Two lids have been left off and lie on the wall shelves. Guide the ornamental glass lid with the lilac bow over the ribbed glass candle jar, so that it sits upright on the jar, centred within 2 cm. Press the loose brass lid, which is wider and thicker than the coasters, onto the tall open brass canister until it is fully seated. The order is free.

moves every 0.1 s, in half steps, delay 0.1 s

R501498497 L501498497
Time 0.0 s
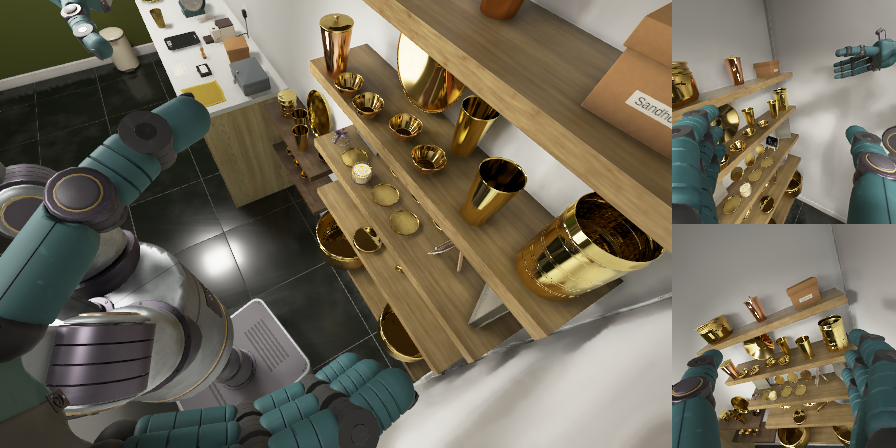C559 R488552274575509566557542429202t500381732i537616735m500616735r463616735e316560244 L420567401586507449448513415202t500620732i537383734m500383734r463383734e293523355

R501504497 L501504497
R503518496e499520498 L501518497e501518502
R503536496e500536500 L503534496e500536500
R502546499e500548500 L503542496e500548500
R502538499e500546500 L502536499e499546498
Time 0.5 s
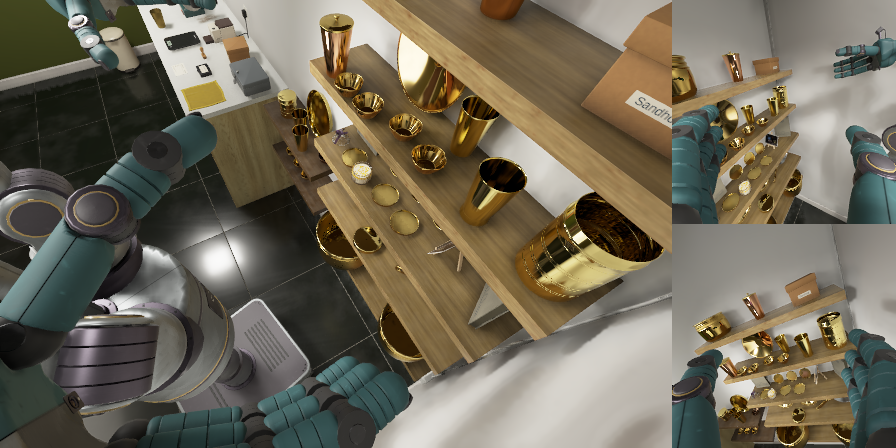C559 R488557274575510566557542429202t500381732i537616735m500616735r463616735e316564244 L420572401586507449448513415202t500620732i537383734m500383734r463383734e293526355

R501526497e500532500 L502524499e499534498
hold
hold
hold
hold
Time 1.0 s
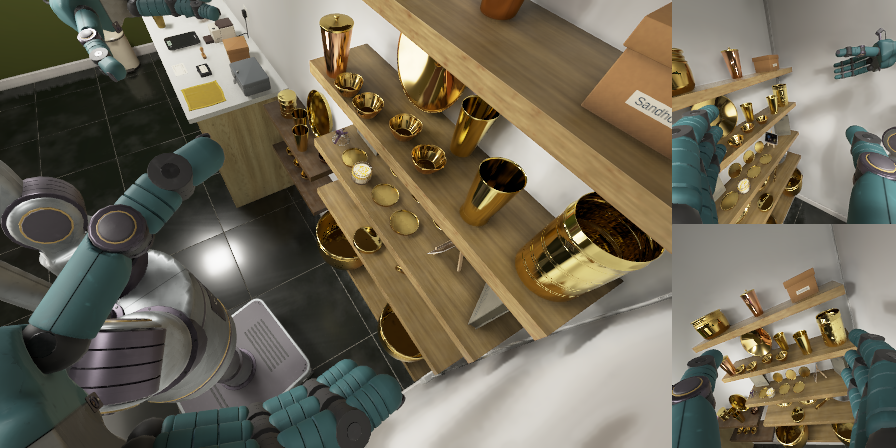C559 R488561274575509566557542429202t500381732i537616735m500616735r463616735e316570244 L420576401586507449448513415202t500620732i537383734m500383734r463383734e293533355

L501500497
Li500499500r500499500
Li500488495r500488495
Li500477489r500477489
Li500469484r500469484
Li500468481r500468481
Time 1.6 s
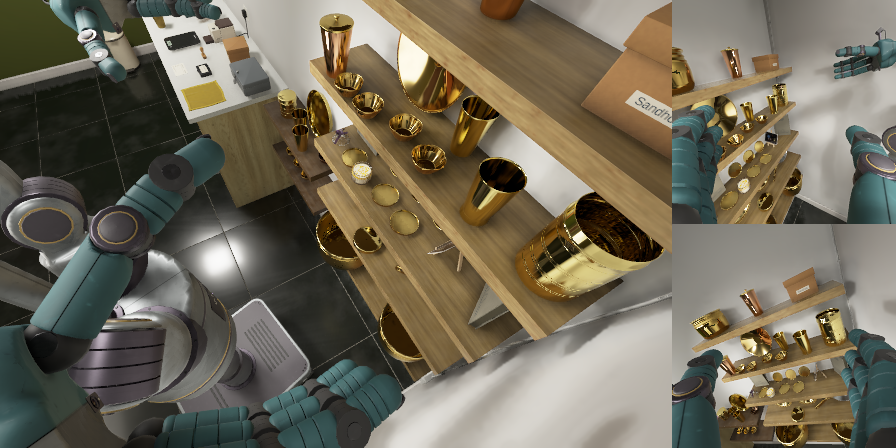C559 R488562274575509566557542429202t500381732i537616735m500616735r463616735e316570244 L420577401586507449448513415202t500620732i537373730m500383734r463373730e293533355

Li500474482r500474482
Li500484487r500484487
hold
Li500496496r500496496
L504500500t500495500i500496496m500505500r500496496
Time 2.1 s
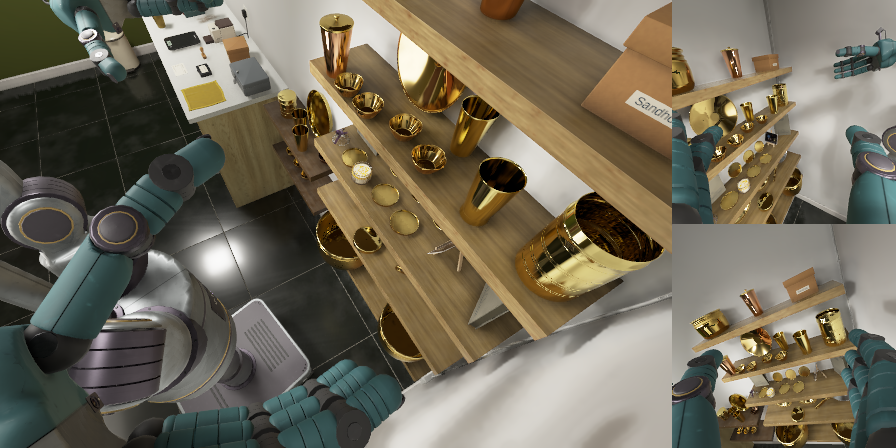C559 R488562274575509566557542429202t500381732i537616735m500616735r463616735e316570244 L420577401586507449448513415202t500620732i537340710m500383734r463340710e293533355

L506508503500498504500t500490500m500510500
L511520512500492509500t500488500m500512500
L518536522500488513500t500490500m500511500
L527550531499482521500t500492500m500511500
L536564540499478525500t500494500m500511500
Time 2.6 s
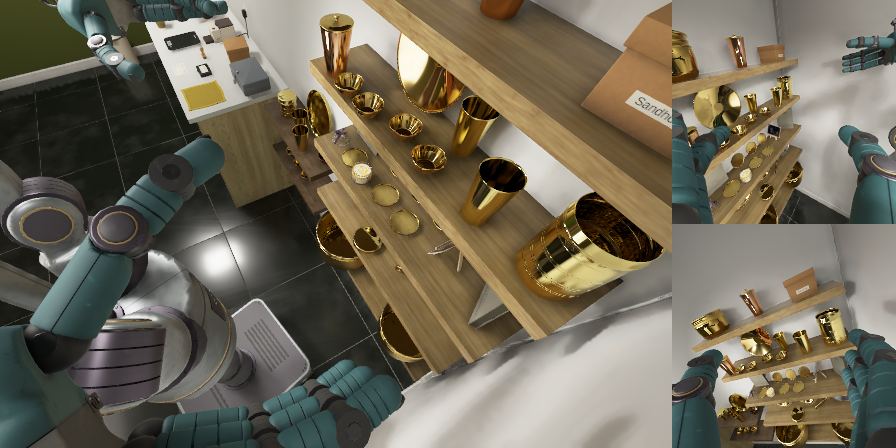C559 R488562274575509566557542429202t500381732i537616735m500616735r463616735e316570244 L423583405588513453452510413181t500607732i537341711m500398735r463341711e294533355

L541570544501474529500t500494500m500511500
L545576544501472529500t500494499m500511500
L550574540503470528500t500493499m500511500
L551574534506470529500t500492499m500511500
L553574533506470529500t500491500m500511500
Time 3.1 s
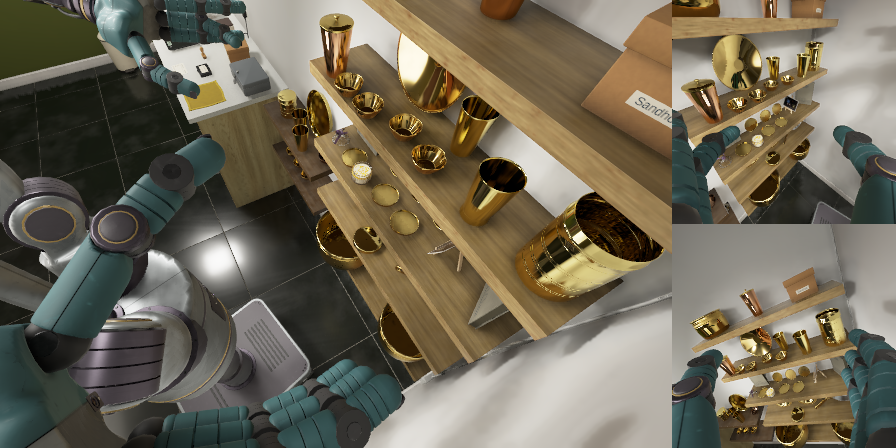C559 R488562274575509565557542429202t500381732i537616735m500616735r463616735e316570244 L434603417590534472470500404154t500597732i537341711m500414735r463341711e298531355

L557574531506468529500t500491500m500512500
L560576530506468529500t500491500m500512500
L562576529507468526500t500491500m500512500
L563580526507468526500t500491500m500512500
L561582527506468524500t500490500m500512500
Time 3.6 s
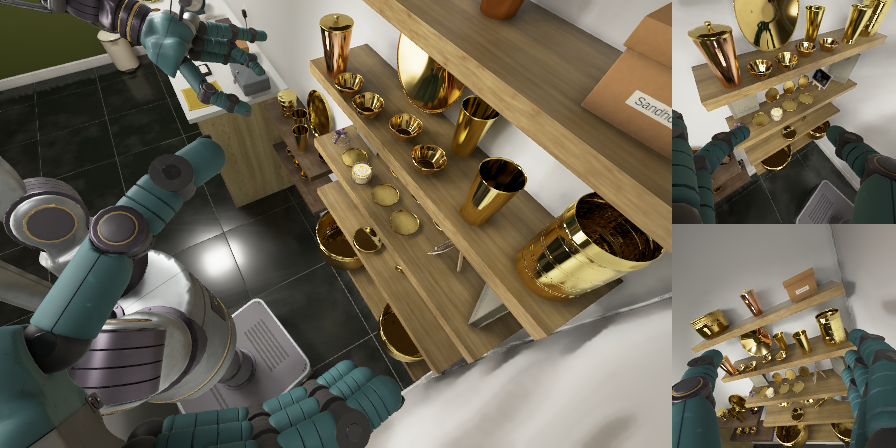C559 R488562274575509565556542429202t500381732i537616735m500616735r463616735e316570244 L449624426583555495495499400125t500585732i537341711m500432735r463341711e304529358

L561586527503468523500t500490500m500512500
L558588529501470520500t500489500m500512500
R502498499 L551584530501472515500t500490500m500512500
L542576528500474509500t500490500m500512500
L532568526500476504500t500489500m500505500
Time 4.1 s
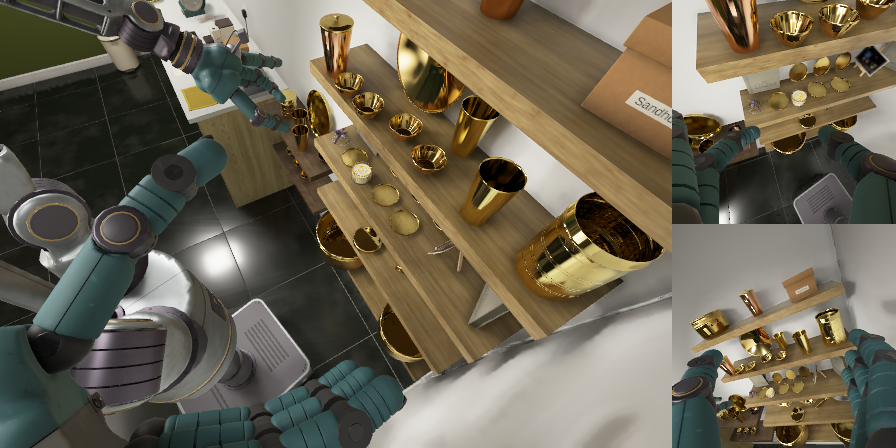C559 R488562274575509565556542429202t500381732i537616735m500616735r463616735e316570244 L463647434571569515520500402094t500571732i537341711m500449735r463341711e319527371

L523558522501480502500t500488500m500506500
L516544519500486500500t500488500
L514536513499490498500t500488500
L512534514501490497500t500488500
L510534515501490497500t500494500m500501500
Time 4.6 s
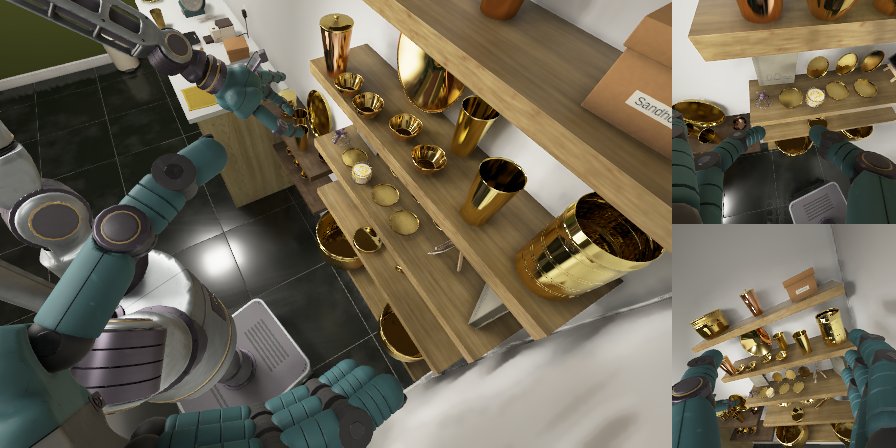C559 R488562274575509566557542429202t500381732i537616735m500616735r463616735e316570244 L468661440567570523533499406071t500555732i537341711m500457735r463341711e330529384

L509538518500490496500t500494498i500497497m500512497r500497497
L511544521501490493500t500497500i500495495m500501500r500495495
L514552527500488491500t500496499i500495495m500503499r500495496
L516556530501488488500t500496500i500496496m500494501r500496496
L520568539503490485500t500497501r500494494e530560602
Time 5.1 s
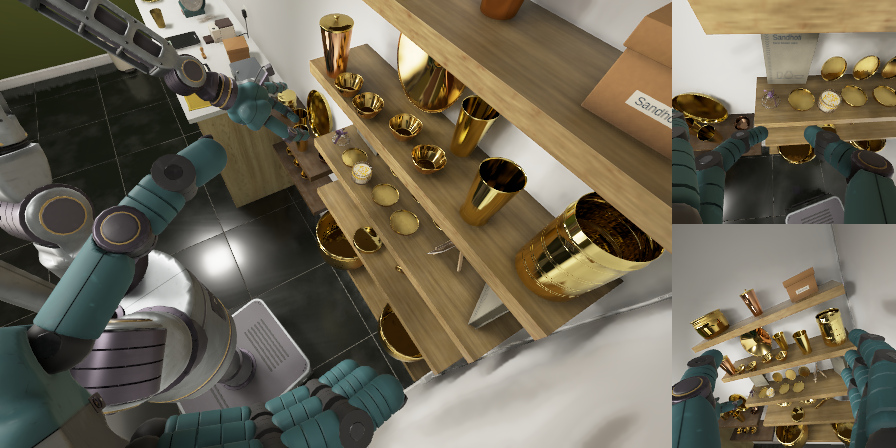C559 R488562274575509566557542429202t500381732i537616735m500616735r463616735e316570244 L471673447568567530542497409059t500548731i537342712m500461734r463340710e335535398

L525582548507492478500t500498501i500496496r500497497e544580619
L536584551511496474500i500496496e555594624
L544580549515500472500i500496496e565604617
L547568543517504476500i500496496e562606603
L547558534518504477500i500495496e551608593
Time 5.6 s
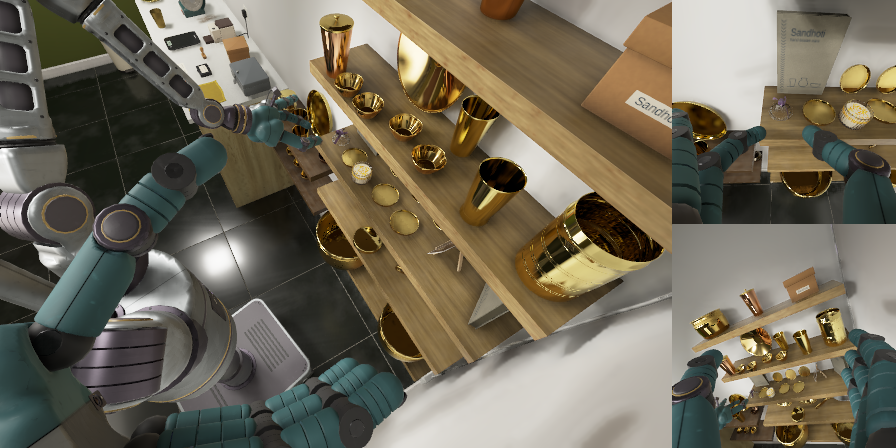C559 R488562275575509566557542429202t500381732i537616735m500616735r463616735e316570244 L481693460579550536544496410060t500546732i537346715m500458734r463336706e347554426

L535540525514504484500
L522524511510502488500
L509508504i500494494
L504502500i500494495
L504500498502500499500i500494495
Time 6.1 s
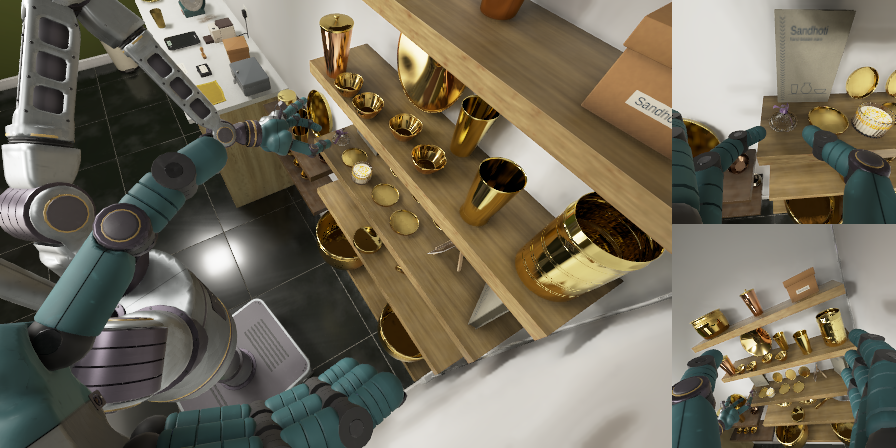C559 R488562275575509566557542429202t500381732i537616735m500616735r463616735e316571244 L488700465584538538541499409060t500546732i537341712m500458734r463336706e354573441

hold
Li500496496
L499496498
hold
hold
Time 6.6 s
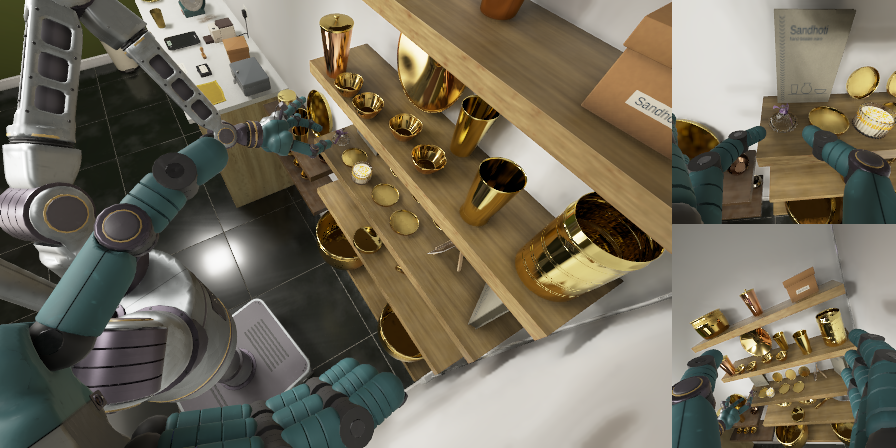C559 R488562275575509566557542429202t500381732i537616735m500616735r463616735e316570244 L489701465585537538541500409060t500546732i537336707m500458734r463336706e355574442

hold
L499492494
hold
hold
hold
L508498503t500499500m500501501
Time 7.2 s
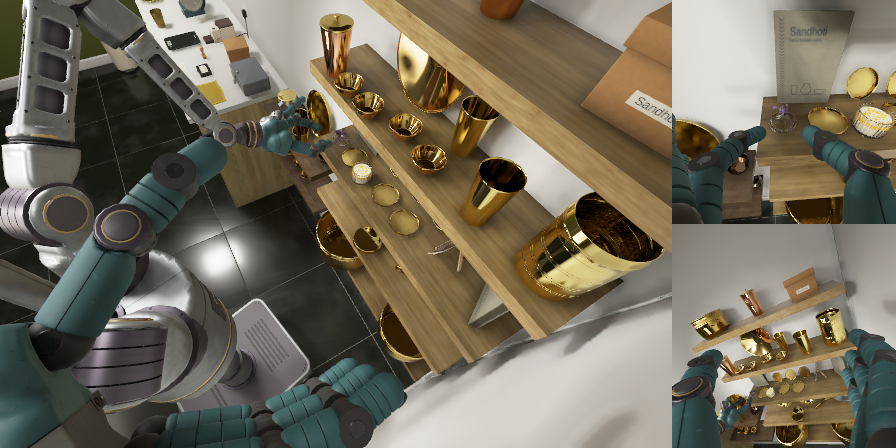C559 R488562275575509566557542429202t500381732i537616735m500616735r463616735e316570244 L488700465585537538541500409060t500546732i537336707m500458734r463336706e355574441

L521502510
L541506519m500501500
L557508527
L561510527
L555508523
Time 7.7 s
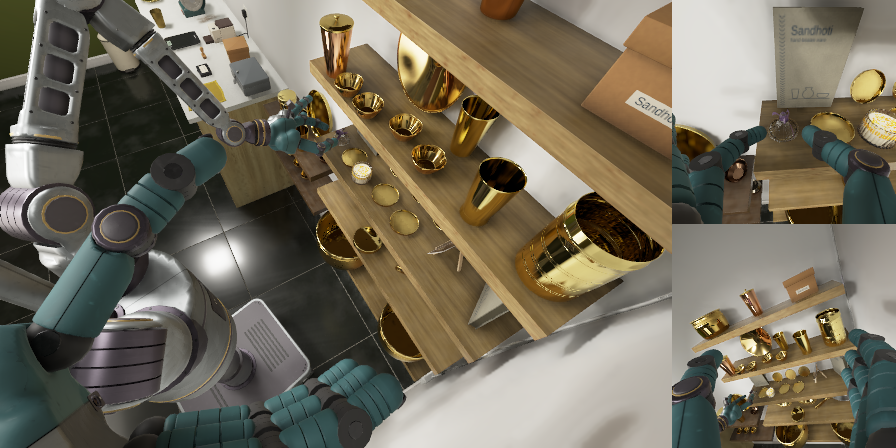C559 R488562275575509566557542429202t500381732i537616735m500616735r463616735e316570244 L496702469585537538541500409058t500545732i537336707m500459735r463336706e359578443

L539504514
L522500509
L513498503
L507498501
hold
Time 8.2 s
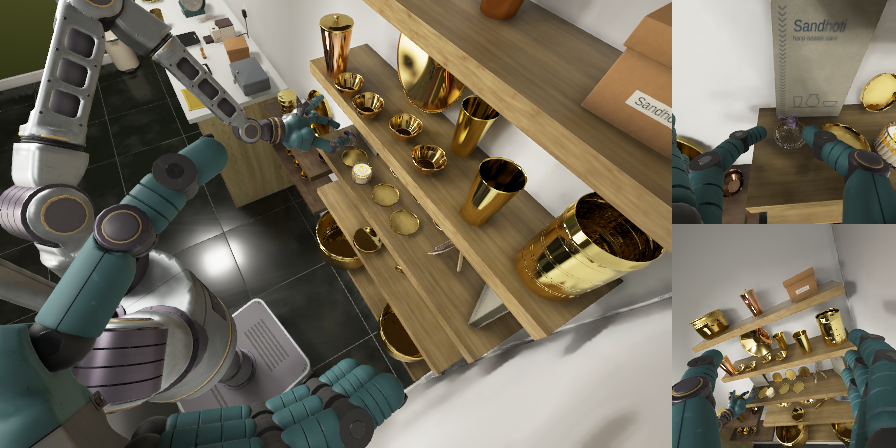C559 R488562274575509566557542429202t500381732i537616735m500616735r463616735e316571244 L506704473585537538541500409058t500545732i537336707m500459734r463336706e365582445

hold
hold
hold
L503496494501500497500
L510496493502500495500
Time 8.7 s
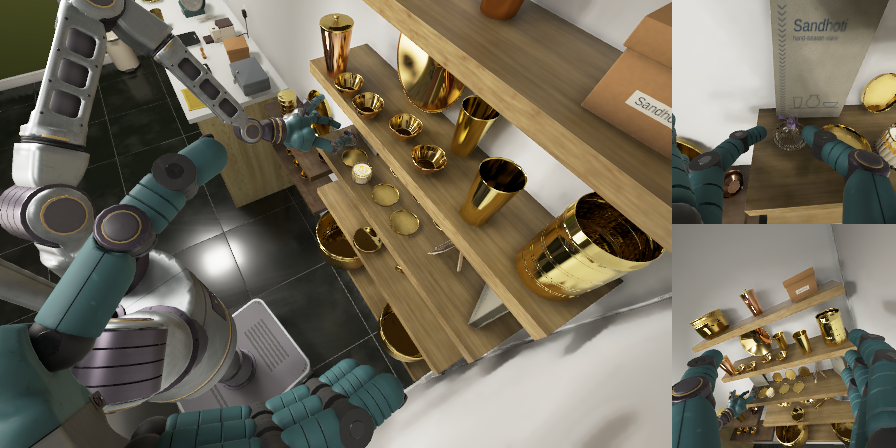C559 R488562274575509566557542429202t500381732i537616735m500616735r463616735e316571244 L506704473585537538541500409058t500545732i537336707m500459734r463336706e366582445

L522498491504500491500
L530498493506500490500
L529500496
L522496500
L512494501
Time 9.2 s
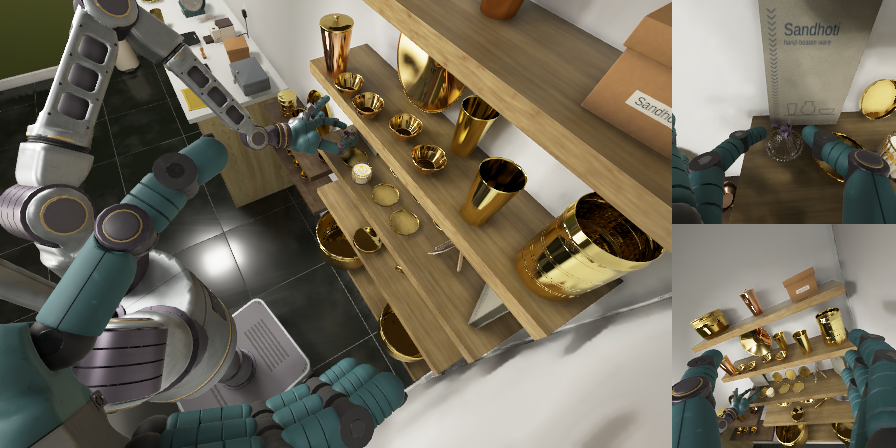C559 R488562275575510566557542429202t500381732i537616735m500616735r463616735e316571244 L513705473587531539541500409058t500545732i537336707m500459734r463336706e369588447

L504496498
L501496497
hold
hold
hold
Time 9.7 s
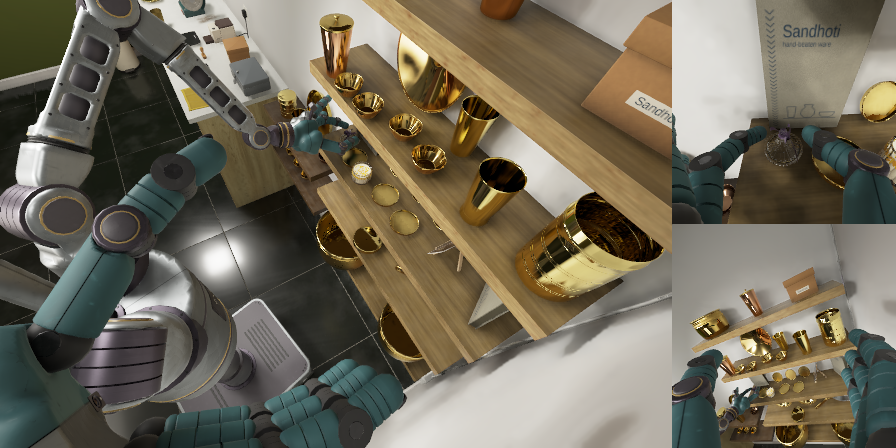C559 R488562274575509566557542429202t500381732i537616735m500616735r463616735e316571244 L514704473587531539541500409058t500545732i537336706m500459734r463336706e370588447

hold
L499498498
L499500498t500497500m500503500
Lt500494500m500505500
L498498496
Lt500494500m500505500
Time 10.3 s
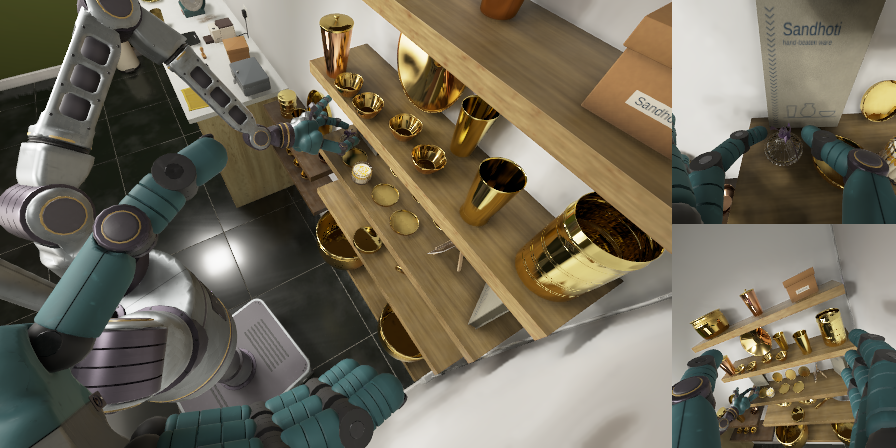C559 R488562275575509566557542429202t500381732i537616735m500616735r463616735e316571244 L514705473587531539541500409054t500543732i537336706m500461734r463336706e371589448

Lt500494500m500505500
L499496498t500495500m500505500
Lt500495500m500505500
Lt500495500m500505500
Lt500495500m500505500
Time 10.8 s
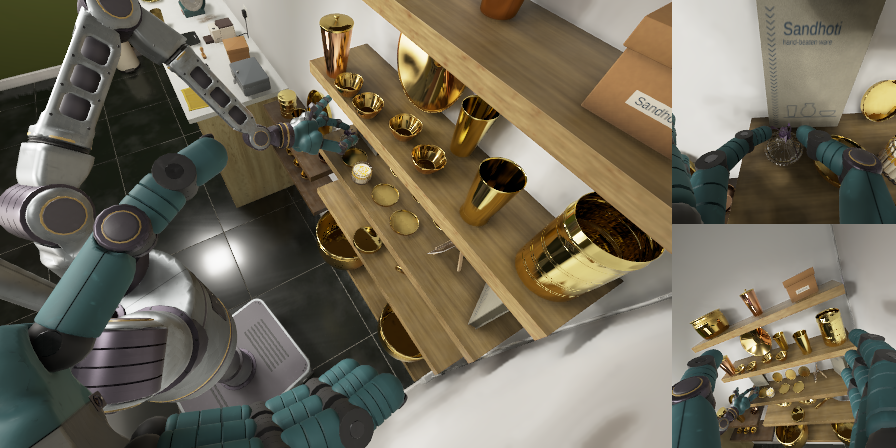C559 R488562275575509566557542429202t500381732i537616735m500616735r463616735e316571244 L514705473587531539541500409038t500535732i537336706m500468734r463336706e370589448

Lt500495500m500505500
Lt500495500m500505500
Lt500495500m500505500
Lt500495500m500505500
Lt500495500m500505500
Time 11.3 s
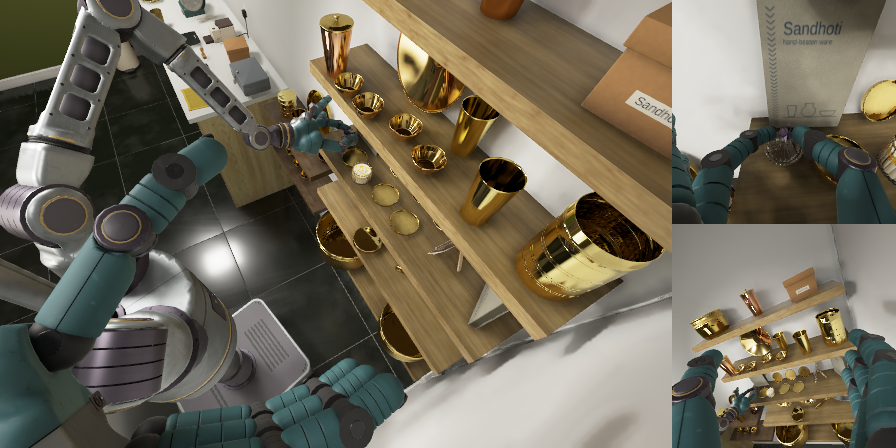C559 R488562275575509566557542429202t500381732i537616735m500616735r463616735e316571244 L514705473587531539541500409024t500528732i537336706m500475734r463336706e370589448

Lt500495500m500505500
Lt500499500m500501500
Lt500495498i500503503m500508497r500503503
Lt500489496i500510508m500517493r500510508
Lt500485493i500510508m500524489r500510508
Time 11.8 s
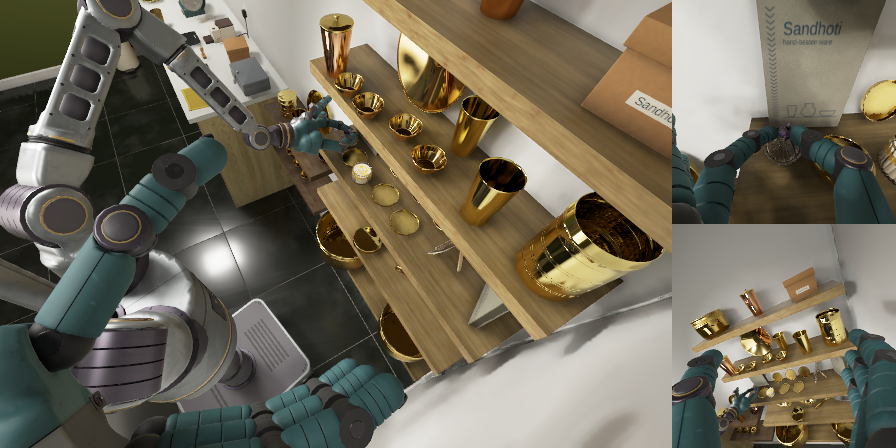C559 R488562275575509566557542429202t500381732i537616735m500616735r463616735e316571244 L514705473587531539541500409018t500524732i537336707m500478735r463336707e370589448

Li500510508m500523490r500510508
Lt500485494i500510507m500524490r500510507
L500490496t500487495i500510507r500510507
L500482496i500511507r500511507
L500466496i500511507m500524490r500511507
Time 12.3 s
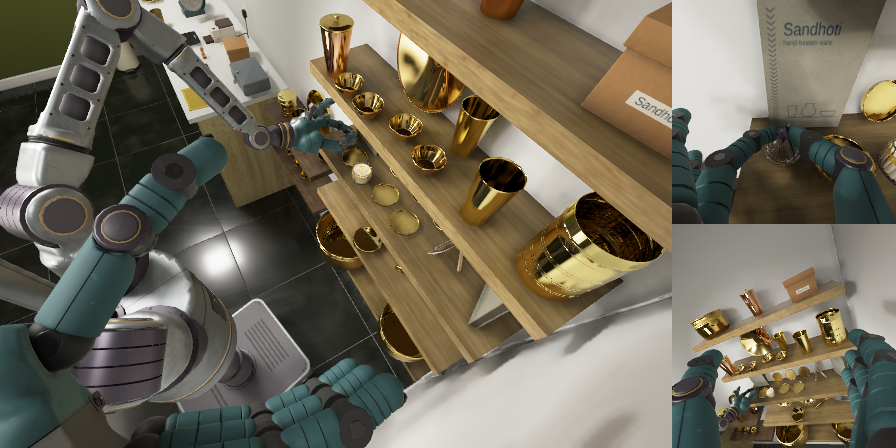C559 R488562275575509566557542429202t500381732i537616735m500616735r463616735e316571244 L514705473587531539541500409013t500521731i537352719m500480734r463352719e370589447

L498452496i500511506r500511506
L498444496i500511506r500511506
L498448496i500511506r500511506
L499460498i500510505r500510505
L501476497i500508504r500508504
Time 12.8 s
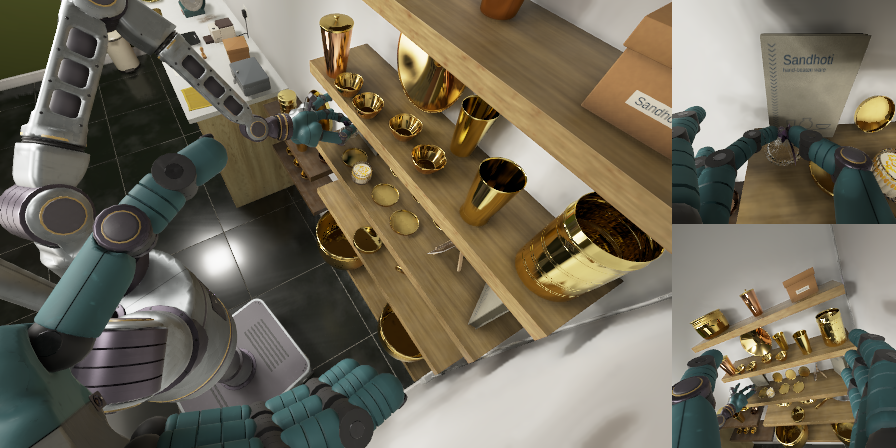C559 R488562274575509566557542429202t500381732i537616735m500616735r463616735e316571244 L514694473587531539541500409013t500521731i537368728m500480734r463368728e367580444

L501488497
L499492498
hold
L499494498
hold
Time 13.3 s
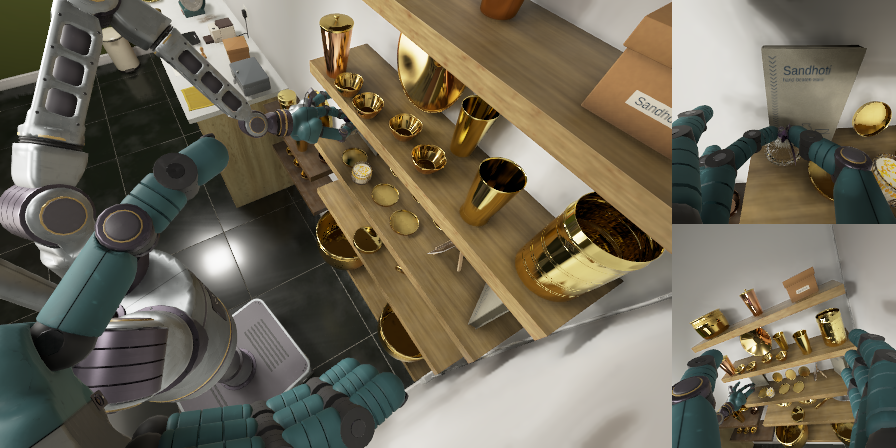C559 R488562275575510566557542429202t500381732i537616735m500616735r463616735e316571244 L514692473587531539541500409013t500521731i537375732m500480734r463375732e367578442

hold
L501496488
L503496476502500499500
L507494453504502500500
L512496435504504500500
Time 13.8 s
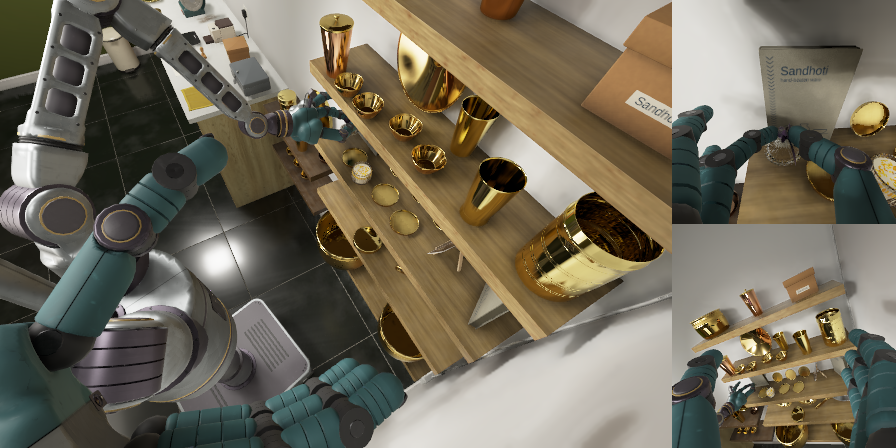C559 R488562275575509566557542429202t500381732i537616735m500616735r463616735e316571244 L514691471587531539541500409013t500521731i537375732m500480734r463375732e367578442

L519496418506506499500
L520496408507506501500
L520496404507506501500
L521496401507506501500e551500485
L522496403507508501500e553502484
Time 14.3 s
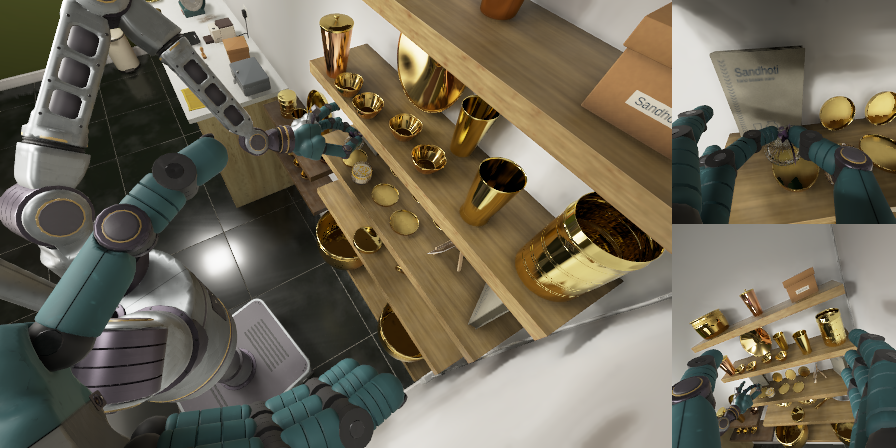C559 R488562275575509566557542429202t500381732i537616735m500616735r463616735e316571244 L518691452588529537537506407013t500521731i537375732m500480734r463375732e376577440

L521496406506508499500e551502485
L517498415506506499500e547508487
L514502427504504500500
L511502452
L506504472500502500500
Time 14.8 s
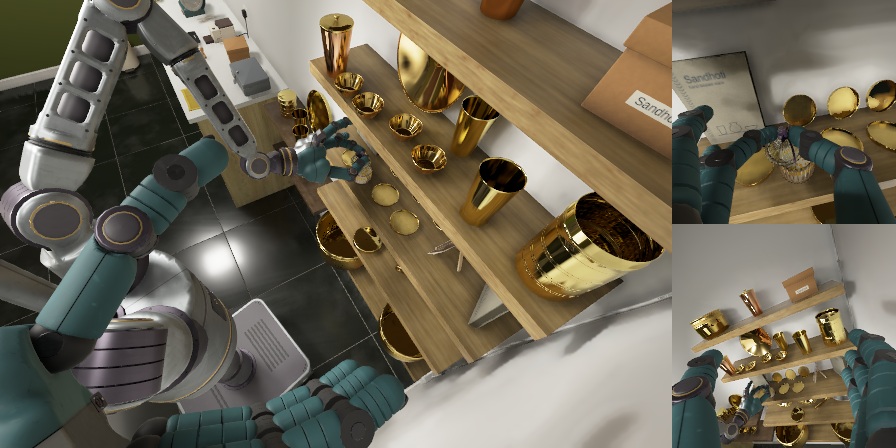C559 R488562274575509566557542429202t500381732i537616735m500616735r463616735e316570244 L523691429590527534533511406013t500521731i537376732m500480734r463375732e388578435

L500504487m500525489
L496500493
L496498497500502500500
hold
L499496498
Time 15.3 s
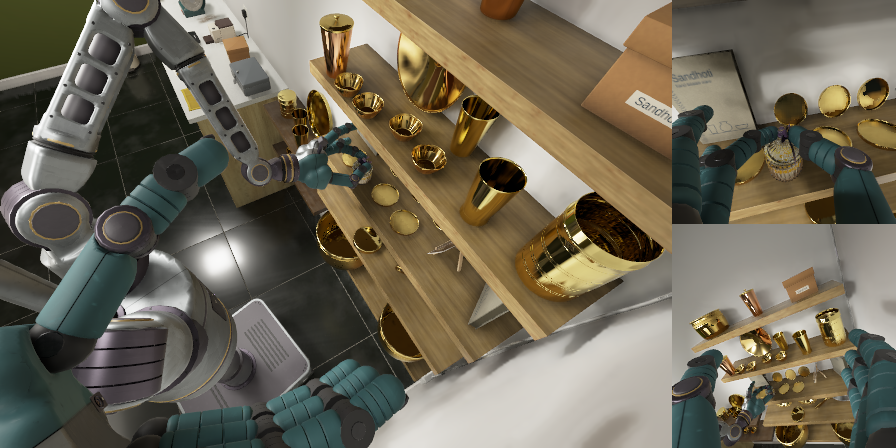C559 R488562274575509566557542429202t500381732i537616735m500616735r463616735e316570244 L524692425590527534532512406013t500521731i537376732m500480734r463375732e391579435

hold
L499496498
L498500501
L496504505
L496506505
L496506502
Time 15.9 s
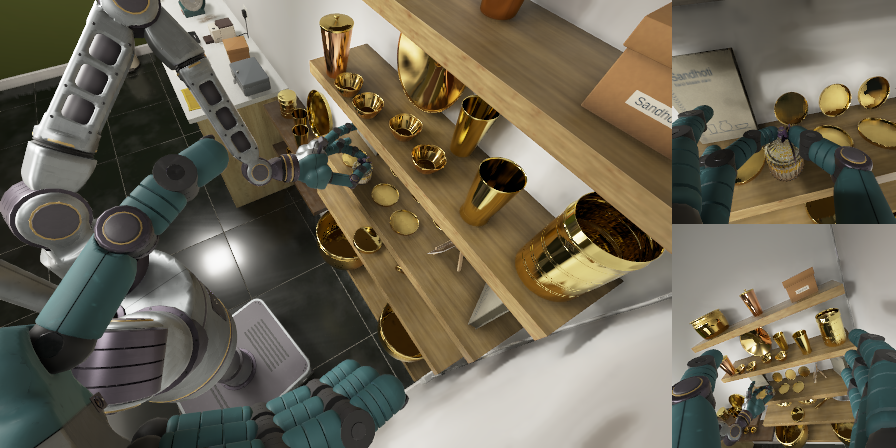C559 R488562274575509566557542429202t500381732i537616735m500616735r463616735e316570244 L524693426590527533531512406013t500521731i537376732m500480734r463375732e391580436

L499508498
L499510498
L499496498
hold
L499496498
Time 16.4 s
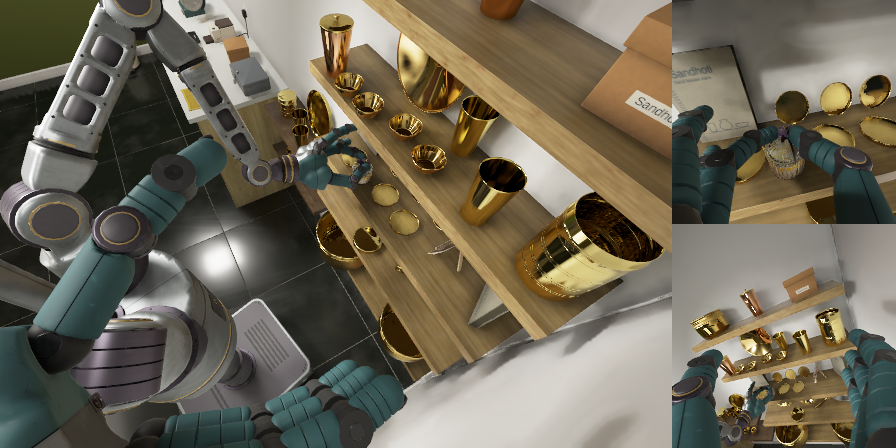C559 R488562274575509566557542429202t500381732i537616735m500616735r463616735e316570244 L524694426590527533531512406013t500521731i537376732m500480734r463375732e391581436

hold
hold
hold
Lt500490497m500520491
Lt500496499m500508497
Lt500501500m500499500
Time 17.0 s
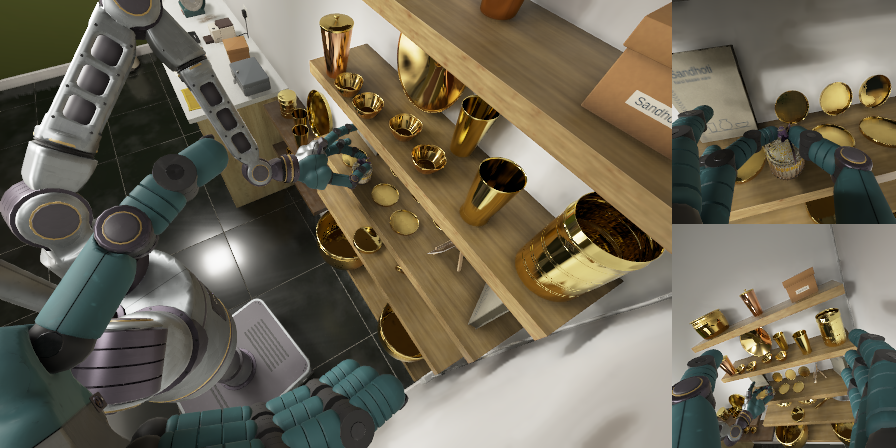C559 R488562274575509566557542429202t500381732i537616735m500616735r463616735e316570244 L524694426590527533531512406013t500521731i537376732m500480734r463375732e391581436

hold
Lt500502500m500499500
Lt500503500m500499500
Lt500506500i500495498m500495500r500495498
Lt500512500i500479489m500488499r500480489
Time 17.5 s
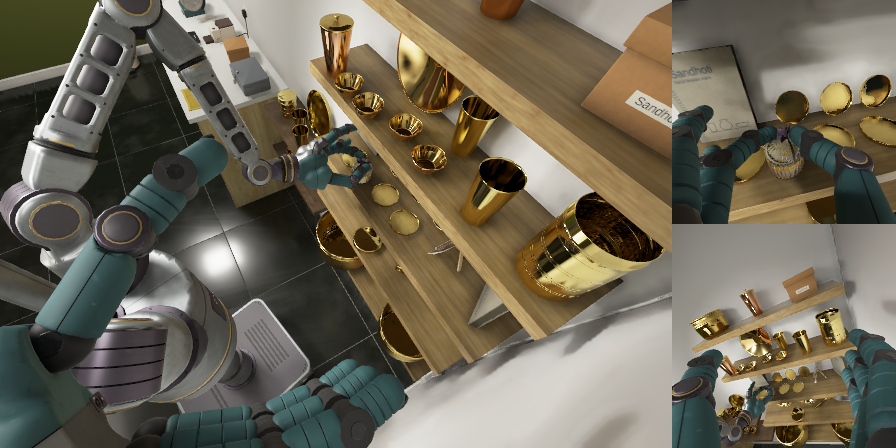C559 R488562274575509566557542429202t500381732i537616735m500616735r463616735e316570244 L524694426590527533531512406018t500523731i537376732m500477735r463375732e391581436

Lt500514500i500478488m500483499r500478488
Lt500511501i500474483m500489500r500475484
Lt500507501i500480485m500495501r500481486
Li500484487r500484488
Li500490492m500501500r500489491
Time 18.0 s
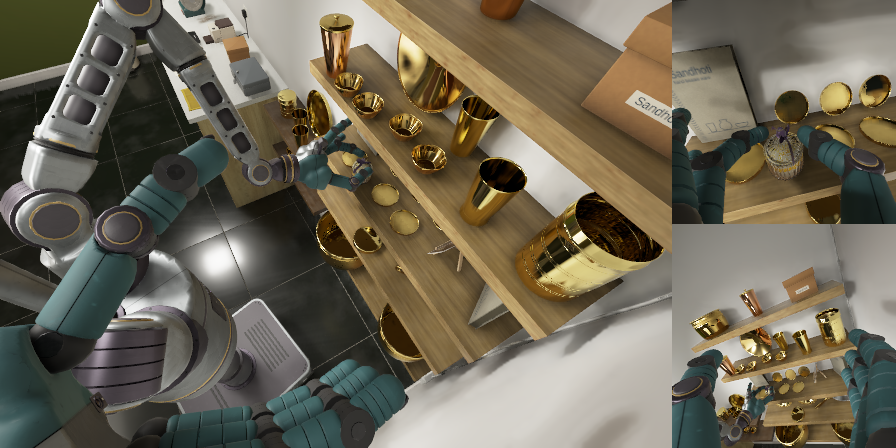C559 R488562274575509566557542429202t500381732i537616735m500616735r463616735e316570244 L524694426590527533531512406047t500538732i537347715m500462734r463348716e391581436

Li500494496m500501500
Lr500497498
hold
hold
hold
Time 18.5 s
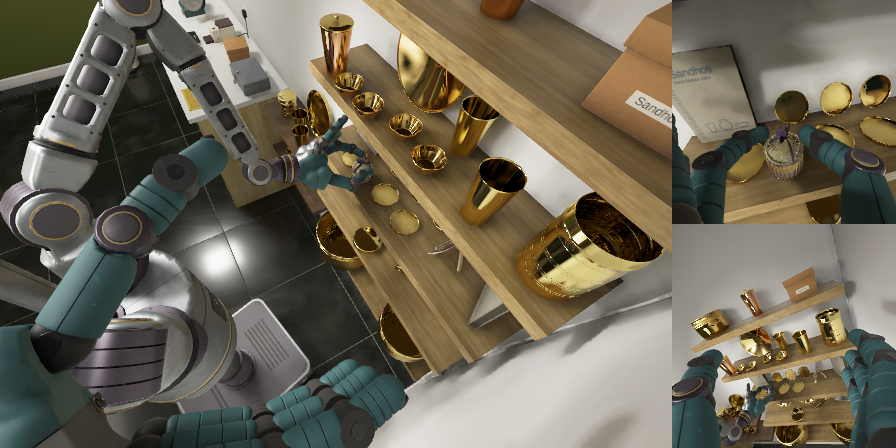C559 R488562274575509566557542429202t500381732i537616735m500616735r463616735e316570244 L524694426590527533531512406048t500539732i537336707m500463735r463335706e391581436

hold
L497496499
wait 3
R506502499497502499500t500505500i500495500m500495500r500495500 L489496497t500505500m500495500
R519506502493504499500t500510500i500490500m500490500r500490500 L478494491t500509500m500492500
R541516506487508500500t500511500i500489500m500489500r500489500 L456490485500502500500
R559524510479510499500t500510499i500489499m500489499r500489499 L439486482499504503500
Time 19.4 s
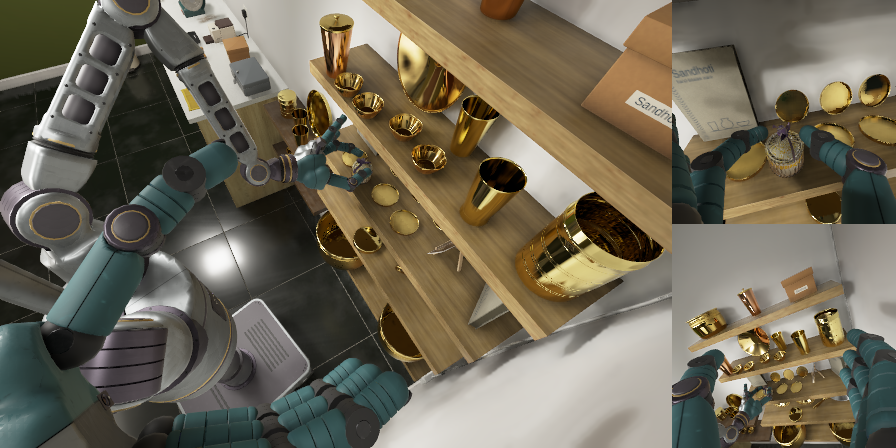C559 R490563275576511565556541428197t500386732i537611735m500611735r463611735e317569244 L522694426590527533531512406055t500542732i537336707m500459735r463336707e390580436

R578534516475514499500t500508499i500489499m500489499r500489499 L420478490494506510500
R589540519473518500500t500506500i500489500m500489500r500489500 L410474500490508519500
R592544525474522502500t500506500i500488500m500488500r500488500 L404470511485508528500e363404465
R589544528477524503500t500507500i500487500m500487500r500487500 L406470519483508532500e346416463
R584544535480524501500t500508500i500489500m500489500r500489500 L410470522483508532500e356420448
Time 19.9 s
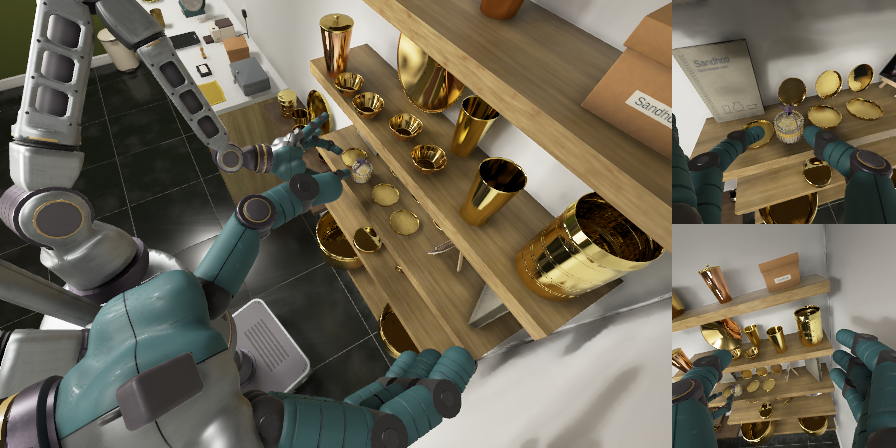C559 R511573279582525552547524415168t500398732i537594735m500594735r463594735e329555247 L502690424588539527526509404064t500548732i537336707m500455735r463336707e369564432

R583546538482526500500t500509500i500495500m500495500r500495500 L414470520484508531500e384420429
R585548535484524499500t500509499i500497500m500497500r500497500 L425474516485508528500e416428424
R589548528486522498500t500510499 L438476514488506524500e440444432
R589546519487518496500t500503500i500496500m500496500r500496500 L455484510491504518500
R588542513487512496500i500499500m500499500r500499500 L471488504495502512500
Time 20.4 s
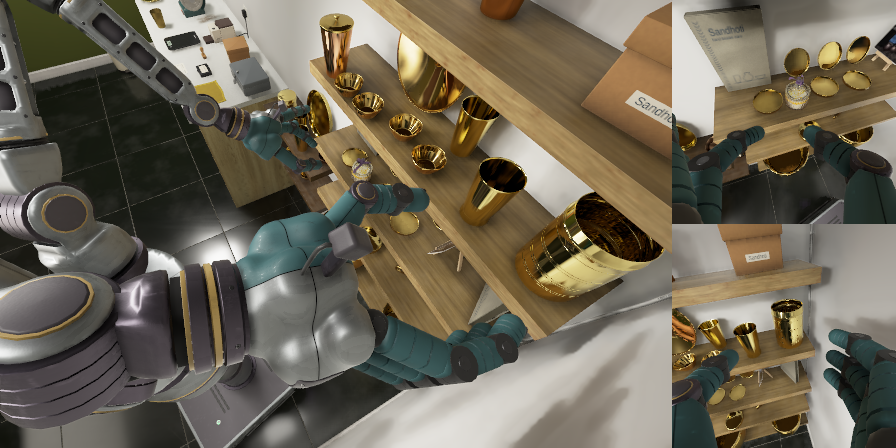C559 R535585288589534530528509404145t500410732i537583734m500583734r463583734e347539254 L482685429577562516519501402064t500548732i537336707m500455735r463336707e342546417

R580532506488506495500t500500501e634466372 L485492501499502507500
R575522502492500493500t500504500i500501500m500501500r500501500e632480377
R570516504494496492500t500504500e625488402
R561510504497494490500e610496421
R550502506503492489500e593506423
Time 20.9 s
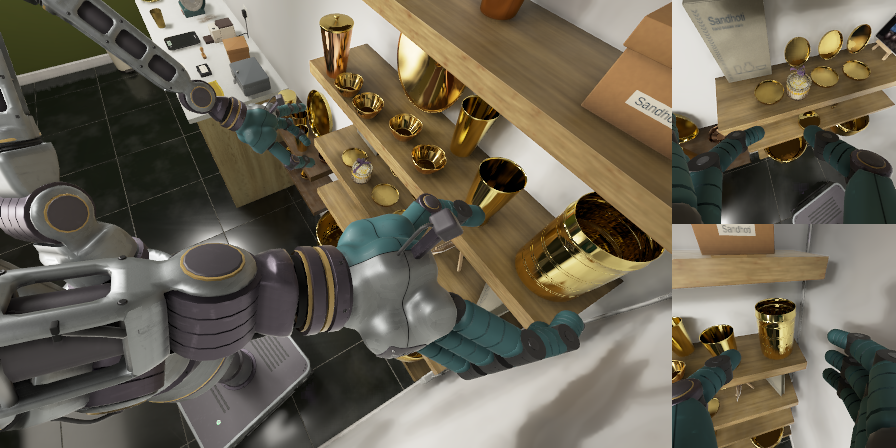C559 R556595290592533522524498403141t500413732i537582734m500582734r463582734e377531231 L478684430573567513518500402064t500548732i537336707m500455735r463336707e339543412

R541498506508488489500e582516424
R533496503507490492500e568518436
R522496502505492493500e549514452
R510496502504496495500e532510470
R503496501 L496496500
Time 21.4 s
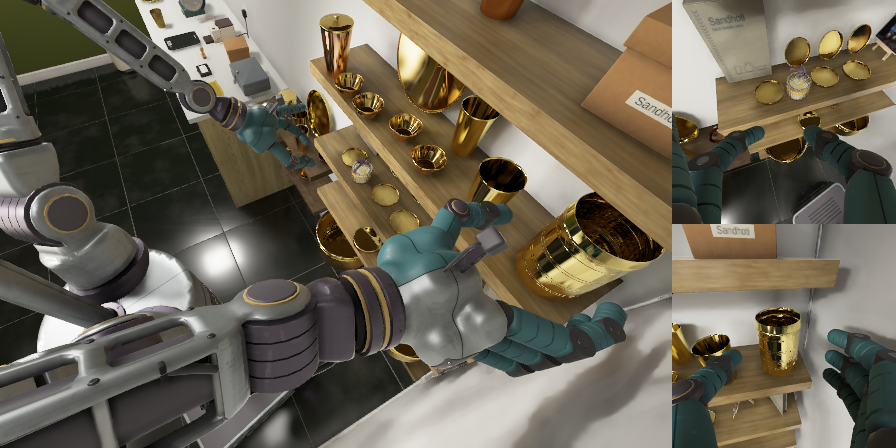C559 R567595292592526531532499405140t500414732i537582734m500582734r463582734e395534214 L478684430573567513518500402064t500548732i537336707m500455735r463336707e339543412

R498494501502500499500
hold
R496496500 L497498499
hold
hold
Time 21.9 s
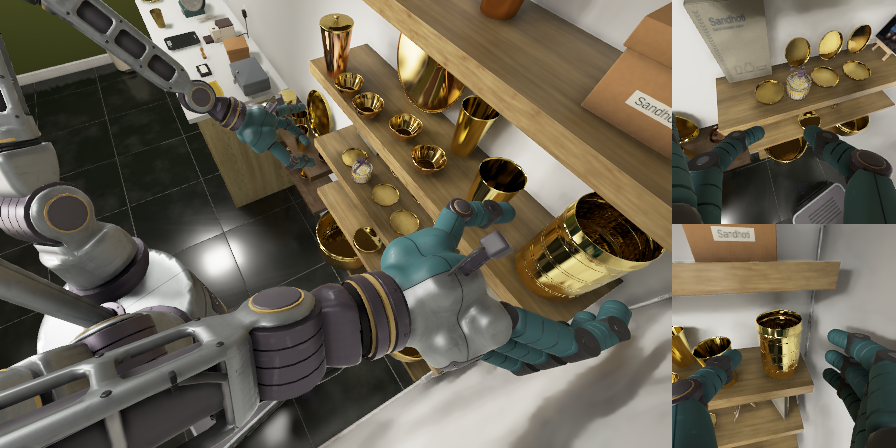C559 R568595293591524532533500406140t500414732i537582734m500582734r463582734e397535212 L478684430573567513518500402064t500548732i537336707m500455735r463336707e339543412

hold
hold
R494494497
hold
R494494497
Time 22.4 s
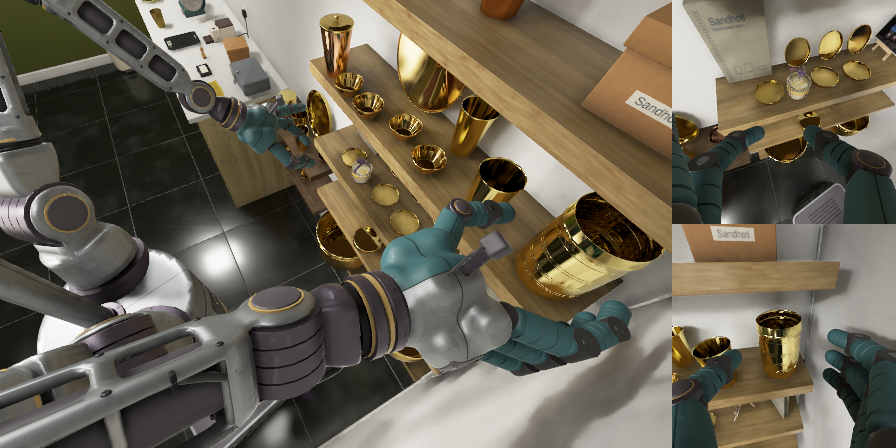C559 R568595292592524532533500406140t500414732i537582734m500582734r463582734e397535212 L478684430573567513518500402064t500548732i537336707m500455735r463336707e339543412

hold
hold
R506498503500498500500
R517498507500496500500
R539500514500494500500
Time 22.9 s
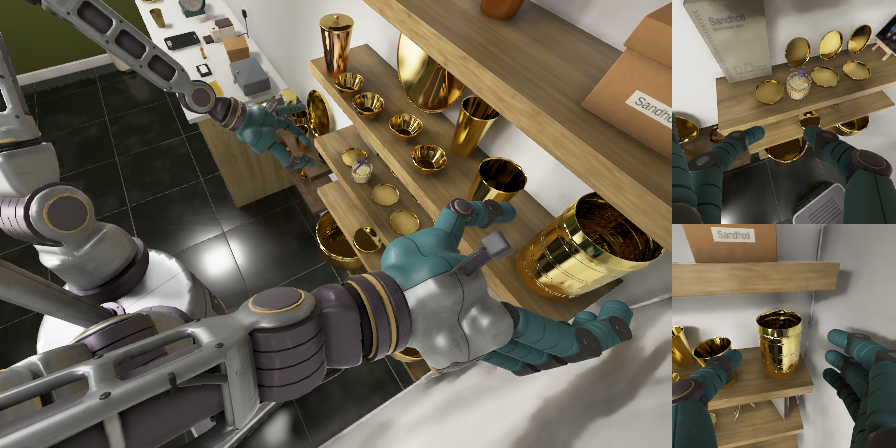C559 R568595293591524533534500406140t500414732i537582734m500582734r463582734e397535212 L478684430573567513518500402064t500548732i537336707m500455735r463336707e339543412

R556500521500492500500
R570502527500490500500
R574502529500490500500
R572500530502492499500
R565498529
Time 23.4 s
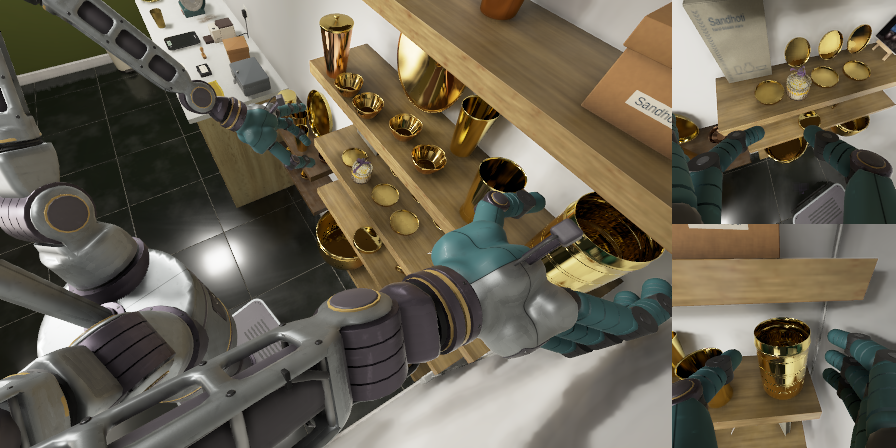C559 R585596300588525540541500409140t500414732i537582734m500582734r463582734e416535210 L478684430573567513518500402064t500548732i537336707m500455735r463336707e339543412

R557496527501498497500
R550494526
R535494520
R523496513
R509496504
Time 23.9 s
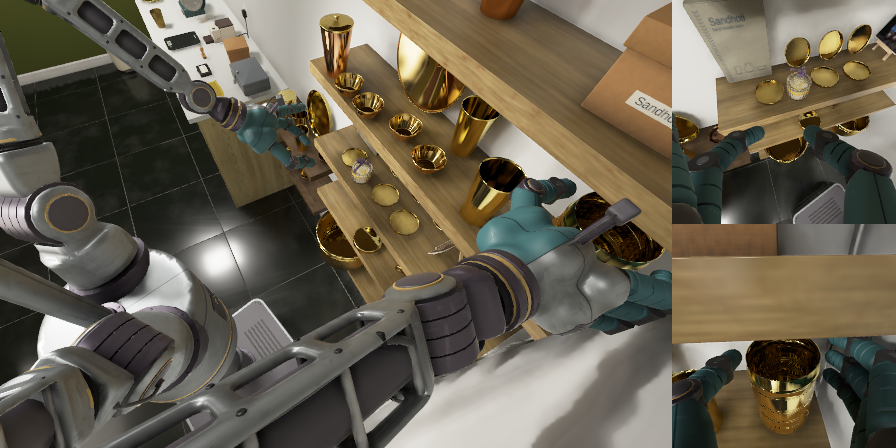C559 R599596306587524542543500410140t500414732i537582734m500582734r463582734e432535215 L478684430573567514518500402064t500548732i537336707m500455735r463336707e339543412

hold
hold
Rt500503500i500497500m500497500r500497500
Rt500508500i500491500m500491500r500491500
Rt500512500i500487500m500487500r500487500
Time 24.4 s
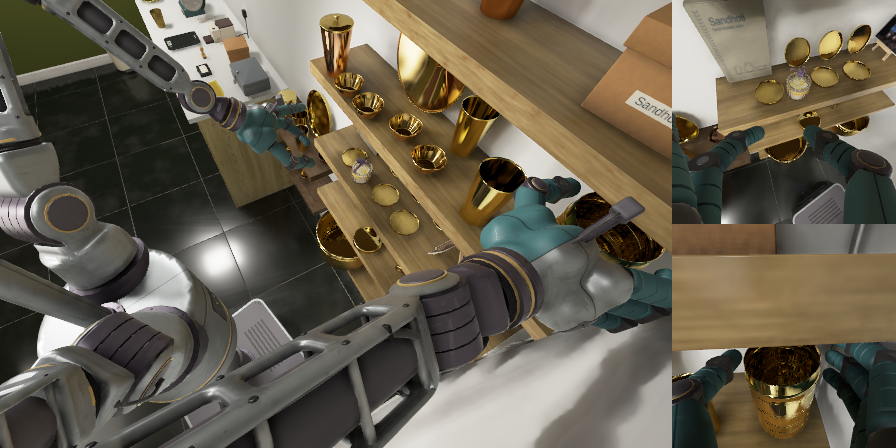C559 R600596306588524542543500410138t500415732i537581734m500581734r463581734e434534216 L478684430573567514518500402064t500548732i537336707m500455735r463336707e339543412

Ri500487500m500487500r500487500
Rt500508500i500488500m500488500r500488500
Rt500505500i500488500m500488500r500488500
Rt500499500i500499500m500499500r500498500
Rt500511500i500497500m500495500r500494500
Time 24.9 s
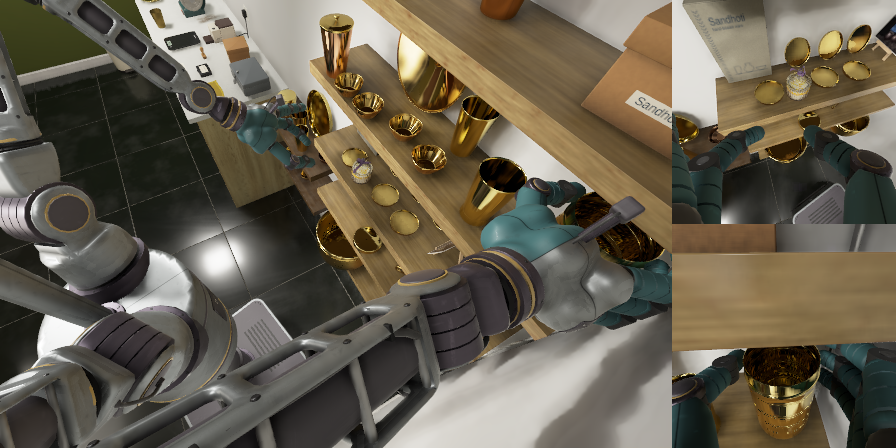C559 R600596306588524542543500410114t500424732i537562734m500566735r463567735e434534216 L478684430573567513518500402064t500548732i537336707m500455735r463336707e339543412

Rt500523498i500494499m500491499r500490499
Rt500526498i500490499m500488499r500488499
R495494498t500530497i500486499m500482499r500481499
R494492497t500529497i500489499m500479498r500478498
R494488497i500492499m500478498r500477498
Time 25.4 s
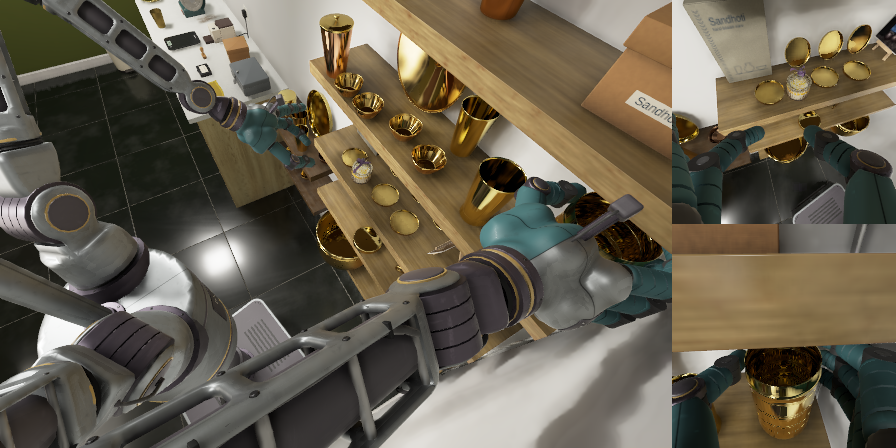C559 R600596307588524542543500410112t500428732i537552733m500568735r463568735e434534216 L478684430573567513518500402064t500548732i537336707m500455735r463336707e339543412

R488486499
R483486502500500500500
R477490503
R474492502
R474492502
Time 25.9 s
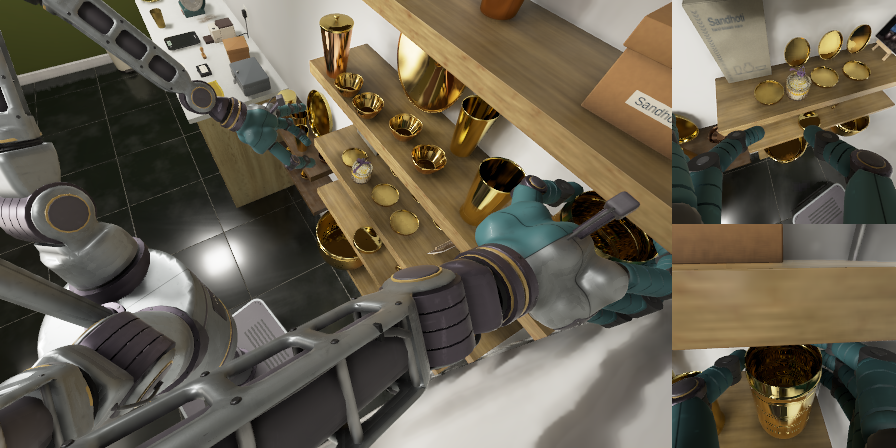C559 R597595307588525541543500410111t500428732i537547733m500568735r463568735e431534216 L478684430573567513518500402064t500548732i537336707m500455735r463336707e339543412

R477492503
R483498502
R489500501
R493500499
R496498500t500521498m500483499r500482499
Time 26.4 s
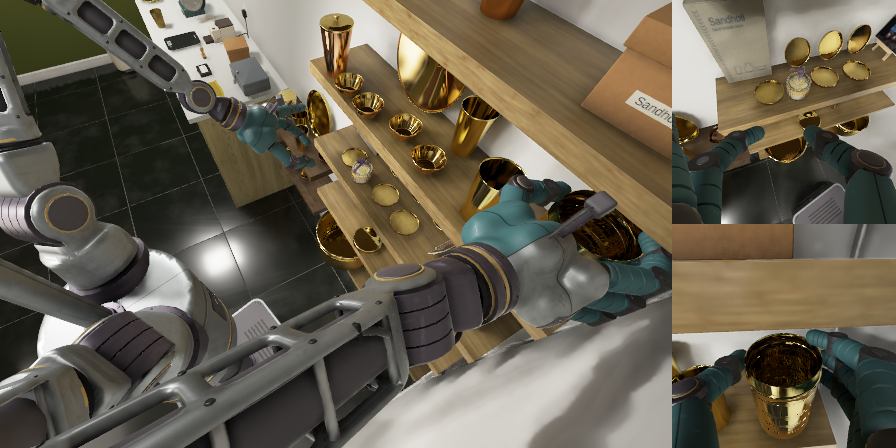C559 R594596307588524541543500410111t500428732i537547733m500568735r463568735e429534215 L478684430573567513518500402064t500548732i537336707m500455735r463336707e339543412

R496498500t500507500m500494500r500494500
Rt500499500i500501500m500501500r500501500
Rt500499500i500502500m500501500r500501500
Rt500499500i500503500m500502500r500502500
Rt500499500i500503500m500502500r500502500
Rt500495500i500508501m500506500r500506500
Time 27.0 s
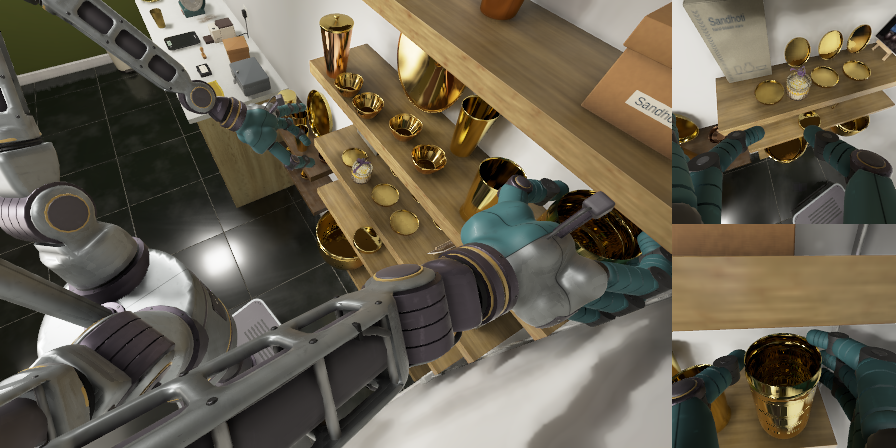C559 R594596308588524542543500410116t500425732i537548733m500569735r463570735e429534215 L478684430573567513518500402064t500548732i537336707m500455735r463336707e339543412

Rt500489500i500520501m500511500r500511500
Rt500487500i500525502m500509500r500509500
Rt500493500i500523501m500504500r500504500
Rt500501500
Rt500505500
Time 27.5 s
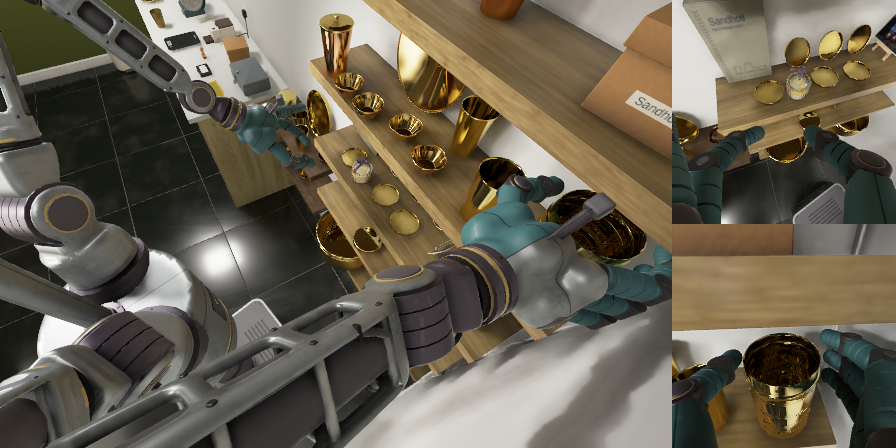C559 R594596307588524542543500410137t500414732i537573735m500579735r463580735e429534215 L478684430573567513518500402064t500548732i537336707m500455735r463336707e339543412

R493496499t500502500i500504500m500502500r500501500
R484496495t500495500i500508500m500507500r500506500
R471494488t500494500
R449494475
R428494465
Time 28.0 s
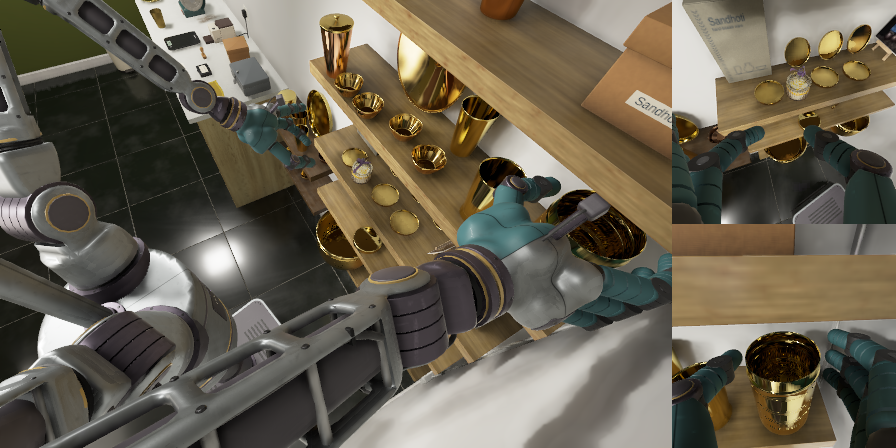C559 R592596307588524541543500410142t500414732i537584735m500584735r463584735e427534214 L478684430573567513518500402064t500548732i537336707m500455735r463336707e339543412

R411492463499500503500
R406492470
R420492485497500506500
R439494500496502509500
R453494509497502511500
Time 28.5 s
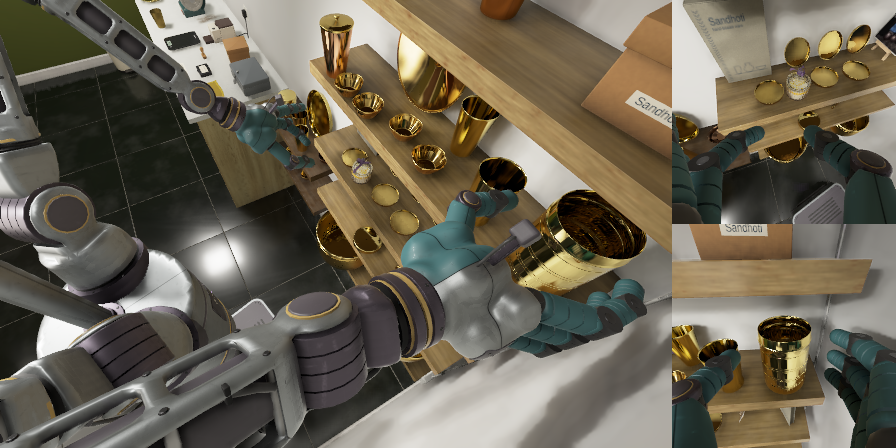C559 R572595299588526541542500409145t500412732i537586735m500586735r463585735e405536208 L477684430573567513518500402064t500548732i537336707m500455735r463336707e339543412

R453496509496500509500
R451494505496500509500 L497496499
R452492502496502509500
R456490507496502509500
R459492512494500510500
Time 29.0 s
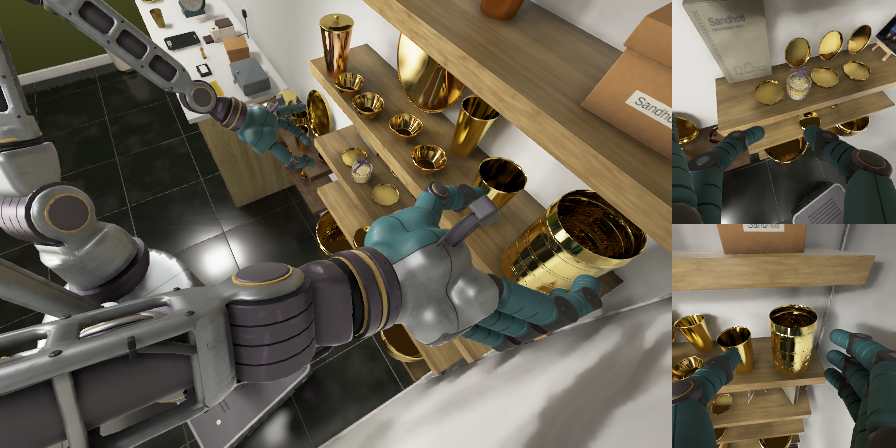C559 R560595300586534537539500408145t500412732i537586735m500586735r463585735e387531223 L478684430573567513518500402064t500548732i537336707m500455735r463336707e339543412

R462494513495500512500
R464494509497500511500
R466494509497500508500
R475494504498500505500
R487498497
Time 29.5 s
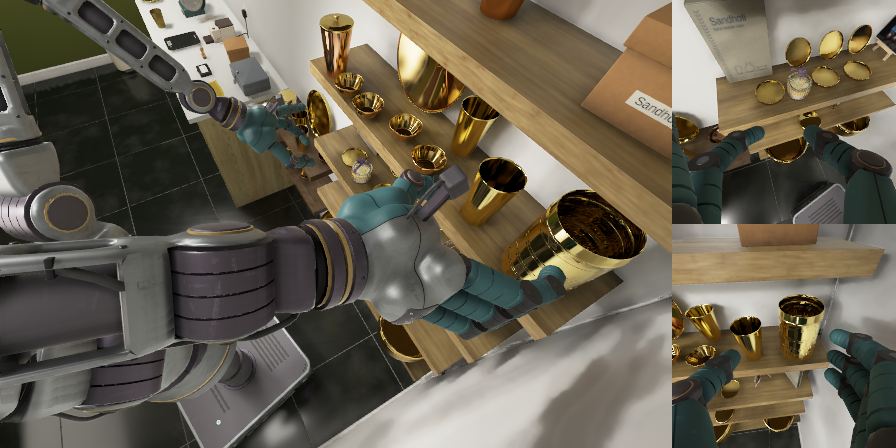C559 R551594303584543535538500408145t500412732i537586735m500586735r463585735e374529241 L478684431573567513518500402064t500548732i537336707m500455735r463336707e339543412

hold
hold
hold
hold
Rt500499500i500501500r500502500
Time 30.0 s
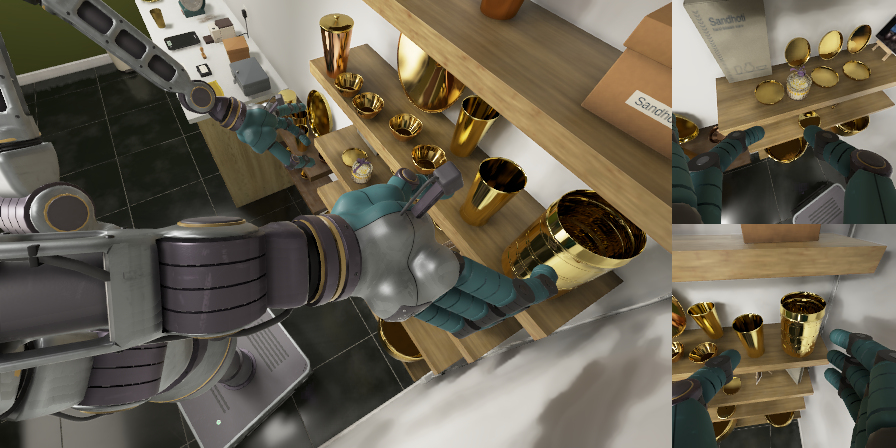C559 R550595303583544534538500408145t500412732i537586735m500586735r463585735e372529243 L478684430573567513518500402064t500548732i537336707m500455735r463336707e339543412

Rt500494502i500513500m500506501r500514499
Rt500483502i500538495m500516501r500538495
Rt500476501i500558485m500524500r500554487
Rt500478500i500559477m500524499r500564473
Rt500487500i500543476m500516499r500543477
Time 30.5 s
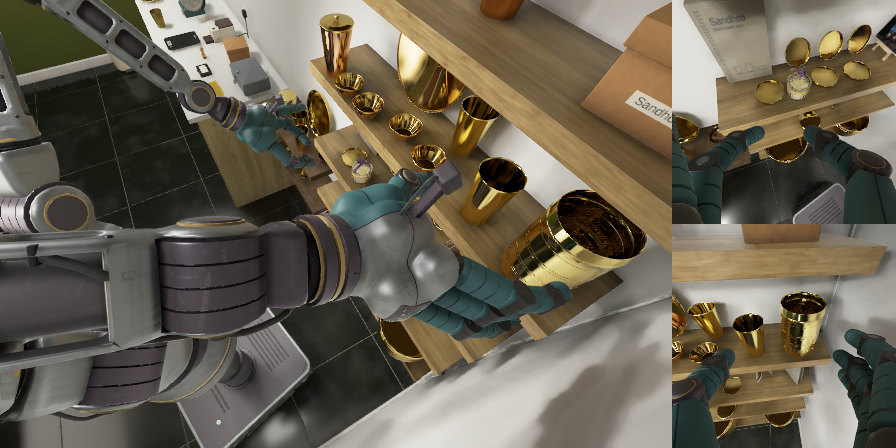C559 R549595303583544534538500408174t500398734i537620731m500600736r463620731e372529243 L478684430573567513518500402064t500548732i537336707m500455735r463336707e339543412

Rt500493500i500523484m500508499r500524483
Rt500493498
Rt500495498
R497498499t500501499m500497500 L497496499
R496508502501498502500t500509499m500491500 L490498503501502497500
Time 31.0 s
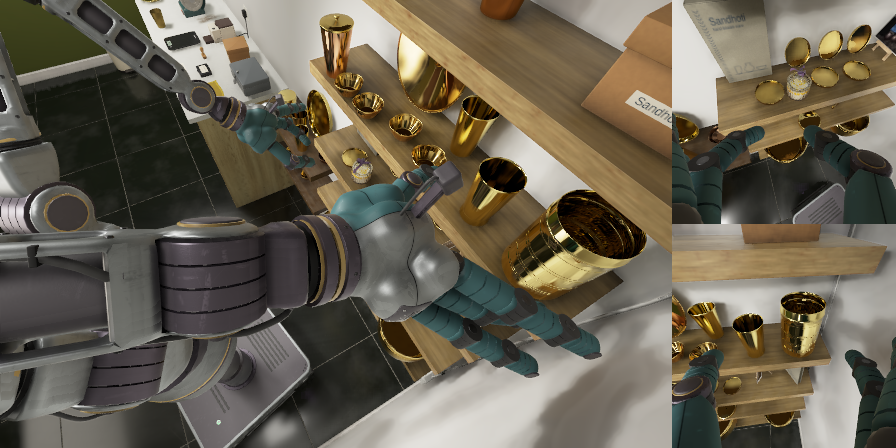C559 R549595303583544534538500408202t500382732i537664707m500617735r463664707e372529243 L478684430573567513518500402064t500548732i537336707m500455735r463336707e339543412

R494520505502498504500t500512500m500488500 L483498507499504494500
R492532506503496505500t500510500m500489500 L476500510500506491500
R489536510503496505500t500508500m500489500 L473500514500508491500
R489538510504496507500t500506500m500489500 L471502513500508491500e442542539
R491540509502496508500t500506500m500489500 L472500515499508489500e435548540
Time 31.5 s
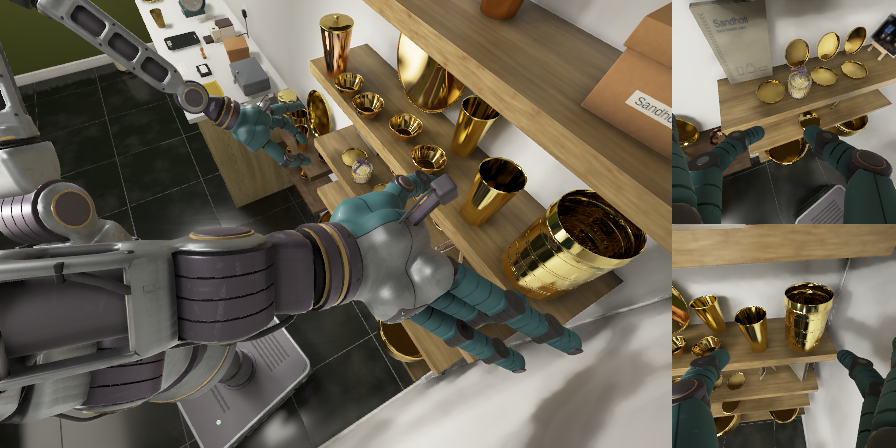C559 R548601305581546537541503409179t500394732i537664707m500602735r463664706e376529239 L474684432576564511514500401064t500548732i537336707m500455735r463336707e330547417

R493538508502496508500t500506499m500496499 L472500515501508488500e427558542
R493538508502496508500t500507500m500496500 L470502516501508488500e418568542
R492538511504496507500m500500499 L470500516501508488500
R491538509504496507500t500502501i500497502m500489501r500497502 L470500516500508487500
R492542511502496508500t500499499i500501500m500498500r500501500 L470500516500508487500
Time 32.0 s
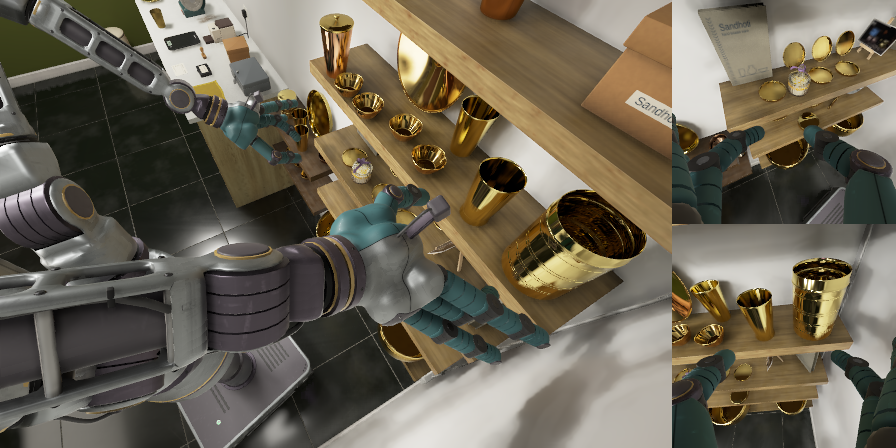C559 R547612309576550541544508410160t500403732i537664707m500592734r463664706e383529233 L467684436582558506507500400064t500548732i537336707m500455735r463336707e313560425

R492552515503496510500t500503499i500501499 L468500517500508487500
R490564521502494512500t500506500i500499501m500494501r500499501 L466500517500510487500
R491576525504494516500t500504500i500500499m500502500r500500501 L466500517500510487500
R491588530503496519500i500501499 L472500515499508489500
R490598537501498520500 L480498510500504491500
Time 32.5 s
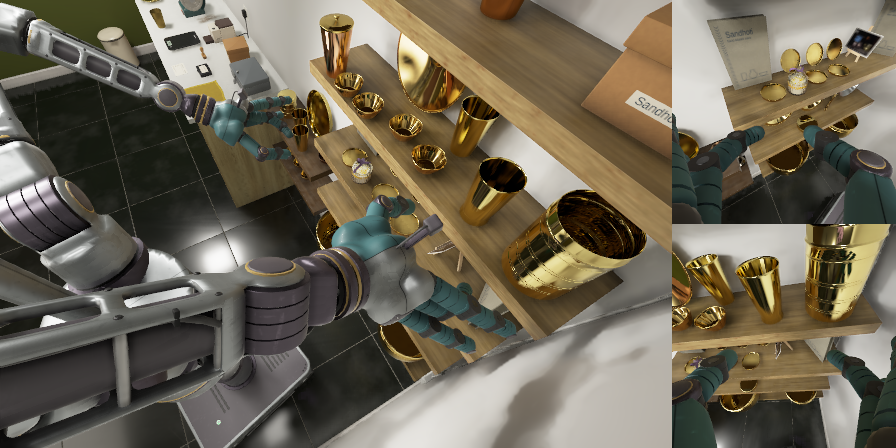C559 R544627314568556546547515413150t500407732i537662708m500585735r463663707e396528227 L459684441587549499499500400064t500548732i537336707m500455735r463336707e287586432

R491602543501500520500 L494498501499502494500
R490602546499500521500 L501498497
R488600547497500520500
R486596550495502516500
R480594553494504514500
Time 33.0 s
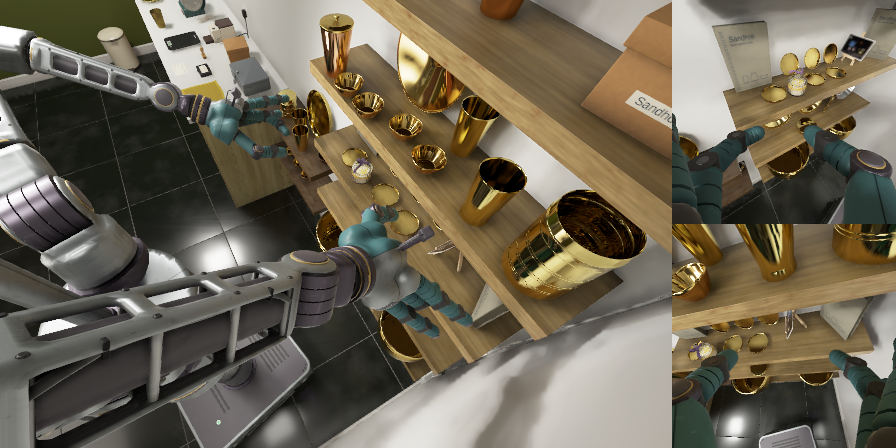C559 R541654326557568547544523413154t500408732i537665706m500589735r463664707e421527230 L457684442589545497497500400064t500548732i537336707m500455735r463336707e278599432

R475594556491506514500 L496496497
R471590558489506510500
R467588562490504507500
R462584562489504506500
R460584561488504504500
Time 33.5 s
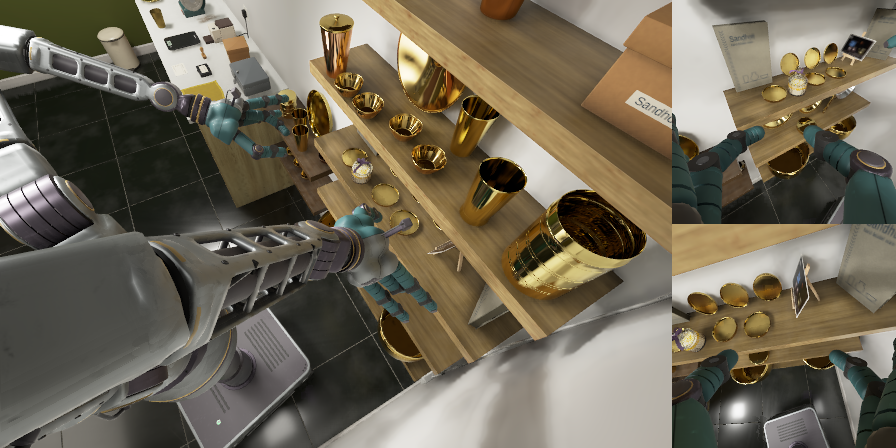C559 R535679341551577539537521410154t500408732i537665706m500590735r463664707e449529244 L457684443589546497497500400064t500548732i537336707m500455735r463336707e278598432

R454582564488502499500
R452580563489502497500
R449574562488502495500
R450572560489502492500
R450570555491502491500
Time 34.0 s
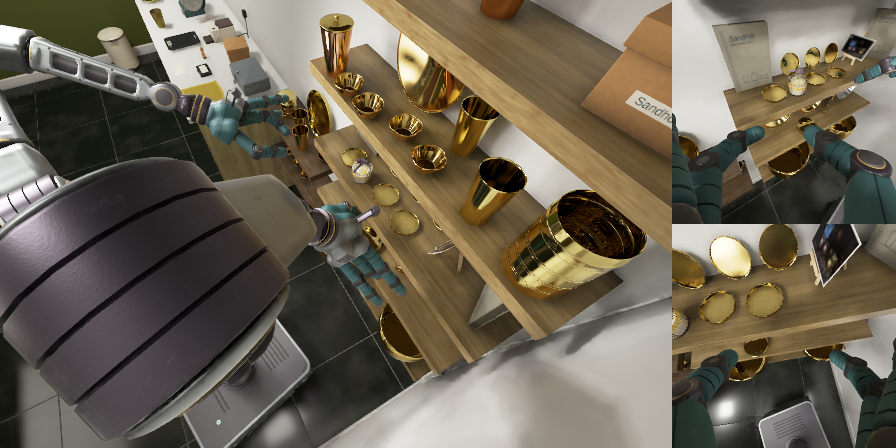C559 R524701357553580527534510406154t500408732i537665706m500590735r463664707e478541266 L457684443589546498497500400064t500548732i537336707m500455735r463336707e278598432

R452568552493502490500
R456566550492502488500
R458566549493502486500
R460564548493502483500
R463564546495504482500
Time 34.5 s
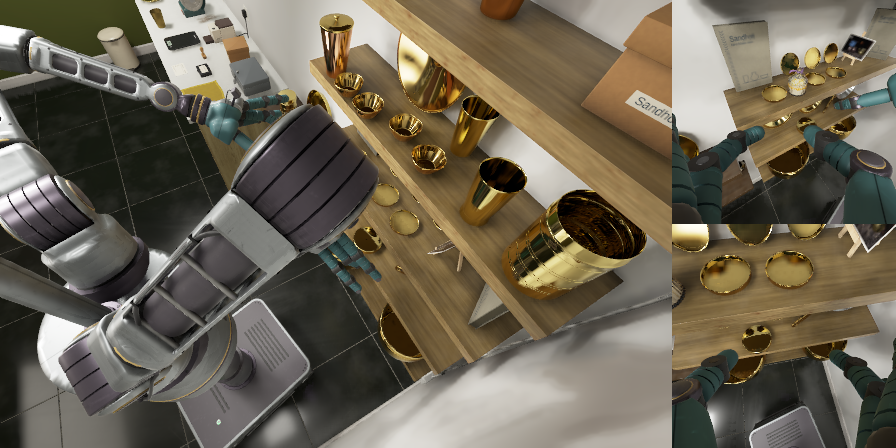C559 R512719371561577518531497405154t500408732i537665706m500590735r463664707e494560301 L457684443589546498497500400064t500548732i537336707m500455735r463336707e278598432

R468564543495506482500
R472566542497506481500e477598643
R475570542498508479500e440592655
R477574543501508475500e405590664
R480574544501508472500e380590659
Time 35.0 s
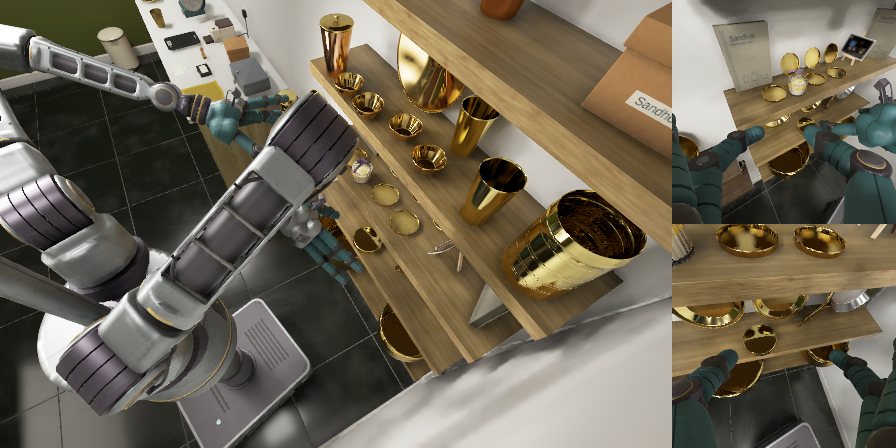C559 R505737383574566511524488404154t500408732i537665706m500590735r463664707e489584339 L457684443589546497497500400064t500548732i537336707m500455735r463336707e278598432

R488572542504510473500e367594643
R494572541506510472500e366602624
R501570538509508473500e396622595
R505572536510508472500e423634569
R511570535513506473500e444642549
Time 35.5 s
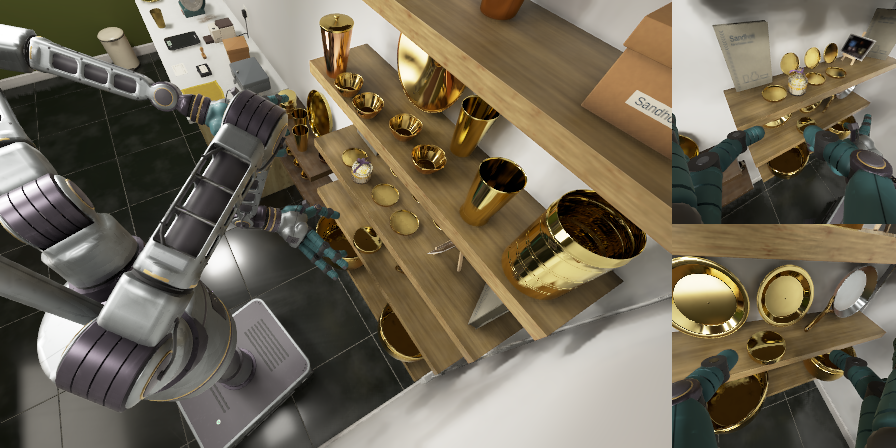C559 R503756394589545504512486402154t500408732i537665706m500590735r463664707e458611374 L457684443589546497497500400064t500548732i537336707m500455735r463336707e279597432

R513572534515504472500
R514568531515502472500
R512564528516502474500
R511550521514500479500 L500496496
R510532515510498488500
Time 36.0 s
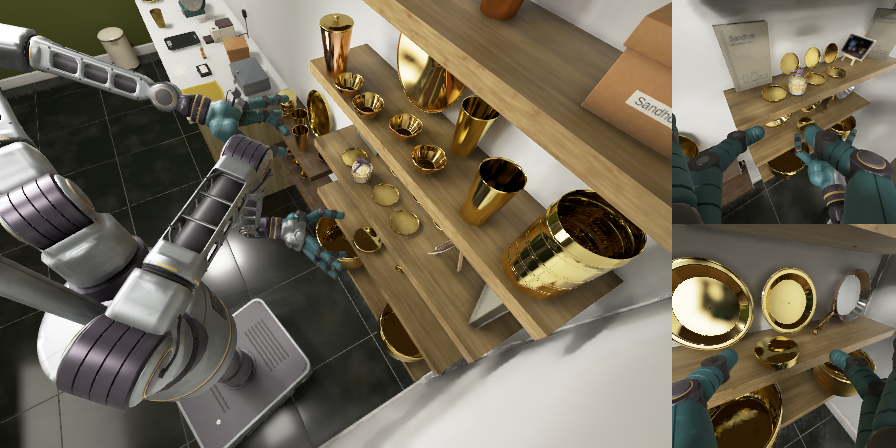C559 R506774402598519501502495400154t500408732i537665706m500590735r463664707e444648383 L457684443589546497497500400064t500548732i537336707m500455735r463336707e279597432

R508516507506496495500
R506506503
R504502500
hold
hold
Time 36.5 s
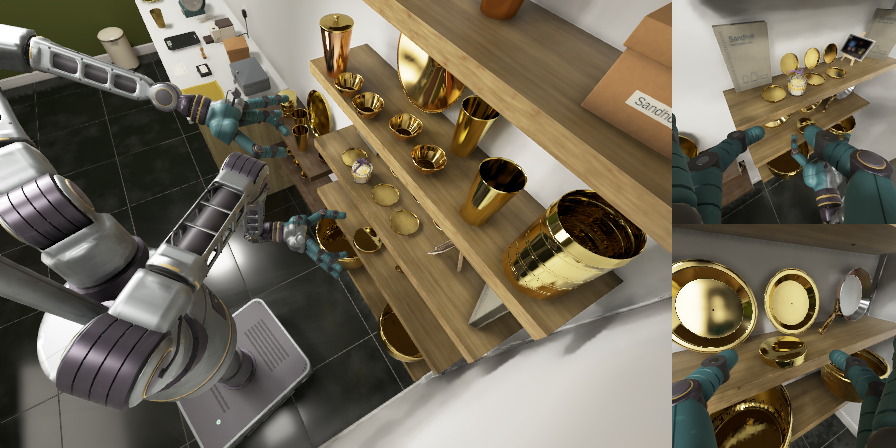C559 R507779405599512502502500400154t500408732i537665706m500590735r463664707e441659382 L457684442589545497497500400064t500548732i537336707m500455735r463336707e279598432

hold
hold
hold
R503496496 L502496495
hold
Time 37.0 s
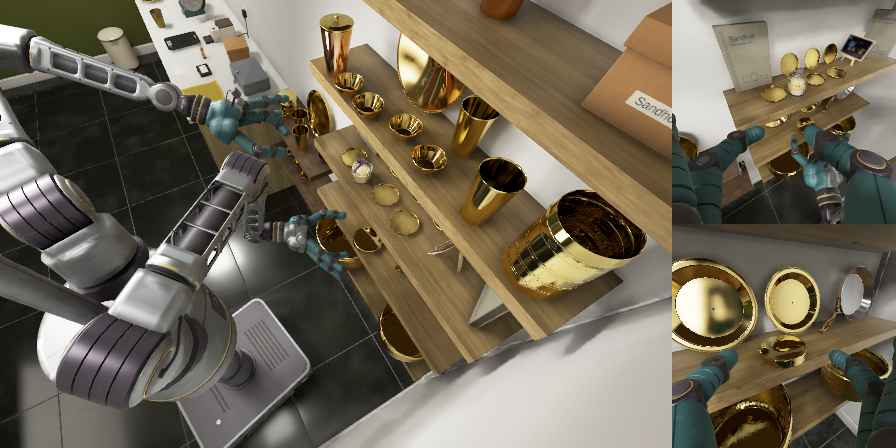C559 R507779405599513502502500400154t500408732i537665706m500590735r463664707e441659382 L457684442589545497497500400064t500548732i537336707m500455735r463336707e279598432

hold
hold
R511502499t500502500m500498500 L499496494
R521510501502504499500t500505500m500496500
R542520503502508499500
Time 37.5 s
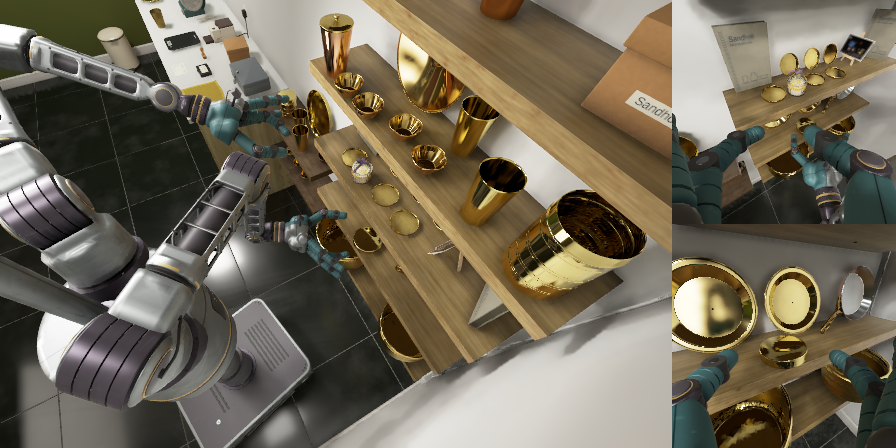C559 R509779405599513502502500400153t500408732i537665706m500589735r463664707e442659382 L457684442589545497497500400064t500548732i537336707m500455735r463336707e279598432

R556528505500510500500m500496500
R569528503500508500500t500502500m500497500
R570524500501504502500t500498500i500499501m500499500
R566516497501502502500t500504500i500496504m500491500r500497503 L500496496
R561510496t500501500i500500501m500499500r500501500
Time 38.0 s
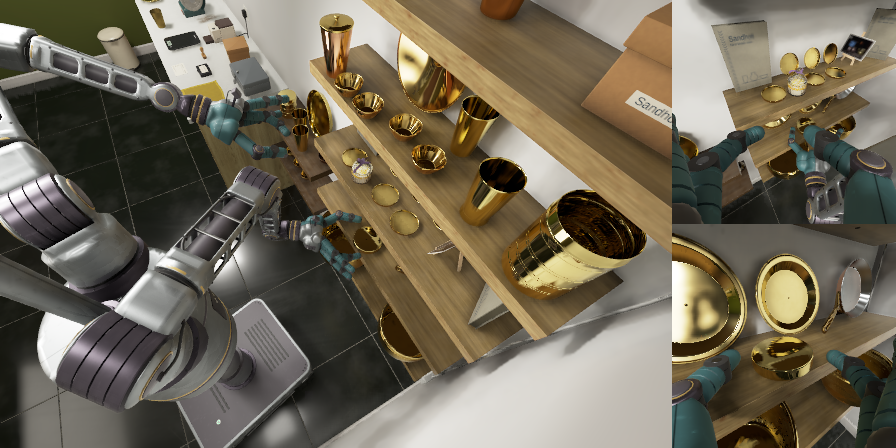C559 R524787406599511493493500400145t500411732i537664706m500585735r463664707e447669378 L457684442589546497497500400064t500548732i537336707m500455735r463336707e279597432

R545504495t500504500i500499501m500494500r500499501
R529500494t500501500i500501499m500504500r500501499
R514498497r500503497
R508496498i500504496
hold
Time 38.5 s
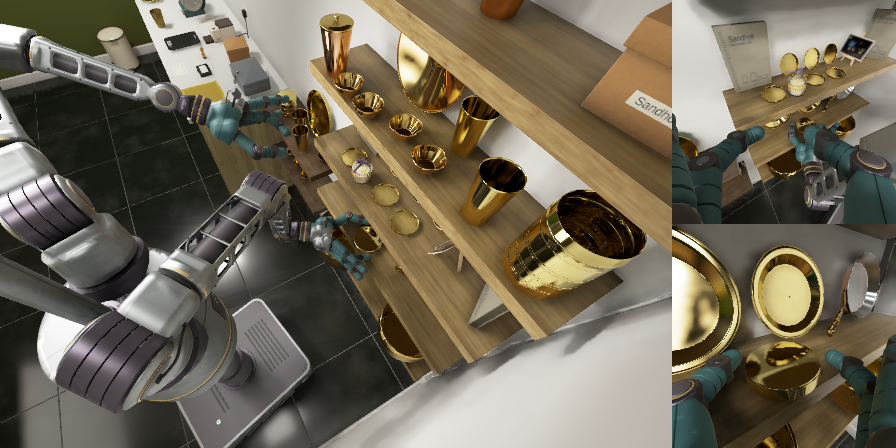C559 R533788406599512493493500400141t500414732i537661710m500583735r463661709e452671376 L457684442589545497497500400064t500548732i537336707m500455735r463336707e279597432

Rr500504496
hold
hold
R501502497t500501500i500503497m500499500r500503497
R501506497t500505500i500501499m500492500r500501499
R503510496t500502500i500503497m500498500r500503497
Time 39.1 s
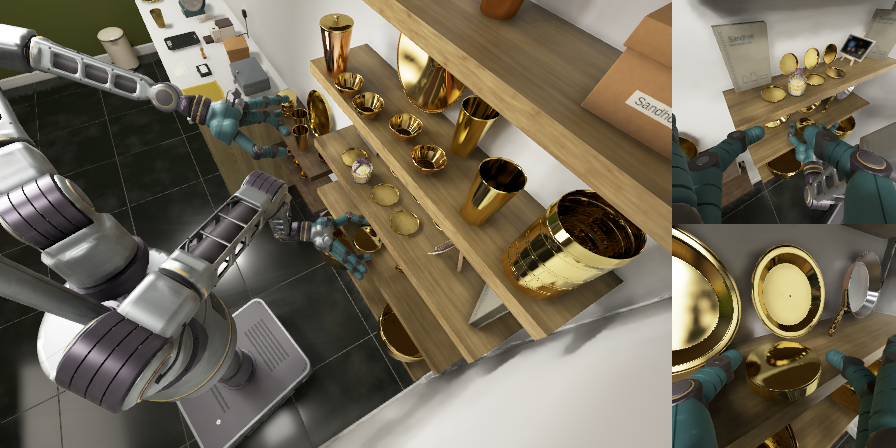C559 R534789406599512494494500400141t500414732i537660710m500583735r463661710e452671376 L457684442589545497497500400064t500548732i537336707m500455735r463336707e279597432

R501508497t500504500i500503497m500494500r500503497
R500504496t500499500i500506494m500502500r500506494
Rt500499500
Rt500499500i500506494r500506494
Rt500503500i500505495m500497500r500505495
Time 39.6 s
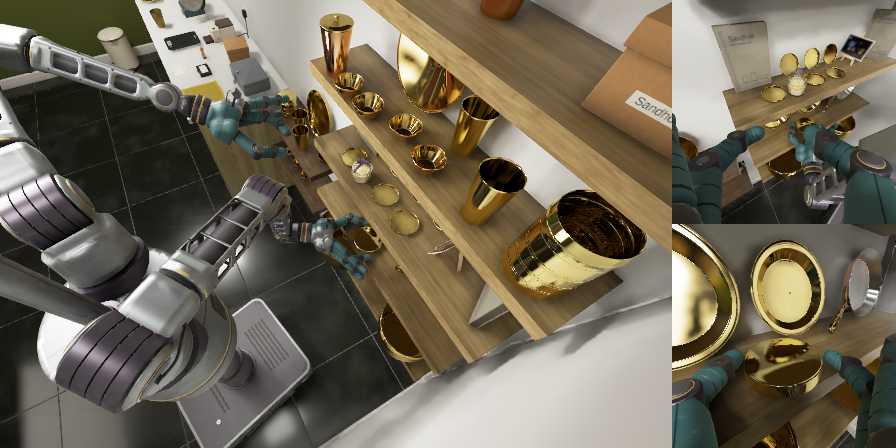C559 R534791406599512494494500400136t500416732i537659711m500580735r463659711e452673376 L457684442589545497497500400064t500548732i537336707m500455735r463336707e279597432

Rt500506500m500495500
Rr500505495
Rm500495500
Rm500495500
Rm500495500
Rt500503500m500495500
Rt500504500m500500499
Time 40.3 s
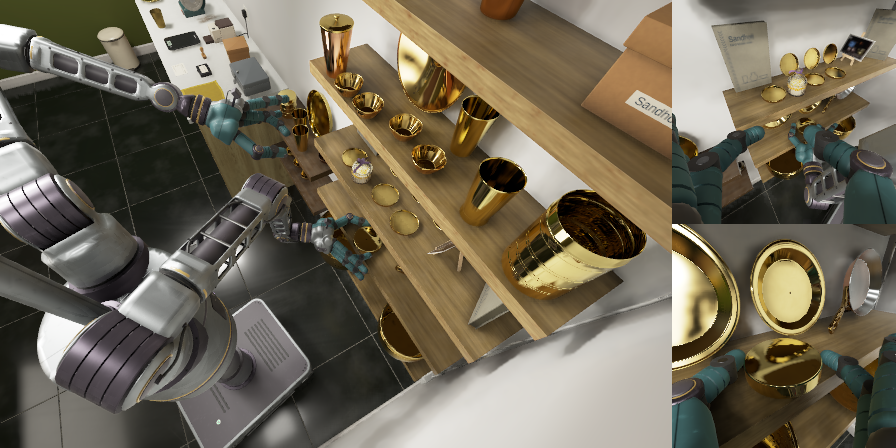C559 R534791406599512494494500400123t500421732i537658712m500572735r463658712e452673376 L457684442589545497497500400064t500548732i537336707m500455735r463336707e279598432

Rt500509500i500504497m500485499r500504496
Rt500520499i500499500m500469497r500499500
Rt500529498i500494505m500454493r500495504
R498486496i500490508m500457493r500493506
R495474494t500532497i500490508m500455492r500494504
R483460489i500490508r500495503
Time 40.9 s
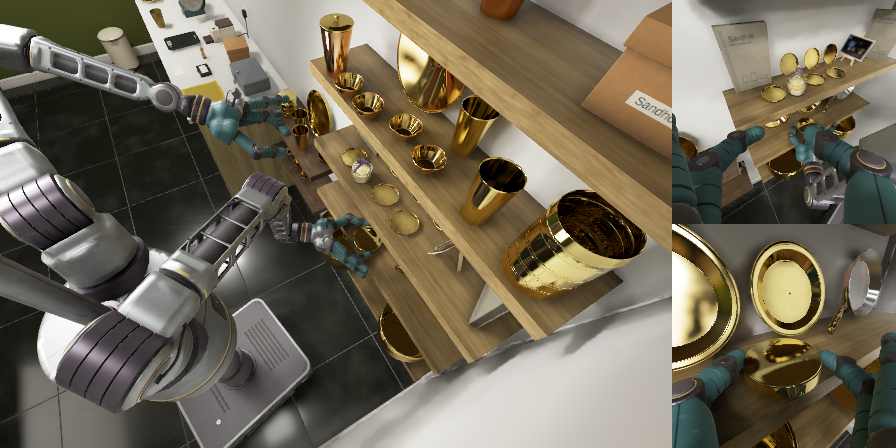C559 R534789406599512494494500400118t500423732i537653717m500569734r463649720e452672376 L457684442589545497497500400064t500548732i537336707m500455735r463336707e279598432

R470456482i500491506r500496503
R468462481r500492505
R474476484
R487490489r500497501
hold
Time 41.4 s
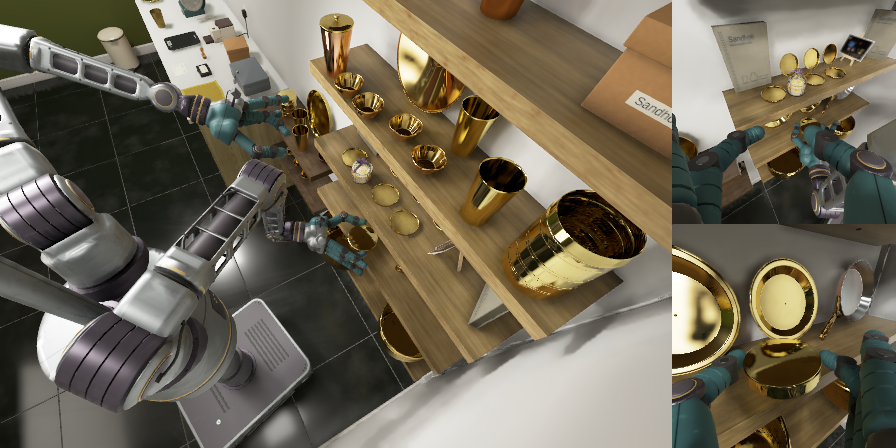C559 R527782402599513495495500400118t500423732i537636728m500570734r463633730e452662378 L457684442589545497497500400064t500548732i537336707m500455735r463336707e279598432

hold
hold
R493488490500502500500
R484480481
R470464468500504500500
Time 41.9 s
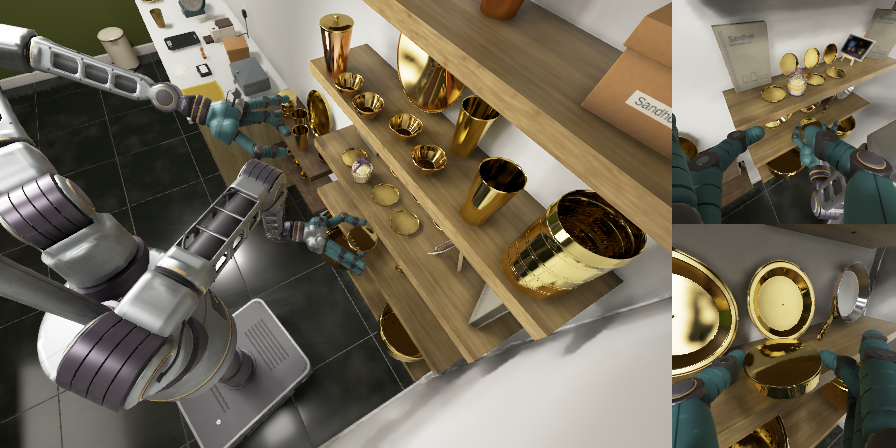C559 R526781401599512493493500400118t500423732i537635729m500570734r463633730e452662378 L457684442589545497497500400064t500548732i537336707m500455735r463336707e279597432

R461454455500508500500
R450440443502510499500e488446511
R444432435501512497500e491446509
R442424431499512498500e497444506
R445422429499514498500e496440505
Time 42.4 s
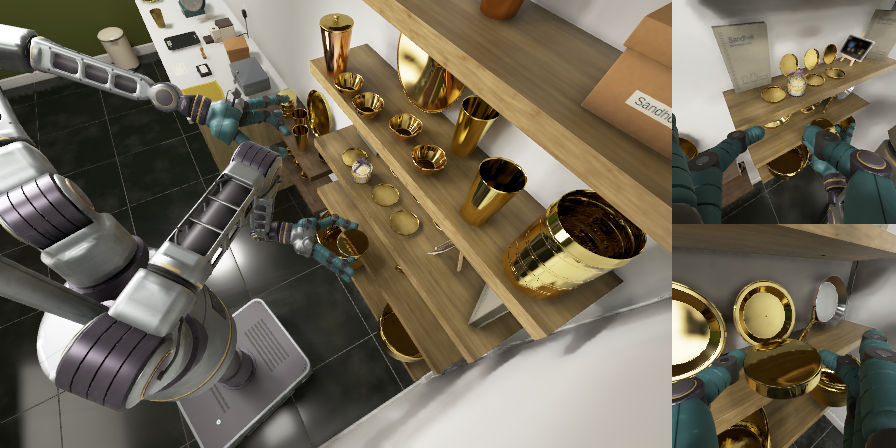C559 R515768389598514489489501401118t500423732i537635729m500570734r463633730e451648381 L457684442589545497497500400064t500548732i537336707m500455735r463336707e279598432

R451414431500514496500e465426511
R456412433500514496500e458424510
R462408436498514496500e480430501
R472402438498514496500e506424490
R487396439498512496500e488414490
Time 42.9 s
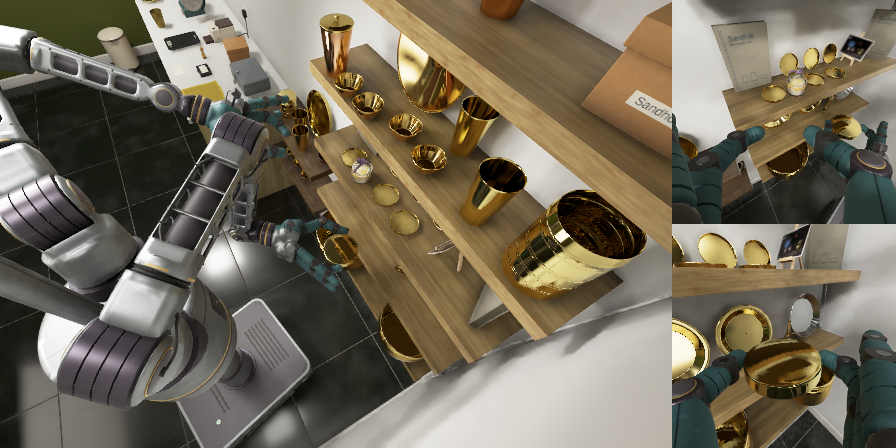C559 R503746372597514482482501402118t500423732i537635729m500570734r463633730e446627382 L457684442589545497497500400064t500548732i537336707m500455735r463336707e279598432

R497396443498510496500e469406489
R505390448498510496500e478400480
R510388454
R523390457498510496500
R531390459
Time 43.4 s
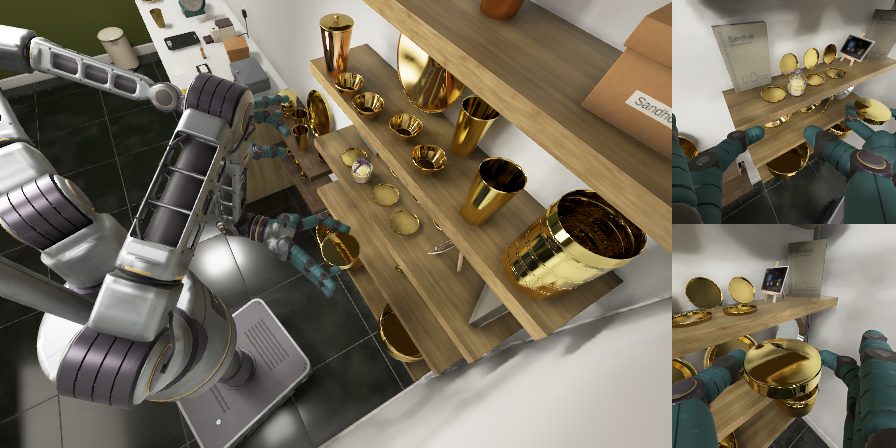C559 R503720360597514478478500402118t500423732i537635729m500570734r463633730e444600376 L457684442589545497497500400064t500548732i537336707m500455735r463336707e279598432

R534390462500508496500
R534390462
R533390460501508497500e522406430
R533392460e524410425
R533392458498508496500
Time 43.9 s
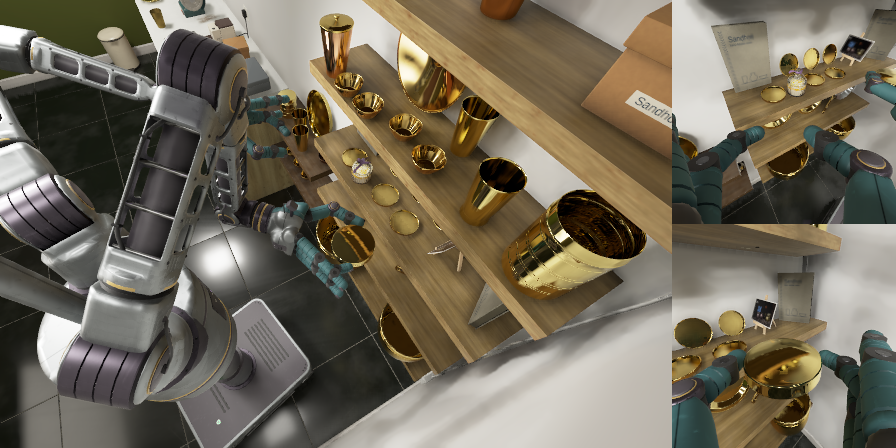C559 R512692350595515474474500403118t500424732i537635729m500570734r463633730e449573359 L457684442589545497497500400064t500548732i537336707m500455735r463336707e279598432

R530392458498508496500
R526392455500508496500
R523392452500508496500
R522394450500508496500
R519394450501508497500
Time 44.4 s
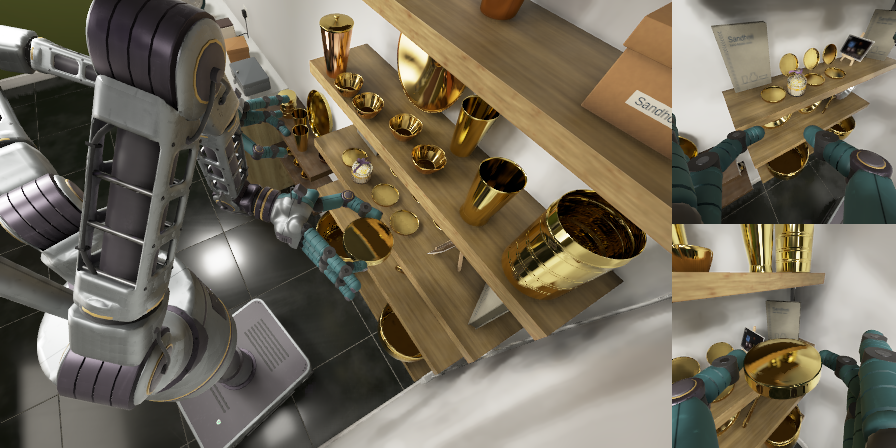C559 R519665340594515469469499405118t500424732i537635729m500570734r463633730e452548334 L457684442589545497497500400064t500548732i537336707m500455735r463336707e279599432

R517396446501508497500
R516396444500508496500
R516396444
R519396445500506496500
R523396448500504496500
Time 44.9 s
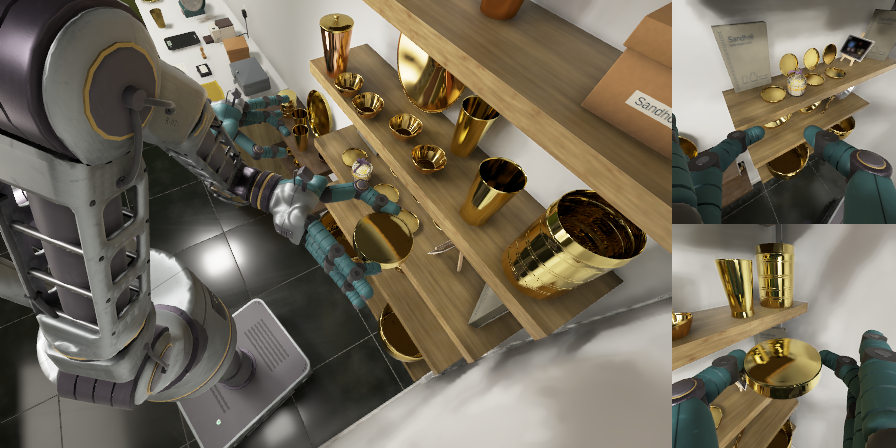C559 R524639327593515465465500406118t500424732i537635729m500570734r463633730e449531301 L457684442589545497497500400064t500548732i537336707m500455735r463336707e278599432

R529396451500500496500
R538396456500496496500
R547398460500494496500
R555402467499490494500
R563406474499486494500
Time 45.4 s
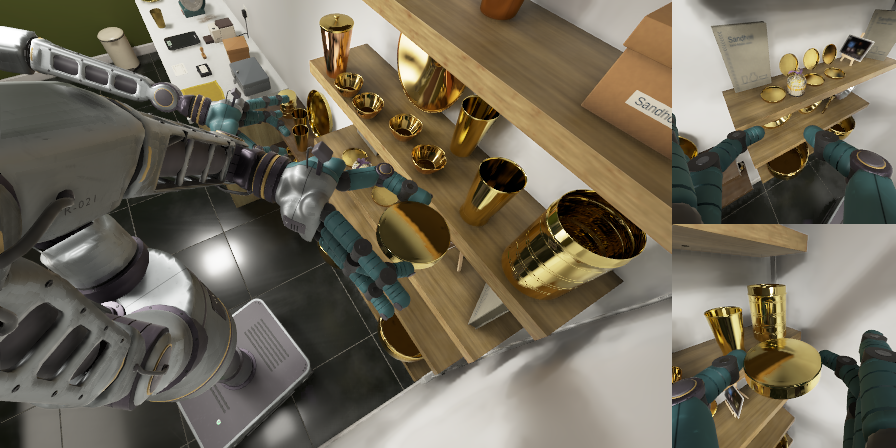C559 R533613317593515468467500405118t500424732i537635729m500570734r463633730e445525264 L457684442589545497497500400064t500548732i537336707m500455735r463336707e278599432

R570408482500482496500
R574412486500480496500
R569422489502482495500
R559434492502484495500
R541454497500486496500
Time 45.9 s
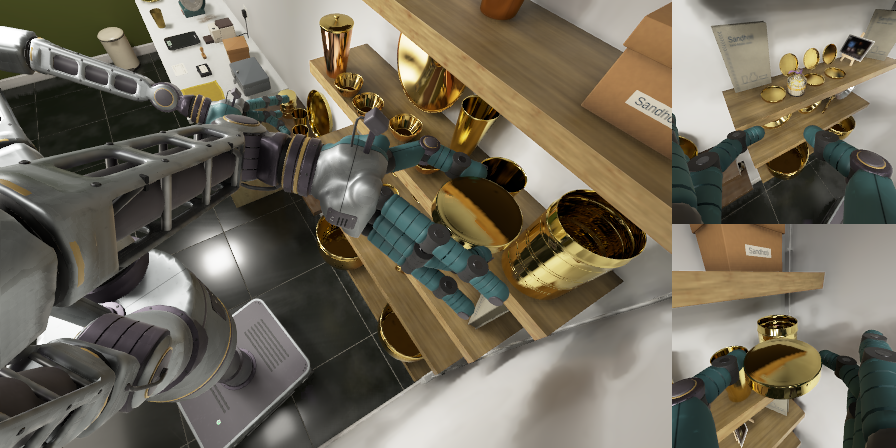C559 R551591314597514481481500402118t500424732i537635729m500570734r463633730e439528235 L457684442589545497497500400064t500548732i537336707m500455735r463336707e278599432

R524472499
R509488500501494497500
R503492501
hold
hold
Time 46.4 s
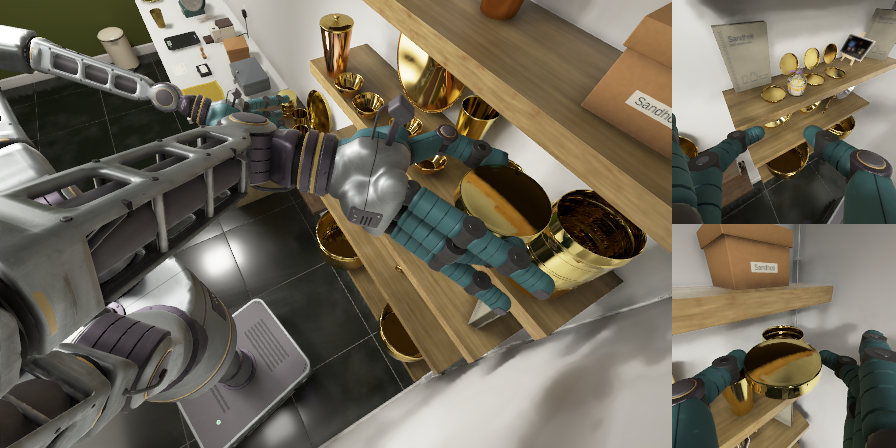C559 R556586314598513487486500401118t500424732i537635729m500570734r463633730e437530228 L457684442589545497497500400064t500548732i537336707m500455735r463336707e279598432

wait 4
R498498496
hold
hold
hold
R508496494
R520496492
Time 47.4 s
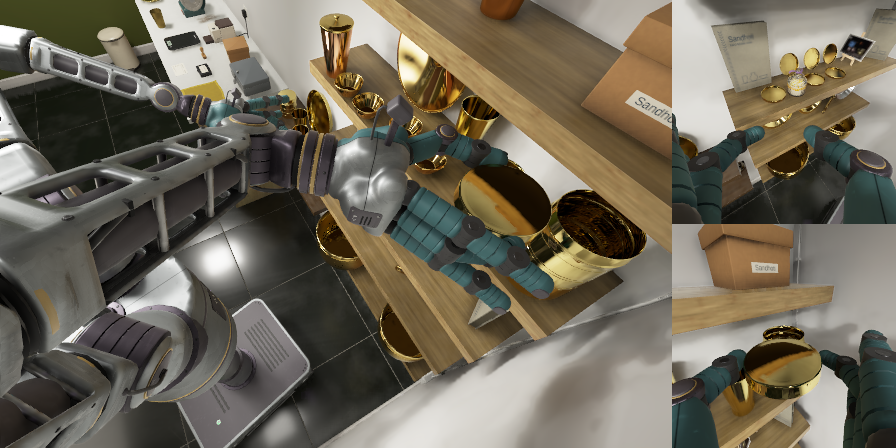C559 R556587314598513487487500401118t500424732i537635729m500570734r463633730e437530228 L457684442589545497497500400064t500548732i537336707m500455735r463336707e279598432

R542498490
R562498488
R578498485
R584496484
R586498483
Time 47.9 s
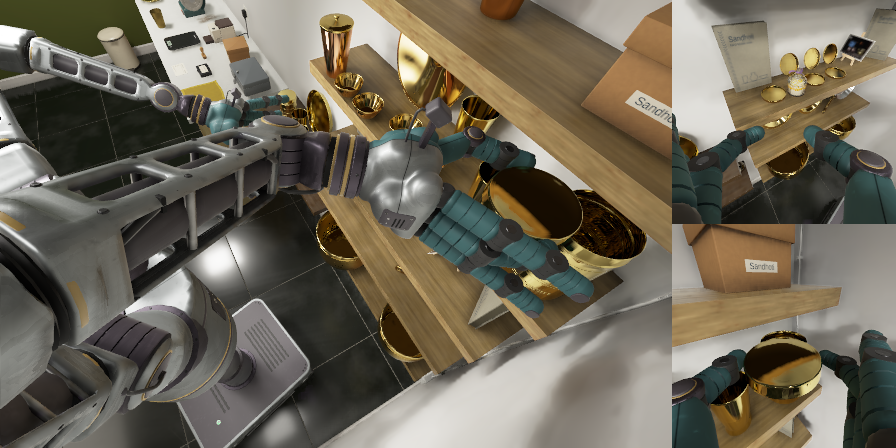C559 R569587313598513486486500401118t500424732i537635729m500570734r463633730e439529232 L457684442589545497497500400064t500548732i537336707m500455735r463336707e279598432

R581498483
R573498485
R565498487
R545498490
R525498492
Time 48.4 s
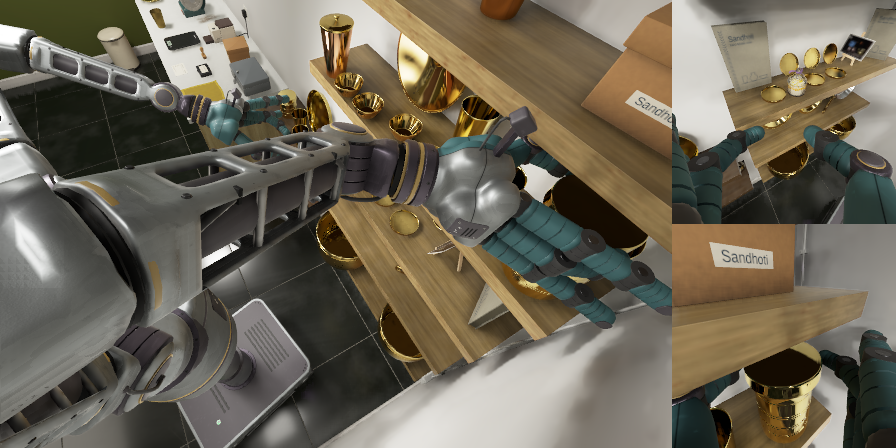C559 R589587310598513486486500401118t500424732i537635729m500570734r463633730e443528239 L457684442589546497497500400064t500548732i537336707m500455735r463336707e279598432

R510498493
R503496494
hold
hold
hold
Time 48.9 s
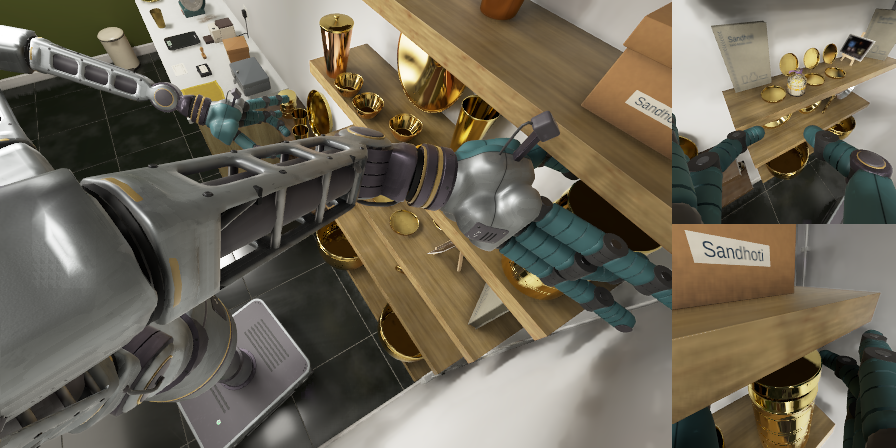C559 R593587309598513487487500401118t500424732i537635729m500570734r463633730e444528241 L457684442589545497497500400064t500548732i537336707m500455735r463336707e279598432

R498500496
R498502496
R498504496
R498506496
R498508496
R498508496
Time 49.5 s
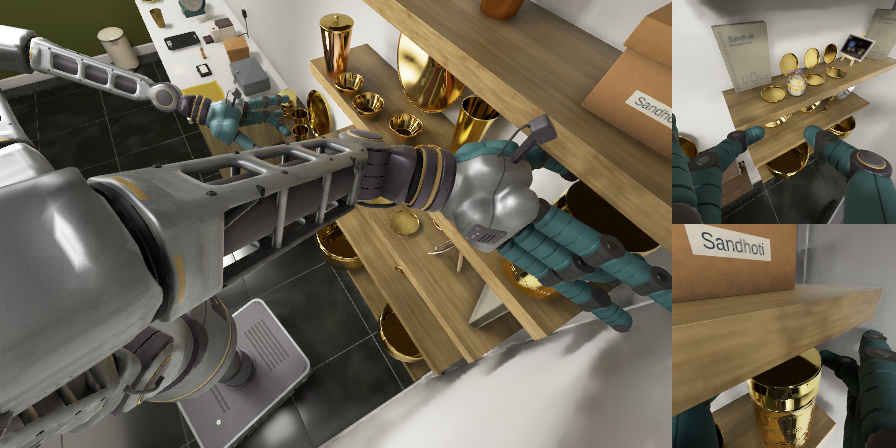C559 R593589309598513487487500401118t500424732i537635729m500570734r463633730e445528241 L457684442589545497497500400064t500548732i537336707m500455735r463336707e279598432

R498508496
R498508496
R498508496
R498508496
R498508496
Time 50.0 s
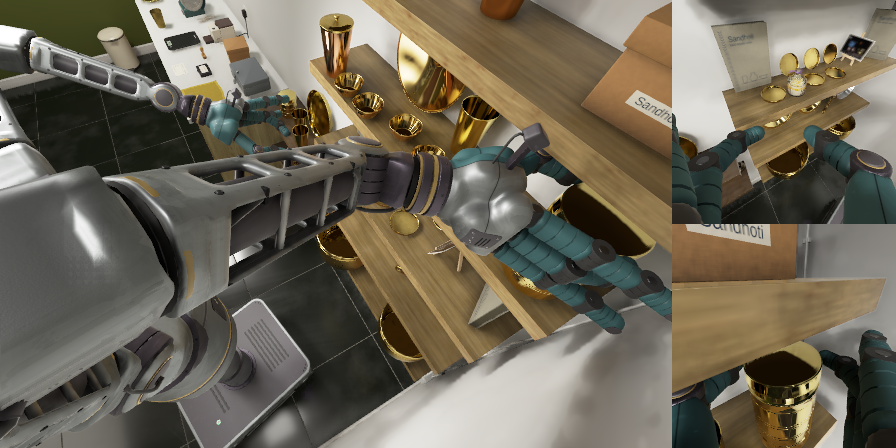C559 R593591309598513487487500401118t500424732i537635729m500570734r463633730e445528243 L457684442589545497497500400064t500548732i537336707m500455735r463336707e279598432

R500506496
R500506496
R498506496
R498508496
R500512496
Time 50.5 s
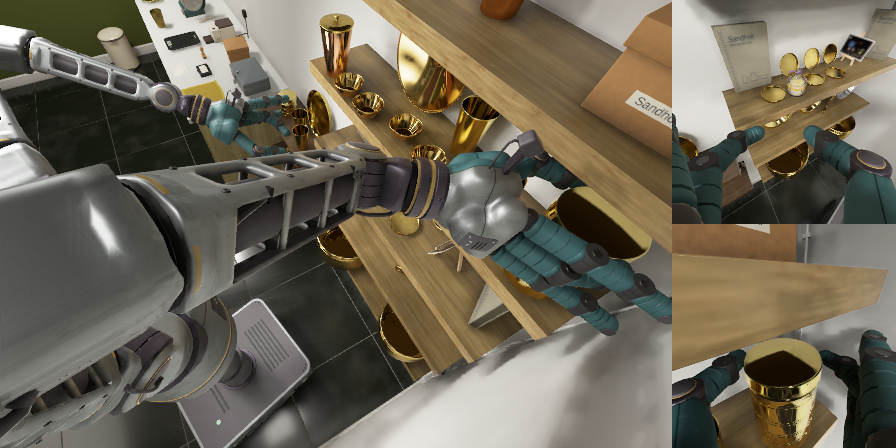C559 R593593309598512487487500401118t500424732i537635729m500570734r463633730e446528244 L457684442589545497497500400064t500548732i537336707m500455735r463336707e279598432

R500514496
R500498496500500500500
hold
hold
hold
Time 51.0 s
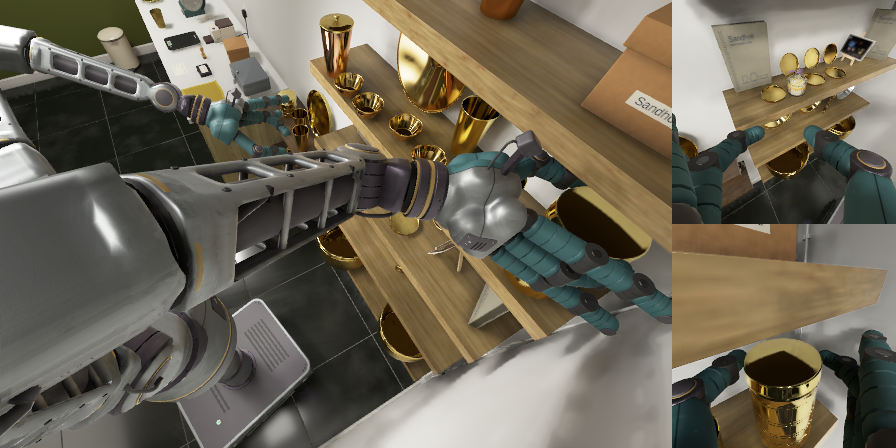C559 R593593309598512487487500401118t500424732i537635729m500570734r463633730e446528244 L457684442589545497497500400064t500548732i537336707m500455735r463336707e279598432

hold
hold
Rt500528498m500459494r500507496
R500500496501500502500t500513500i500503498m500481499r500504498
Rt500499500i500501500m500500501r500499500
Rm500501500r500497502
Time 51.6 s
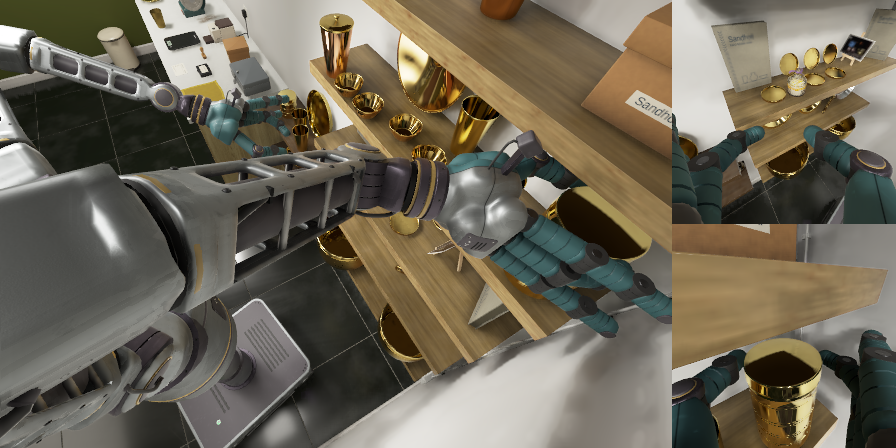C559 R593593309598512487487500401119t500423732i537634729m500570734r463637728e446528244 L457684442589545497497500400064t500548732i537336707m500455735r463336707e279598432

Rt500498500i500502499m500501500
R500498496t500498500m500501500r500496503
Rt500496500i500506497m500504500r500505497
Rt500492500i500514491m500510500r500514491
Rt500493500i500516489m500509500r500523484
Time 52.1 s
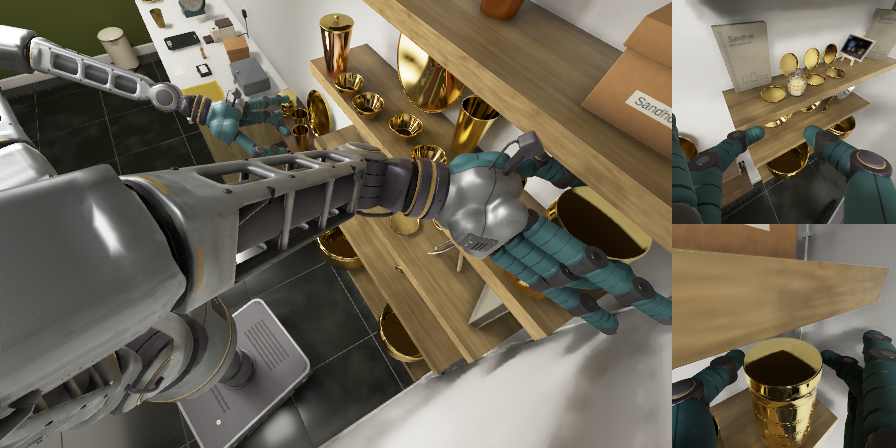C559 R593594309598513487487500401127t500420732i537637728m500574735r463633730e446528244 L457684442589545497497500400064t500548732i537336707m500455735r463336707e279598432

Rt500497500i500516489m500505500r500516489
Rt500501500i500513490r500517486
Ri500510491
Ri500507494r500507494
R498488496i500506494r500506494
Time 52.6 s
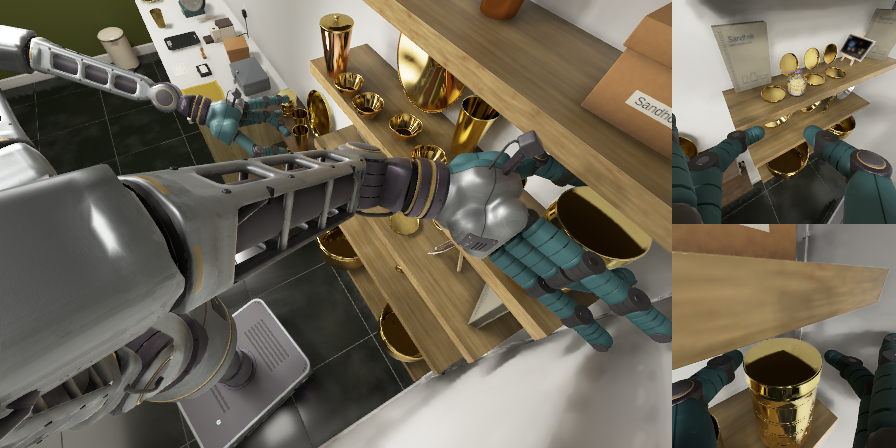C559 R593594309598512487487500401137t500416732i537656714m500581735r463656714e446528244 L457684442589545497497500400064t500548732i537336707m500455735r463336707e279598432

R498476496t500501500i500508493r500508492
R497470495t500506500m500494500
R499472494t500512500m500489500
R500482496m500489500
Rt500508500m500488500
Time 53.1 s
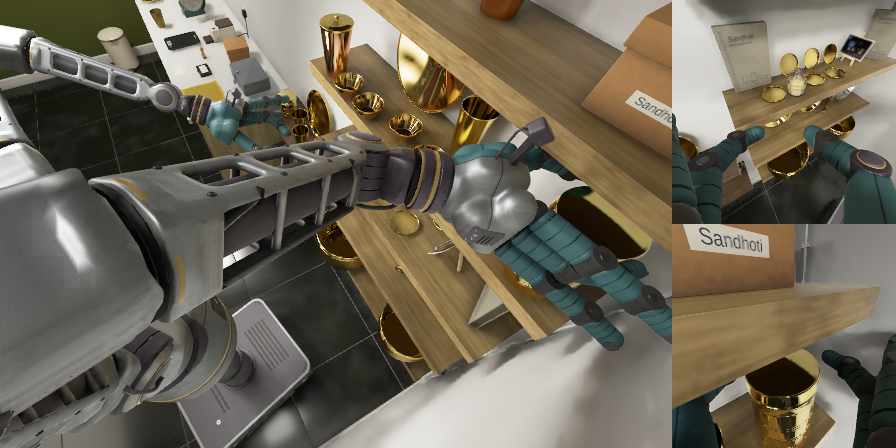C559 R593588309598513487487500401123t500423732i537661709m500574735r463657713e444528241 L457684442589545497497500400064t500548732i537336707m500455735r463336707e279598432

Rt500505500i500503497m500489500
Rt500504500m500488500
Rt500506500m500488500
R497496495t500510500m500489500
Rt500512500m500495500
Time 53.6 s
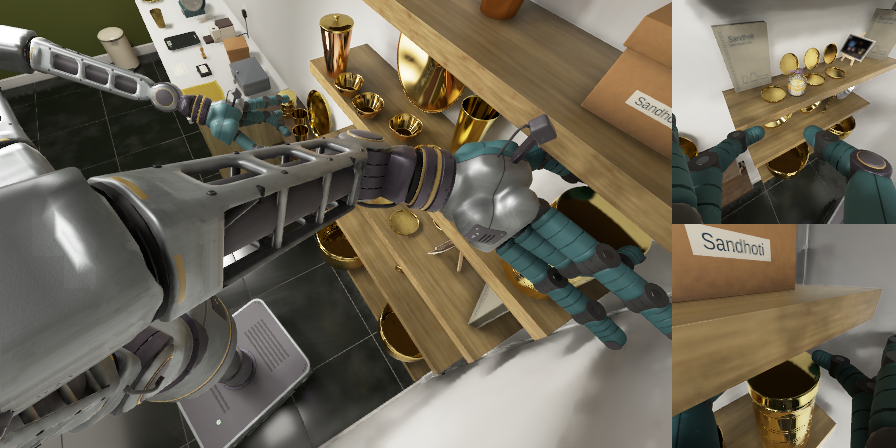C559 R593588309598512487487500401099t500431732i537661710m500558735r463657713e444528241 L457684442589545497497500400064t500548732i537336707m500455735r463336707e279598432

Rt500512500m500496500
Rt500501500m500496499
Rt500510499i500500499m500479496r500504496
Rt500520496i500495504m500466491r500499501
R498498496t500523496i500491507m500468492r500494505
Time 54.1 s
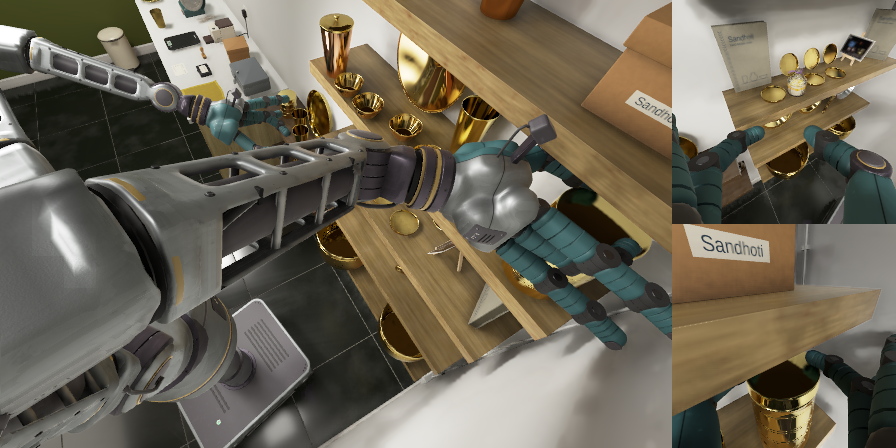C559 R593588309598512487487500401072t500442732i537658712m500543733r463655714e444528241 L457684442589545497497500400064t500548732i537336707m500455735r463336707e279598432

Rt500500501i500509492m500516503r500504496
Rt500490503i500515487
Rt500485503r500508494
Rt500488502i500506494
Rt500492501i500503497r500507494
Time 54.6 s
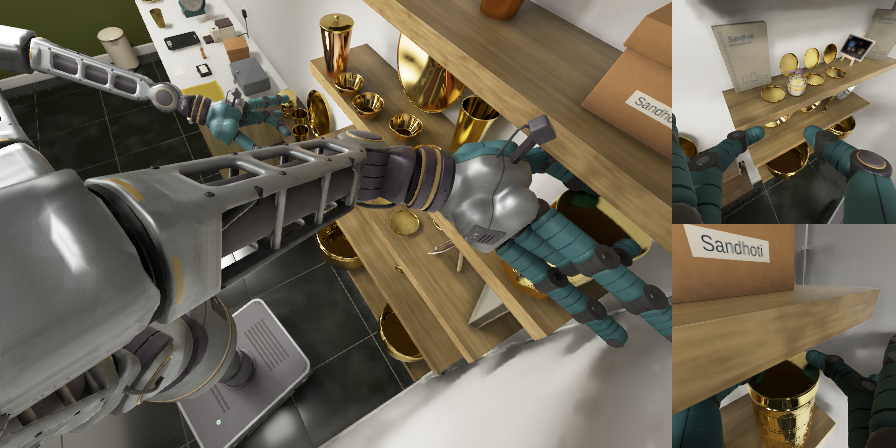C559 R593588309598512487487500401076t500446732i537663708m500550734r463655715e444528241 L457684442589545497497500400064t500548732i537336707m500455735r463336707e279598432

Ri500503497r500508493
Rr500506495
Rt500499500
hold
Rt500501499
R498500496t500502499
R498504496t500502499
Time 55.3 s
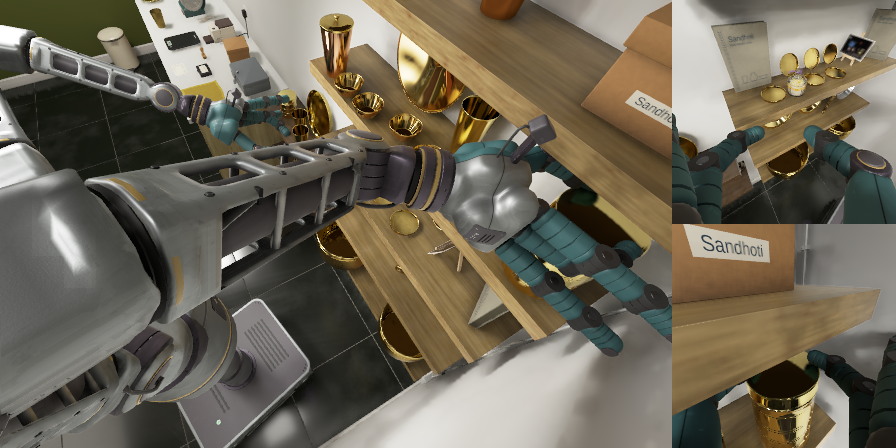C559 R593588309598512487487500401082t500441733i537662709m500552734r463664706e444528241 L457684442589545497497500400064t500548732i537336707m500455735r463336707e279598432

R498510496t500503499
R500514496t500503500
R500518496t500503500
R499524494t500503500
R499528494t500503500
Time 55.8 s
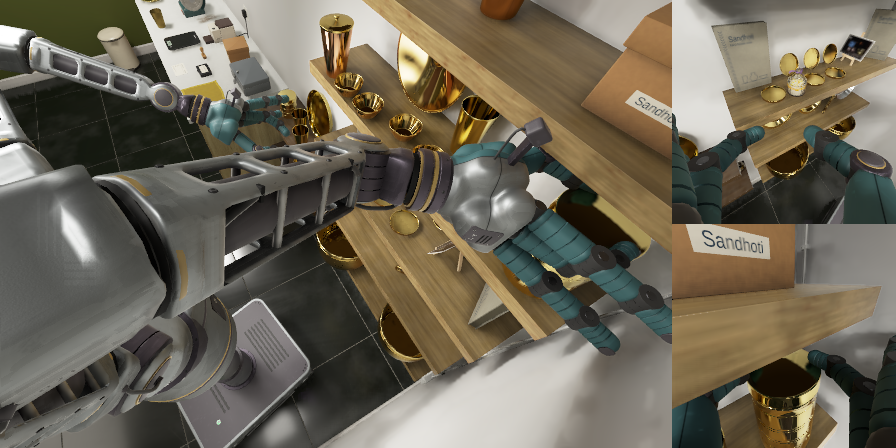C559 R593589309598511487487501401081t500443732i537662709m500553734r463664706e445528242 L457684442589545497497500400064t500548732i537336707m500455735r463336707e279598432

R499532494t500504500m500499501
R499534494
R499536494m500498500
R501538493
R501540493t500504499
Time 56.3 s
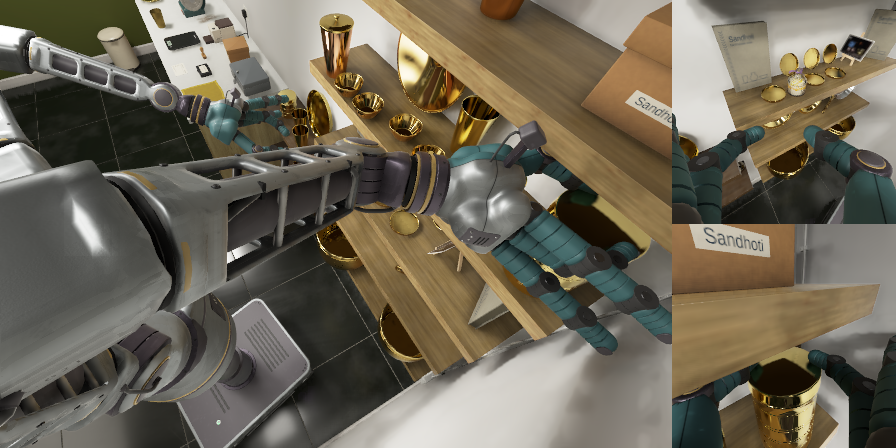C559 R593589309599510487486502401081t500444732i537662709m500553735r463664706e446528244 L457684442589545497497500400064t500548732i537336707m500455735r463336707e279598432

Rm500497499
Rt500505499
hold
Rm500496500
hold
Rt500506499
Rm500495500
R501536493t500502499m500499499
R501522493t500501499m500500499
R501506493
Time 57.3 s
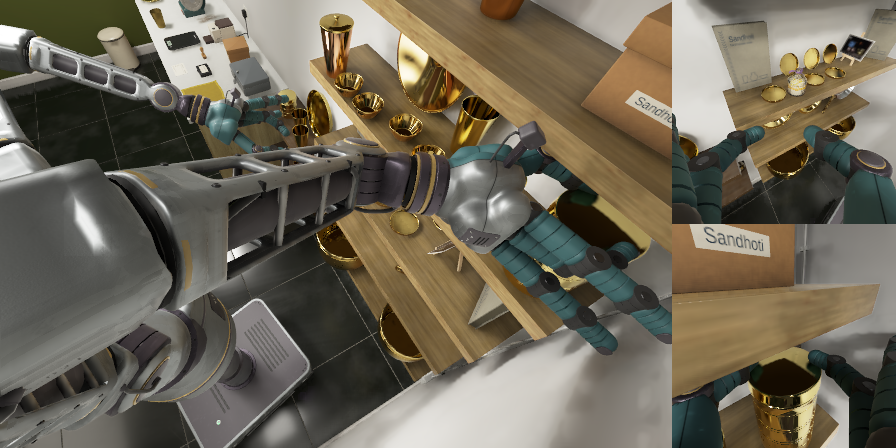C559 R593589309599510487486502401081t500444732i537662709m500553735r463664706e446528244 L457684442589545497497500400064t500548732i537336707m500455735r463336707e279598433

R499494494t500500499m500501500
R498484492
R496484493t500499500m500502500
R493486495m500502500
R484492499t500498501
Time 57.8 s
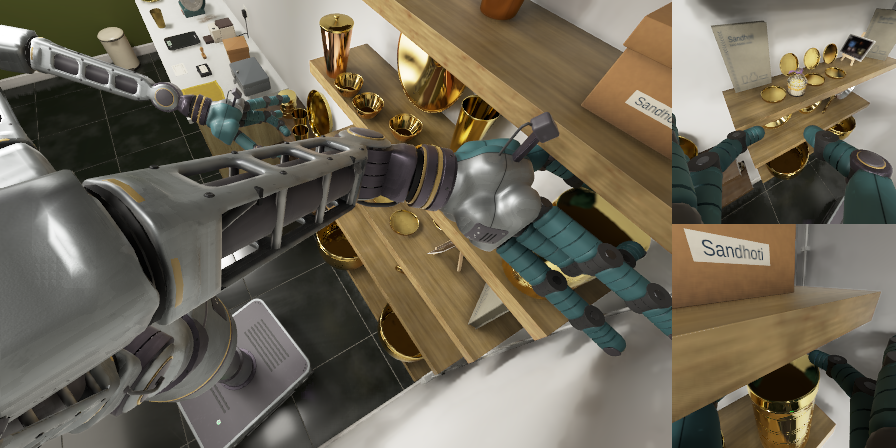C559 R593587309598513487487500401082t500444731i537662709m500554734r463664706e444528241 L457684442589545497497500400064t500548732i537336707m500455735r463336707e279598432

R471496501t500498501
R447498503
R424498506
R403494508500500504500
R391492511500500509500
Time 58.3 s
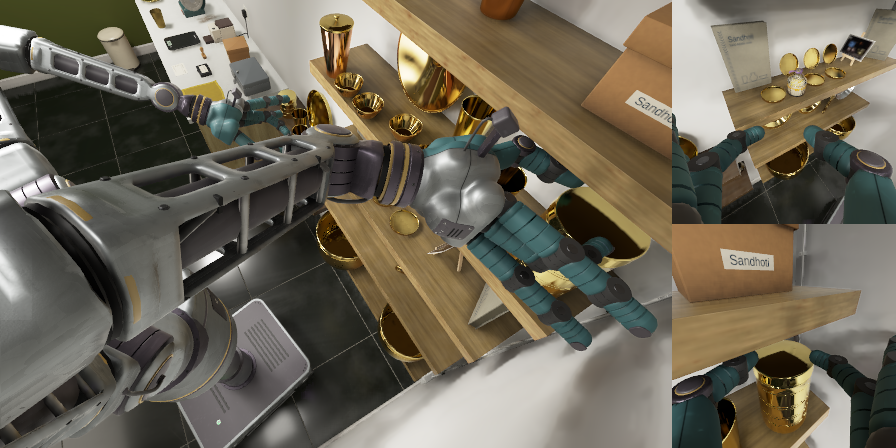C559 R581587311598512487487500401085t500442732i537662709m500555734r463664707e441528236 L457684442589545497497500400064t500548732i537336707m500455735r463336707e278599432

R389486512503502519500
R396482511504502525500
R412478509504502529500
R433482505503502528500
R459486503502502521500
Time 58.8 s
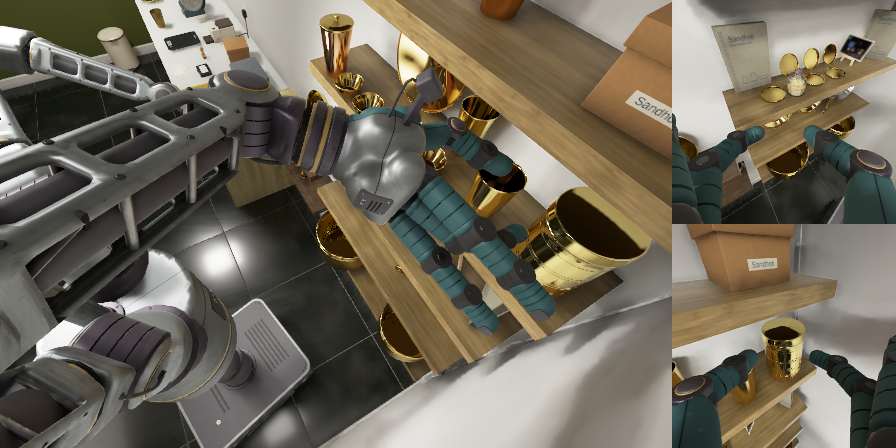C559 R555584314595530488487500401085t500442732i537662709m500555734r463664707e434531222 L457684442589545497497500400064t500548732i537336707m500455735r463336707e279599432

R476492501502500512500
R490496498501500506500
hold
hold
hold
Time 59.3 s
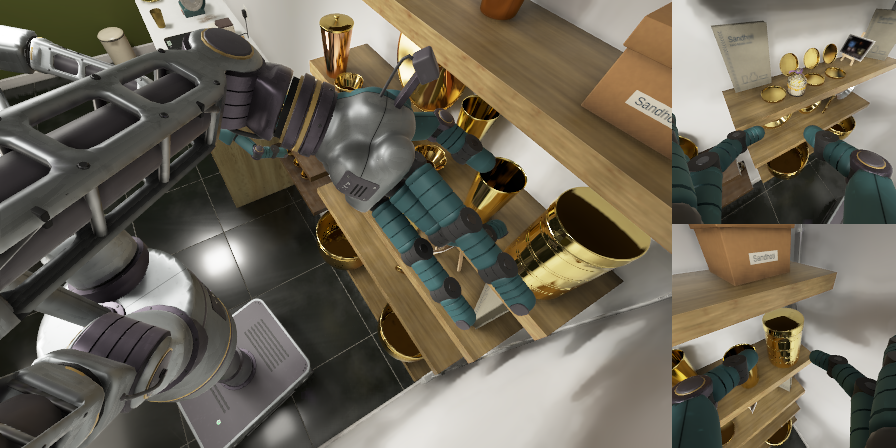C559 R550583315592538488487500401085t500442732i537662709m500555734r463664707e433532220 L457684442589545497497500400064t500548732i537336707m500455735r463336707e279598432

hold
hold
R500496496
hold
hold
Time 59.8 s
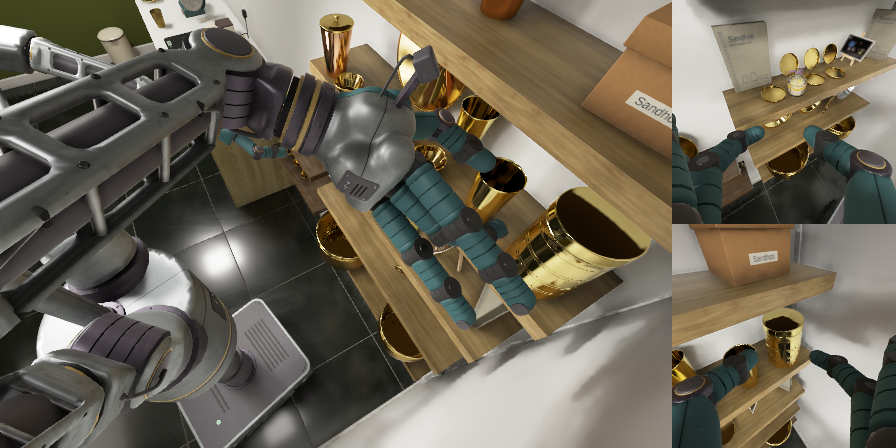C559 R550582315592538488487500401085t500442732i537662709m500555734r463664707e433532220 L457684442589545497497500400064t500548732i537336707m500455735r463336707e279598432

hold
hold
hold
hold
hold
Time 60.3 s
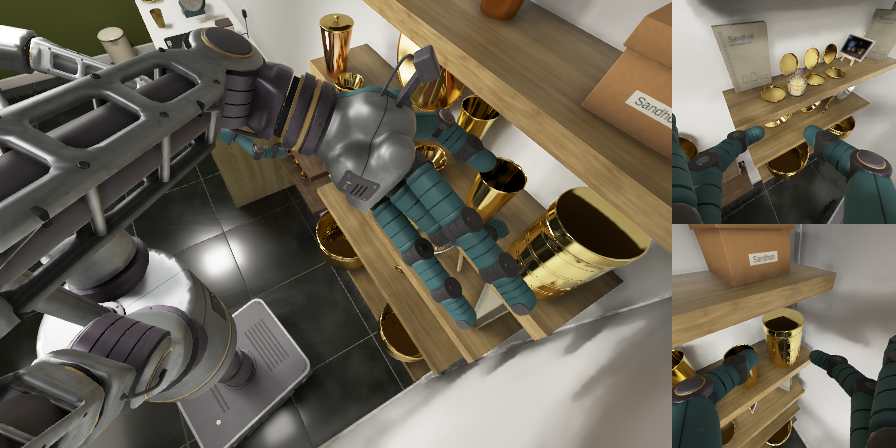C559 R550582315592538488487500401085t500442732i537662709m500555734r463664707e433532220 L457684442589545497497500400064t500548732i537336707m500455735r463336707e279598432

done
